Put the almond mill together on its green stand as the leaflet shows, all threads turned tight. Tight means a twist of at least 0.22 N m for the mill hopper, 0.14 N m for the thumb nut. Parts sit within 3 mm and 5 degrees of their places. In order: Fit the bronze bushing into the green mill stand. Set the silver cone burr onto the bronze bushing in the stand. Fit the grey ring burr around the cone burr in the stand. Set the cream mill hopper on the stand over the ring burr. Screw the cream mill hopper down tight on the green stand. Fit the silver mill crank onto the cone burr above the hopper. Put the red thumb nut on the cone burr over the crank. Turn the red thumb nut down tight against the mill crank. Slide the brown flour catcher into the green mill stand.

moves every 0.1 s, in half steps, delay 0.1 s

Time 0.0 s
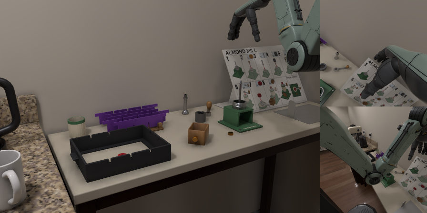C517 R584522562500600500443500582115t519487648i527625649m505626650r484626645e616532489

hold
R500494500
R500480500e500482502
R500464500e500464500
R500458500e500456498
R500462500e501460496
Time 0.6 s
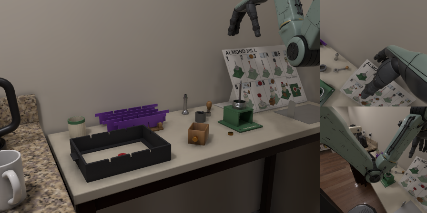C517 R584515562500600500443500582115t519487648i527625649m505626650r484626645e616526489

R500474500e501470496
R500490500
hold
hold
hold
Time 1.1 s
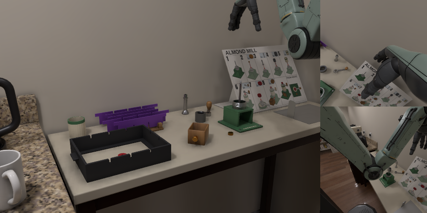C517 R584512562500600500443500582115t519487648i527625649m505626650r484626645e616522488

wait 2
Ri498500500m500489500r500496501
Ri496500500m500459491r500473498
Ri494500499m502435465r501432476
Ri494500499m503443447r502430446
Rm504469455r503456440
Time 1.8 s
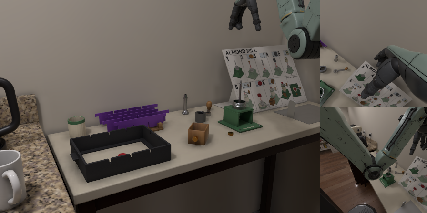C517 R584511562500600500443500582091t519487648i522624649m504570628r483575634e616522489

Rm501493476r502488459
Rm500499490r501499484
Rm500499495r500500495
Rm500499497r500500498
hold
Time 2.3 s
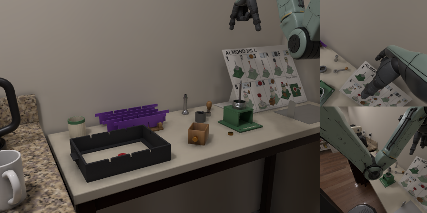C517 R584511562500600500443500582083t519487647i519625648m508553591r487548581e616522489

hold
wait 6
R495504483500502500500t500501500i500494502
R488512464500506500500t500504501i500489502
R479536444500510498500t500507501i500487501
R474562427503514496500t500510501i500488500
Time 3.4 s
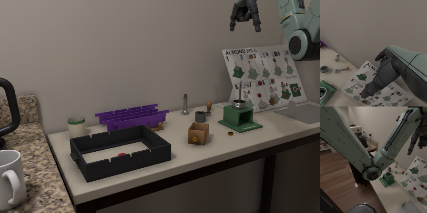C517 R582514557500600500446500584076t520489648i519616650m508553590r486548580e615525481

R471574418503518496500t500511501i500490500
R471576416500520498500t500511500i500490498
R471578418500522498500t500511500i500489492
R471578418503524496500t500510499i501489486
R472574422501522496500t500508496i502490483
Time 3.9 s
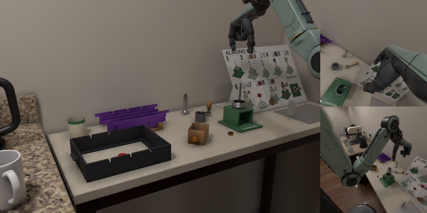C517 R575534534504600501463500593049t520506649i520597645m508553590r486548580e623532448

R474570427500520498500t500509489i502491489
R473568429500522498500t502511483i502491495
R475570431500522498500t502509484i501497499
R477572433500522498500t501509490i500497499
R476576435498526498500t500509496i500497500
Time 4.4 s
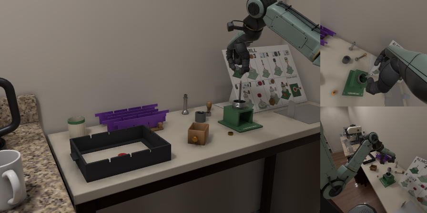C517 R568554514507600502484499599027t522522631i523585631m508553590r486548580e637531436

R476580439498532498500t499500502i500497499
R477592443499528496500t500495502i500499500
R480602448498518498500t500497499i500499500
R485606457498512498500t501504498
R489604468496510497500t501504498
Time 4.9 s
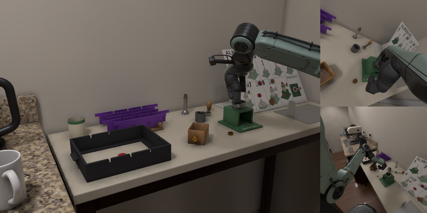C517 R563576499511599501506499600025t521523631i523582630m508553590r486548580e640531440

R493586483498508500500t500504499i500499500
R497560493498506502500t500503499i500498499
R498532498498504502500t501509498i502491497m500500497r500500498
R500512498t500501500i500499500m500500499r501500500
R500502498500500500500t500500501i500503501m500500501r500500501
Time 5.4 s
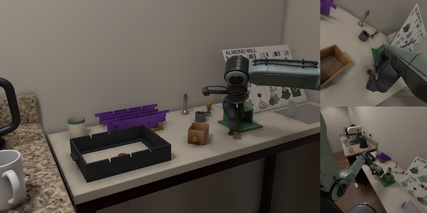C517 R561597494512599499513500599013t523533628i524577629m508552588r486548579e637531442

R502498500t500498501i499505501m500500502r500500501
hold
R500504502
R500508502
R502510502
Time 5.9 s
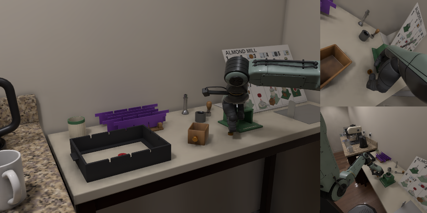C517 R561597495512599499513500599016t523531629i523581630m508552590r487548580e637531442

R502510502
R502510500
R500510500
R500510500
R500510500
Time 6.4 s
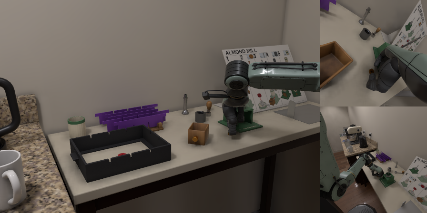C517 R561600495512599499513500599016t523531628i523581630m508552590r487548580e637531442

R500510500
R500510500
R500510500
R500510500
R500508500i500500501
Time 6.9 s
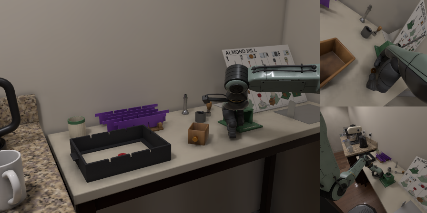C517 R562603495512599499513499599016t523531628i523581629m508552590r487548580e637531442

R500500500
hold
hold
Ri500501501
Ri499501502
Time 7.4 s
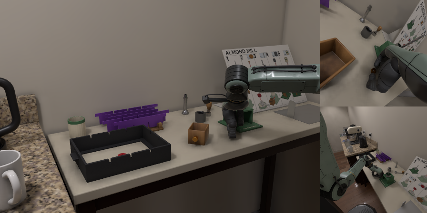C517 R561603495512599499513499599016t523531628i523580630m508552590r487548580e637531442

hold
Rt500502500i500499501
R500502498t500505500i501495500
hold
Ri500495500
Rt499502500i500496500
Ri500496500
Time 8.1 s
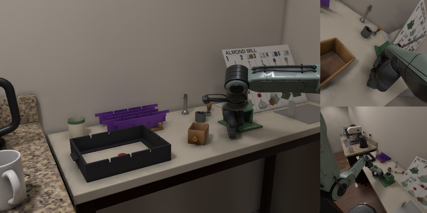C517 R561603495512599499513499599008t523536629i524575630m508552590r487548580e637531442

Rt500502500i501496500
Rt500503500i500496501
Rt500503500i500496501
Rt500500499i500499500m500500499
Rt501502498i501498498m500500497r500500497
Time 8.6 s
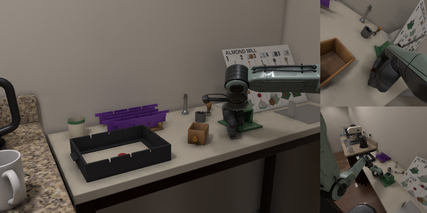C517 R561603495512599499513500599005t522538629i524571631m508552590r487548580e637531442

Rt501504497i501496497m500500496r500500496
Rm500500496
Rt500506499i500495499m500500496r500500496
Rm500500496
Rm500500496r500500497
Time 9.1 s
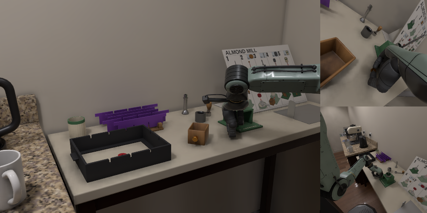C517 R561603495512599499513500599004t522539628i524570630m508553584r487549575e637531442

Ri501495498m500500496r500501497
R500498500
R500482500t501505498m500500496r500501497
R500460502
R501434504500502502500t501506497i501494497m500501497r500501497
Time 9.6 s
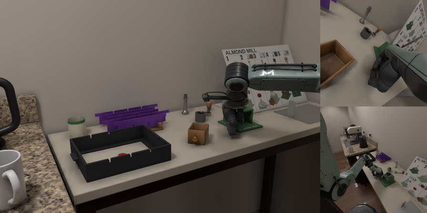C517 R561600495512599499513500599004t522539629i524570630m508553578r487550570e637531442

R501414508500504502500
R499400516500504502500
R495398528500506502500r500501499
R495402544500506502500
R496410560500506502500
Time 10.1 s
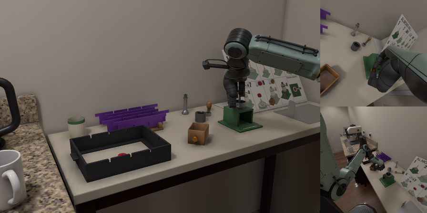C517 R561572501508600498517501599004t522539628i524570630m508554576r487551567e634532442

R510420573502506502500
R528432576502506502500
R550450563502506500500
R563468549502504500500
R554490531502502500500
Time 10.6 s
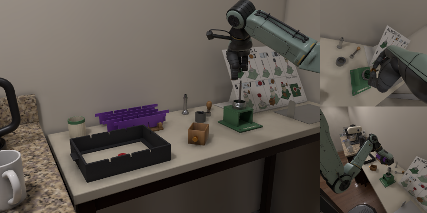C517 R568556518506600497522501598004t522539628i524570630m508554576r487551567e627532444

R536506518
R515508509502502498500
hold
hold
R500500500502500500500
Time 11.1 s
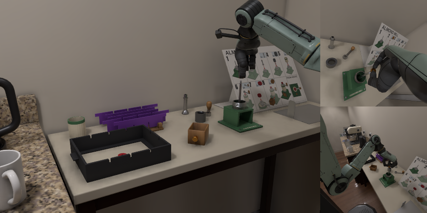C517 R574557521506600498523501597004t522539628i524570630m508554576r487551567e629532441

hold
hold
hold
R498504500
R498508500
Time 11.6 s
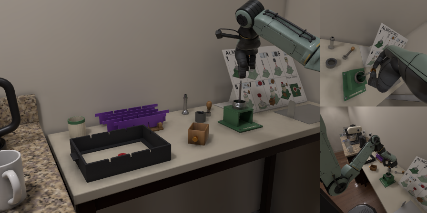C517 R574557521506600499523500597004t522539628i524570630m508554576r487551567e630532441

R500510500
R500510500498500500500
R500508498
R500508500
R500510500
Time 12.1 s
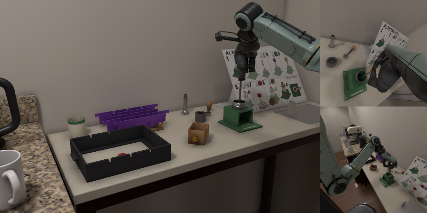C517 R574560521506600498523501597004t522539628i524570630m508554576r487551567e630532441

R500508500
R500504500
hold
hold
R500518500
R500536500
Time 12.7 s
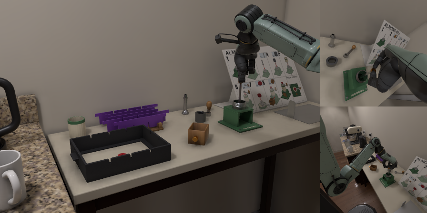C517 R574561521506600498523501597004t522539628i524570630m508554576r487551567e631532440

R500550498
R500552500
R500550500
R500544500
R500534502
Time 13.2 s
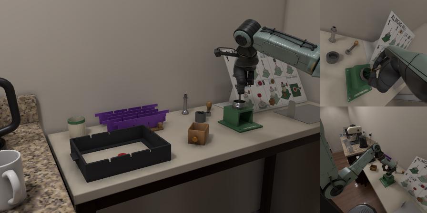C517 R574574521506600498523501597004t522539628i524570630m508554576r487551567e634531438

R500524502
hold
Rt500506498i501494497
R498502500
R498502500500500498500
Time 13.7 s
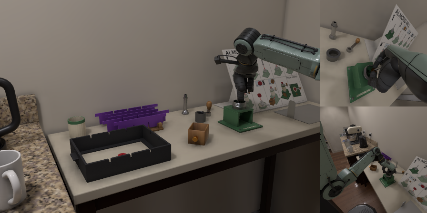C517 R574578521505600498523501597004t522539628i524570630m508554576r487551567e634531437

hold
Rt500505499i501495498
Rt500502500i500498500
Rt500499500i500501500
hold
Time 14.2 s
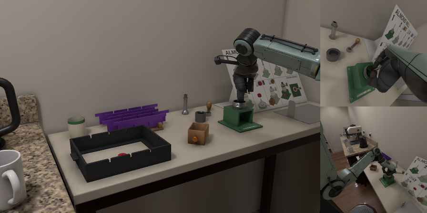C517 R574578521506600498523500597005t522538629i524570631m508554576r487551567e634531437

Rt500499499i500501499
R498500502t500498500i500502500
Rt500496500i499504500
Rt500495500i499507500m500499503r500499503
Rt500497500i499506500m500499506r500497507
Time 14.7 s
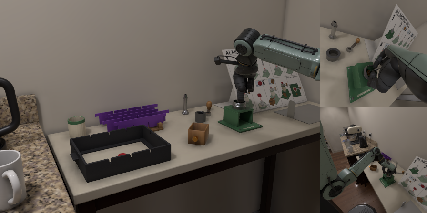C517 R574579521506600498523500597011t522534628i524575630m508553576r487551568e634531437

Rm500497510r500498509
Rm500500512r500498507
Ri500501500m500501510r500500505
R500496500m500503510r500500503
R500480500m500502507r500500502
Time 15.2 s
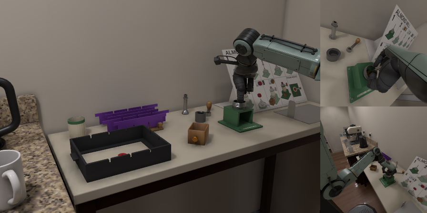C517 R574578521506600498523500597013t522533628i523579630m508552591r487548578e634531437

R500460500
R500432500m500501503r500500501
R500410500m500500499
R500402500m500499496
R500406500m500499494
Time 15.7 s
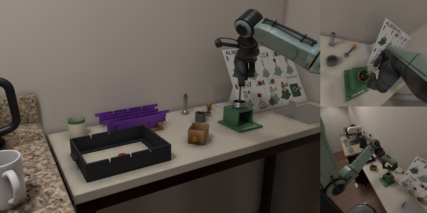C517 R574561521506600499523500597014t522533628i523579630m508554596r487548580e632532439

R500426502m500499497
R500452500m500499497
R500476500
R500492500
hold
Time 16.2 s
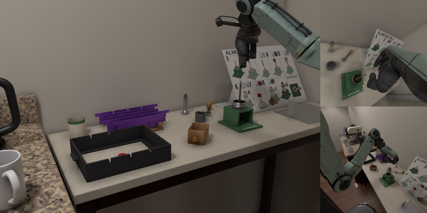C517 R574547521506600498523500597013t522533628i523579630m508552590r487548580e626532444

hold
Rt500500501i500500501
Rt500497505i500503506m500500505
Rt500485516i498519517m499506526
Rt502468520i501536519m498534552
Rt499461514i504539511m500563552
Rt499469503i507525501m500560531
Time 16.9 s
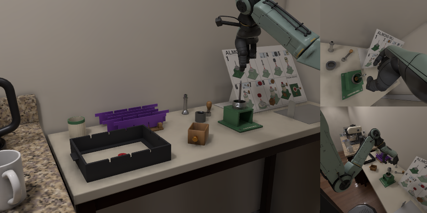C517 R574547521506600498523500597059t523510648i522608651m506568631r487548580e626532444

Rt497484498i507510498m503542508
Rm502519500
Rm501509500
hold
R498498502t500501500i500495501m500497500
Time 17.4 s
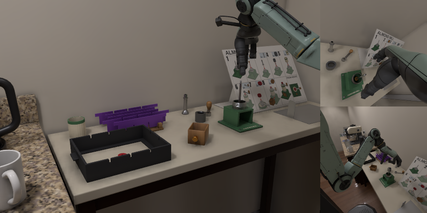C517 R574547521506600498523500597115t520487648i530625649m508625650r487548580e626532444

R486494510500502500500t500505501i500491501m500493500
R470494519500504500500t499508501i500489501m500490500
R447508536500506502500t499510501i500490500m500489500
R429526549502510502500t500510500i500490500m500489500
R418534557502512502500t500511500i500490500m500489500
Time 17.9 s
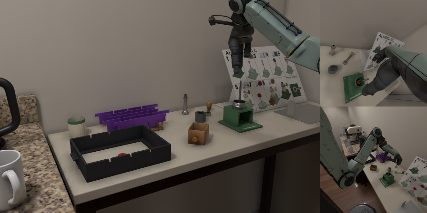C517 R566548527505600498527501596097t519497649i530611650m508614650r487548580e616531452

R413536561501514504500t500511500i500489500m500489500
R413538559501514504500t500511500i500489500m500489500
R413538559503514505500t500511500i500489500m500489500
R416538557503514505500t500510500i500489500m500489500
R420540554503514505500t500510500i500495500m500489500
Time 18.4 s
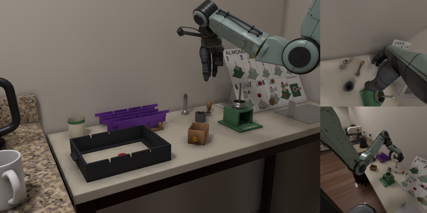C517 R541558543503600498539501592063t520514649i530594650m508596650r487548580e595525467

R429544549503512505500t500510500i500495500m500495500
R436548544503510505500t500503500i500499500m500499500
R452546531503508505500t500501500i500495500m500498500r500500499
R475540516i500498500m500498500r500499500
R491528507502502502500i500499500m501500500r500499500
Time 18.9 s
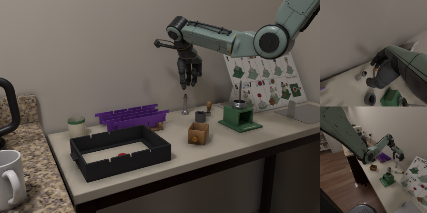C517 R524571554501600499548500588047t520522649i530587650m508588650r487548579e582518476

R498512502t500505499i500498499m500499499r500500499
Rt500502500i501500500m500499500r500501500
Rt500502500i500499500
Rt500505500i500497500m500498500r500500499
R500512500t500503500i500497500m500498500r500500501
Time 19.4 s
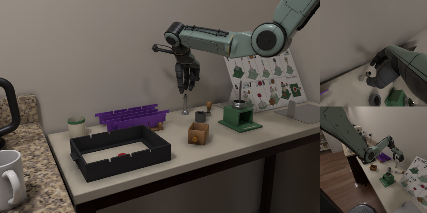C517 R524573555500600500549500587042t520525649i531586650m508587650r487549579e582518476

R502530500t500505500i500495500m500495500
R502542500t500504500i500496500r500500501
R500548500t500504500i500495500m500496500
R500540500t500504500i500495500m500495500
R500526500t500504500i500496500
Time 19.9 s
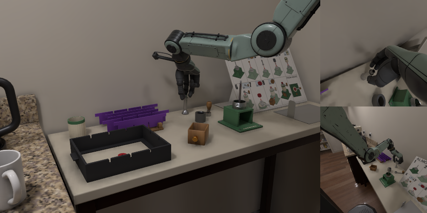C517 R524582555500600499549500587031t520531649i531580650m508582650r487548580e582517476

R500512500t500504500i500495500m500496500
Rt500504500i500495500m500495500
Rt500504500i500495500
Rt499504500i500495500m500495500
Rt499504500i500495500m500495500
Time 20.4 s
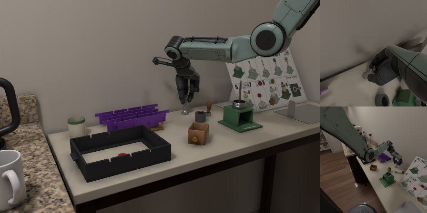C517 R524586555500600500549500587016t520537649i531571650m508574650r487548580e582517476

Rt500504500i500495500m500495500
Rt500505500i500495500m500495500
Rt500502500i500494500m500499500
Rt500503499i499498499m500499499
Rt501508497i499497498m500496498r500500497
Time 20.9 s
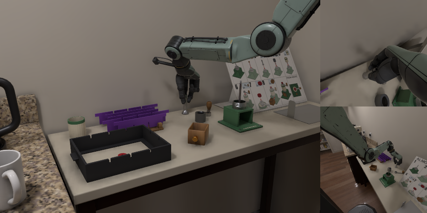C517 R524586555500600500549500587008t519541649i531566651m508569650r487548580e582517476

Rt501512496i499497497m499495497r500500496
Rt501509497i499497498m500496498
Ri499496499m500495498r500500496
hold
Ri499495499r500500497
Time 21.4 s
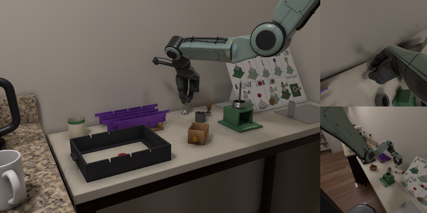C517 R524586555500600500549500587006t520543648i531566649m508569649r487548576e582517476

R500488500500496500500t500508498r500501497
R502468498500492500500t500509498r500501497
R509450495500484500500m499495498r500501497
R516440488500472500500r500501497
R521434483500466500500t501511497i499494498m499494498
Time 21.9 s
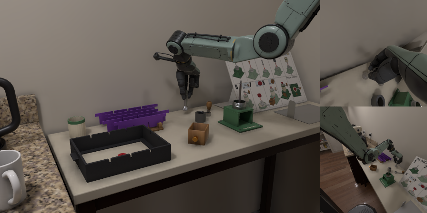C517 R525578554500600500540500592005t520543648i531566650m508569650r487550570e588521473

R528438480500462500500m500494497r500501498
R536442478500458500500r500502498
R541444472500454500500
R548444467500450500500
R555446462500444500500
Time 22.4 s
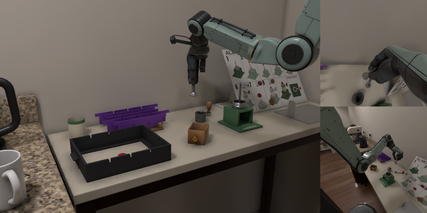C517 R534561547500600500500500600005t520543648i531565650m508569649r487552567e604528463

R557450459498440500500
R560452457498438500500
R564454458498438500500
R564456456498438500500
R569456453498438500500
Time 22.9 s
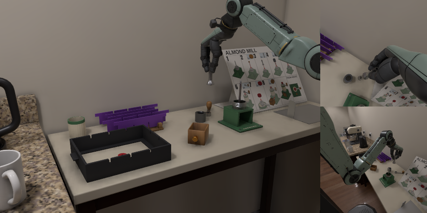C517 R549548537500600500450500587005t520543648i531565650m508568649r487552567e617531455

R571456451498440500500
R575462450498444498500t500511497
R575472450498448498500
R555496460496462499500
R532516477496476499500
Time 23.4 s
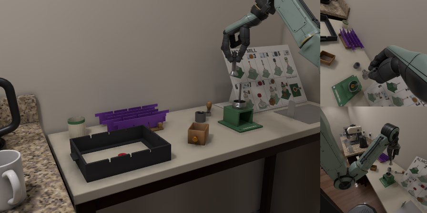C517 R571537522499600502410498544005t520543649i531565650m508568649r487552567e624532448

R514518490496488497500
hold
hold
hold
R502500500
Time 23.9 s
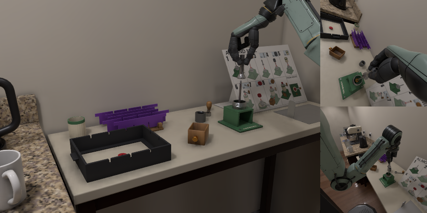C517 R574540520500600501407500537005t520543649i531565650m508568649r487552567e624532447

R502502500
R500506500498500502500
R500508500
R500508500498500502500
R500508500
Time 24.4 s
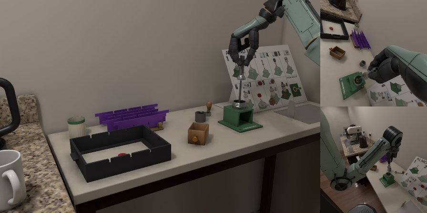C517 R574541520499600499407500537005t520543649i531565650m508568649r487552567e624532446

R500508498t499511496m500495498
R500508498
R500508500
R500506500
hold
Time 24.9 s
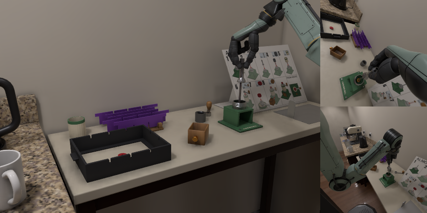C517 R574543520499600499407500537005t519543648i531565650m508569650r487552567e625532445

hold
hold
R500516500
R500534500
R500546498
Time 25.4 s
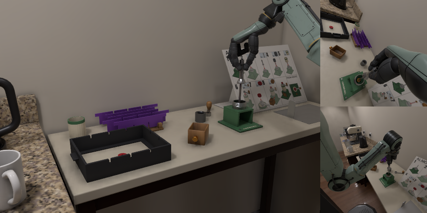C517 R574546520499600499407499537004t518543648i531565650m508568649r487552567e625532443

R500558500
R500562500
R500560502t504511497
R500554500
R500542498
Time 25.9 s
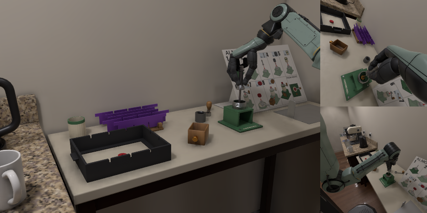C517 R574562520499600498407500537004t518543648i531565650m508568649r487552567e627532437

R500530498
R500520498i498493497
R500512500
hold
hold
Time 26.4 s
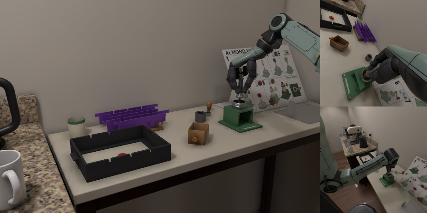C517 R574567520499600498407500537004t518543648i531565650m508568649r487552567e628531435

hold
hold
Rt503508498i498495498m499496499
Rt501503499i499498499m500499499
Rt500499500i500501500m500501500
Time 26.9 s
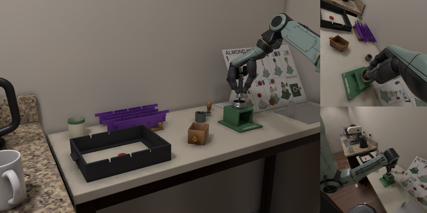C517 R574567520499600499407500537005t518543648i531566650m508568650r487552567e628531435

hold
Rt500499500m500501500
Ri500501500m500501500
Rt500497500i500503500m500503500
Rt501493500i500510500m500507500r500498504
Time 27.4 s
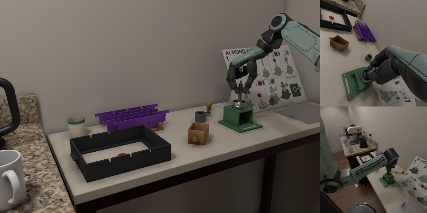C517 R574567520499600499407500537010t518541648i531568650m508571650r487552567e628531435

Rt501490500i500513500m500511500r500498506
Rt501489500i500513500m500511500r500499506
Rt501489500i499511500m500511500r500499507
Rt501489500i499511500m500510500r500499506
Rt501488500i500511500m500511500r500498505
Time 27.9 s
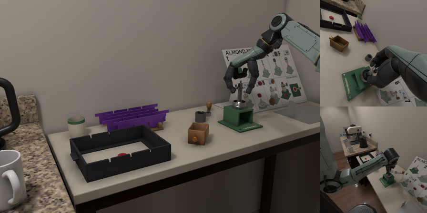C517 R574567520499600499407500537039t519527648i531585650m508585650r487550575e628531435

Rt500488500i500511500m500511500r500499503
Rt500493500
hold
Rm500501500
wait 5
R500496500
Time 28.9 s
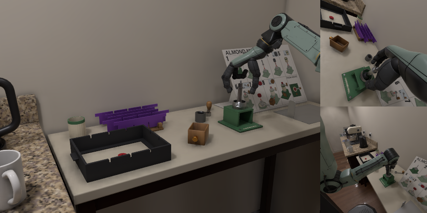C517 R574567520499600499407500537064t519515648i531597650m508598650r487548579e628531435

R500478500
R498456500
R492428499
R482414497500502500500
R449448492500504500500
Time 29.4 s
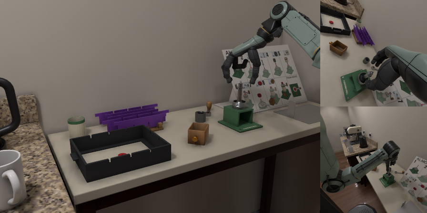C517 R573554520499600499407499537064t519515648i531597650m508598650r487548579e627532438

R417496486500504500500
R404534494500506500500
R405560511500508500500
R416578531500508500500
R432588546502508502500
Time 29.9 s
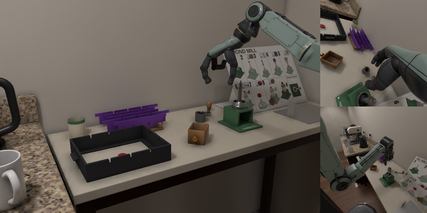C517 R548562521501600499410501543064t519515648i531597650m508598650r487548579e624532447

R446592548502506502500
R456592543502506502500
R469580529504506503500
R486560514
R497534506
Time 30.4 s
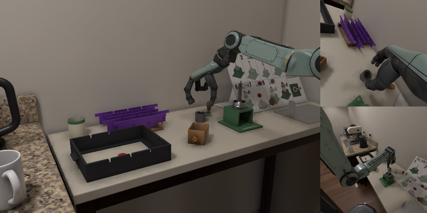C517 R537584530500600499412501547064t519515648i531597650m508598650r487548579e619532453

R500514502
hold
hold
R500510500t500501500i500499500m500499500
R500522498t500505500i500496500m500496500
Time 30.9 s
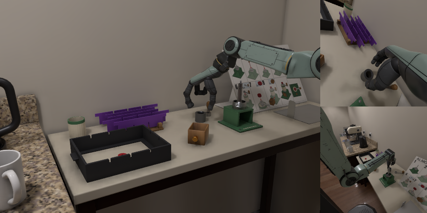C517 R537586531500600500412500548064t519515648i531597650m508598650r487548579e619532453

R502528498i500495500m500495500
R502526500t500505500i500495500m500495500
R500520500t500504500i500495500m500495500
R500512500t500504500i500495500m500495500
Ri500495500m500495500
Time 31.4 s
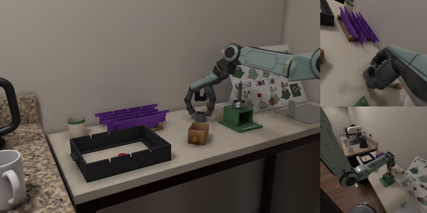C517 R537592531500600500412500548049t520521648i531589650m508590650r487548579e619532453

Rt500503500i500495500m500495500
R500500500t500503500i500495500m500495500
Rt500504500i500495500m500495500
Rt500504500i500495500m500495500
Rt500504500i500495500m500495500
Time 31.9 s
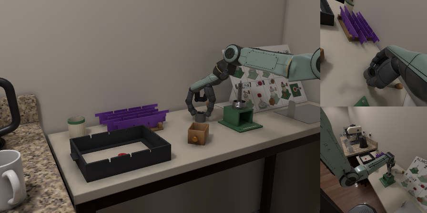C517 R538592531500600500412500548038t520525649i531582650m508582650r487548579e619532453

Rt499500500i500499500m500499500
Rt500506499i500497499m500498499r500500499
Rt501512498i499495498m500496498r500500496
Rt501516497i499493498m499493498
Rr500500496
Rt501515497i499492498m500492498r500500497
Rt501515497r500500497
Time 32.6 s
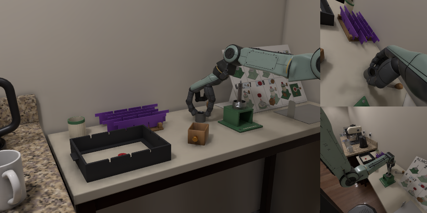C517 R538592531500600500412500548035t520527648i531581650m508581650r487549574e619532453

Rr500501497
Rr500501497
R500496500
R502478500r500501497
R508452501500496500500
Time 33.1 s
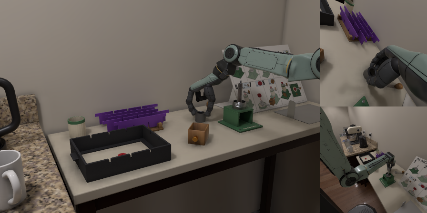C517 R538592531500600500412500548035t520527649i531580650m508581650r487550571e619532453

R523422506500492500500
R541400509500488500500r500501498
R555390511500484500500
R563390512498482498500
R568394505498480498500
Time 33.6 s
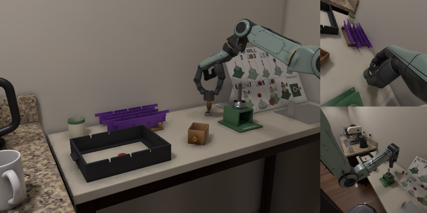C517 R549564533499600501407499537035t520527649i531580650m508581650r487551567e620532454

R574400494498480498500
R580410471498482498500
R579428450498482498500
R568472444498486498500
R552516454498490498500
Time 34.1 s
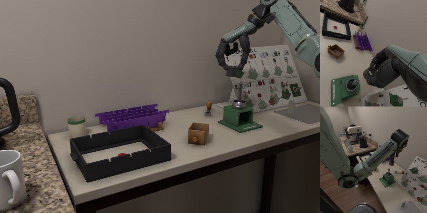C517 R568544526499600501402499522035t520527649i531580650m508581650r487551567e622532454

R527546474
R507560493
R500564500498498498500
R500562500
R502554500
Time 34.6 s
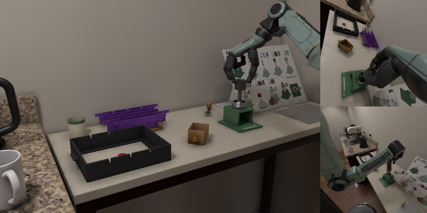C517 R573559521500600500402500518035t520527649i531580650m508581650r487551567e625532444

R502544498
R500524498
hold
hold
hold
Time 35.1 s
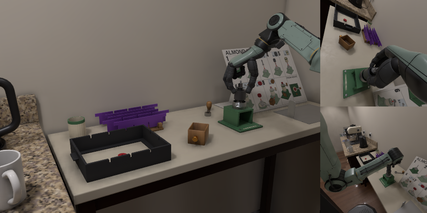C517 R573567521500600500402500518035t520527649i531580650m508581650r487551567e626532441

R500500500502500502500
R505504497506500515500
R507508495508500526500
R507508495507500521500
R505506497504500513500t502516497
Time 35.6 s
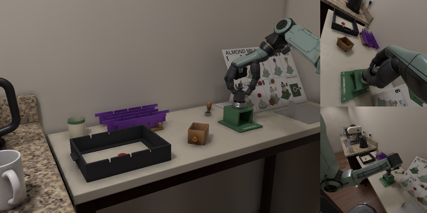C517 R574568521488599504402487518035t520527649i531580650m508581650r487551567e627532436

R504504499
R506502499
R506500499
R506500499
R502500498499500494500
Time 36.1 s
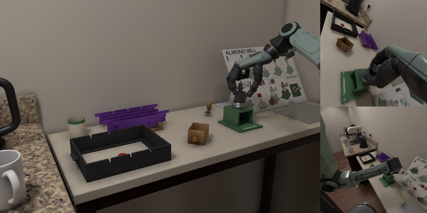C517 R575569520484599505403483517035t520527649i531581650m508581650r487551567e626531433

R498502500498500489500
R494504501496500485500
R491504503497500483500
R489504502498500486500
R490504500498502488500
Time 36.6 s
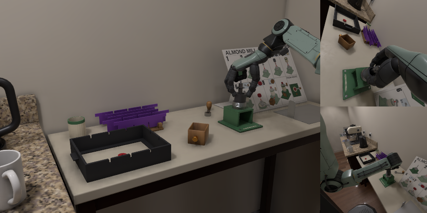C517 R574570521497600503402496518035t520528649i531581650m508581650r487551567e627532437

R494502501
R498502502
R500506500
R500508500
R500506500
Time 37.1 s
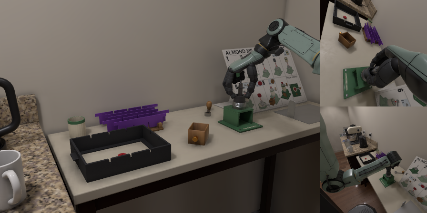C517 R573572521500600502402500519035t520528649i531581650m508581650r487551567e627532438

R500506500
R500508500
R500506500
R500504500
hold
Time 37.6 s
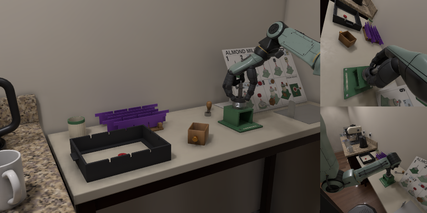C517 R573574521500600502402499519035t520528649i531581650m508581650r487551567e627532437

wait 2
Rt500508498i499496499m500495498
Rt500501500i500499500m500499500
Rt500499500i500501500m500501500
hold
Rt500500499i500501500m500501500
Rt500499500i500502500m500502500
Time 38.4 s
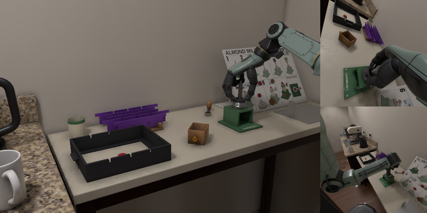C517 R573574521500600502402499519038t520525649i531582650m509582650r487551567e627532437

Rt500496500i500505500m500505500
Rt500493500i500509500m500509500r500498505
Rt500491500i500511500m500511500r500497508
Rt500490500i500511500m500512500r500497508
Rt499489500i500511500m500511499r500499507
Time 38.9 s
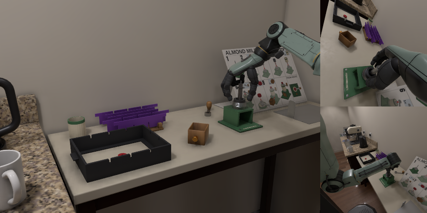C517 R573574521500600502402499519060t520516649i531595650m509595650r487548574e627532437

Rt500489500i500511500m500511499r500500505
Rt500493500
Rt500497500
hold
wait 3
R500490500
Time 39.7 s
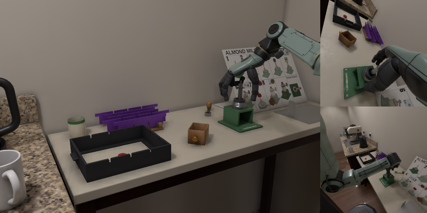C517 R573574521500600502402499519081t519506649i531605650m509606649r487548579e627532437

R500470498
R500444500
R500416500
R488402498
R464404496
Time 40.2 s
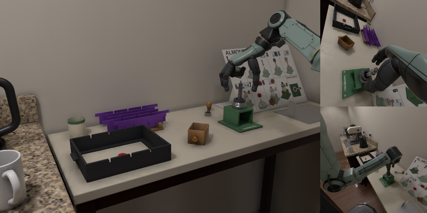C517 R573559520500600503402499519081t519506649i531605650m509606649r487548579e626532442

R435420491
R407446487498498500500
R389466484
R383478483
R381482482
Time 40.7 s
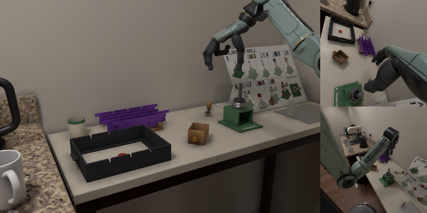C517 R550542517501600502402500518081t519506649i531605650m509606649r487548579e618531455

R383482483
R383482483
R381482482
R381482482
R383482483498500502500
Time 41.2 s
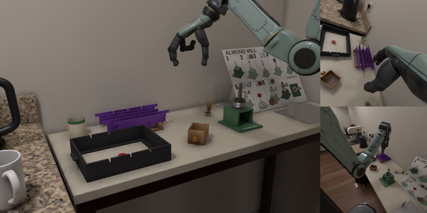C517 R518538511501600502402501518081t519506649i531605650m509606649r487548579e600527465

R384484481
R383484483
R383482483
R383482483
R383482483
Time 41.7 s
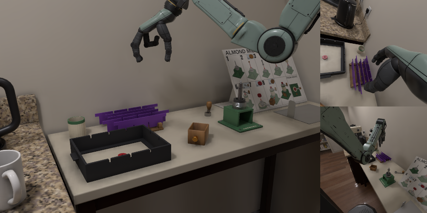C517 R489533507502600501402502518081t519506649i531605650m509606649r487548579e582520469

R383484485
R383484485499500504500
R385482483
R389482484
R397484485
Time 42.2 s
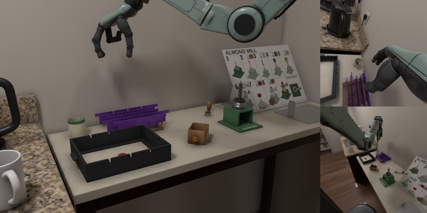C517 R453528501502600500402502518081t519506649i531605650m509606649r487548579e555500471

R405486486
R418488491
R430492493
R436494494
R446502495
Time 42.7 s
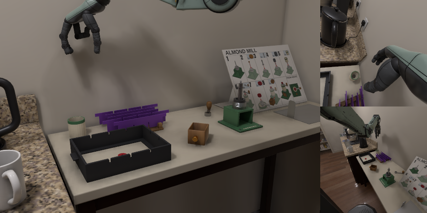C517 R430525497501600500402501518081t519506649i531605650m509606649r487548579e539480471

R458512497
R476514498
R492506501
hold
hold
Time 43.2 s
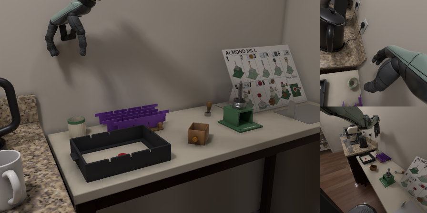C517 R422526495501600500402501518081t519506649i531605650m509606649r487548579e535471471

hold
hold
hold
R500506500e500506502
R500516500e500516502
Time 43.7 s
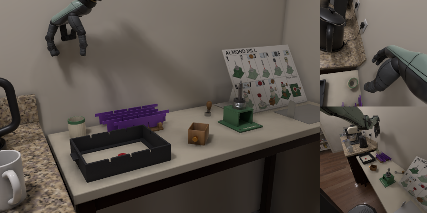C517 R422526496500600500402500518081t519506649i531605650m509606649r487548579e535472471

R500528500e500528502
R500536500e500538502
R500546500e500542502
R500554500e500542502
R500546500e500540502
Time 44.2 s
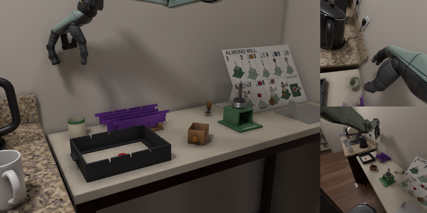C517 R422537496500600500402500518081t519506649i531605650m509606649r487548579e535482471

R500538500e500540502
R500540500e500542502
R502544500e502544502
R500540500e502542500
R500540500e500540502
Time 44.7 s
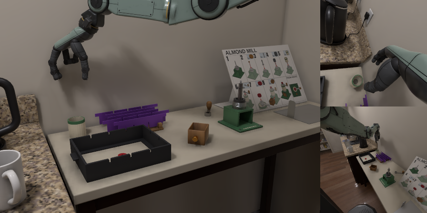C517 R422549496500600500402500518081t519506649i531605650m509606649r487548579e535494471

R500542500e500540502
R502542500e502542502
R500538500e502540500
R500538500e500540502
R500538500e500542502
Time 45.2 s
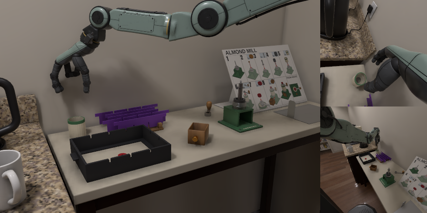C517 R422559496500600500402500518081t519506649i531605650m509606649r487548579e535503471

R500540500e502544502
R500544500e502544500
R500544500e502542500
R502540500e500542502
R500538500e500540502
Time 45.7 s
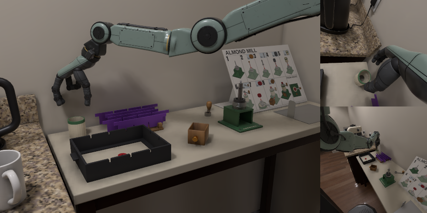C517 R422572496500600500402500518081t519506649i531605650m509606649r487548579e535517471

R500534500e500542502
R500524500e500536500
R500514500e500520500
hold
hold
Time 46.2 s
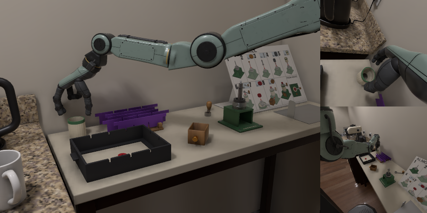C517 R422579496500600500402500518081t519506649i531605650m509606649r487548579e535524471

hold
hold
R502516500500498500500t500504500i500497500m500497500
R504532499t500506500i500495500m500495500
R506540501i500495500
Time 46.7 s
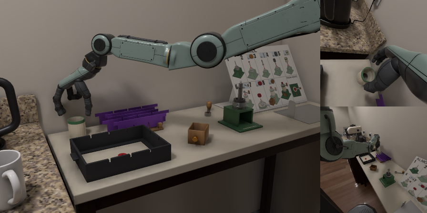C517 R422581496500600500401500517077t520508649i531604650m509604649r487548579e535525471

R504538501498500502500t500505500i500495500m500495500
R502528500t500504500i500495500m500495500
R500520500500500500500t500504500i500495500m500495500
Rt500504500i500495500m500495500
Rt500504500i500495500m500495500
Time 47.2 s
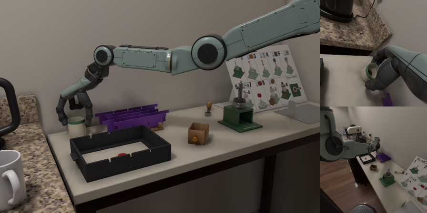C517 R423589496500600500401500517062t520515649i531596650m509597649r487548579e536525471

Rt500504500i500495500m500495500
Rt500504500i500495500m500496500
Rt500499500i500499500m500496500
Rt500505500i500498500m500499500
Rt500511499i499496499m499497499r500501497
Rt501517498i499493499m499495499r500500496
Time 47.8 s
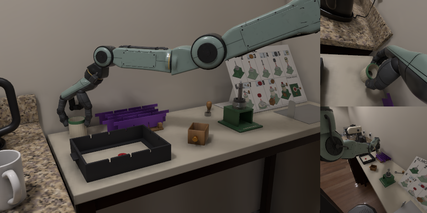C517 R423589496500600500401500517055t520517649i531591650m508591650r487548579e536525471

hold
R500494500t501516498i499491499m500492499r500500497
R500484500m500491498r500500497e500486500
R500474500r500500497e500470500
R502464500m500492498r500501497e500462500
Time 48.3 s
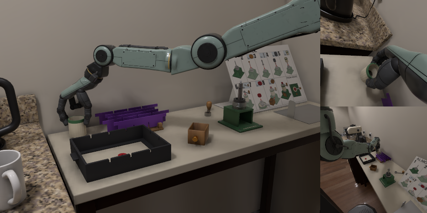C517 R423586496500600500401500517052t519519649i531590650m508591650r487549573e536522471

R502456500r500501497e502460500
R500448500e500460500
R500450500r500501497e500462500
R502460500e500462500
R502460500e500460500
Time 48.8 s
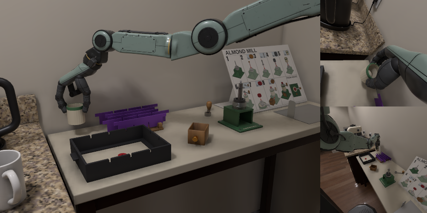C517 R423575496500600500401500517052t519519649i531590650m508591650r487550570e536513471

R500458500r500502499e500458500
R500460500e500460500
R500464500e500460500
R500462500e500462500
R500460500e500464500
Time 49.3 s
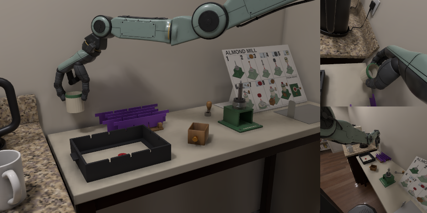C517 R423563496500600500401500517052t519519649i531590650m508591650r487552568e536500471

R502462500e500464500
R502464500e500460500
R500460500e500458500
R500460500e500460500
R500460500e500462500
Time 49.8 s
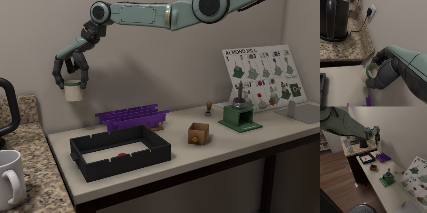C517 R423552496500600500401500517052t519519649i531590650m508591650r487552568e536489471

R500462500e500462500
R500462500e500462500
R502464498e500462500
R502462498e500460500
R500464500e500456500
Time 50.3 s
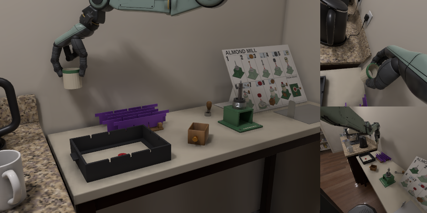C517 R423542495500600500401500517052t519519649i531590650m508591650r487552568e536479471

R500472500e498458502
R500482500e500474500
R500490500e500492500
hold
hold
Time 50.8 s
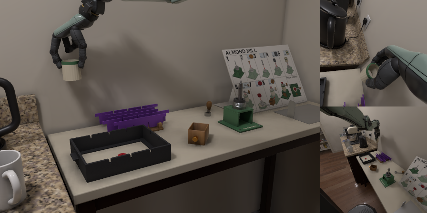C517 R423536495500600500401500517052t519519649i531590650m508591650r487552568e536473471

hold
hold
B494500500
B483500500
B471500500
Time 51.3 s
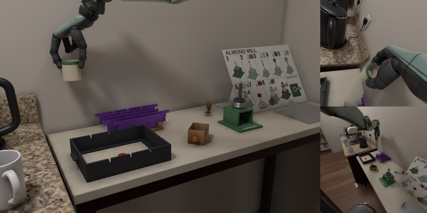C517 R424537494500600499401500517052t519519649i531590650m508591650r487552568e538473469

B461500500
B453500500
B447500500
B445500499
B446500499
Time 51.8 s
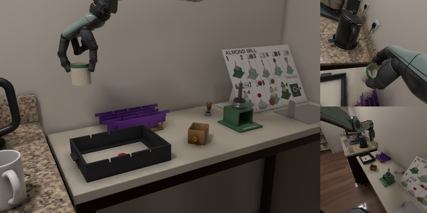C517 R440536471500600500401500517052t519519649i531590650m508591650r487552568e553473447

R500500502 B450500500
B456500500
B464500500
B474500500
B486500500
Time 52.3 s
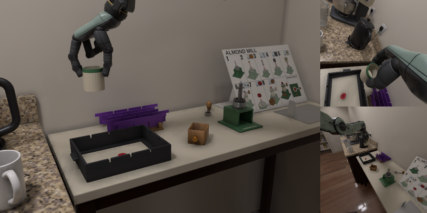C517 R452536453500600500401500517052t519519649i531590650m508591650r487552568e564473431

hold
hold
hold
Rt500516498
R503496496
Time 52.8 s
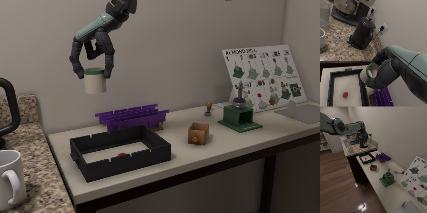C517 R453537453500600499401500517052t519519649i531590650m508591650r487552568e566473428

hold
hold
hold
hold
hold
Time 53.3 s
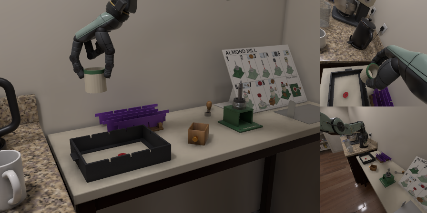C517 R453537453500600500401500517052t519519649i531590650m508591650r487552568e566473428

R517488507500498500500
R534478518500496500500
R552486529500492500500
R565496537500490500500
R576502543498490500500
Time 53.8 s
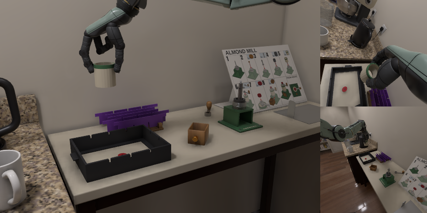C517 R461534457499600500401499513052t519519649i531590650m508591650r487552568e572482430

R591502549498486498500
R602502555500482498500
R608502560500482498500
R610502561498480498500
R610502561498478498500
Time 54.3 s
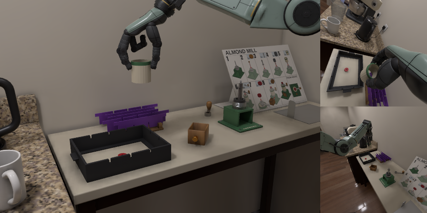C517 R490534473499600500400499496052t519519649i531590650m508591650r487552568e592502438

R608504560498478498500
R608504560498478498500
R608502560499478496500
R610502561499476496500
R610502559498476498500
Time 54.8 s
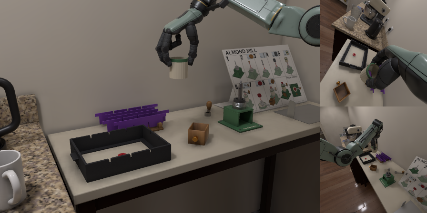C517 R519534490499600500403499475052t519519649i531590650m508591650r487552568e606507448

R608502560498478498500
R608502560498478498500
R608502560500478498500
R608502560500480498500
R608502558498482498500
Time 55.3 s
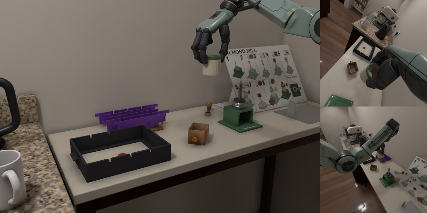C517 R549535507499600500410499456052t519519649i531590650m508591650r487552568e619507457

R606506558498482498500
R600516555500484498500
R586528547500488498500t502516498
R556534531500492498500
R530530517500494498500
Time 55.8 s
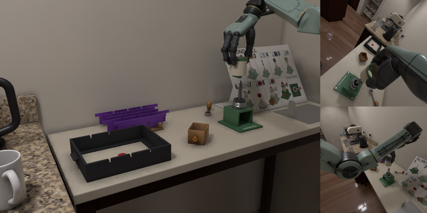C517 R571540520499600500416499445052t519519649i531590650m508591650r487552568e627505465

R509516506
R502504500
R500500498500500498500
hold
R500504500500496500500
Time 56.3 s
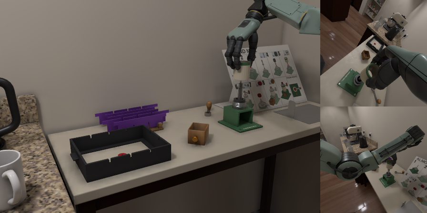C517 R574543521500600500417500444052t519519649i531590650m508591650r487552568e628505466

R500516500500486500500
R500530500500472500500
R500546498500458500500
R498554498500450498500
R498554498500450498500
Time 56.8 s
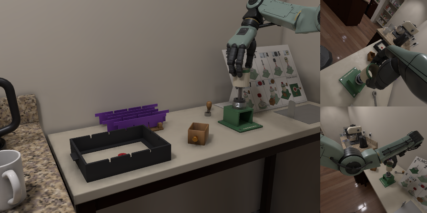C517 R574551521500600499434500424052t519519649i531590650m508591650r487552568e626501469

R500550500500454500500
R500540498502462500500
R500528498502472500500
R500516498500484500500
R500504500
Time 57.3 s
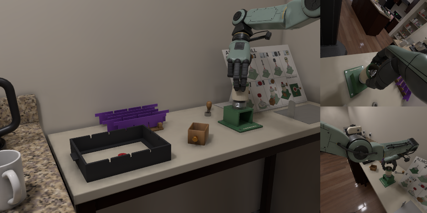C517 R574563520500600499466500406052t519519649i531590650m508591650r487552568e617489476

hold
hold
R500504500502506500500
R498512502502514500500
R498514500500536500500
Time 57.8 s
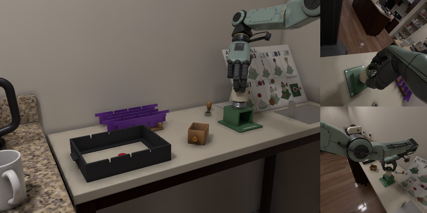C517 R574564520501600500462501408052t519519649i531590650m508591650r487552568e618490475

R500512500500556500500
R502508500502566500500
R500504500502572502500
R498502502500576502500
R498502502500578500500
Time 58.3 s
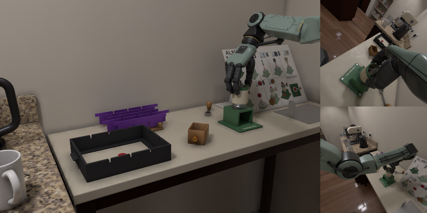C517 R573566520501600500415501448052t520519649i531590650m508591650r487552568e630508462

R500504502502580500500
R500502502502580500500
R500502500502578500500
R500504500502576500500
R500502500500572500500
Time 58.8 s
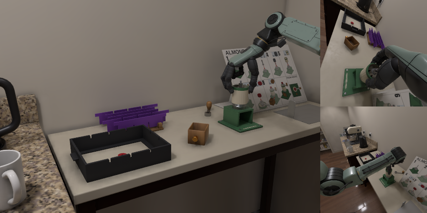C517 R573566520501600500402501521052t520519649i531590650m508591650r487552568e637522442

R500502500500568500500
R500502500502566500500
R500502500502564500500
R500502500502564498500
R500502500500562498500
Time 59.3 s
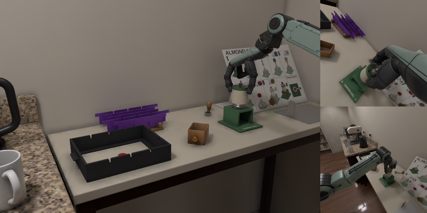C517 R573566521500600499434500575052t520519649i531590650m508591650r487552568e639527429

R500502500500562500500
R500502500500562500500
R500502500500562498500
R500502502500562498500
R500502502500564498500
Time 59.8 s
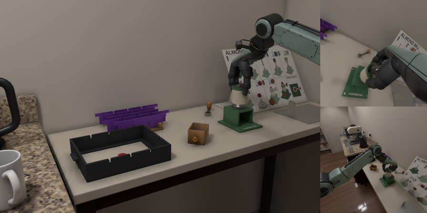C517 R573566521499600500488500599052t519519649i531590650m508591650r487552568e635527426

R500502502500568498500
R500502502500570500500
R500504502498574500500
R500504502498578500500
R502502502498580498500
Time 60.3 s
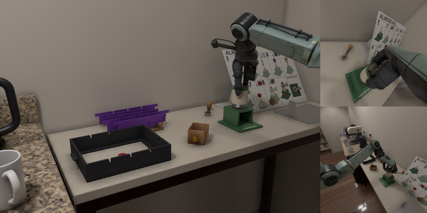C517 R573566521499600500554500584052t519519649i531590650m508590650r487552568e622521434

R502502502498580498500
R502502502498580500500
R502502500498580500500
R502502500498578500500
R502502498496558499500
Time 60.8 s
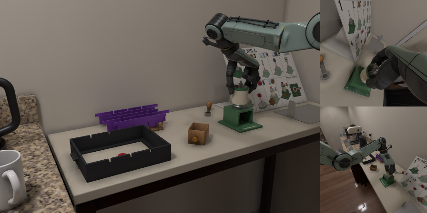C517 R573567521499600502595500530052t519519649i531590650m508591650r487552568e609510446

R502502498496528499500
hold
hold
R500502500t501513498i499494499m500494498
Rt500504500i500498500m500498500
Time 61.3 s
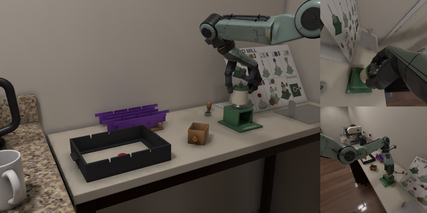C517 R574567521500600501599500511052t519519649i531590650m508590650r487552568e604502453

R500502500500496502500t499500500i500501500m500501500
R500502498500492502500t500499500
R500502498498484500500i500501500m500501500
R498502498498472500500t499500500i500501500m500501500
R498502500500452500500t499498500i500503500m500503500
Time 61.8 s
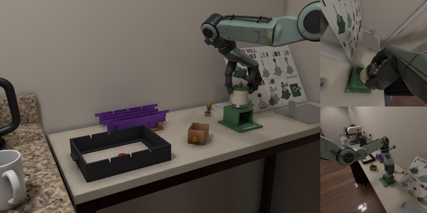C517 R574567521500600499597501523056t519517649i531592650m508592650r487552568e606506450

R500500500502434500500t500495500i500508500m500507500r500498503
R500498498502424500500t500496500i500507500m500507500r500497507
R500500498500420500500t501498500i500504500m500504500r500497508
R500500500500418500500r500498507
R500500502502420500500t500501500r500499505
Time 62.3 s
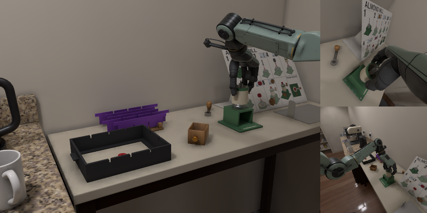C517 R573567521500600499558501581067t519513649i531599650m508599650r487548576e620520435

R500500502502424502500
R500500500502426502500r500500502
R500500500502430502500
R500500500500434502500
R500500500500434502500
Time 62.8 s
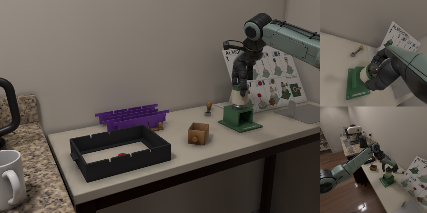C517 R573567521501600499499501600066t519514649i531599650m508599650r487548579e632526428

R500500500502436502500
R500500500502438502500
R500500500500438502500
R500498502500440502500
R500498502500440502500
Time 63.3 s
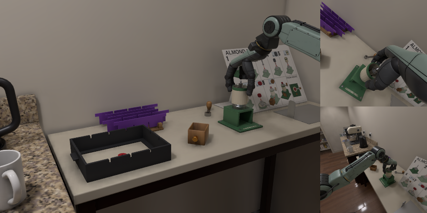C517 R573567520501600500442501581066t519514649i531599650m508599650r487548579e638528427

R500500502498438502500
R500500502498436502500
R500498502498434502500
R502498500498430500500
R502498500498426500500
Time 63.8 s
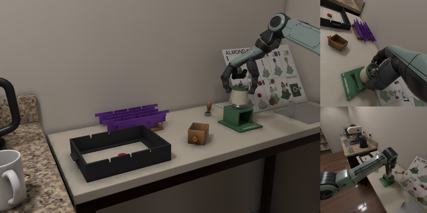C517 R573567520501600501403501525066t519514649i531599650m508599650r487548579e638523440

R500498500498424502500
R500498500498420502500
R500498502498418500500
R500498502498428500500
R500496500498460500500
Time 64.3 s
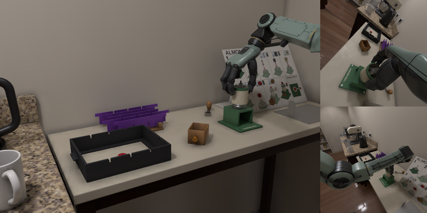C517 R573567521500600501411501454066t519514649i531599650m508599650r487548579e631511459

R500496498498488500500
hold
R502498500
Rt500502500i500498500m500498500
Rt500505500i500495500m500495500
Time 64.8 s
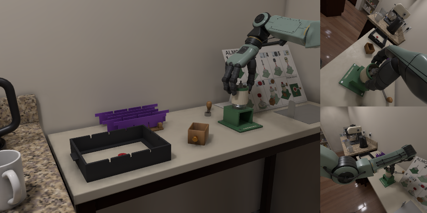C517 R574566520500600500414500449066t519514649i531598650m508599650r487548579e630509461

R500500500500502500500
R500500500500504500500t500504500i500495500m500495500
R500500500500508500500t500504500i500495500m500495500
R500500500500516500500t500499500i500495500m500495500
R500500500500532500500t501500500i500499500m501500500
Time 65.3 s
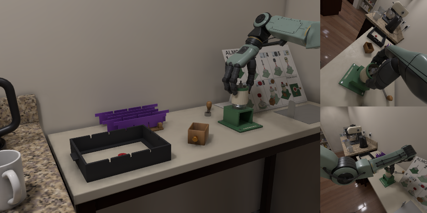C517 R573567521500600500411500455055t519518649i531592650m508592650r487548579e631511460

R500500500500556500500t501506499i500498499m500498499r500500499
R500500500500574500500t501512499i499496499m500497499r500500497
R500500498500578500500t501514498i499494499m499494499r500500496
R500500498500576500500
R498500500502572500500t502513498i499492499m500493498r500500497
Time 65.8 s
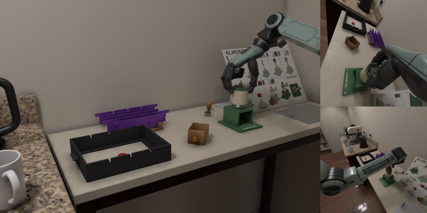C517 R573567521501600499401501512053t519520649i531592650m508592650r487548576e636520446

R498500500502570500500m500492498r500500497
R498500500502568500500r500500497
R500500500502566500500m500493499r500501497
R500500500502562500500r500501497
R498500500500562498500
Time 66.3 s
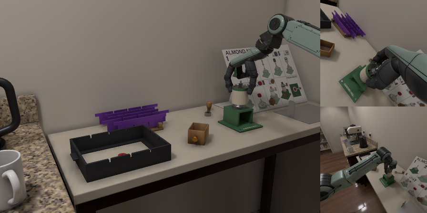C517 R573567521500600499429500570053t519520649i531591650m508591650r487549572e639527431

R498500500500562498500r500501497
R500500500502562500500
R500500500502560500500
R498500500500560498500i500493499r500502499
R498500502498564498500
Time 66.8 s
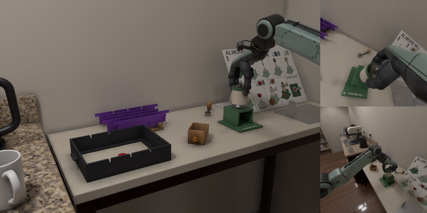C517 R573567521499600500480500598053t520519649i531591650m508591650r487550568e637528426

R500500502500566500500
R500500500500568498500
R500500500498572498500
R500500502498576500500
R500500502498578500500
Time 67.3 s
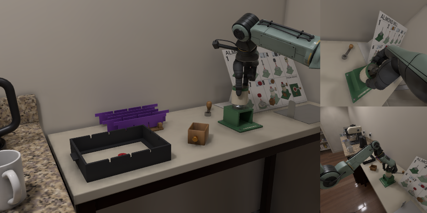C517 R574567521499600500545501589053t519519649i531590650m508591650r487552567e626524431

R500500500498580498500
R500500500498582498500
R500500502498580498500
R500500502498576500500
R500498500498564500500
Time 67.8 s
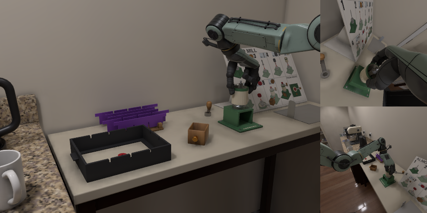C517 R573567521499600501596500527053t518519648i531590650m508591650r487552567e607507448

R502498500496536499500
hold
hold
Rt503513499i499495500m500495499
Rt501506500i500498500m500498500
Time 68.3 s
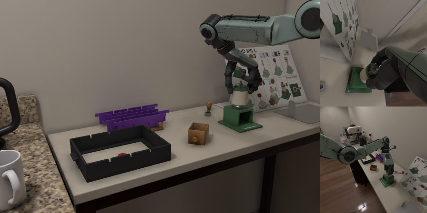C517 R574567521500600500599500511053t519519649i531590650m508591650r487552567e604503452

R500500500500498500500t499500500i500500499m500501500
R500500500500494500500t499500500i500501500
R500500500500484500500t500499500i500501500m500501500
R500500500500472500500i500501500m500501500
R500500500500452500500t500498500i500502500m500502500
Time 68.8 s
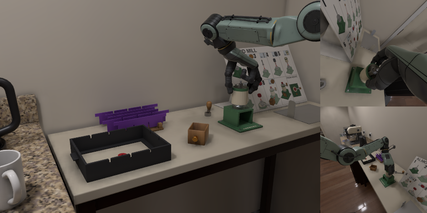C517 R574567521500600500598500520056t519517649i531592650m508592650r487552567e605504451

R500500500500434500500t500495500i500506500m500507500r500499502
R500502498500424500500t500496500i500506500m500506500r500498506
R500502498500420500500t501498500r500497508
R500500498502418500500r500498508
R500500500502420502500r500499506
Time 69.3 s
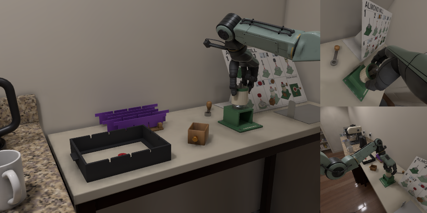C517 R573567521500600499558500581066t519513649i531598650m508599650r487549575e620520435

R500502500500422502500
R500500500500426500500r500500502
R500500500502430502500
R500502500502434502500r500500501
R500502500500436502500
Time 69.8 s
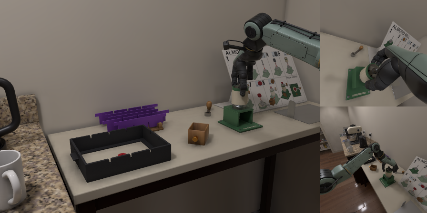C517 R573567521501600500492500600067t519513649i531598650m508599650r487548579e634527427

R500500500500438502500
R500500500500438502500
R500502500500438502500
R500500500500438502500
R500500500500438502500
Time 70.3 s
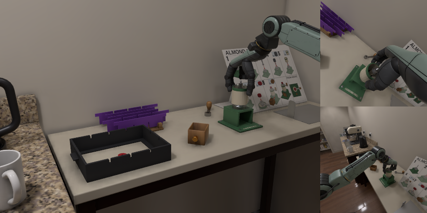C517 R573567521501600500442501581067t519513649i531598650m508599650r487548580e638527427

R500500500498438502500
R500500500498436502500
R500500502498434502500
R500500500498432502500
R500498500498428502500
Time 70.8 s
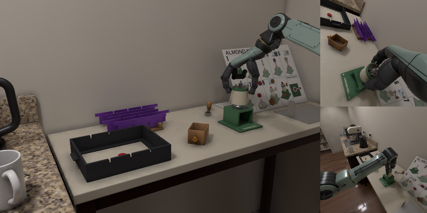C517 R573567521501600501403501526067t519513649i531598650m508599650r487548580e638523440

R502500500498426500500
R500500500498424500500
R500498500498420500500
R502496500498426500500
R500496500496456499500
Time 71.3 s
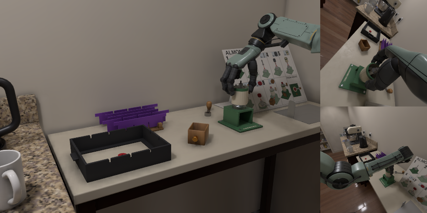C517 R573567521500600502408501461067t519513649i531598650m508599650r487548580e633514455

hold
hold
hold
R500500500500500500500
Rt500502500i500498500m500498500
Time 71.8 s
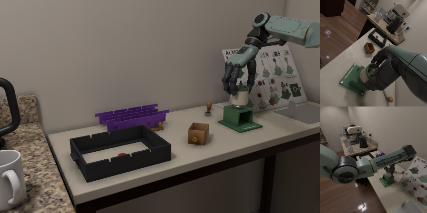C517 R573567520500600500414501449067t519513649i531598650m508599650r487548580e630509461

Rt500505500i500495500m500495500
R500500500500502500500m500495500
Rt500505500i500495500m500495500
R502500500500506500500t500504500i500495500m500495500
R500500500500516500500t500499500i500495500m500495500
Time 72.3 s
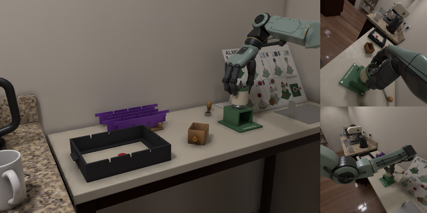C517 R573567521501600500413500452055t519518649i531592650m508593650r487548580e630510461

R500500500500530500500t501500500i499500500m500499500
R500500500500554500500t501506499i499499500m500498499r500500499
R500500500500574500500t501512499i499496500m500495499r500500496
R500500500502578502500t501513498i499494499m500494498
R500500500502576500500m500493498r500500496
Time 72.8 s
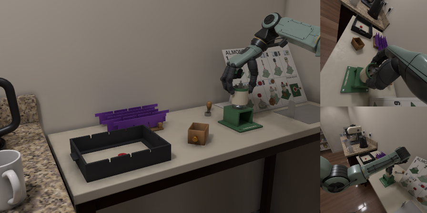C517 R573567521500600500400500503053t519519649i531591650m508592650r487549577e636520446

R500502500502574500500t501513499i500492499m500491498r500500497
R498500500502568500500r500500497
R498500500502564500500r500500497
R500500500500564500500t501513498m499492498r500501497
R500500500500564500500
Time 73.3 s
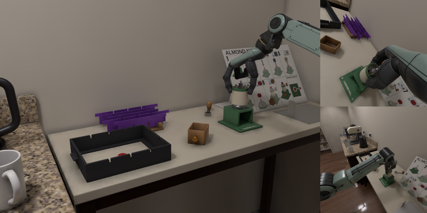C517 R573567521500600499419500559052t519519649i531590650m509591650r487549572e639526433

R500502500502562500500r500501497
R500500500502560498500
R500500500500560498500
R500500500500562500500i499494499m500493498r500501498
R500500500500562500500
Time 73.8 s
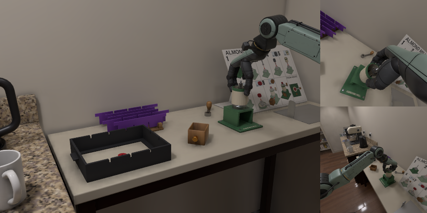C517 R573567521500600499472501596052t519519649i531590650m508591650r487550569e637527426

R500500500500562498500
R500500500500566498500
R500500500500568498500
R500500500500570500500
R500500500500574500500
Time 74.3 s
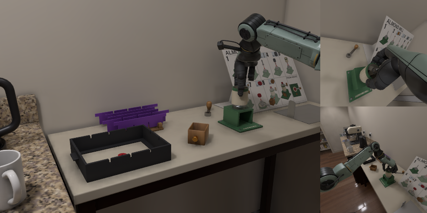C517 R573567521499600500535500593052t519519649i531590650m508591650r487551567e627524430

R500500500498578498500
R500502500498580498500
R500502500498582500500
R500500500498580500500
R500500500498576500500
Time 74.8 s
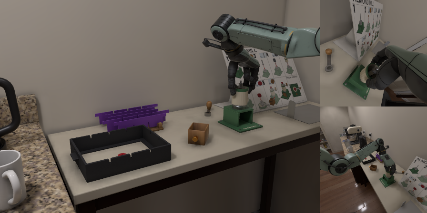C517 R574567521499600501591500543052t519519648i531590650m508591650r487551567e610511444

R500500500498568500500
R500500500498542500500
hold
hold
hold
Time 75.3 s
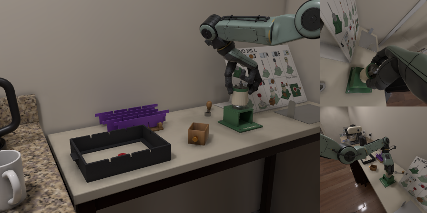C517 R574567521500600500599500511052t519519648i531590650m508591650r487551567e604503452

Rt501507500i499497500m500497500
Rt499500500i500499500m500500501
R500500500500498500500t500499500i500501500m500501500
R500500500500494500500
R500500500500484500500t500499500i500501500m500501499
R500500500500472500500i500501500m500501500
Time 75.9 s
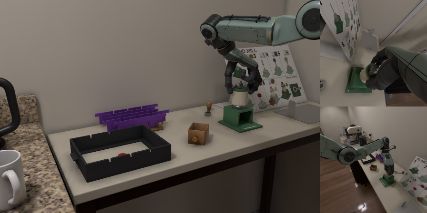C517 R574567521500600500599500517056t519517649i531591650m508592650r487551567e605504451

R500502500500452500500t499495500i500506500m500505500r500500501
R500502500500434500500t500495500i500507500m500506500r500498506
R500500498500424500500t501497500r500499506
R500500500500420500500t501500500r500499507
R500500500502420500500r500499507
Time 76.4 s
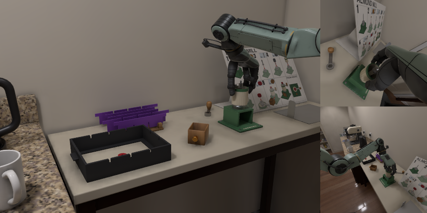C517 R573567521500600499570501571067t519513649i531598650m508598650r487549574e617518438

R500500500502420500500
R500502500502422502500
R500502500502426502500
R502500500502430502500r500500501
R500500500500434502500
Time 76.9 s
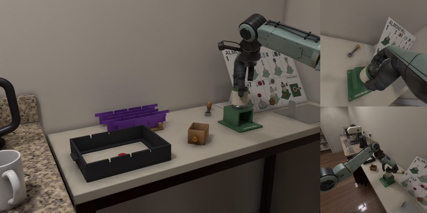C517 R573567521501600500511500599066t519513649i531599650m508599650r487548579e629525429

R500500500500436502500
R500500500500438502500
R500500500500438502500
R500500500500438502500
R502500500500438502500
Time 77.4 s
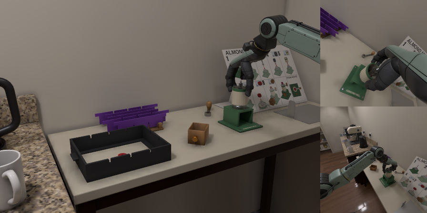C517 R573567521501600500452501588066t519513649i531599650m508599650r487548580e638527427

R500500502500440502500
R500500502500438502500
R500500500498436502500
R500500500498434502500
R502500500498432502500
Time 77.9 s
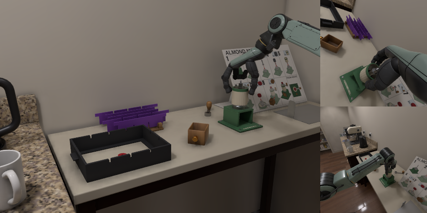C517 R573567521501600501408500538066t519513649i531599650m508599650r487548580e639524437

R502500500498428500500
R500500500498426500500
R500498500498424500500
R502498502498420500500
R502498500498426500500
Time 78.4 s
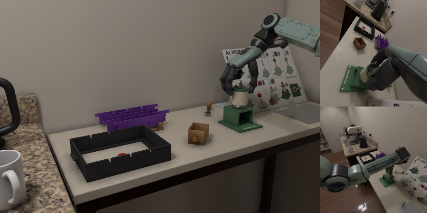C517 R573568521501600502403501475066t519513649i531599650m508599650r487548580e635517451

R500498500496456499500
hold
hold
R500498498500500500500
hold
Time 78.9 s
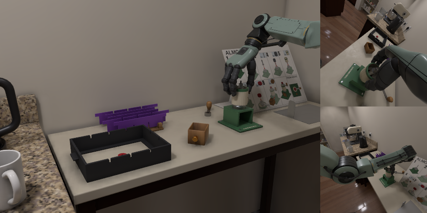C517 R573567521500600500414500449066t519513649i531599650m508599650r487548580e630509461

R500500500
Rt500502500i500498500m500498500
Rt500505500i500495500m500495500
R500500500500502500500t500505500
R500500500500504500500t500505500i500495500m500495500
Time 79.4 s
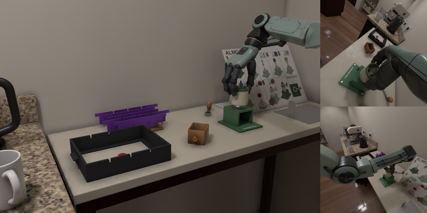C517 R573567521500600500414500450059t519517649i531595650m508595650r487548580e630509461

R500500500500506500500t500504500i500495500m500495500
R500500500500516500500t500499500i500495500m500495500
R500500500500530500500i500494500m500500499
R500500500500552500500t501504500i499498500m500499500r500500499
R502500500500572500500t501510499i499497499m500496499r500500497
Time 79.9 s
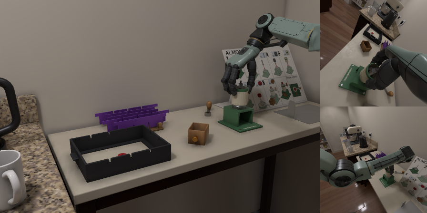C517 R573567521501600500404501473055t519517649i531590650m508592650r487548580e633515455

R502500500500578500500t501514499i499495499m500494499r500500496
R500500500502576500500i499493498m500493498
R500500500502574500500t501512498i499491498m500492498r500500496
R498500500502568500500t501512498i499491499
R498500500502564500500r500500497
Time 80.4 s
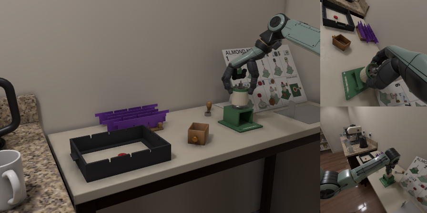C517 R573567521501600499407501537052t519520649i531590650m508591650r487548574e638524439

R500500500502564500500i499493499r500501497
R500500500502562500500
R500500500500562500500r500501497
R500500500500562500500
R500500500500562500500r500501497
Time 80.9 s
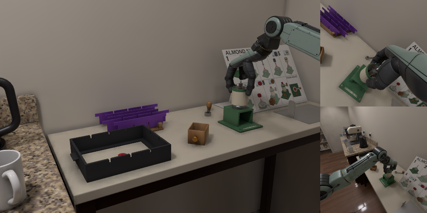C517 R573568521500600499451500587052t519519649i531590650m508591650r487549570e638528427

R500500500500560498500
R500500500500560498500
R500500500500564500500r499502499
R500500500500566500500
R500500500500568498500
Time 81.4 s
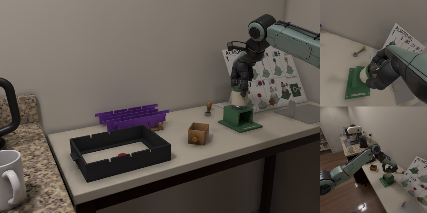C517 R573568521499600500509500600052t519519648i531589650m508591650r486552567e632526428

R500500500500570498500
R500500500500574498500
R500500500498578500500
R500500500498580500500
R500500500498582500500
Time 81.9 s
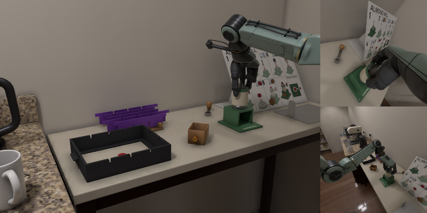C517 R574568521499600500573500568052t519519648i531589650m508590649r486552567e617518438

R500500500498580498500
R500500500498576498500
R500500500498568500500
R500498500498542500500
hold
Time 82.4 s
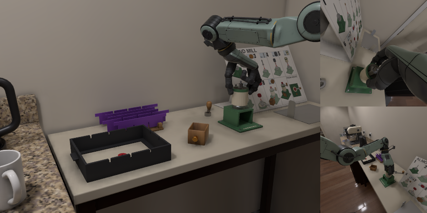C517 R574568521500600501599500514052t518519648i531589650m508591650r486552567e605504451

hold
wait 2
R500500500t502510499i499495499m500495499
Rt501503500i500498500m500498500
R500500500500498502500t500499500i500501500m500501500
R500500500500494502500
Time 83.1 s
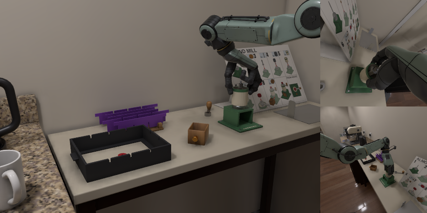C517 R574568521500600500599500511053t518519648i531590650m508591650r486552567e604502453

R500500500500486500500t500499500i500501500m500501500
R500500500500472498500t500499500i500501500m500501500
R500500500500452500500t500497500i500503500m500503500
R498500500500434500500t500494500i500507500m500506500r500498503
R500500500502424500500t500496500r501497507
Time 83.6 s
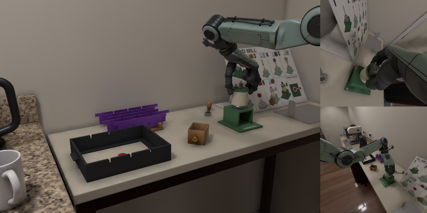C517 R573568521500600499592501540059t518516649i532593650m508594650r486552567e610512444

R500500500502420500500t501499500i499504500r501497509
R500502498500418500500r501498508
R500502500500420500500r500499505
R502500500502424502500r500500503
R502500500502426502500
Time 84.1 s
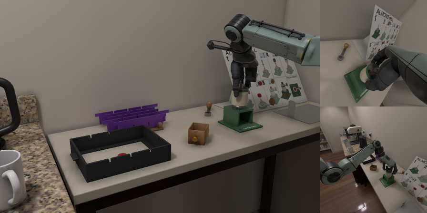C517 R573568521501600499545501589066t519513649i531598650m508598650r487548578e623522433

R500500500502430502500r500500501
R500500500502434502500r500500501
R500502500500436502500
R500502500500438502500
R500500500500438502500
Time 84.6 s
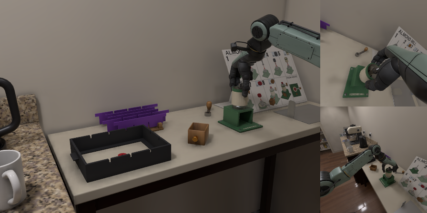C517 R573568521501600500474501597066t519513649i531598650m508598650r487548580e637527426

R500500500500438502500
R500500500500438502500
R500500502500440502500
R500500502498440502500
R500500500498436502500
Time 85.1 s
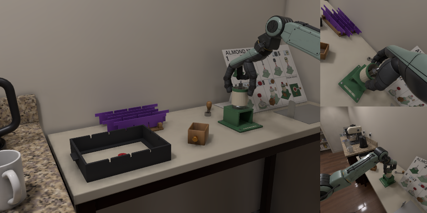C517 R573568521501600501424500565066t519513649i531598650m508598650r487548580e639526431

R502500500498432502500
R502500500498432502500
R500500500498430500500
R500500500498426500500
R500500500498422500500
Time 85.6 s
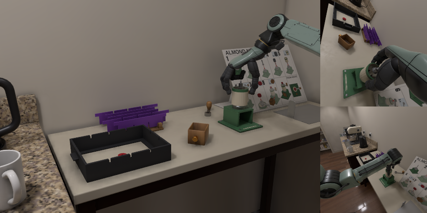C517 R573568521501600501400501505066t519513649i531598650m508598650r487548580e636520447

R502498500498420500500
R502498500496426499500
R500496500496456499500
hold
hold
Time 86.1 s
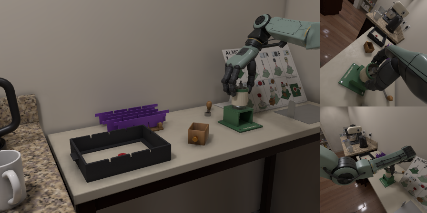C517 R573568521500600501414500449066t519513649i531598650m508598650r487548580e630509461

hold
R500500500t500503500i500498500m500498500
R500502502t500506500i500495500m500495500
R500502502500502500500
R500500500500506500500t500505500i500495500m500495500
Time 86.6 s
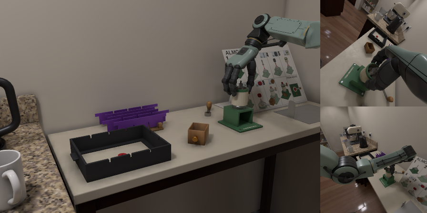C517 R573568521500600500413500450059t519517649i530595650m508595650r487548580e630509461

R500500498500516500500t500504500i500495500m500495500
R500500498500528500500t500499500i500495500m500495500
R500500498500550500500t501500500i500499500m500499500
R500500500500572500500t502506499i500499499m500498499r500500499
R502500500500578500500t502512499i500497500m500497499r500500496
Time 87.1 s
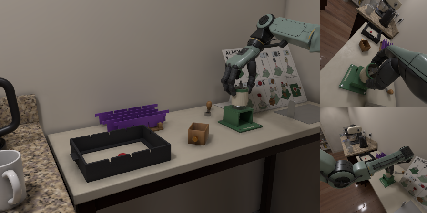C517 R573568521501600500404501472055t518517649i531591650m508591650r487548580e633514455

R500500498502576502500t501514498i499494499m500495498
R498500500502574500500t501512499m500494499r500500496
R498500500502570500500t501513498i499492499m500493498r500500497
R498500500502566500500i499493499r500500497
R498500500502564500500r500500497
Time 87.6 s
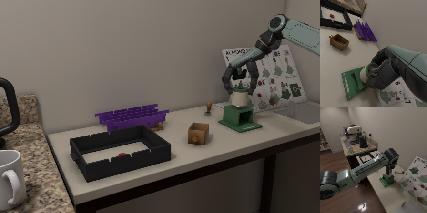C517 R573568521500600499412500547052t519520648i531591650m508591650r487548574e639526434

R500500500502564500500r500501497
R500500500500562500500
R498500500500562500500r500501497
R498500500502562498500
R498500500502562498500
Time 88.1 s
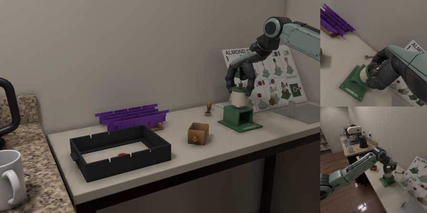C517 R573568521500600499455501589052t519520648i531591650m508591649r487550570e638528426

R500500502500562500500m500494499r500501498
R500500502500562500500
R498500502500564498500
R498500500500568498500r499501500
R500500502500570498500
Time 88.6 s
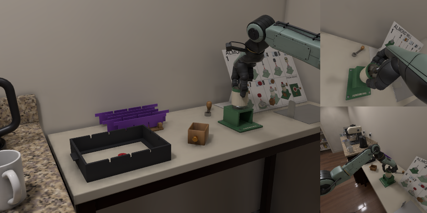C517 R573568521499600500514500599052t518520648i531590650m508591650r487551567e630525428

R500500502498574498500
R500500502498578498500
R500500502498582498500
R500500502498582498500
R500500502498580498500
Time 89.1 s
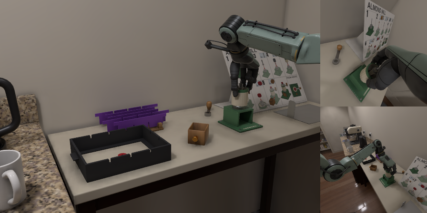C517 R573568521499600500572500569052t518519648i531590650m508590650r486551568e617518438

R500500500498576500500t504514499
R500498500498570500500
R500498500498544500500
R500498502498516500500
hold
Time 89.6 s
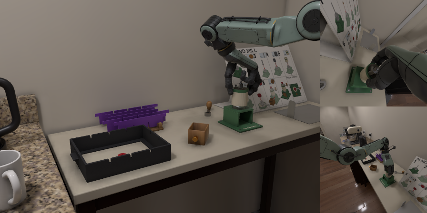C517 R573568521500600501599500512052t518520649i531590650m508591650r486551568e604503452

R502498500498500500500
Rt502511499i500495500m500495499
R500500502t500504500i500498500m500498500
Rt499500500i500501500m500501500
R500500502500498500500
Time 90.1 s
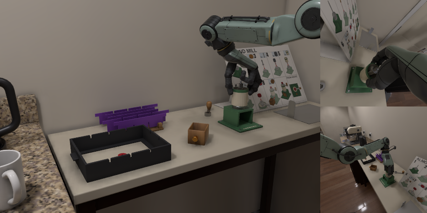C517 R574568521500600500599500511053t519519649i531591650m508591650r486551568e604503452

R500500502498494500500t500499500i500501500m500501500
R500500500498486500500i500501500m500501500
R500500500500474500500t501498500i500503500m500503500
R500500500500454500500t501494500i500506500m500507500r500499503
R500502498500434500500r500499506
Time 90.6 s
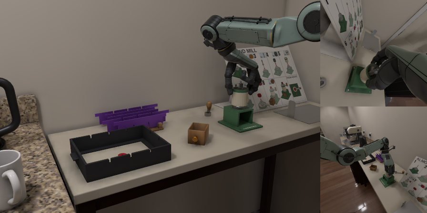C517 R573568521500600500596500527058t519517649i531594650m508594650r486551568e607508448

R500502498500424500500t500497500i500504500r501499506
R500500498502420500500r501499507
R500500500502418500500t500501500r500499506
R500502500502422500500r500499505
R500500500502424502500
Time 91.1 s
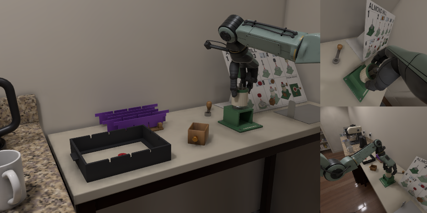C517 R573568521501600499553500585067t519513649i531598650m508599650r486549578e623522433

R500500500500426502500r500499501
R500500500500430500500
R500502500502432502500
R500502500502434502500
R502500500500436502500
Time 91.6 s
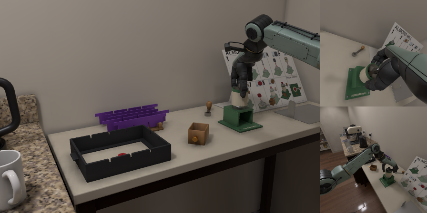C517 R573568521501600500487500599067t519513649i531598650m508599650r486548580e635527426

R500500500500438502500
R500500500500440502500
R500500500500440502500
R500500500498438502500
R500500500498438502500
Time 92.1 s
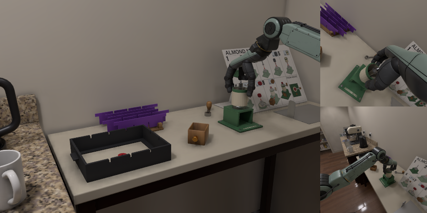C517 R573568521501600501433500575067t519513649i531598650m508599650r486548579e639527429

R500500500498438502500
R500500500498436502500
R500500500498434502500
R502500500498430500500
R502500500498426500500
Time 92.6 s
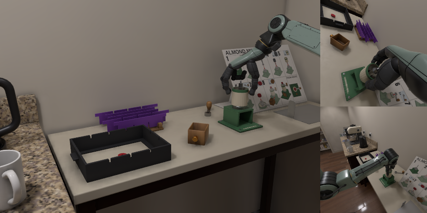C517 R573568521500600501402500522067t519513649i531598650m508599650r486548579e637522442

R500500500498424500500
R500498502498422500500
R500498500496422499500
R500498500496450499500
R500496500498482500500
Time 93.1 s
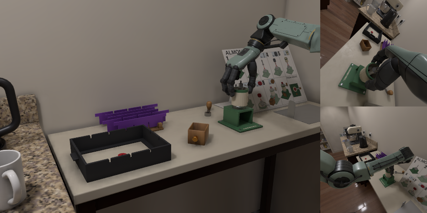C517 R573568521500600501412500452067t519513649i531598650m508599650r486548579e630510461

hold
hold
Rt500501500i500499500m500498500
R500502500t500505500i500495500m500495500
R500502500500504500500
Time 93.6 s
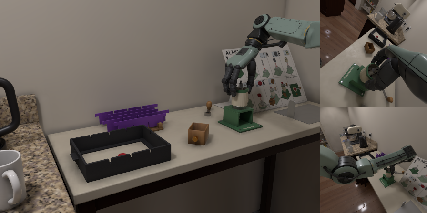C517 R573568521500600501414500449067t519513649i531598650m508599650r486548579e630509461

R500500500500506500500t500505500i500495500m500495500
R500498498500514500500t500504500i500495500m501495500
R500500498500528500500t500504500i500495500m501495500
R500502500498550500500t500499500i500499500m500495500
R500502500500570500500t501503500i500499500m500498500
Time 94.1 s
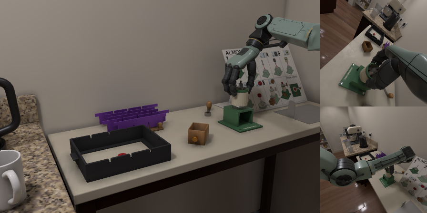C517 R573568521500600500406500465054t518518649i531591650m509591650r486548579e633514455

R502502500502578500500t502508499i499497500m500497499r500501498
R500500498500578500500t502514498i499494499m500495498r500500496
R500502498500576500500i499493499m500494498
R500502500502570500500t501514498i499492499m499492498r500500497
R498500500502566500500t501513498r500500497
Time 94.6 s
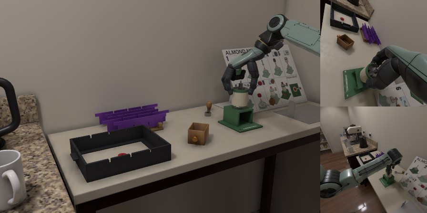C517 R573568521500600499407501536052t519520649i531591650m508591650r486548576e639525436

R498500500502564500500r500500497
R500500500502562500500r500501497
R500500500500562500500r500501497
R500500500500562498500
R500500500502560498500t503514499r500501497
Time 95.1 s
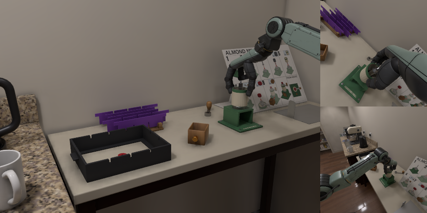C517 R573568521500600499444500583052t517520648i531590650m508591650r486549571e639528427

R502500500502562498500t506514499r500501497
R500500500500562500500
R498500500500560500500t512513499r500502498
R496500499500548500500
R492500499500532500500t515514499i498492499m500495499
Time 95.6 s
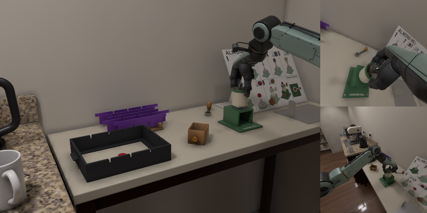C517 R574568521500600500492500600050t511520648i531590650m508589650r486551568e635527426

R494500499498526498500
R496500499498524498500
R496500501500524500500
R496500501500526500500
R494500499498526500500
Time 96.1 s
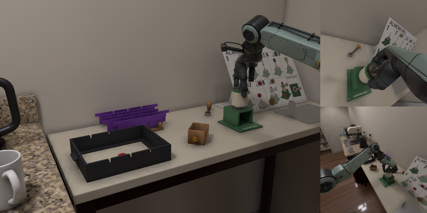C517 R574568521500600501519499598050t512520648i531590650m508589650r486552567e630525428

R492500501498526500500
R492500501500526500500
R490500500500524500500
R489500502500522502500
R491500503498522500500
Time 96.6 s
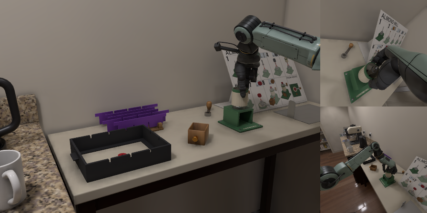C517 R575568521500600501537499593049t512521648i531590650m508588650r486552567e627524430

R491500503498522500500
R493500503500522500500
R493500503500528502500
R493500503498542502500
R495500503498548500500
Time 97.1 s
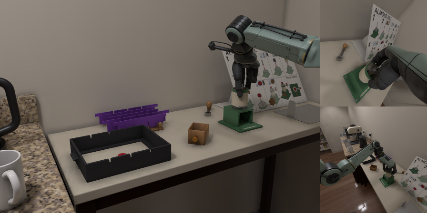C517 R574568521500600501559500581050t510521648i532590650m508589650r486552567e620520435

R496502501500492500500
hold
R493500505
hold
hold
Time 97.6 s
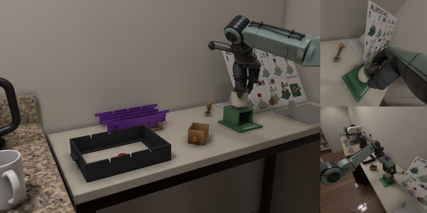C517 R575568520500600500559500580049t514521648i530591650m507587649r486552567e621521434

R484500512500514500500
R479500515500528502500
R479500515500532502500t508512499i500493499m501496499
R482500511500530502500
R486500510500520500500
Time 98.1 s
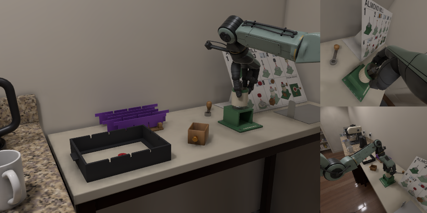C517 R574568521500600500573500568050t510521648i531590650m508589650r486552567e615517439

hold
hold
R500502502500500500500
hold
R495502503
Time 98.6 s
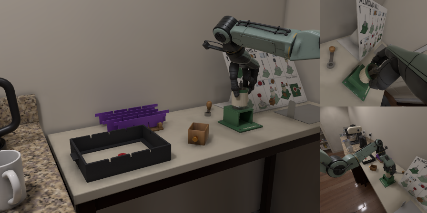C517 R574568521501600501577499564050t510520648i531589650m508589650r486552567e615516439

Rt509513499
R500500502500500500500
hold
hold
hold
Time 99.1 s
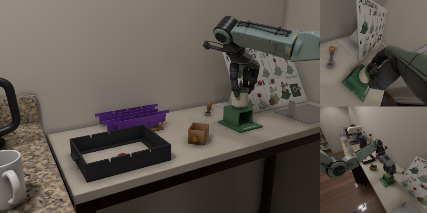C517 R574568521501600501577498564050t510520648i531589650m509589650r486552567e615517439

R500500500500500500500
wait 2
R500500502t507513499
hold
R497500504t504507499i499497499m500497499
R490500509500502502500t500501500i500499500m500499500
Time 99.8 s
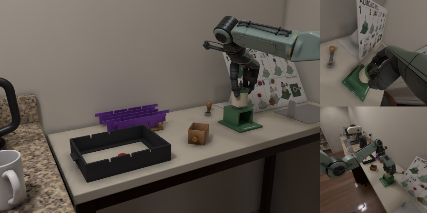C517 R574568521501600501576498564050t511520648i532589650m509589650r486552567e615517439

R486500510499502504500t501500500i500501500m500501500
R489500508499498504500t502499500
Ri500502500m501500500
R496502501498498500500t502500500m500500499
Rt502497500i500505500m500503499
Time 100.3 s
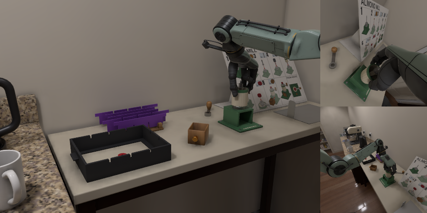C517 R573568522500600500576500565055t509517647i532591650m509592650r486552567e615516440

Rt506493501i500508500m500507499r500498505
R498500500t508494501m500508500r500499506
Rt507498501i499503500m500504500r500499506
Rr500499506
Rt502502500m500499500r500499505
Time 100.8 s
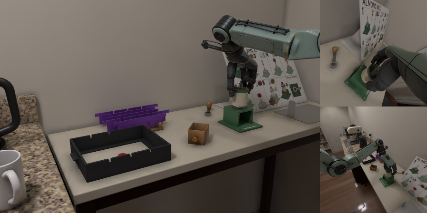C517 R572568522500600500576500565069t518512649i531599650m508600649r486551573e614516440

R502500498500498500500r500498505
hold
R505500497502496500500r500499502
R505500497502486500500
R503500496500474500500
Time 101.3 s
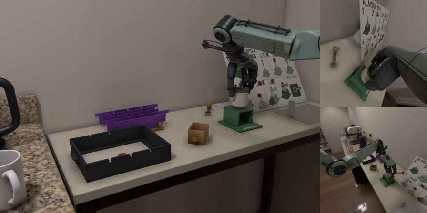C517 R573568521500600500574500568066t519513648i531598650m508599649r486548579e616517438

R500500498500452500500
R500502498500430500500
R502500498500424500500
R502498500502426500500
R502500500502430500500
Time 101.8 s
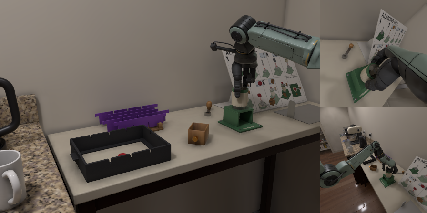C517 R573568521500600500526500596066t519513648i531598650m508599649r486548580e629525429

R500500500500434502500
R500500500500436502500
R500500500502438502500
R502500500500440502500
R502498500500440502500
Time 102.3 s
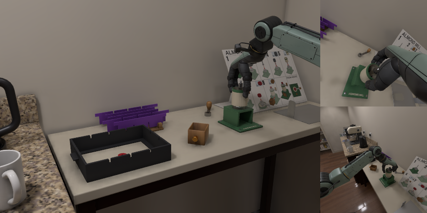C517 R573568521500600500470500596066t519513648i531598650m508599649r486548580e637528426

R500500500500440502500
R500500502500450502500
R500498502500472502500
R500500500
hold
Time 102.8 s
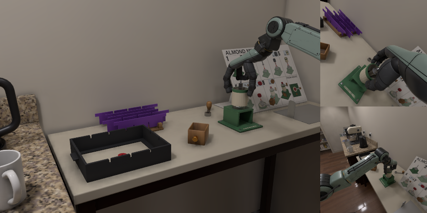C517 R573568521499600500430499571066t519513648i531598650m508599649r486548580e639527429

hold
Rt500503500i500497499m500498500
Rt500505500i500495499m500495500
R500500500500504498500t500505500i500495500
R500500500500506498500t500504500i500495500m500495500
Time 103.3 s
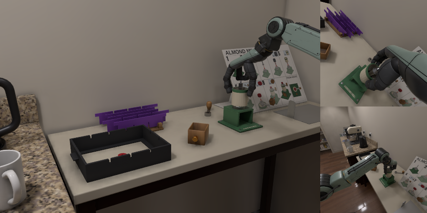C517 R573568521499600500430499572062t519516648i530596649m508597650r486548580e639527429

R500500500500514500500t500499500i500496500m500495500
R500500500500526500500i500496500m500495500
R498500500500542500500i500496500m500496500
R500500500500556500500t501504500i500499500m500499500
R502500500500562500500t501509500i500498500m500498500r500500498
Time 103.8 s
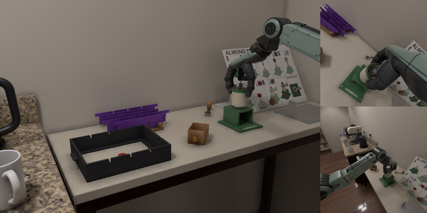C517 R573568521500600500447500585056t519516649i531590650m508591650r486548580e639528427

R502500498500562498500t501514499i499496500m499496499r500500496
R500498500500562498500i499495499m499494498
R498498502500564500500t503513499i499491499m499491498r500500496
R500500502500566500500t506512499m500491498r500500497
R498498500500566498500t510513499r500500497
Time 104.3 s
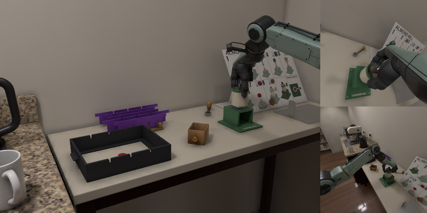C517 R573568521499600500510500599051t512519648i531589650m508590649r486549575e631526428

R496498499500566498500t514513499m500494499r500501497
R494500499500568500500t517513499r500501497
R496500499498568500500
R496500501498564500500i497493499r500501497
R500500500498546498500
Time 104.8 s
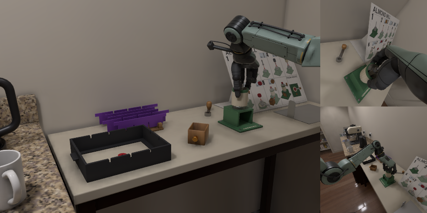C517 R573568521499600501566500575052t517519648i532588650m508591650r486550570e617518437

Rt506513499m499490498r500501498
hold
Rt504512499r500501499
R502498498500500500500
hold
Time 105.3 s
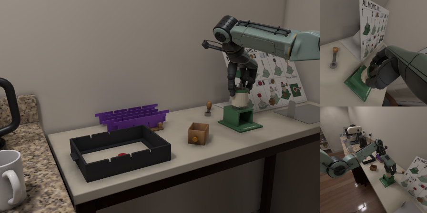C517 R572568522500600501575499566050t521520649i531587650m508592650r486551568e615516439

R503498496
hold
R500498498500500500500
Rt503513498
R502498498
hold
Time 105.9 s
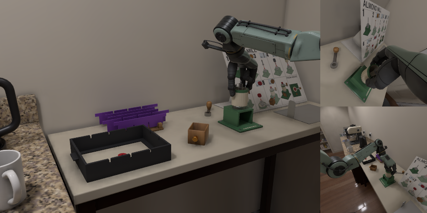C517 R572568522500600502574499567050t520520649i530587650m508591650r486551567e615517439

hold
R500500498500500500500
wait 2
Rt502513498m500491497
Rt501508499i500497499m500494498
R503500494498504500500t500502500i500499500m500499500
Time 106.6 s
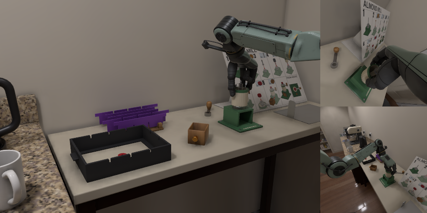C517 R572568522500600502574499568051t520520649i530587650m508591650r486551567e616517439

R506500491496506499500t500499500i500501500m500500501
R505500493498502500500t500499500m499500500
R503500494498498500500t500499500i499500500m499500500
Rt500499500i499500500m500501500
Rt500496500i499502500m500504500
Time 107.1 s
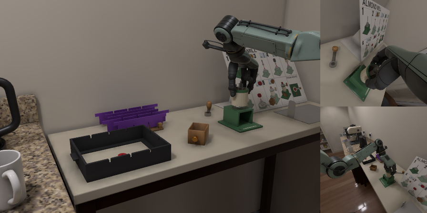C517 R573568521500600500574500567055t521517649i531590650m507593651r486551567e616517439

R500502498t499493500i499509499m501507499r500498504
Rt499495500i500511499r500497507
Rt499498500i500508499m500503499r500498509
R500498500t500501500i500501500r500499507
R500484500t500499500i500500501m500501500r500500505
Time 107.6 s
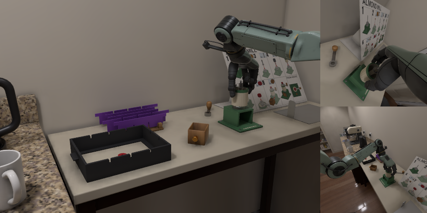C517 R573568521500600500574500567069t520512649i530601649m508599650r486548577e616517438

R500462500t500499500
R497438504500496500500r500500502
R495418507500490500500
R483440519500472500500
R466484537500452500500
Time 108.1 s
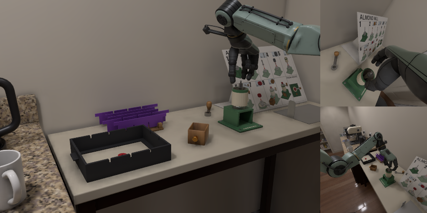C517 R571553523499600500567500575070t520511649i530601650m508600650r486548580e615516440

R458512544500440498500
R461520542500436500500
R465520539500436502500
R470520536502436502500
R470520534502436502500
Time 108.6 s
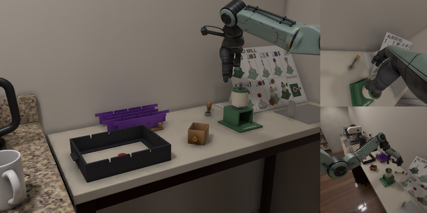C517 R561556533501600499520501598070t520511649i530601651m508600650r486548580e617516441

R470522532502434502500
R470524532502434502500
R472528532502436502500
R473530530501438504500
R475532528501442504500
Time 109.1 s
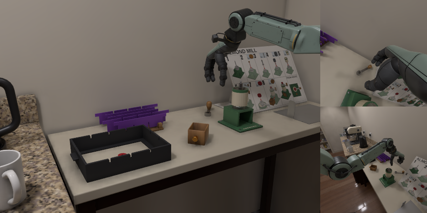C517 R553563542501600500459501591070t520511649i530601651m508600650r486548580e620515447

R480538525500444502500
R482546521500446502500
R485546516501452504500
R492540509501464504500
R499530504500478502500
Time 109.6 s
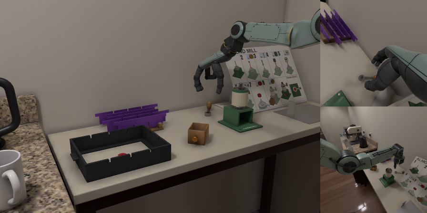C517 R547575548500600500418500558070t520511649i530601651m508600650r486548580e619505461

R502516500500490502500
R500504498
R500500498
hold
R500504500
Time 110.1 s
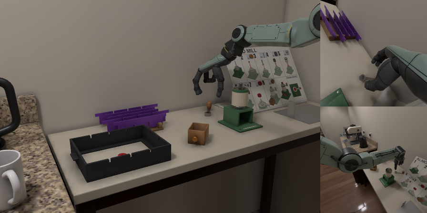C517 R548576548499600500416500554070t520511649i530601651m508600650r486548580e619504463

R500516500e500514500
R500530500e500532500
R500542500e500542500
R500540500e500542500
R500528500e500534498
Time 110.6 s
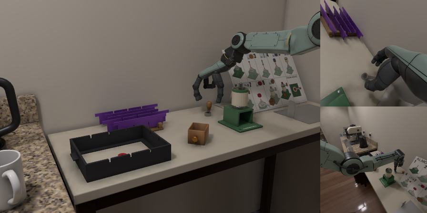C517 R548585548499600500416500554070t520511649i530601651m508600650r486548580e619512463

R500512500e500516500
hold
hold
Rt500504500i500498499m500497500
Rt500507500i500495499m500493500
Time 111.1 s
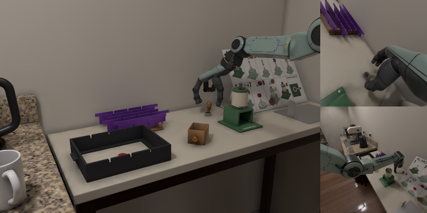C517 R548586548499600500416499554070t520511649i530601650m508600650r486548580e619514463

R500500500t500510500i500492500m500490500
Rt500504500i500495500m500495500
Rt500503500i500495500m500496500
Rt500498500i501500500m500499500
Rt500503500i500498500m500498500r500500499
Rt499500500i500499500r501500500
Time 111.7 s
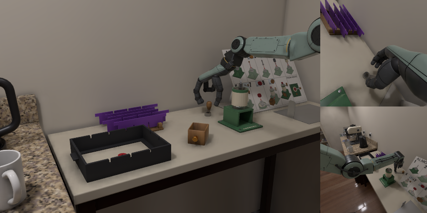C517 R548586548499600500416500554051t519520649i531591650m508590650r487548580e619514463

Ri500499500r501500500
Rt500505500i500497500m500497500r500500499
Rt500502500i500499500m501500500r499500500
Rt500504500i500498500m500499500
Rt500499500i501500500m500502500r500500501
Ri500499500
Rt500499500i500501500m500501500
R500510500t500504500i500497500m500496500
R502526498500500498500t500505500i500495500m500495500
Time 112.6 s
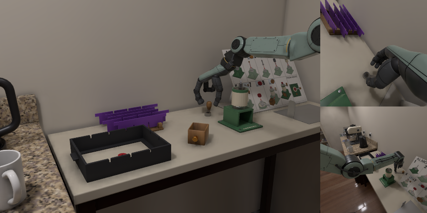C517 R548587548499600500416499554048t519522649i531590650m508590650r487548580e619514463

R502538498t500505500m500495500
R500542500t500505500i500495500m500495500
R500538500t500504500i500495500m500495500
R502526498t500505500i500495500m500495500
R500512500t500505500i500495500m500495500
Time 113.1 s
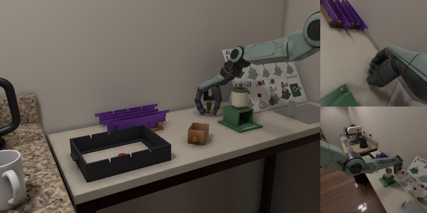C517 R548597547500600500416500554031t520530649i531581650m508581650r487548580e617510466

Rt500505500i500495500m500495500
Rt500505500i500495500m500495500
Rt500505500i500495500m500495500
Rt500505500i500495500m500495500
Rt500502500i500499500m500499500
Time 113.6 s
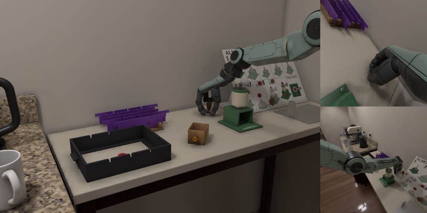C517 R548598547500600500416500554020t520536649i531575650m508575650r487548580e617509466

Rt500508498i499497499m500496498r500500499
Rt501515495i499495497m499493496r500500496
Rt502519494i498492497m499491496
Rr500500496
R500500500i499492498m500490496r500500497
R500490500t501517495r500500497
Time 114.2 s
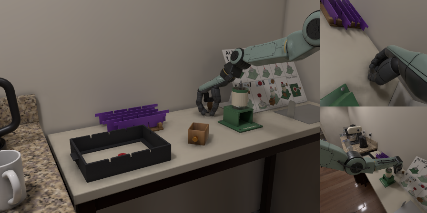C517 R548598547500600500416500554017t520538649i531573649m508575650r487548576e617510466

R500468500i499492498r500500497
R501450494498498500500r500501497
R504436487498496500500
R507432481498496500500r500501497
R506430475498496500500
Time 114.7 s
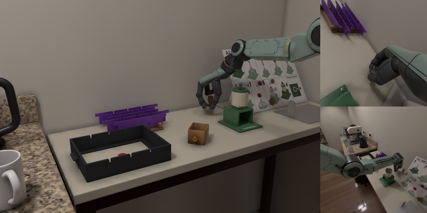C517 R549586545500600500415500553017t520538649i531573650m508575650r487549571e621516460

R508426465496494499500
R511424459496494501500t500517494r500501498
R518420452496494501500
R526416443494492499500
R538416441494492499500
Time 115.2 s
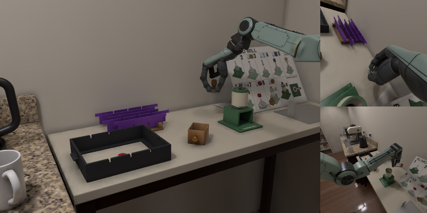C517 R552565534499600498412500548016t520538648i531573650m508575650r487551568e625524452

R558420445492492499500
R577442452492492499500
R589474464494492499500
R571506475
R534530489
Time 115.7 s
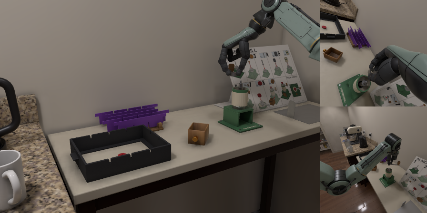C517 R571550521499600495409502543016t520538648i531572650m508575650r487551567e635530445

R509534497496498497500
R500518500
Rt500514496i499494498m499491496r500501500
Rt500511497i499495499m500492497
hold
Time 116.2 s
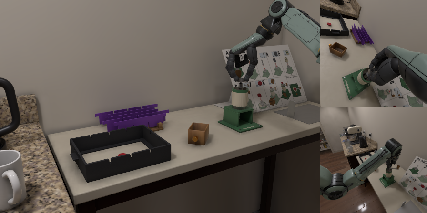C517 R574555520500600493409503541016t520538648i531572650m508575650r487551567e636531444

hold
R498506510483496503500
R499512518468490507500
R501508516477494504500t500513497
R501504506494496501500t500515496i499494498m499491496
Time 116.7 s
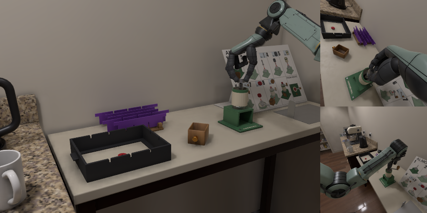C517 R574557522498598479407507537017t520538648i531572650m509575650r487552567e635526452

R499500496500480500500t500517495i498493497m499490496
R499500492502472500500t500518495
R499500496502512500500t500516495i499494498
R502502498500554500500i499494498
R503500494504540501500t501517495i499493498
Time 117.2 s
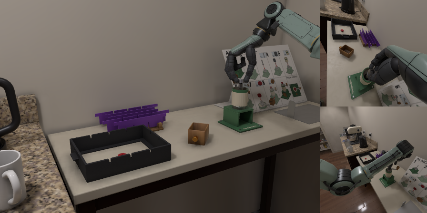C517 R573557522498597478408507538016t519538649i531572649m508575650r487552567e635528450

R501500492512502500500
R497502493519482497500
R497504493523480496500
R499504494523488498500
R499502494520494499500
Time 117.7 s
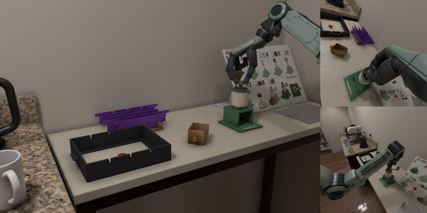C517 R573558521499600493408502538016t520538648i531572649m508575650r487552567e636531443

R501500494512498500500
hold
hold
hold
R500500500
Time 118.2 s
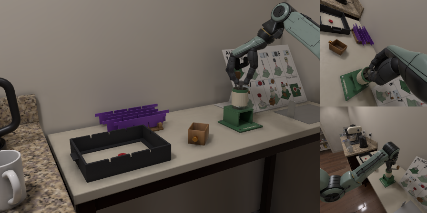C517 R574558520499600500407499537016t520538648i531572649m508575650r487552567e637532441

R500502500502506498500
R500504498504514499500
R500504498504516499500
R500504500504516501500
R498506500502518500500
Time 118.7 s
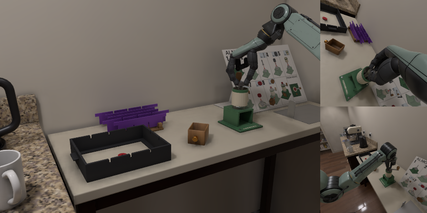C517 R574559520500600502411499546016t520538648i531572649m508575650r487552567e638534437

R500504500502518500500
R500504500502518500500
R500506498502516500500
R498504498502510498500
R500502500500504498500
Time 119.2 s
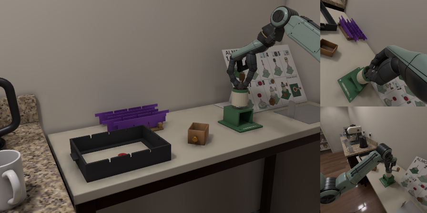C517 R574560520500600504420498560016t520538648i531572649m508575650r487552567e638535433

hold
hold
R500500500500514500500
R498498500502530500500
R498498500502540498500
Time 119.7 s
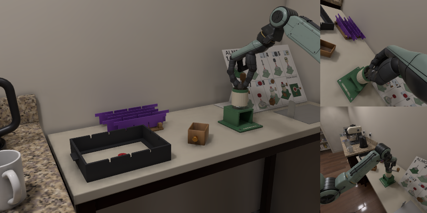C517 R574560520501600504423498564016t520538648i531572649m508575650r487552567e638536433

R498498500502544498500m500489495
R496498499502546498500
R498500500502546498500
R498502500502542498500
R498504500502538498500
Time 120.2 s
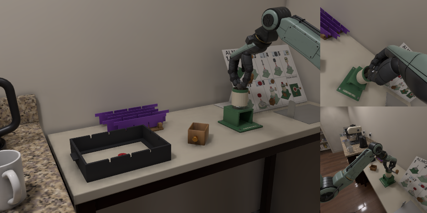C517 R573560520503600504456497590016t520538649i531572649m509575650r487552567e635536429

R498504500502534498500
R498506500500526498500
R498506500500518498500
R500506500498510498500
R500506500498504500500
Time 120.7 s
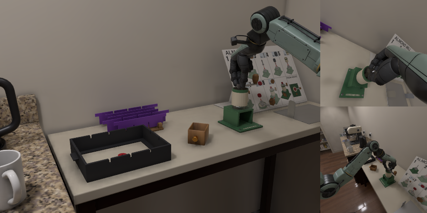C517 R573560520505600505483496599016t519538649i531572649m509575650r487552567e632536428

hold
hold
R500500500500500500500
hold
hold
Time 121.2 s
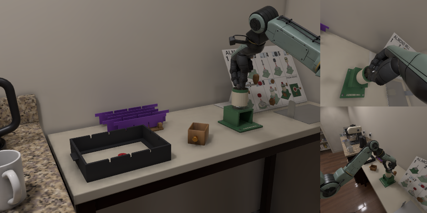C517 R573560520505600504486497599016t519538649i531572649m509575650r487552567e631535429

hold
Rt501514496i499495498m499490496
R500504500t500506498i499498499m500496498
R500506500t500499500i500501500m500501500
hold
Ri500501500m500501500
Rt500499500i500501500m500501500
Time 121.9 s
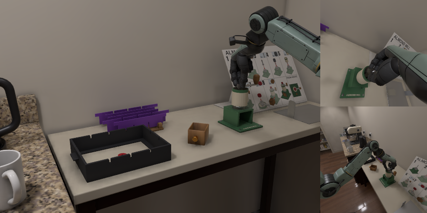C517 R573561520505600504486497599019t519536649i531573649m509576650r487552567e631536428

Rt500498500i500503500m500502500
Rt500494500i500507500m500506500r500499502
Rt500491500i500510501m500508500r500498506
Rt500490500i500512501m500510500r500499506
R500500500t500491500i500510500m500508500r500499507
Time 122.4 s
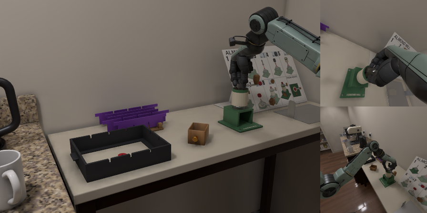C517 R573561520505600504486497599034t519529649i531582650m509583650r487550571e631536428

Rr500499506
Rr500499505
Rr500499503
hold
hold
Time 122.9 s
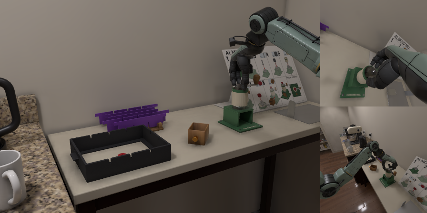C517 R573561520505600504486497599049t519522649i531590650m509590650r487548579e632536428

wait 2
R500498500
R500482500
R498462498500498498500
R480450485498494498500
R454446470498488500500
R429470452500480502500
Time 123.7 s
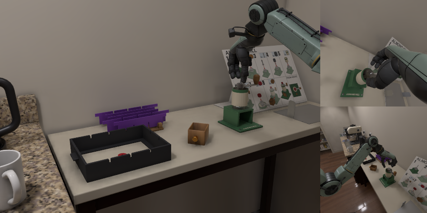C517 R568551517505600504481497598049t519522649i531590650m509590650r487548579e628534430

R411500439500474502500
R405522434498470500500
R405528436498468502500
R405530436497466504500
R405530436497464504500
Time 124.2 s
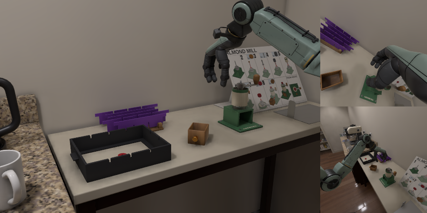C517 R545554501504600505457498590049t519522649i531590650m509590650r487548579e623534427

R404530433498464502500
R404530433498462502500
R403530435497462504500
R405530436495462503500
R405530436495462503500
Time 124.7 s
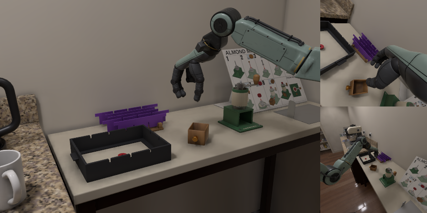C517 R516564481502600503426500567049t519522649i531590650m509590650r487548579e614531424

R403530435497462504500
R403530435497462504500
R404528433497464504500
R405528436498468502500
R409528438498470502500
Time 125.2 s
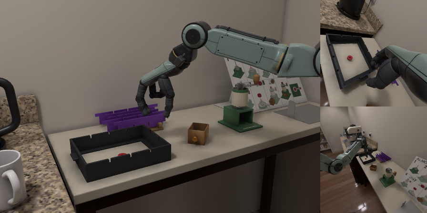C517 R490572462502600501407501538049t519522649i531590650m509590650r487548579e599522423

R418526444497474504500
R427524451497480504500
R438524457499484504500
R454526470500488502500
R472526483500492502500
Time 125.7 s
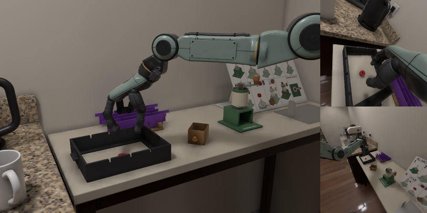C517 R471579449501600501402501520049t519522649i531590650m509590650r487548579e583509423

R487514494
hold
hold
hold
hold
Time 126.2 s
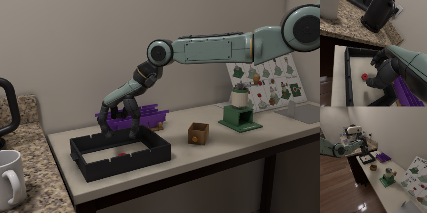C517 R470581448500600500402500518049t519522649i531590650m509590650r487548579e581507423

hold
R500508500e500506502
R502522500e500520502
R502536500e500532502
R500542502e500536502
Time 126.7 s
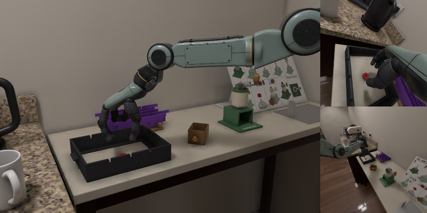C517 R470586448500600500402500518049t519522649i531590650m509590650r487548579e581511423

R498536502e500538502
R500522500e502534500
hold
hold
hold
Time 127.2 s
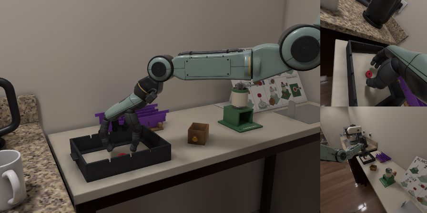C517 R470591448500600500402500518049t519522649i531590650m509590650r487548579e582518423

hold
hold
R500512502498498500500t500504500i500498500m500496500
R500522502t500506500i500496500m500494500
R500526502
R500524502t500505500i500496500m500494500
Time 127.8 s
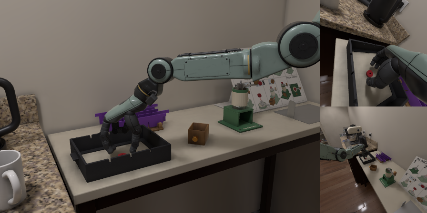C517 R470594448500600499401501517041t519526649i531587650m509586650r487548579e580515424

R500520500t500504500i500496500m500494500
R500514500t500504500i500496500m500494500
Rt500504500i500496500m500494500
Rt500504500i500496500m500494500
Rt500504500i500496501m500494500
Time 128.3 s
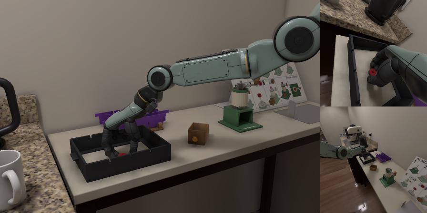C517 R470598448500600499402500517028t519532649i531581650m509577650r487548579e578513425

Rt500505500i500496501m500494500
Rt500500499i500495500m500499500
Rt500500499i500493499
Ri500493500
hold
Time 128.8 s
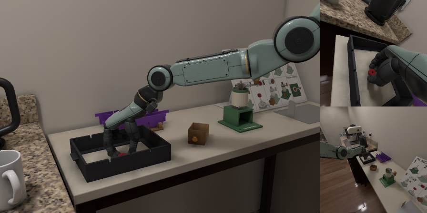C517 R470598448500600500402500517022t520532648i531573650m509574651r487548579e578513425

Ri500495500
Rt500504500i499498499m499496499
Rt501510498i499496498m499494498r500500497
Rt501515497i498495498m499493497r500500496
Ri499495498
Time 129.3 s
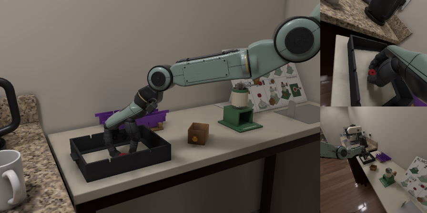C517 R470598448500600499402500517020t519533649i531570650m508572650r487548579e578513425

Rt501514497i499493498m500493498r500500497
Rr500500497
Rr500500497
Rm500493497r500501497
Rr500501497
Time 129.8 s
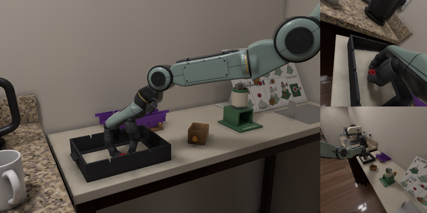C517 R470598448500600499402500517018t520534649i531570650m508572650r487548573e578513425

R500492500e502494498
R500476500r500501497e502480498
R500458500t500511497i499495498m500495497e504470499
R502448500r500501498e507470497
R502456498m500495498r500502499e504466499
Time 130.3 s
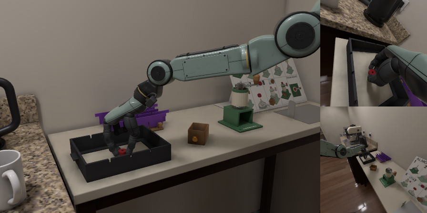C517 R469591448500600499402500517018t519534649i531570650m508572650r487550568e579508424

R502464500e500462500
R500464500e500460500
R500464500e500460500
R500466500e498458500
R502474500e496454501
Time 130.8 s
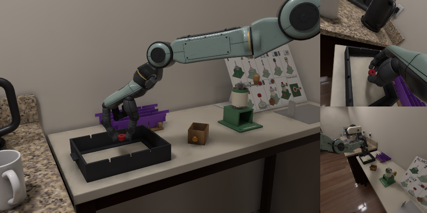C517 R470581448500600499402500517018t519534648i531570650m509573650r487552568e579500424

Re496472501
R500498500
hold
hold
hold
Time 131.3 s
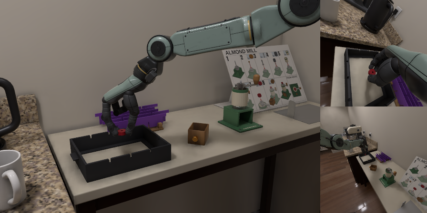C517 R470578448500600499402500517018t519534648i531570650m509573650r487552568e579494425

R513484508500498500500
R525472518500494500500
R546474530500490500500t502512497m499493497
R560476540500486500500t502514497i498494498
R575478549498484500500t502516496i498492498m499491497
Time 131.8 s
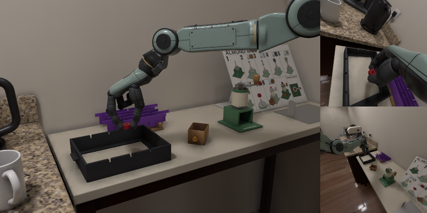C517 R475573452500600500401500513018t519534648i531570650m508573650r487552568e586501426

R584474556498480500500m500492497
R593474564500476498500
R596474567500474498500
R597474565498472498500
R596472567498472498500
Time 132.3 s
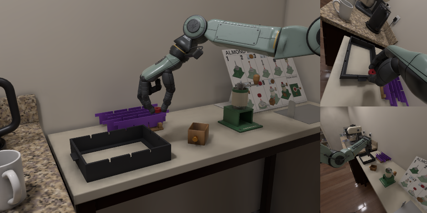C517 R501566470499600501400499491018t519534648i531570650m508572650r487552568e605513434

R596472567498470498500
R596474567498470498500
R596474567498470498500
R595472566498468498500
R595472566498470498500
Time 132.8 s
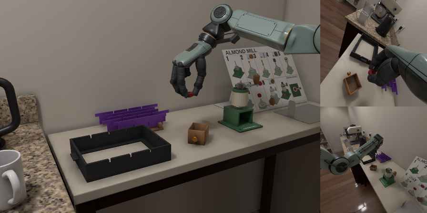C517 R527558488499600500407499463018t519534648i531570650m508572650r487552568e614513445

R596472567499472496500
R597472565499472496500
R597470565498472498500
R597474565498474498500
R596478567498476498500
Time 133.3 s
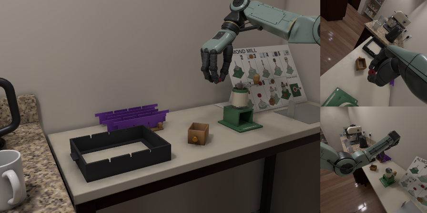C517 R553550506499600500420499440018t519534648i531570650m508572650r487552568e621507459

R591490564500478498500
R578514553500480498500
R557526538498480498500
R525516518500478498500
R505502505500482498500
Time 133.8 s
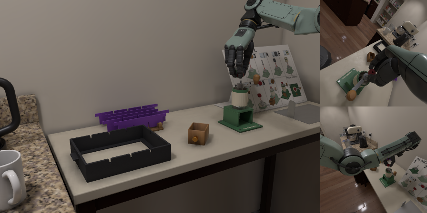C517 R573552520499600499434499425018t519534648i531570650m508572650r487552568e624500470

R498498500500490498500
hold
hold
hold
hold
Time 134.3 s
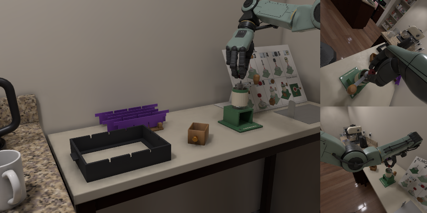C517 R573552520500600499439500421018t519534648i531570650m508572650r487552568e623498471

R500506498502506498500
R501512496502516500500
R500516498500536500500
R500516500500556500500
R500512500500572500500
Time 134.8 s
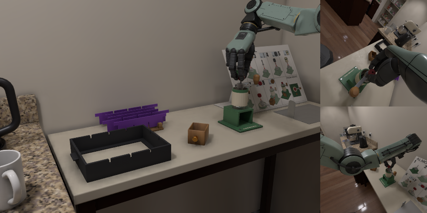C517 R573554520501600500424501435018t519535648i531570650m508572650r487552568e628506465

R500508500500582500500
R500504502502584502500
R500502502502584500500
R502502500502582500500
R502502500502578500500
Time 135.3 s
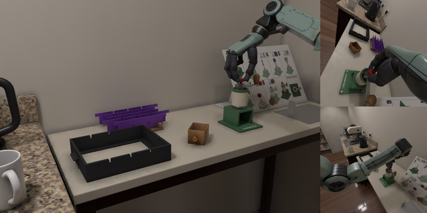C517 R573555520501600499400501499018t519534648i531570650m508572650r487552568e635518450

R502502500500576500500
R502502500500572500500
R502502498502570498500
R500502498502568498500
R500502498500568498500
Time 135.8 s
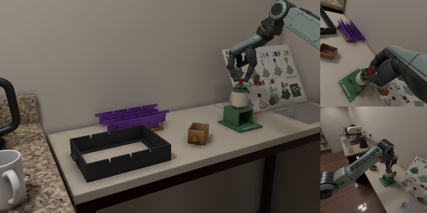C517 R573556521500600500428500569018t519535648i531570650m508573650r487552568e638526432

R500502498500566498500
R500502498500566498500
R500502498500566498500
R500502498500568498500
R500502498500570498500
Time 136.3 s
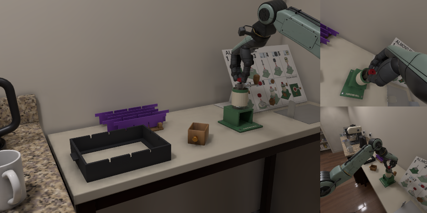C517 R573556521499600500484500599018t519535648i531570650m509573650r487552568e633526428

R498502500498574498500
R498502500498576498500
R500502500498578498500
R500502500498582498500
R500502500498584498500
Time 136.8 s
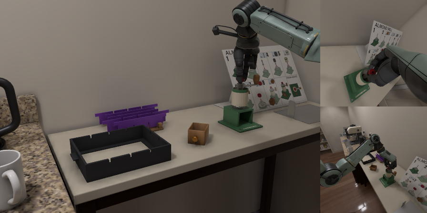C517 R573556521499600500547500589018t519535648i531570650m508572650r487552568e622521434

R500502498498582498500
R500502498498566498500
R500502498496534497500
hold
Rt504515496i498492497
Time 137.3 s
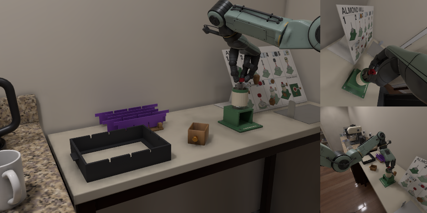C517 R574556521500600501590500544017t519535648i531570650m508573650r487552568e610511445

hold
Rt502509498i499495498m500496498
Rt499501500i500499500m500499500
Rt499500500i500501500m500501500
R498502500500498500500t499499500m500501500
R498502498500490500500i500501500m500501500
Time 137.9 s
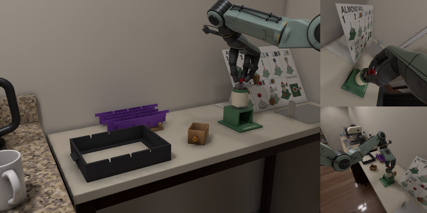C517 R574556521500600500589500545021t520533649i531572650m508574650r487552568e610511445

R498502498500480500500t499499500i500501500m500501500
R498502500500464500500t499495500i500504500m500505500
R498500500500440502500t500494500i500510499m500510499r500498505
R498500500500424502500t500496500i499510499m500509499r500499506
R500500498500420500500t501499500i499506500m500504500r500499506
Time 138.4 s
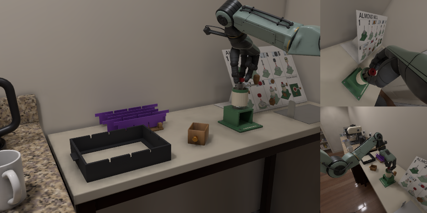C517 R573556521500600499561501579035t519528649i531581650m508583650r487550572e618519437

R502500498502418500500t500502500i500501500m500499500r500499506
R502500500502420500500t500503500r500498505
R500498500502424500500r500498505
R500498500500428502500
R500500500500430502500
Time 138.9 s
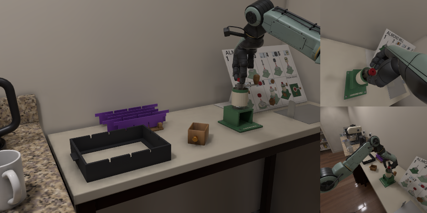C517 R573556521501600499491501600032t519530649i531582650m508582650r487548579e632526429

R500500502500432502500
R500500500500432502500
R500500500500432502500
R502498502500434502500
R500498502500432502500
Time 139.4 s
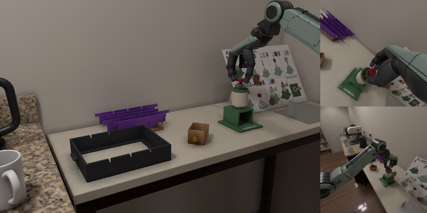C517 R573556520501600500433501574032t519531649i531582650m508582650r487548580e637526431

R500500500500430502500
R500500500500430502500
R502498500498428500500
R502498502498424500500
R500498502498422502500
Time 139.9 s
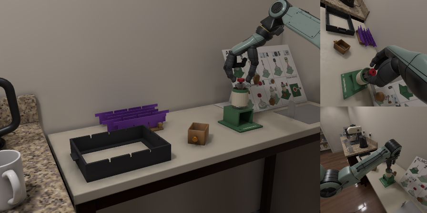C517 R573556520501600501401501514032t519531649i531582650m508582650r487548580e636521445

R500500500498418500500
R502498500498416500500
R502496500498416500500
R500498500498418500500
R500498500498428500500
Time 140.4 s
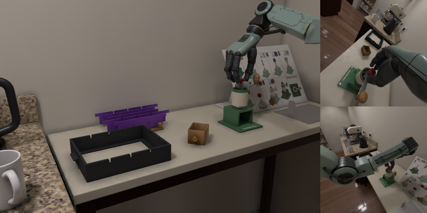C517 R573556520500600501416500446032t519531649i531582650m508582650r487548580e630510460

R500496500498460500500
R500496500498488498500
hold
hold
Rt500503500i500498500m500498500
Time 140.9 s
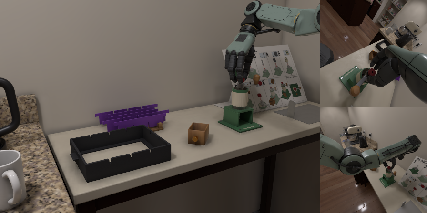C517 R573555520500600500433500426032t519531649i531582650m508582650r487548580e625501468

R500500500500502500500t500505500i500495500m500495500
R500500500500504500500t500505500
R500500500500506500500t500500499i500495500m500495500
R500500498500514500500t500499500i500495500m500495500
R500500498500528500500i500495500m500495500
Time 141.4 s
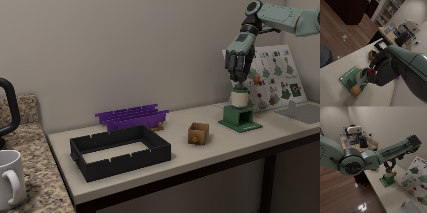C517 R573555520500600500429500430024t519533649i531575650m508575650r487548580e626503467

R500502500500552500500i500495500m500498500
R500502500500574500500i500495500m500501500
R502500500500584500500t501504499i499499499m500498499
R502500500502586500500t501513497i499496498m499493497r500500498
R500500502502582500500t502521494i498493497m499489496r500500496
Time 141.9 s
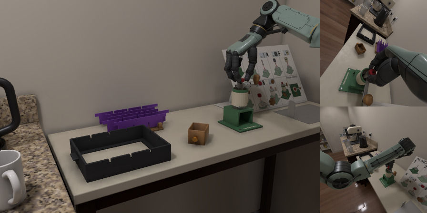C517 R573556520501600500400501490020t519535648i531572650m508575650r487548579e634517451

R498500502502578502500t502522493i498489496m499487495
R500500502502576502500r500500496
R500500502502572500500r500500497
R500500502500570500500r500500497
R500500500500570500500r500501497
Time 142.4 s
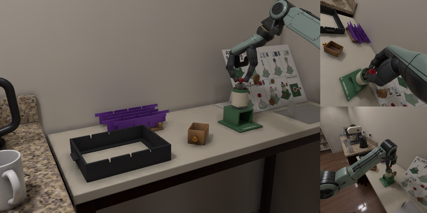C517 R573556520500600499419500558017t520536648i531571649m508573650r487548573e638525435

R500500500500568498500
R500500500500568498500r500501497
R500500500502568500500
R502498500502566500500t500521494r500501497
R502498500500566498500
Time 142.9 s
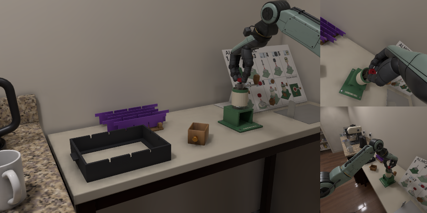C517 R573556521500600500465500594017t520536648i531571649m508574650r487549570e636527429

R502500500498568498500
R502500500500572500500r500502499
R502500500500574500500
R502500500500576498500
R502500500498578498500
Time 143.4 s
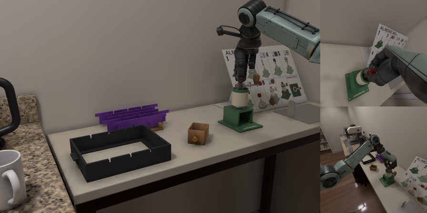C517 R573556521499600500540500592017t520536648i531571649m508573650r487552567e624522433

R502500498498580500500
R502500498498582500500
R502498498498580498500
R502498498500552498500
hold
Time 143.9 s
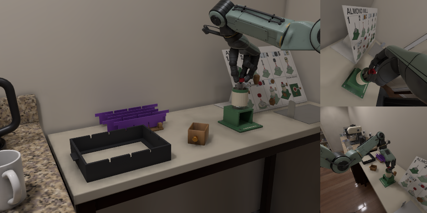C517 R573556521500600500588500547017t520536648i531571649m508574650r487552567e611512443

R503498496500502500500
hold
R502498498500500500500
hold
hold
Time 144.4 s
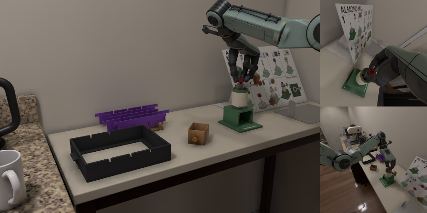C517 R573556521500600501590500543017t520536648i531571649m508573650r487552567e609511445

hold
Rt499520494
Rt499510498i499495499m500495498
R500500498498498502500t501500500i500501500m500500501
R500500498498496502500t500499500m500501500
R500500498500492500500
R500500498500484500500t499500500i500501500m500501499
R500500498500470500500t499499500i500501500m500502500
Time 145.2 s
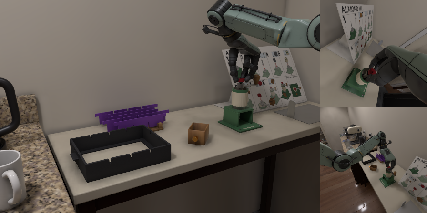C517 R573556521500600500588500547021t520534649i532573650m508575650r487552567e610512444

R500500500500446500500t499495500i500506500m500506500r500499501
R498500500502426502500i499509500m500508500r500498506
R500498500502418502500t500497500m500505500r500497508
R500498500502416500500t500500499i499504500r500497508
R500500500502418500500t500501500r500499506
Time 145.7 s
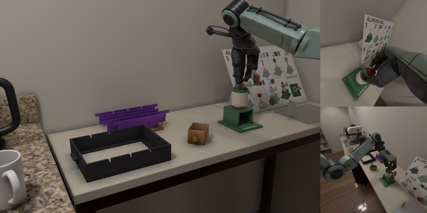C517 R573556521500600499553501585033t519529649i531581650m508582650r487550573e620520435

R498500500502422502500r500500504
R500498502502426502500
R500498500500428502500
R500498500500430502500r500500501
R500498500502432502500
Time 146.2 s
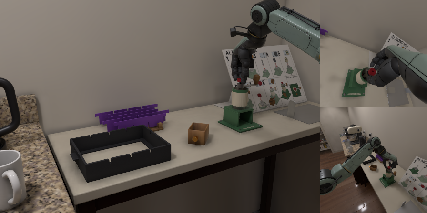C517 R573556520501600499476501597033t520530649i530582650m508582650r487549579e635526429

R500498500502432502500
R500498502500432502500
R500498502500432502500
R500498502500430502500
R500498502500428502500
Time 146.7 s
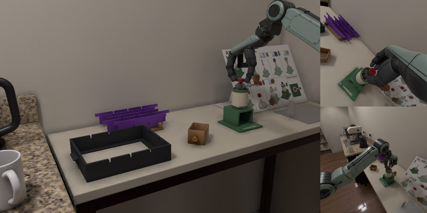C517 R573556520502600500422501563033t520530649i530582650m508582650r487549580e638525435

R500496502500428502500
R500498502500426502500
R500498502498422502500
R500498502498420502500
R500496502500416502500
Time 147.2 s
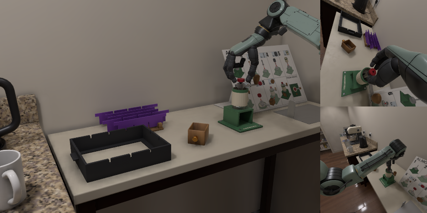C517 R573556520501600500400501503033t520530649i530582650m508582650r487549580e636519448

R500496500500416502500
R500496500498418500500
R500498502498422500500
R498496502500450500500
R498496500500482500500
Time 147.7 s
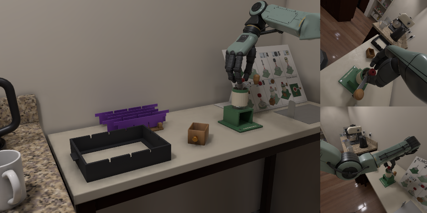C517 R573556520500600500430500429033t520530649i530582650m508582650r487549580e625502468

hold
hold
Rt500502500m500498500
Rt500505500i500496500m500494500
R500502502500502500500t500505500
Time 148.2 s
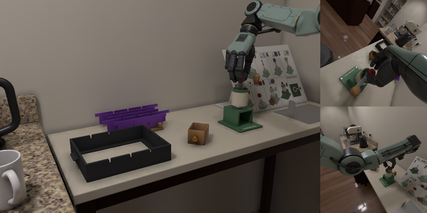C517 R573555520500600500432500426031t520531649i530582650m508581650r487549580e625502468

R500500500500506500500t500505500i500496501m500494500
R500500498500514500500t500499499i500496500m500494499
R500500498500528500500t500499500i500495500m500494500
R500500500500552500500i500494500m500499500
R500500500500574500500i500495500
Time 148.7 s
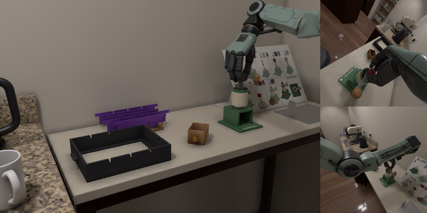C517 R573556520500600500421500439023t519532649i530575650m508574651r487549580e629507463

R502502500500584500500i500494500m500500499
R502500500500586500500t500508498i500497499m500495498r500500499
R500500502502584500500t501516496i499494498m500491497r500500497
R499502504502580500500t502523493i498490496m499486495r500500496
R500500502502578502500t502523493i498490496
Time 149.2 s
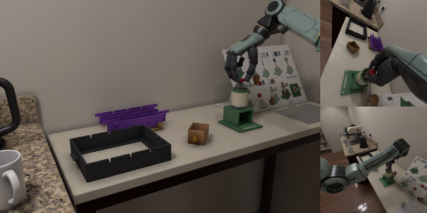C517 R573556520501600499401501513019t519535649i531571650m508574650r487549578e636521444

R502500502502576500500t502523493i498489496m499486494r500500497
R502500502502572500500r500500497
R502500502502568500500r500500497
R502500502500568500500r500500497
R502500502500568498500t500522493r500501497
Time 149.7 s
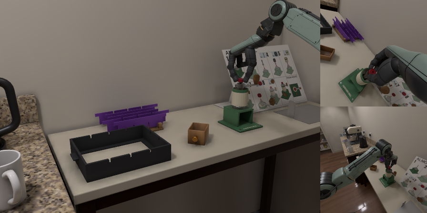C517 R573556520500600500433500574017t521536648i531570650m508573650r487549573e637526431

R502500502500566498500
R502500500500566500500r500501497
R504500501500568500500
R504500501500568498500
R504500501500570498500r500501498
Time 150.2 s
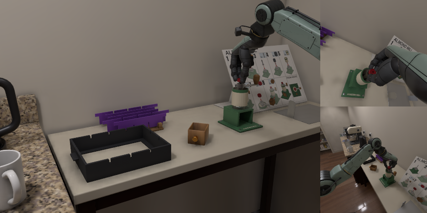C517 R573556521499600500485500599017t520536648i532570650m508573650r487550569e633526428

R504500501500574498500
R504500499498578498500
R504500499498580500500
R502500498498580500500
R503500496498580498500
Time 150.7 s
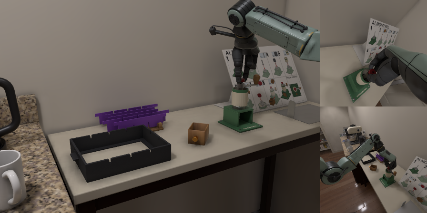C517 R573556521499600500561500579017t520536648i532570650m508573650r487551567e617518438

R503500496498576498500
R503500496498550500500
R503498496498518500500
hold
hold
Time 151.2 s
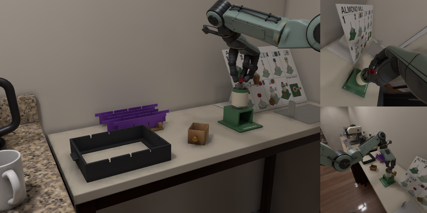C517 R573556521500600500590500544017t520535648i531570650m508573650r487551567e609511445

R502498498500500500500
hold
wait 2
R501498496t499515496i498494498m500491496
R501500496498496502500t500504499i500499499m500498499
R501500496498494502500t500499500i500501500m500501500
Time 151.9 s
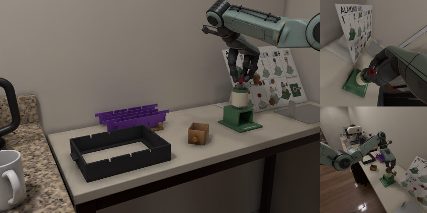C517 R573556521500600500590499543018t520535649i531571650m508573650r487551567e609510445

R501500496500492500500
R501500496500484500500t500499500m500501500
R500500498500470502500i499500500
R500500498500446502500t499497500i500503500m500504500
R500500498500424500500t499494499i500510499m500508499r500499505
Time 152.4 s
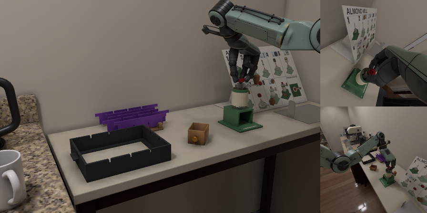C517 R573556521500600500584500554022t521533649i532573650m508575651r487551567e612513442

R498500498500416500500t499495500i499511499r500499506
R498500500500414502500t499498500i499507500m500504500r500499506
R498500502502416502500t499502500i499501500r500499507
R498500502502422502500m500499500r500499506
R500500500502426502500i500499500r500499505
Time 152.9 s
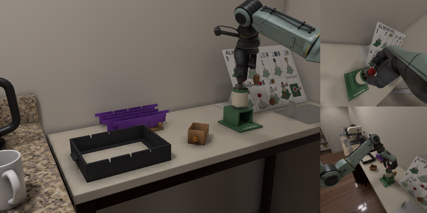C517 R573556521501600499517501598035t520529648i531583650m508583650r487549576e629524430

R500498500502426502500
R500498500502428502500
R498498500502430502500
R498498500502432502500
R500496500500432502500
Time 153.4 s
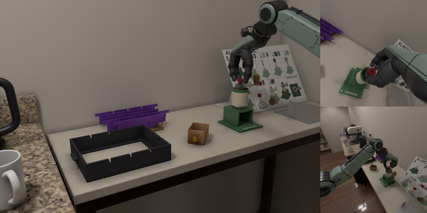C517 R573556521501600499458501591033t520530648i531582650m508582650r487548579e636526429

R500496500500430502500
R500496502501428504500
R500498502501428504500
R500496502500426502500
R500496502500424502500
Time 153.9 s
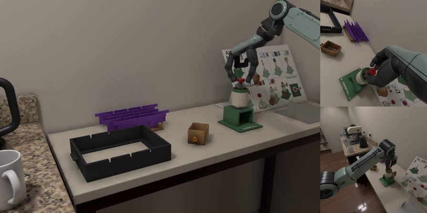C517 R573556520501600500411501546033t519530648i531582650m508582650r487548579e638524437

R500496502500422502500
R498498502500418502500
R498496502500416502500
R500496502500416502500
R500496502500416502500
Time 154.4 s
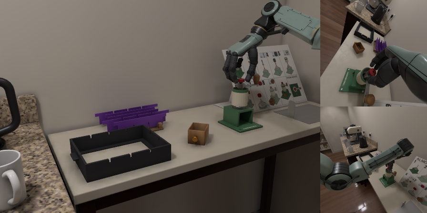C517 R573556520501600500404501472033t519530648i531582650m508582650r487548579e633514456

R498496500500420502500
R498496500500450502500
R498498500500482500500
R500498500500496500500
hold
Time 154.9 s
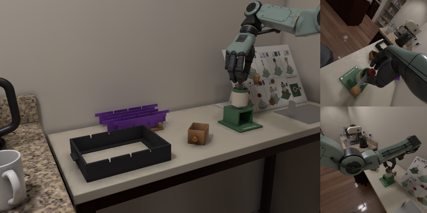C517 R573556520501600500433500426033t519530648i531582650m508582650r487548579e625501468

Rm500498500
Rt500504500i500496500m500495500
Rm500495500
R500500500500502500500i500496500m500495500
R500500500500506500500t500503500i500496500m500495500
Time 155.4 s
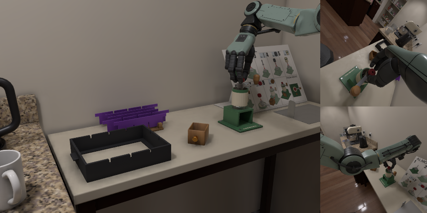C517 R573556520500600500433500426026t520533648i531579650m508577650r487548579e625501468

R500500500500514500500t500498500i500496500m500495500
R500500500500526500500t500498500i500496500m500499499
R500502500500550500500i500496500m500500499
R500500500502572500500i500496500
R500500500502582500500t500505499i499499499m500497499
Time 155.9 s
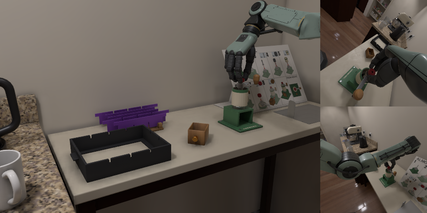C517 R573556520501600500414501450023t519532648i531573650m508574649r487548579e631510460

R500500500500586502500t501514497i499495498m499493498r500500497
R500500500500584502500t502522494i498492497m499489496r500500496
R500500502502578500500t502521494i499491497m499488496
R500500502502576500500i499491497m500488495r500500497
R500500500502574500500t502520494i499491497r500500497
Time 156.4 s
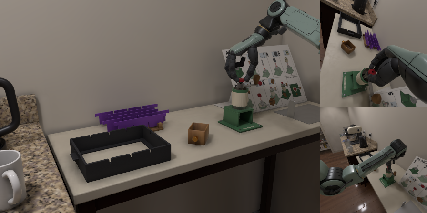C517 R573556521500600499403500526018t520535648i531572649m508573650r487548576e637523441

R500500500502570500500r500500497
R500500500500570500500m499488495r500501497
R500500500500568500500r500501497
R500500500500566498500
R500500500500566498500r500501497
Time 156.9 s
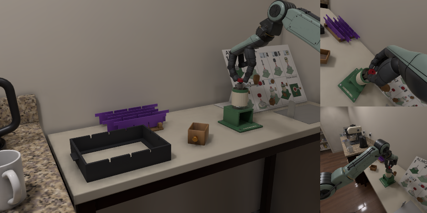C517 R573556521499600499441500581018t520535648i531571649m509573650r487549571e637526430

R500500500500568498500
R500500500500568500500
R500500500500568500500r499502499
R500500498500570498500
R500500498500574498500
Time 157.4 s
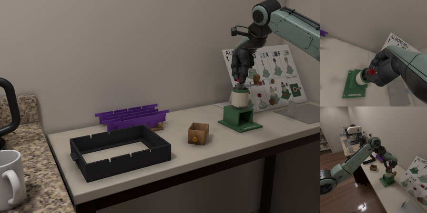C517 R573556521499600500503500600018t520535648i531571649m509573650r486551568e630525430

R500500500498576498500
R500500500498578500500
R500500498498580500500
R500500498498580498500
R500500498498580498500
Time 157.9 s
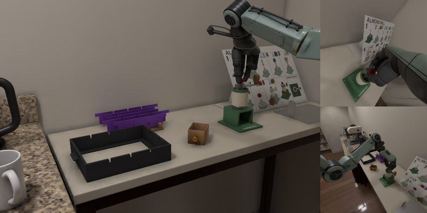C517 R573556521499600500564500576018t520535648i531571649m509573650r486552568e618518437

R500500498498556500500
R500500498498524500500
R500498498
hold
R500500498500498500500t501518495i498493498
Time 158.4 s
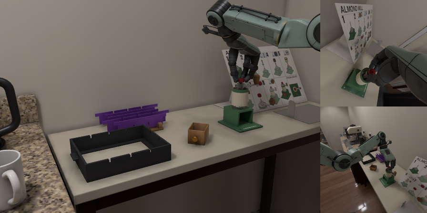C517 R573556521500600500590500544018t520535648i531571649m509573650r486552568e609510445

Rt500508498i499497499m499495498
Rt500499500i501500500m500501500
R500500498500498500500i501500500
R500500498500496500500i500501500
R500500500500486502500t500499500m500501500
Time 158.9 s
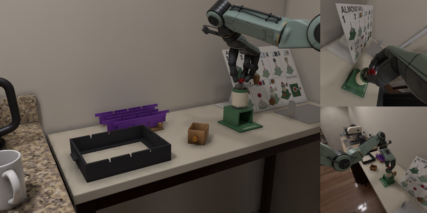C517 R573556521500600500589500545021t520534648i532573650m509575650r486552568e609511445

R500500500500476500500t499498500i499502500m500502500
R500500500500456500500t499495500i500506500m500506500r500499502
R498500500500432500500t499495500i500508500m500506500r500498506
R500500500500418500500t500497500
R502500500502416502500t500501500r500499507
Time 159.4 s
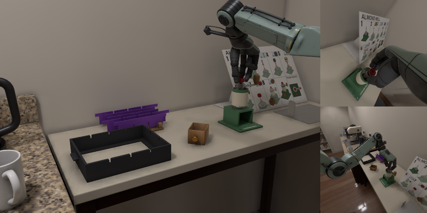C517 R573556521501600499556500583034t519529648i531581650m509581650r486550573e619519436

R502500500502418502500r501499506
R500500500502422500500r501498505
R500500500500426502500
R500500500500430502500
R500500500502432502500r500500501
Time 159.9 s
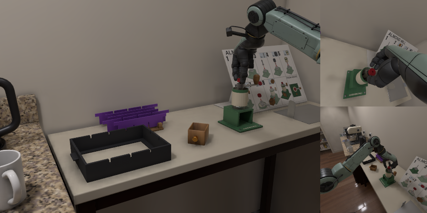C517 R573556521501600499486501599033t520530648i531582650m509582650r487548579e633526429

R500500500502432502500
R500500500500432502500
R500498500500432502500
R500498502500434502500
R500500502498432502500
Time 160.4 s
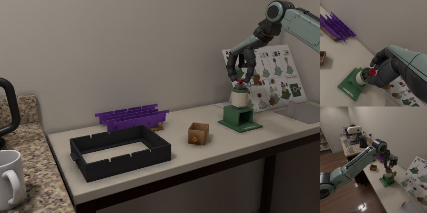C517 R573556520501600501433500575033t520530648i531582650m509582650r487548580e637526430

R500500500498430502500
R502498500500430502500
R502498500500428502500
R500498502498424500500
R500500502498422500500
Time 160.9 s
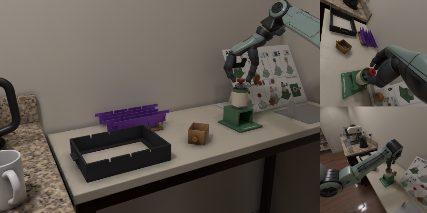C517 R573556520501600501400500509033t520530648i531582650m509582650r487548580e636520446

R500500502498418500500
R502498500498416500500
R500496500498416500500
R500496500498418500500
R500496500498438500500
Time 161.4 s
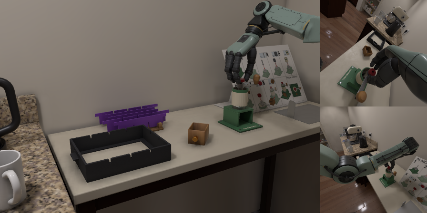C517 R573556520500600501424501435033t520530648i531582650m509582650r487548580e627505465

R500496500498472500500
hold
hold
hold
hold
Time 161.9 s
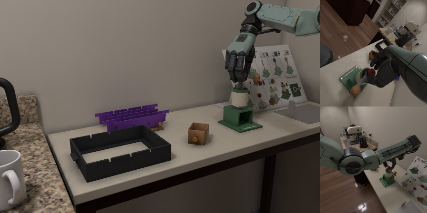C517 R573556520500600500433500426033t520530648i531582650m509582650r487548580e625502468

Ri500499501m500498500
Rt500504501i500496501m500495500
R500500500500502500500t500504500i500495500m500495500
R500500500500506500500t500504500i500493499m500494500
R500500500500514500500t500505500i500493500m500494500
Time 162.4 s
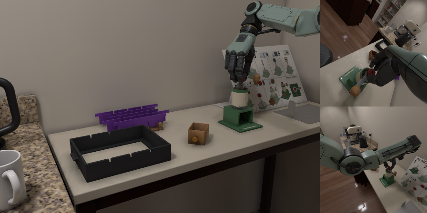C517 R573556521500600500431500428024t520533649i531577650m509576650r487548580e626502468

R500500500500528500500t500499500i500495500m500494500
R500502500500552500500t500499500i499500500m500497500
R500502498500574500500t501509498i499496499m499496498r500500499
R502500500500584500500t502519495i498493497m499493496r500500496
R502500500500586500500t503526492i498489496m499490495
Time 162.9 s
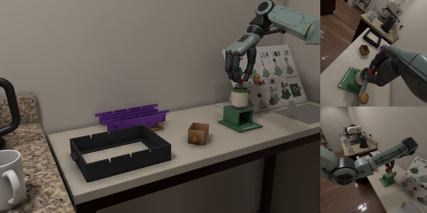C517 R573556521501600500404501473020t519534649i531573650m508573650r487548579e633514456

R500500500500584502500t503523493r500500496
R498500498502580502500t503523493i499488496m499488495r500500497
R498500498502576500500t504523493r500500497
R498500500502574500500r500500497
R498500500502572500500r500501497
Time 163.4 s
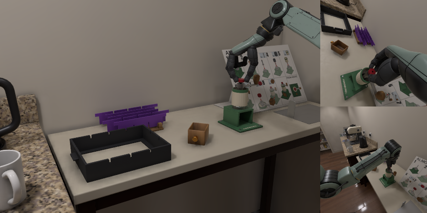C517 R573556521500600499409500540018t518536648i531573650m508572650r487548573e637523441

R498500500500570500500
R498500500500568500500m500490496r500501497
R498500500502568498500
R498500500502568498500
R498500500500568498500r500501498
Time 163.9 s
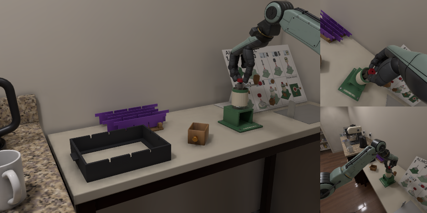C517 R573556521500600499459500591018t519536648i531573650m508572650r487550569e636527429

R498500500500568498500
R498500500500568498500
R498500500500572500500m499489495r499501499
R498500500500574498500
R498500500500576498500
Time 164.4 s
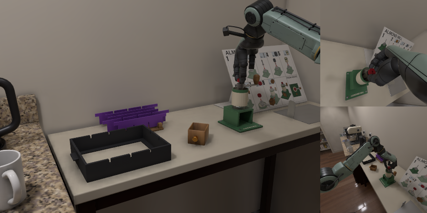C517 R574556521499600500525501597018t519536648i532573650m508572650r486551567e627524431

R498500502500580498500
R498500502500582498500
R498500500500582498500
R500500502498580498500
R500498502498554498500
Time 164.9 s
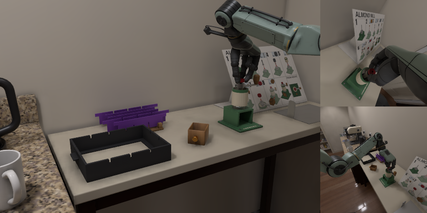C517 R574556521499600501585500553018t519536648i531573650m508572650r486551567e612513443

R500498500498522500500
R500498500
R500498500500500500500
Rt504520494i497490497m500491496
Rt502509498i499496499m500496499
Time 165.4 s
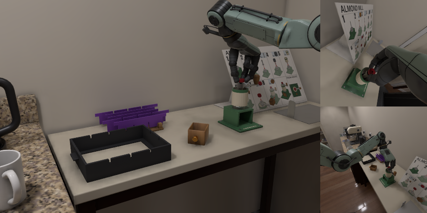C517 R574556521500600500590500544018t519536649i531573650m508572650r486551567e610511444

R500500502t499500500i501500500m499500500
R500500502500498500500t500499500i501500500m500501500
R500500502500496500500i500501500
R500500500500486500500t500500499m500501500
R498500500500476500500t500499500i500503500m500502500
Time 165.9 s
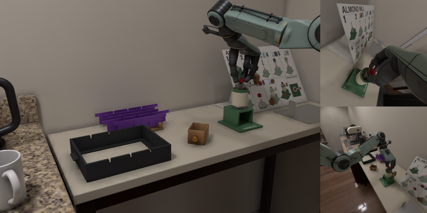C517 R573556521500600500588500547022t519533649i532574650m508574650r486551567e610511444

R498500500500454500500t500495500i500506500m500508500r500499502
R500500500500428500500i500506500m501509499r500499506
R502500498500418500500t501498500m501508499r501499506
R502500498502418500500t501501500i499502500m500502500r501499507
R500500500502420500500r500499506
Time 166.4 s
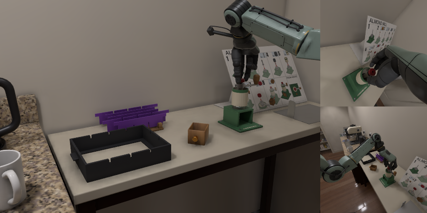C517 R573556521500600500541500591034t519530649i531581650m508584649r487550574e623522433

R500502500502422502500m500498500r500499506
R500502500500426502500r500499504
R500500500500430502500
R500500500502432502500
R502500500500432502500
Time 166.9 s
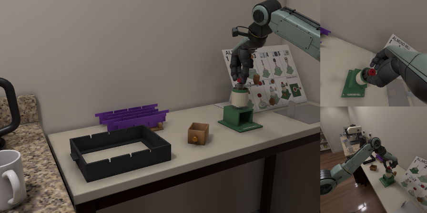C517 R573556521501600500472500596032t519530649i531582650m508582650r487548580e635526428

R500500500500432502500
R500500500500434502500
R500500500500434502500
R500500500498432502500
R502500500498430502500
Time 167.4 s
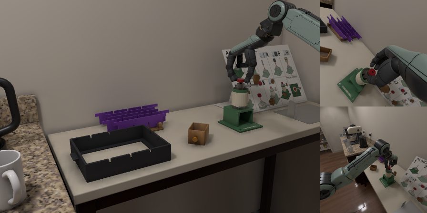C517 R573556521500600501419500559032t519530649i531582650m508582650r487548580e638525434

R502500500498430502500
R500500500498428500500
R500500500498424500500
R500500500498422500500
R500498500498418500500
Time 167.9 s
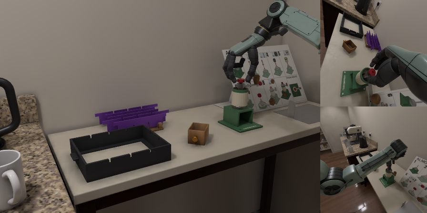C517 R573556521500600501400500500032t519531649i531582650m508582650r487548580e636520446

R502498500496416499500
R502498500496416499500
R500498500498418500500
R500496500498440500500
R500496498498474500500
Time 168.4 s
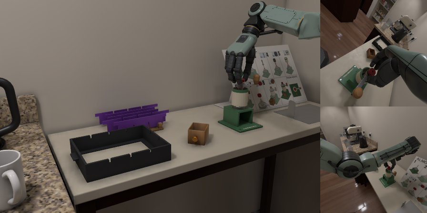C517 R573556521499600501429500430032t519531649i531582650m508582649r487548580e627505466

hold
hold
hold
hold
Rt500502500i500497500m500499500
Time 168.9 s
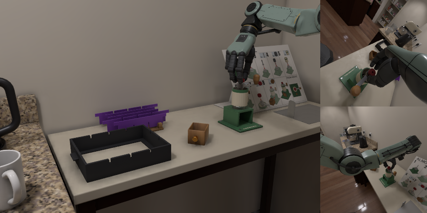C517 R573556520500600500433500426032t519531649i531582650m508582649r487548580e625501468

Rt500505500i500495500m500496500
R500500500500502500500i500495500m500496500
R500500500500506500500t500505500i500494500m500496500
R500500500500514500500t500499500i500494500m500496500
R500500500500528500500i500494500m500496500
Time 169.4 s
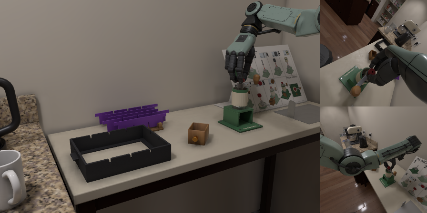C517 R573556521500600500429500430022t519534649i531574650m508577650r487548580e626503467

R498500500500552500500i500499500m500496501
R500500500500574500500m500496500
R500500500500584500500m500495500
R500502500500586500500t500503499i500497499m500498499
R500502500502584500500t501512498i499492498m500495498r500500498
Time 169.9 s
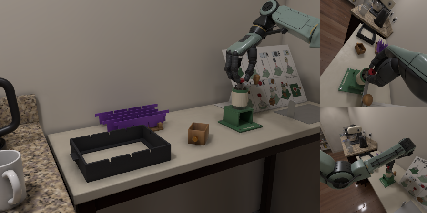C517 R573556521501600499401501489022t519532649i531573650m508573651r487548580e634516452

R500502500502580500500t502521495i498489497m499491496r500500496
R502500500502576500500t503525493i498488496m499488495
R500500500502572500500i498489496r500500496
R500502502502570500500i498488496m499487494r500500497
R500500502502570500500r500500497
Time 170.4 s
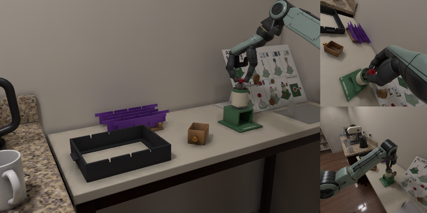C517 R573556521500600499418500558018t518535649i531571650m508573650r487548574e638525435

R500500500500570500500r500501497
R500500502500568500500
R502500500502566498500t504524493r500501497
R502500500502566498500
R500500500500568500500r500501497
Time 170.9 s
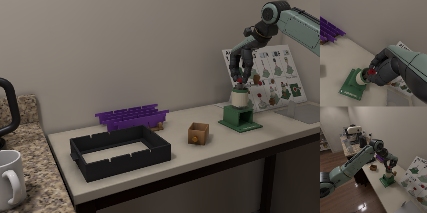C517 R573556521500600500465500594018t519535649i531571650m508573650r487550570e636527429

R500500500500568500500
R500502500500570498500
R500502500498574498500r500502499
R500500500498576500500
R500500500500578500500
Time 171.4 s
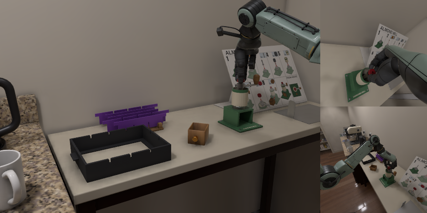C517 R573556521499600500539500592018t519535649i531571650m508573650r487552567e624522433

R500502498500580498500
R500502498498582498500
R500500500498580500500
R500500500498552500500
hold
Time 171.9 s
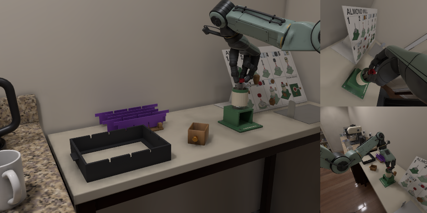C517 R573556521500600501588500548018t519535649i531571650m508573650r487552567e611513443

R500500498498502500500
Rt503519495i498491497m500489496
Rt502515496i499492498m500491497
Rt501506499i499497499m500496499
Rt499500500i500500499m499500500
R500502500500498500500t500499500i500500499
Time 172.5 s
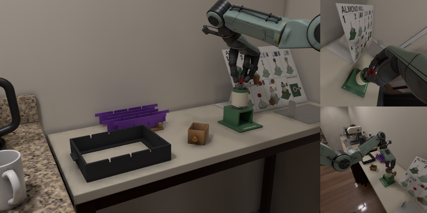C517 R573556521500600500590500545019t519534649i531572651m508573651r487552567e609511445

R498502500500496500500i500501500m500501499
R498500498500488500500t500500499
R500500498500476500500t500498499i500502500m500502499
R500500500500452500500t500494500i499507500m500507500r500499502
R500500500500428502500i499510499m500508500r500497507
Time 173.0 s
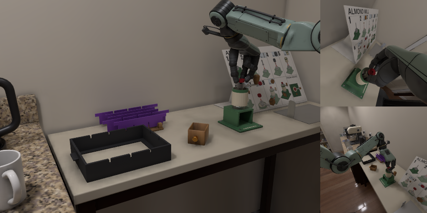C517 R573556521500600500582500558024t519532648i531575650m507576650r487552567e611513443

R500500500500418502500t501498500m501505500r500497508
R500500500502418500500t501501500i500503500r500498508
R500500500502420500500t501502500i500499500r500499505
R500500500502424500500t500502500r500500504
R502500500500426502500r500500502
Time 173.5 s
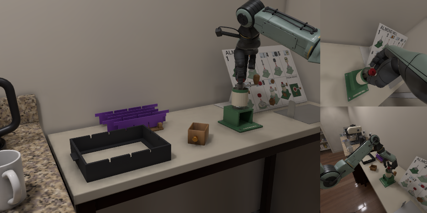C517 R573556521501600500512500599033t520530649i530582650m508582650r487548578e629524430

R500500500500428502500
R500500500502430502500
R500500500500432502500
R500498500500434502500
R500498502500434502500
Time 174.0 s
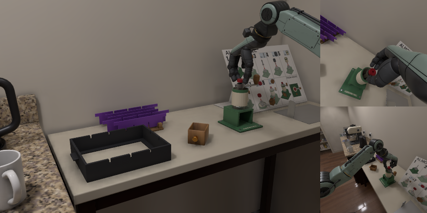C517 R573556520501600500448500585033t519530649i530582650m508582650r487549579e637527429

R502500502500432502500
R502500502500432502500
R500500500498432502500
R500500500498430502500
R502498500498428502500
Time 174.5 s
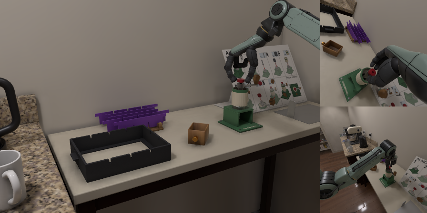C517 R573556520500600501406500535033t519530649i530582650m508582650r487549579e637523439

R502498502498424500500
R500500502498422500500
R500498500498418500500
R502498500498416500500
R502498500498416500500
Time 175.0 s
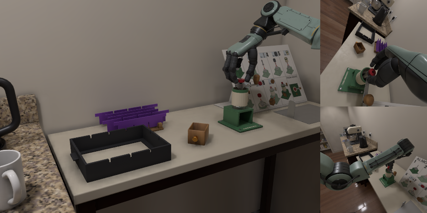C517 R573556520500600501408501461033t519530649i530582650m508582650r487549579e632512458

R500498500498418500500
R500496500498440500500
R500496500498474500500
hold
hold
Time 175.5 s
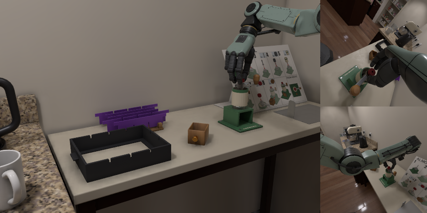C517 R573556520499600500433500425033t519530649i530582650m508582650r487549579e625501468

hold
hold
Rt500502500i500499500m500498500
Rt500505500i500496500m500495500
R500500500500502500500m500495500
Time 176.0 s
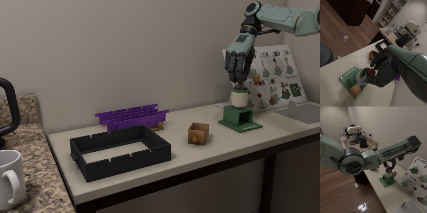C517 R573556521500600500433500426029t519532649i530580650m508580650r487549579e625501468

R500500500500506500500t500504500i500496500m500495500
R500500500500516500500t500499500i500496500m500495500
R500500500500528500500i500496500m500495500
R500500498500552500500i500496500m500495500
R500500498500574500500t500502500i501500500m500499500
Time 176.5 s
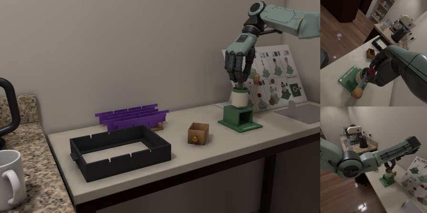C517 R573556521500600500417500444022t519532649i530574650m508573650r487549579e629507463

R500500500500584500500t501511498i500497499m499496498r500500499
R502500500500584500500t502520495i499494498m499492496r500500496
R500502500500584500500t503524493i498491497m499489495
R498500500502580500500m499488494r500500496
R498500500502576500500t503523493i499491497m499487494r500500497
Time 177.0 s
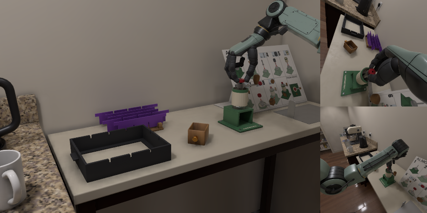C517 R573556521501600499402501520018t519536648i530573649m508573650r487549575e637521444

R498500500502574500500r500500497
R498500500502572500500m500487495r500501497
R498500500502570500500r500501497
R500500500502568500500
R498500500500566500500r500501497
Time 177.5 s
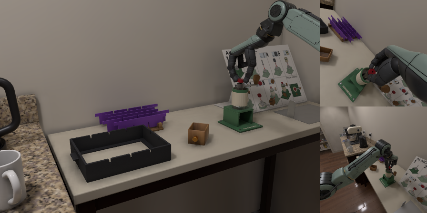C517 R573556521499600499437500578018t519536649i531572649m508573650r487550571e638526431

R498500500500568498500
R498500500500568498500
R498500500502568498500r500501498
R498500500500568498500
R498500500500572498500
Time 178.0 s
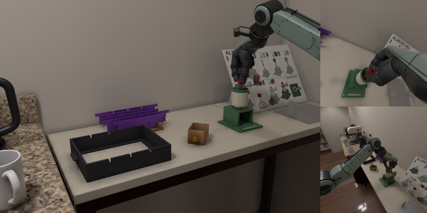C517 R573556521499600500497500600018t519536649i531572649m508574650r487551567e632526429

R498500502500574498500
R498500502500576498500
R500500500498580498500
R500500500498582498500
R498500502498582498500
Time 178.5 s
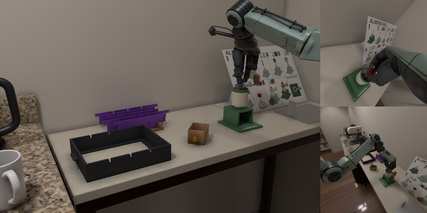C517 R573556521499600500565500576018t519536649i531572649m508573650r487551567e618518437

R498500500498580498500
R500498500498554498500
hold
R500498500500504500500
hold
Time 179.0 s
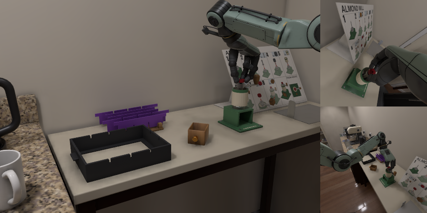C517 R573556521500600500590500544018t519536649i531572649m508574650r487551567e610511444

Rt503517495i498494498m499489495
Rt502513496i499496499m500491496
Rt501506499i500498500m500496499
R500500500t500501500i501500500m501500500
R498500500500498500500t500499500m500501500
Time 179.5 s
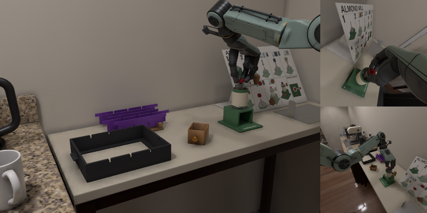C517 R573556521500600501590500544020t519534649i531573650m508574651r487551567e610511445

R498500500498494500500i500501500
R500500500498486500500m499501500
R500500502500476500500t500498500i499502500m500502500
R500500500500454500500t500495500i500507500m500507500r500499502
R500502498500430500500m500506499r500498506
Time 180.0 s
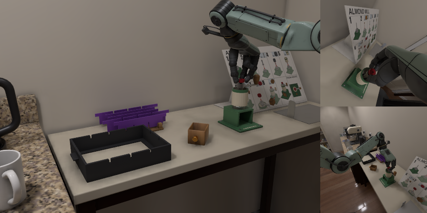C517 R573556521500600499578500563026t519532649i531576650m508578651r487551567e613515441

R500500498502418500500t501498500i500505500
R502500498502418500500t501501500r500499507
R502500500502420502500r500499507
R500500500500422502500i500501500r500499506
R500500500500426500500
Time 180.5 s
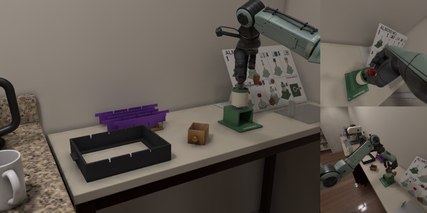C517 R573556521500600500519500598032t519530649i531581650m508582650r487549577e626523431

R500500500502430502500
R500502500500432502500r500500501
R502500500500432502500
R500500500500432502500
R500500500500432502500
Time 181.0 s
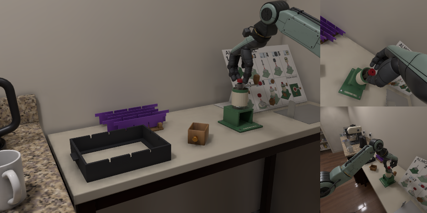C517 R573556521501600500448500585033t519530649i531582650m508582650r487548580e637526429

R500500500500432502500
R500500500500432502500
R502500500498432502500
R502500500498430502500
R500500500498428500500
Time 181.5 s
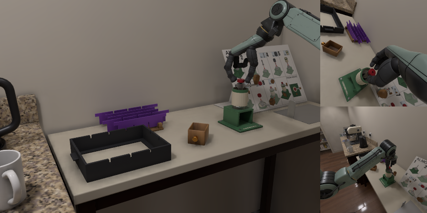C517 R573556521500600501407500536033t519530649i531582650m508582650r487548580e637523439

R500500500498424500500
R502500500498420500500
R502500500498418500500
R500498500498416500500
R500498500496416499500
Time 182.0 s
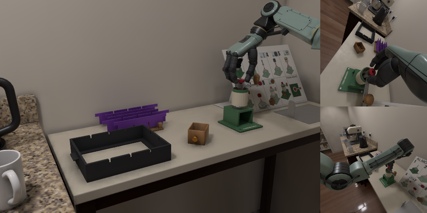C517 R573557521500600502408501461033t519530649i531582650m508582650r487548580e632512458

R500498500496418499500
R500496500498440500500
R500496500498474500500
hold
hold
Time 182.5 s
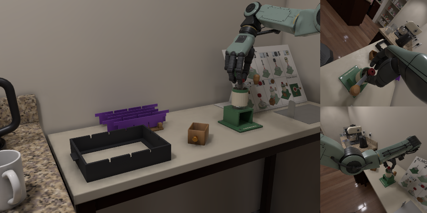C517 R573556521500600500433500426033t519530649i531582650m508582650r487548580e625501469

hold
hold
Rt500503500i500499500m500498500
Rt500505500i500496500m500495500
R500500498500502500500t500505500
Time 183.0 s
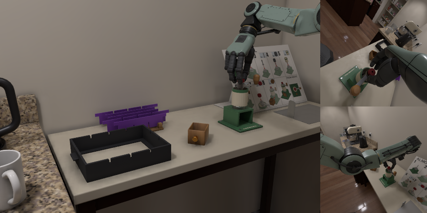C517 R573556521500600500433500426030t519532649i531581650m508581650r487548580e625501469

R500500498500506500500t500505500i500496500m500495500
R500500500500516500500t500499500i500496500m500495500
R500500500500528500500i500496500m500495500
R500500498500552500500i500496500m500495500
R500500498502574500500t501500500i500496500m500498500
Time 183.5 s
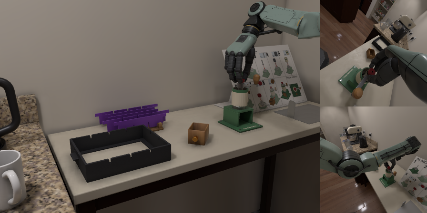C517 R573556521500600500421500439023t519533649i531575650m508574650r487548580e627504466

R500500498502582500500i500496500m500500499
R502500500500584500500i500496500m500500499
R502502502500584502500t500503499i499500500m500498499
R500502502502580502500t501510498i499497499m500494499r500500499
R500502502502576500500t502519495i498493497m500491497r500500496
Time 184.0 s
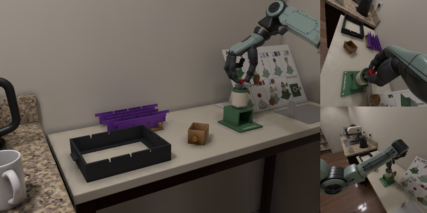C517 R573556520500600499401500513021t519533649i531572650m508574650r487548580e636519448

R500502500502572498500t502525493i498489496m499488495
R500502500500568500500r500500496
R500500500500568500500t502522493r500500497
R500500502502568498500r500500497
R500500502502566498500r500500497
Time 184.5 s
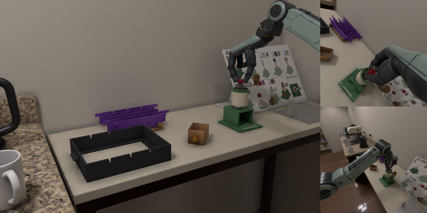C517 R573556521500600500436500577017t520536649i531571650m507572650r487548574e638526431

R500500500500566500500t501522493r500501497
R500500500500568500500
R500500500500568500500r500501497
R500500500500568498500
R500500500500570498500
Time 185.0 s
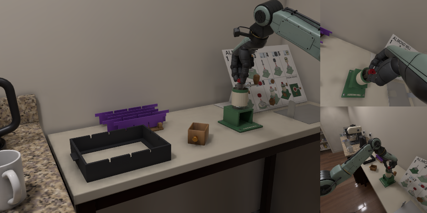C517 R573556521499600500489500599017t520536649i531571650m507572650r487549570e634526428

R500500500500572500500r500501498
R500500500498576500500
R500500500498578498500
R500500500498580498500r500501499
R500500500498582500500
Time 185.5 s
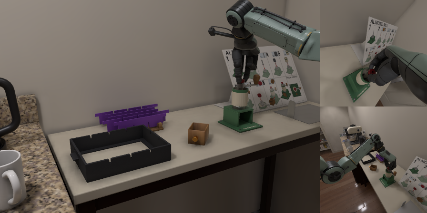C517 R573556521500600500564500577017t519536649i531571650m507572650r487551567e618518437

R500500500498580500500
R500500498498556500500
R500500498498522500500
Rt501521494i498490497
R500500498500500500500t500514496i499493498m500491496
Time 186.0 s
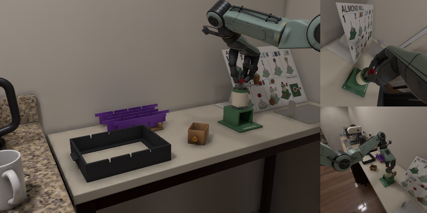C517 R573556521500600500590500544017t519536649i531571650m507572650r487551567e609511445

Rt500516495i498492497
hold
Rt500508498i499496499m500496498
Rt501500500i501500500m499500500
R500500498500496500500t500499500i500501500m500501500
hold
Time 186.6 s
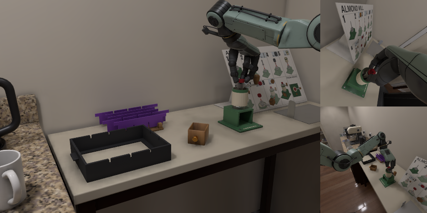C517 R573556521500600500589500545020t520534649i532572650m507574650r487551567e610511444

R500500500500488500500t499499500i499501500m500501500
R500500500498476500500t500498500i500502500m500502500
R500500500500456500500t500495500i500507500m500507500r500499502
R500502500500432500500t500495500i500510500m501509500r500498506
R500500498500420500500t500498500i500507500r500498509
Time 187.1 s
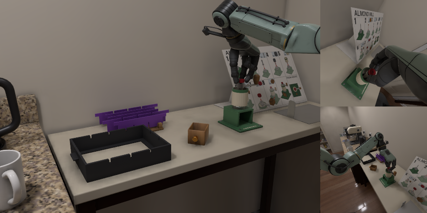C517 R573557521501600499569500573031t519530649i531579650m507580650r487550569e616517438

R500500498502418502500i500503500m501502500r500498508
R500500500502418502500t500501500m500499500r500499506
R500500502502422502500t500501500i500499500r500500504
R500500502500426502500
R500500500500428502500
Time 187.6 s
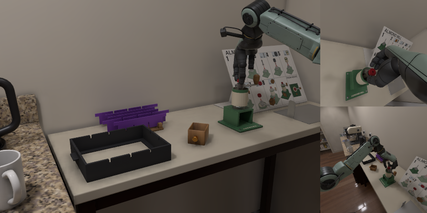C517 R573556521501600499500501600033t519530649i531582650m508582650r487549579e631525429

R500500500502430502500
R500500500502432502500
R500498500500434502500
R500498500500434502500
R500500502500432502500
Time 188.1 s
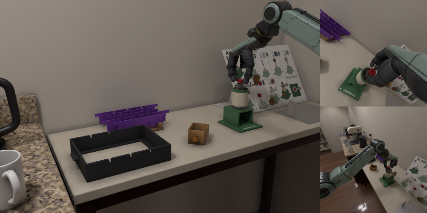C517 R573556520501600500439500579032t519530649i531582650m508582650r487549579e637526430

R502500502500432502500
R502500500498432502500
R500500500498430500500
R500498500498428500500
R500498500498424502500
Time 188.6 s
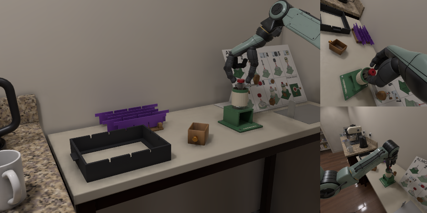C517 R573556520501600501403501524032t519530649i531582650m508582650r487549579e637522442

R502500502498422502500
R502498502498418500500
R502498502498416500500
R500498500498416500500
R500498500498418500500
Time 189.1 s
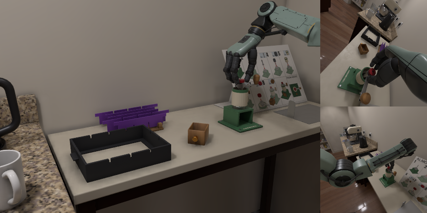C517 R573557521500600501415501448032t519530649i531582650m508582650r487549579e630509462

R500496500498438500500
R500496500498470500500
R500496498
hold
hold
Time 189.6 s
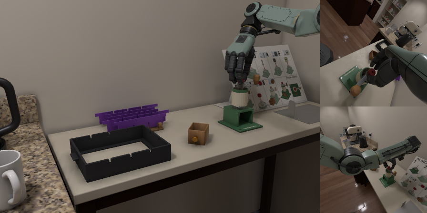C517 R573556520500600500433500426032t519530649i531582650m508582650r487549579e625501468

hold
Rt500502500i500498500m500498500
R500500502500502500500t500505500i500495500m500494500
Rt500505500
R500500500500506500500t500505500i500495500m500494500
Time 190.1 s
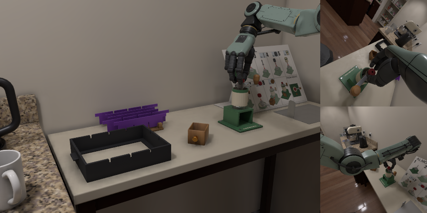C517 R573556521500600500432500426025t520533649i531578650m508577650r487549579e625501468

R500500498500516500500t500499500i500495500m500494500
R500500498500528500500i500495500m500494500
R500502500500552500500i500495500m500499499
R500502500500574500500i500495500
R502500500500582500500t501508498i499497499m500495498
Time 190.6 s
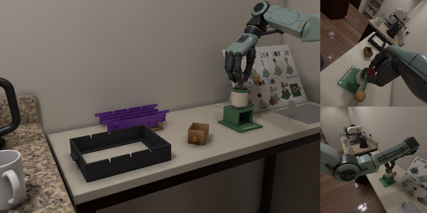C517 R573556520500600500413500451021t519532649i531572650m508573650r487549579e629507463

R502500502500586500500t502517496i498494497m500491497r500500497
R500502502502584500500t502524493i498490496m499487495
R500500502502580500500i498489496r500500496
R500500502502576500500r500500497
R500500502502572500500m500487495r500500497
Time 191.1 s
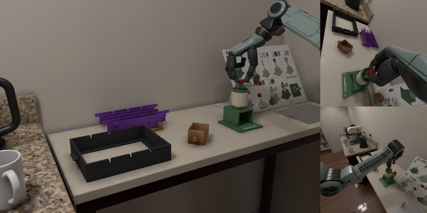C517 R573556520501600499406501534017t516535648i531570649m507573650r487549575e637523440

R501500504502570500500t506522494i498491497r500500497
R501500504502568500500t508522493r500501497
R501500504500568500500
R501500504500568500500t510523493i497493497m498485493r500501497
R504500503500568498500
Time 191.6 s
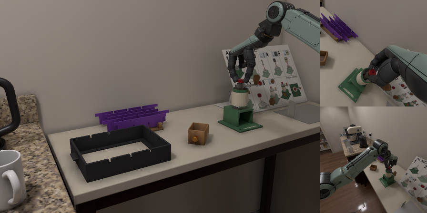C517 R572556520499600500446500584017t514535648i531568649m509574651r487550571e637527429

R506500503500568498500t511523494i498495498r500501497
R504500503500568500500
R504500503500568498500t513522494i498493498r500501498
R506500503500564498500t516522494i498494498
R506500501500548498500
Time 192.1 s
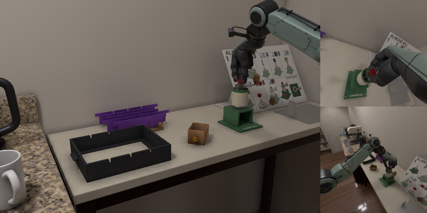C517 R572556521499600501504499600015t509536647i531566648m508575651r487551567e631525429

R508500501498534498500t521522493i498497498m499482492
R512502500498526498500t512521493i499498499
R512500500498524498500
R513500496496524497500t500516495i499498499m499480491
R513500494496528499500t496513496i499497499
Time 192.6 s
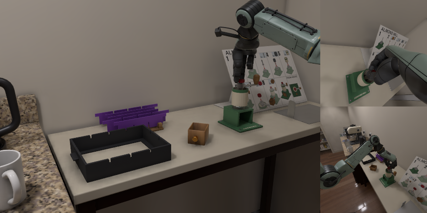C517 R572556522499600501527499596008t528543647i530565648m508574651r487551567e627524431

R513502494496544499500t495514496
R513502494496558497500t495515495i500499500m498480490
R513502492496566497500m498482491
R514504490496564497500i501502501
R512504490496548497500t498519494m497479490
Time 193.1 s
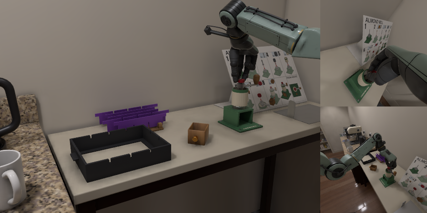C517 R572556522499600502572500570011t524539648i530563647m509575651r487551567e615516439

R510504489496532497500
R510504489496526497500
R510504489494524497500i500504502
R510504487494524499500
R508504487496522499500
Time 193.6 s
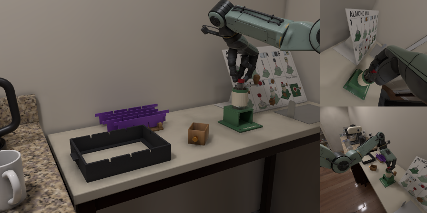C517 R572556523499600502587500550012t522539648i530565649m507575651r487551567e610512444

R506504487496514499500t499519494i500500499m499479490
R506504487t499518494i499494497m499481491
hold
Rt499519494i499496499m500480490
R501498496500500500500
hold
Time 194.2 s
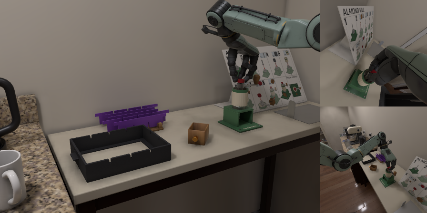C517 R573556523499600502589500545012t521538648i529564648m509574651r487551567e609510445

hold
hold
R501498496t498519493i500498499m497480490
R500500498500500500500
hold
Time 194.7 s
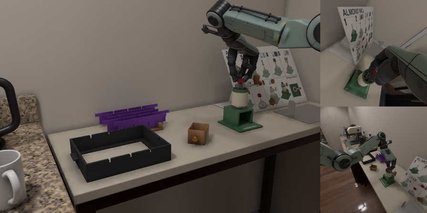C517 R573556523499600503589500545012t521538648i529564648m510574650r487551567e609511445

R500498498
hold
R501500496t499515496i500500499m498484493
R504500490496500499500t500505499i500501500m499495498
R504502487494500499500t500499500m501500500
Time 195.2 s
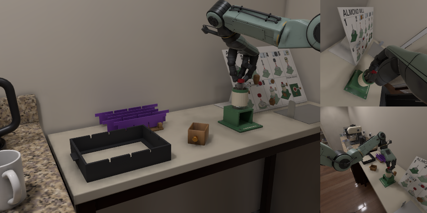C517 R573556523499600503589499545012t520538648i530564647m509574650r487551567e609511445

R504504487494498499500m500501500
R504504488496496497500i500501500
Rt498499500m499500499
Rt498497500i500503500m500502499
Rt497493500i500511501m500506499r500499504
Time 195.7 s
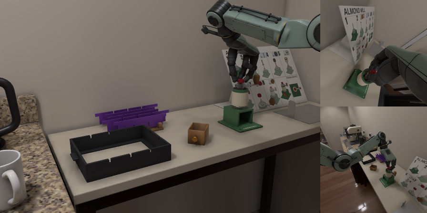C517 R573556522500600501589500546017t523536648i530566648m509577651r487551567e609511445

Rt496492500i501516502m499507499r500497507
Ri500516502m499504500r500497508
R500496498500498502500t499499500i500508501m499499500r500499507
R500480500498488500500t501498500i500504500m500501500r500500505
R497464495498476498500t501495500i500504500m500505500r500500504
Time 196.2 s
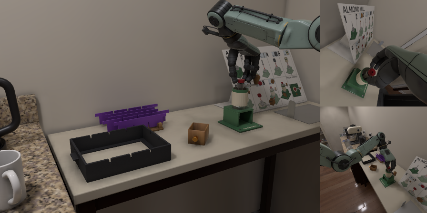C517 R573556521500600500588500548036t519528648i530584650m508582650r487548577e610512444

R483458471496460497500t501491500i500507500m500509500
R469466444493448495500t500489500i500509500m500511500
R461484431491442490500t500489500i500511500m500511500
R459502428492438489500t500489500i500511500m500511500
R458514434492436489500t500489500i500511500m500511500
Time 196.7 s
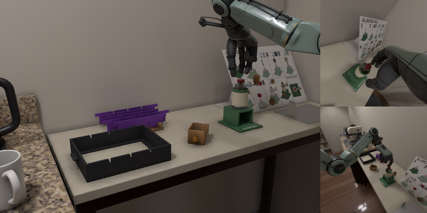C517 R567548509507600496558499581062t519515648i531596650m508596650r487548580e614518432

R459518443494436489500t500491500i500509500m500509500
R458520448496438489500t500496500i500505500
R456522450496438489500m500502500
R453524454498438489500
R450526457500438490500
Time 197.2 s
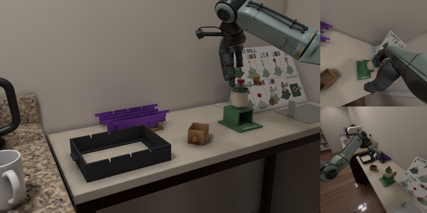C517 R556553493521598500501500600082t519506649i531606650m508607650r487548580e619523422

R450528461502438490500
R449530465504438490500
R447532467504438490500
R446536469506436491500
R448544471508436491500
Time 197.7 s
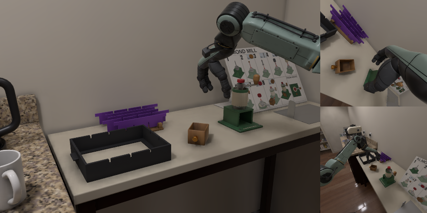C517 R542561484527595518443501582082t519506649i531606650m508607650r487548580e623526416

R450552472509438493500
R458562475509440495500
R467566478509446497500
R482560487506458499500
R491548494504472501500
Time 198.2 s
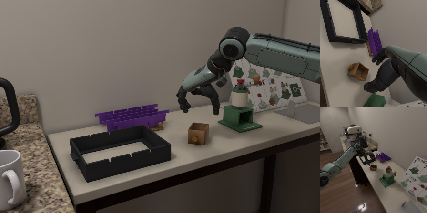C517 R530576478518590539408501540082t519506649i531606650m508607650r487548580e628528413

R498528500500486502500
hold
R500500500500500502500
R500500500
hold
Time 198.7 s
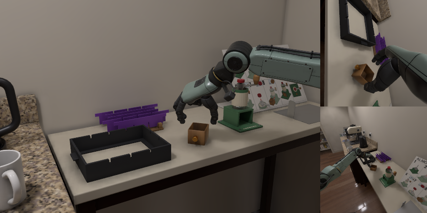C517 R529581477514590542405500531082t519506649i531606650m508607650r487548580e629528413

R500504500t500503500i500499500m500498500
R500518502t500506500i500495500m500495500
R500532502
R500540502500502500500t500505500i500495500m500495500
R500542500t500505500i500495500m500495500
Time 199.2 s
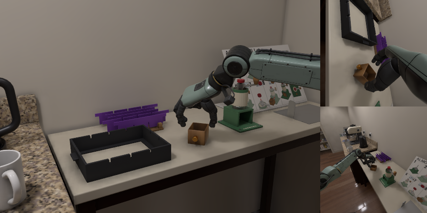C517 R529586478514590541405500531072t520511649i531602650m508602650r487548580e629528413

R500532500i500495500m500495500
R500520500t500504500i500495500m500495500
R502508500t500504500i500495500m500495500
Rt500504500i500495500m500495500
Rt500504500i500495500m500495500
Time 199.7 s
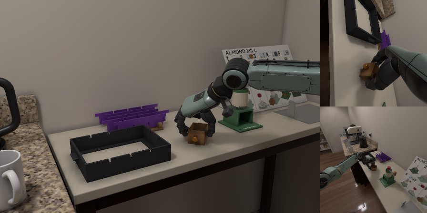C517 R529592478514590541405500532058t520517649i531594650m508595650r487548580e629528413

Rt500504500i500495500m500495500
Rt500502500i500499500m500499500
Rt500508499i500497499m500497499r500501498
Rt501515498i500495499m500495498r500500496
Rt501516498i499493499m500493498
R500498498t501516498i499492499m500491498r500500496
R509484497500498500500r500500497
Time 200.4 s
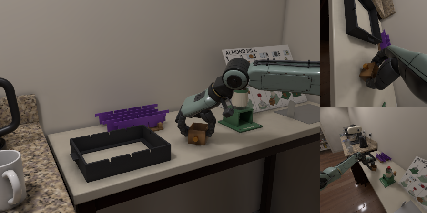C517 R529592478514590541405500532053t520519648i531592650m508592650r487548576e629528413

R523470494500492500500r500500497
R557470485500484500500r500501497
R589478476500478500500
R607484475500472500500t501516498m499492498r500501497
R611486480500468500500
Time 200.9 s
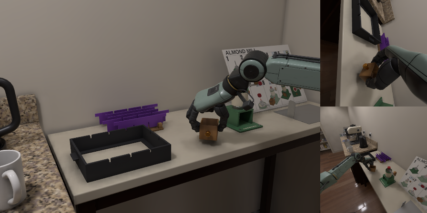C517 R540586475509590543402500521053t520519649i531591650m509591650r487549572e642531408

R600490498500468498500r500501497
R584492518500472498500
R576494529498474498500
R570496542498474498500r500501499
R562496555500474498500
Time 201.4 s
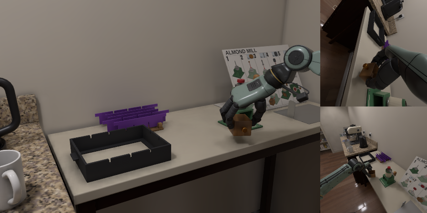C517 R566583475496590543400500492053t520519649i530591650m508591650r487551568e659532397

R559500562500474498500
R561510573500474498500
R560520577500476498500
R541530557500482498500
R521532530500490498500
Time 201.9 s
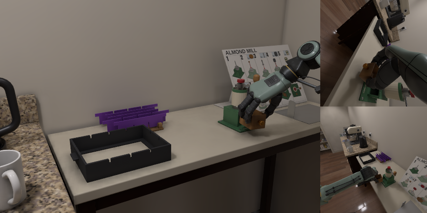C517 R582585493485590542405499467053t520519649i530591650m508591650r487551567e653532405

R509522510500496498500
R502506500
hold
hold
hold
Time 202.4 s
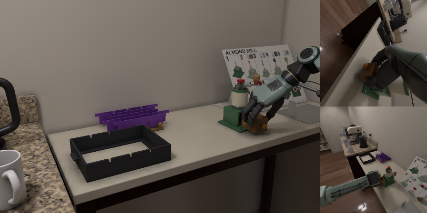C517 R585589497484590541407500463053t520519649i530591650m508591650r487551567e652532409

R499502504502502500500
R497504508504504501500
R495504507504502503500
R495502507
R495500507
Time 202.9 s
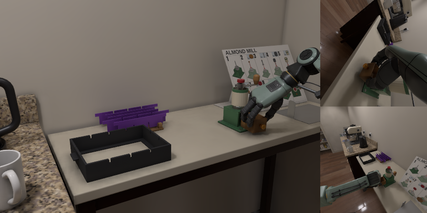C517 R584590498483589543407500464053t520519649i530591650m508591650r487551567e652532410

hold
R496500499
R496500499
R498500502500494500500
R501498504500490500500
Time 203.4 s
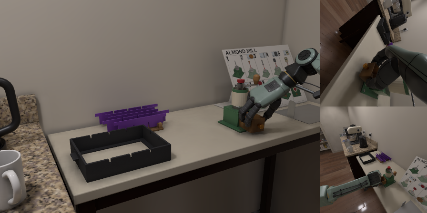C517 R583590499483589543407500464053t520519649i530591650m508591650r487551567e651531411

R505498507500488500500
R505500509500486500500t499516497
R503500509500490500500
R501500506500496500500
R499500506500498500500
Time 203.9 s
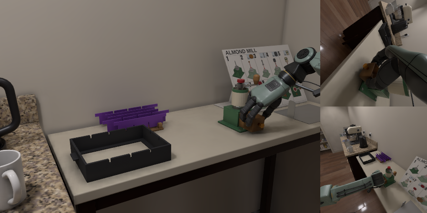C517 R583590501479589541411500454053t519519648i530591650m508591650r487551567e650531415

R497500508
R497500508
R497500508500498500500
R497500508
R497498508
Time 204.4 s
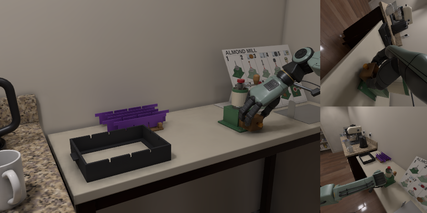C517 R582590503478589541412500453053t519519648i530591650m508591650r487551567e649531418

R497498508
R497500508
R497500508500498500500
R497500508t501516498
R497500508
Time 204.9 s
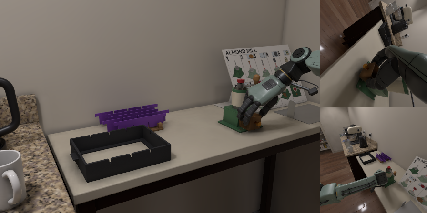C517 R582590505478589540412500452053t519519648i530591650m508591650r487551567e648530420

R497500508
R497498506
hold
hold
Rt501515498
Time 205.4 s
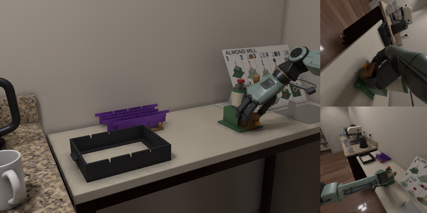C517 R581590506478589540412500452053t519519648i530591650m508591650r487551567e648530422

R502500500t501507499i500496499m500496499
Rt499500500i500501500m500500501
R500500500t500499500m500501500
Ri500501500m500501500
Rt500499500i500501500m500501499
Rt500499500i500502500m500502500
Rt500495500i500505500m500506500r500499501
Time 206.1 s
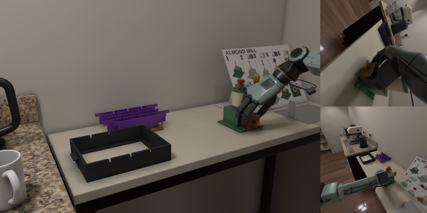C517 R581590507478589540412500452058t519517648i530593650m508594650r487551567e648530422

Rt500496500i500505500m500505500r500498506
Rt500498500r500497508
Rr500498508
Rr500499506
Rr500500504
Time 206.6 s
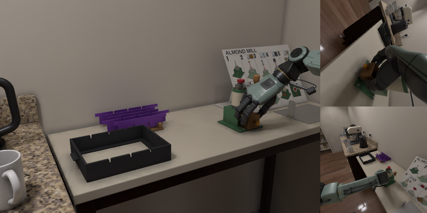C517 R581590507478589540412500452066t519514648i531598650m508599650r487548577e648530422

R506500491500498498500
R512500476498498498500
R521500461r500500501
R526500452496500497500
R530500450
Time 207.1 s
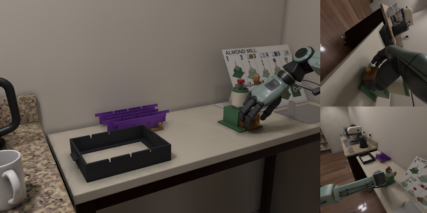C517 R584590500478589539413500451066t519514648i531598650m508599650r487548579e649531417

R536502455
R541510474498500500500
R546518504
R541518523
R526512529
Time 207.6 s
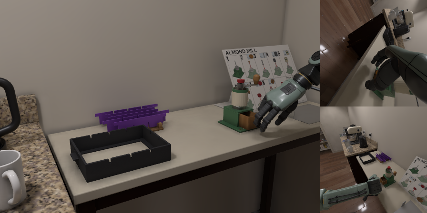C517 R596593495479590538413500451066t519514648i531598650m508599650r487548580e653532409

R513506522
R503502509
hold
hold
hold
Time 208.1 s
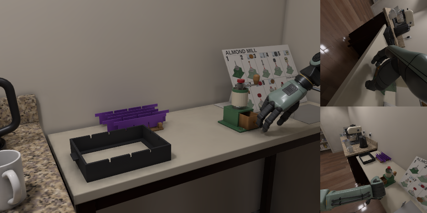C517 R598594498479590538413500451066t519514648i531598650m508599650r487548580e653531412

R499500504
R497500508
R494500509
R494500509
R494500509
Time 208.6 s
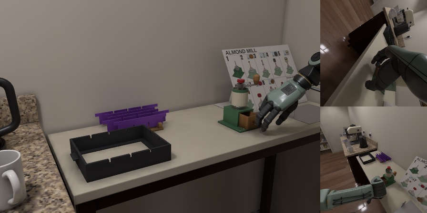C517 R597594499479590538413500451066t519514648i531598650m508599650r487548580e652531414

R494500509
R496500510
R496500510
R494498509
R494498509
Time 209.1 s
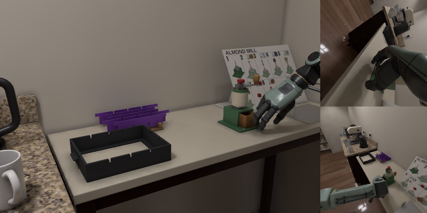C517 R596594502479590538413500451066t519514648i531598650m508599650r487548580e652531416

R494500509
R494500509
R494500509
R496500510
R496500510
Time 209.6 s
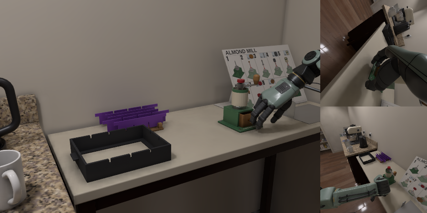C517 R594594504479590538413500451066t519514648i531598650m508599650r487548580e651530419

R494500509
R494500509
R494500509
R494500509
R496500510
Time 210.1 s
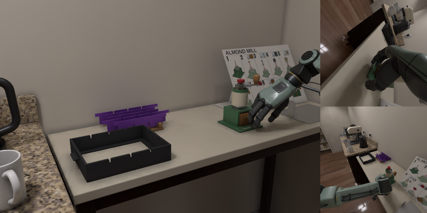C517 R593594507479590538413500451066t519514648i531598650m508599650r487548580e650530421

R496498510
R494498509
R494500509
R494500511
R500500500500500500500
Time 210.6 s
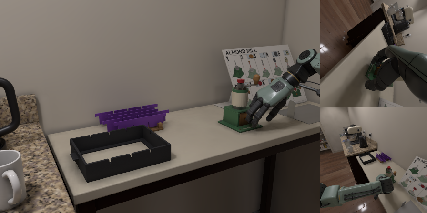C517 R592594509479590537413500451065t519514648i531598650m509598649r487548580e649529425

hold
hold
Rm499501500
hold
hold
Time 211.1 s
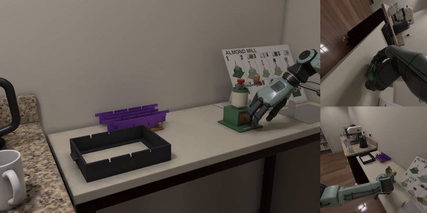C517 R592594509479590538413500451066t519514648i531598650m508599650r487548580e649529424

hold
R497500504502502500500
R497500508m499501501
R494500509
R494500511
R500502502500500500500
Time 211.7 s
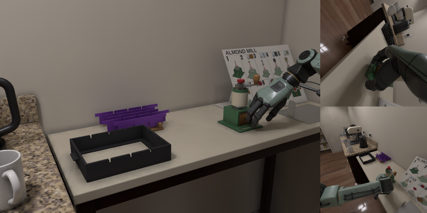C517 R592594509479590538413500451066t519514648i531598650m509598650r487548580e649529424

R500500500500502500500
hold
hold
hold
R499502504
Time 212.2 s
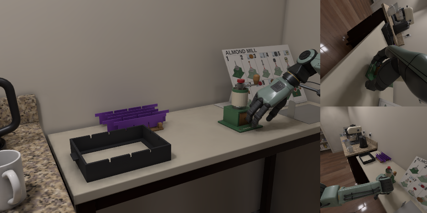C517 R592594509479590538413500451066t519514648i531598650m508599650r487548580e649529424

R500502502t501499500i500502500m499503500
R506500489t501495500i500505500m499507500
R515496472500504500500t500492500i500508500m498511500
R526482452500506500500t500490500i500510500m500512499
R530460440500510500500t500492500i500508500m501506499
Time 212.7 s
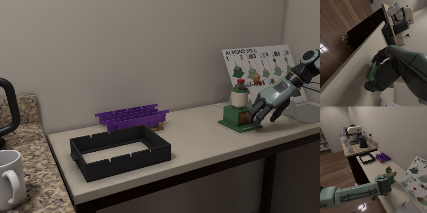C517 R595592503480590538412500453082t519506648i531606650m507609650r487548580e651531416

R525434449500518500500m501502500
R516416466500526500500
R508416479500534500500
R502424488500540500500
R499442492500534500500
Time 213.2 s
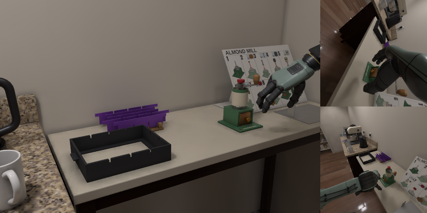C517 R600571494491590543402500479090t519502648i531611650m508611650r487548580e655532399

R499464496500524500500
R500484498500512500500
hold
hold
R500500500
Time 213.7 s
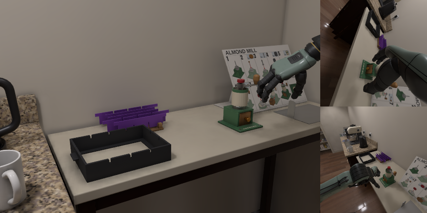C517 R600566494496590544401500490090t519502648i531611650m508611650r487548580e656532396

hold
hold
hold
hold
hold
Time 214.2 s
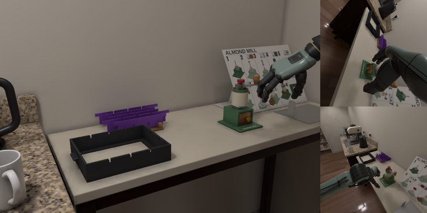C517 R600566494496590544401500489090t519502648i531611650m508611650r487548580e656532396

hold
hold
hold
hold
hold
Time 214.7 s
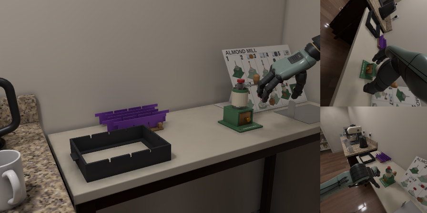C517 R600566494496590544401500489090t519502648i531611650m508611650r487548580e656532396

done
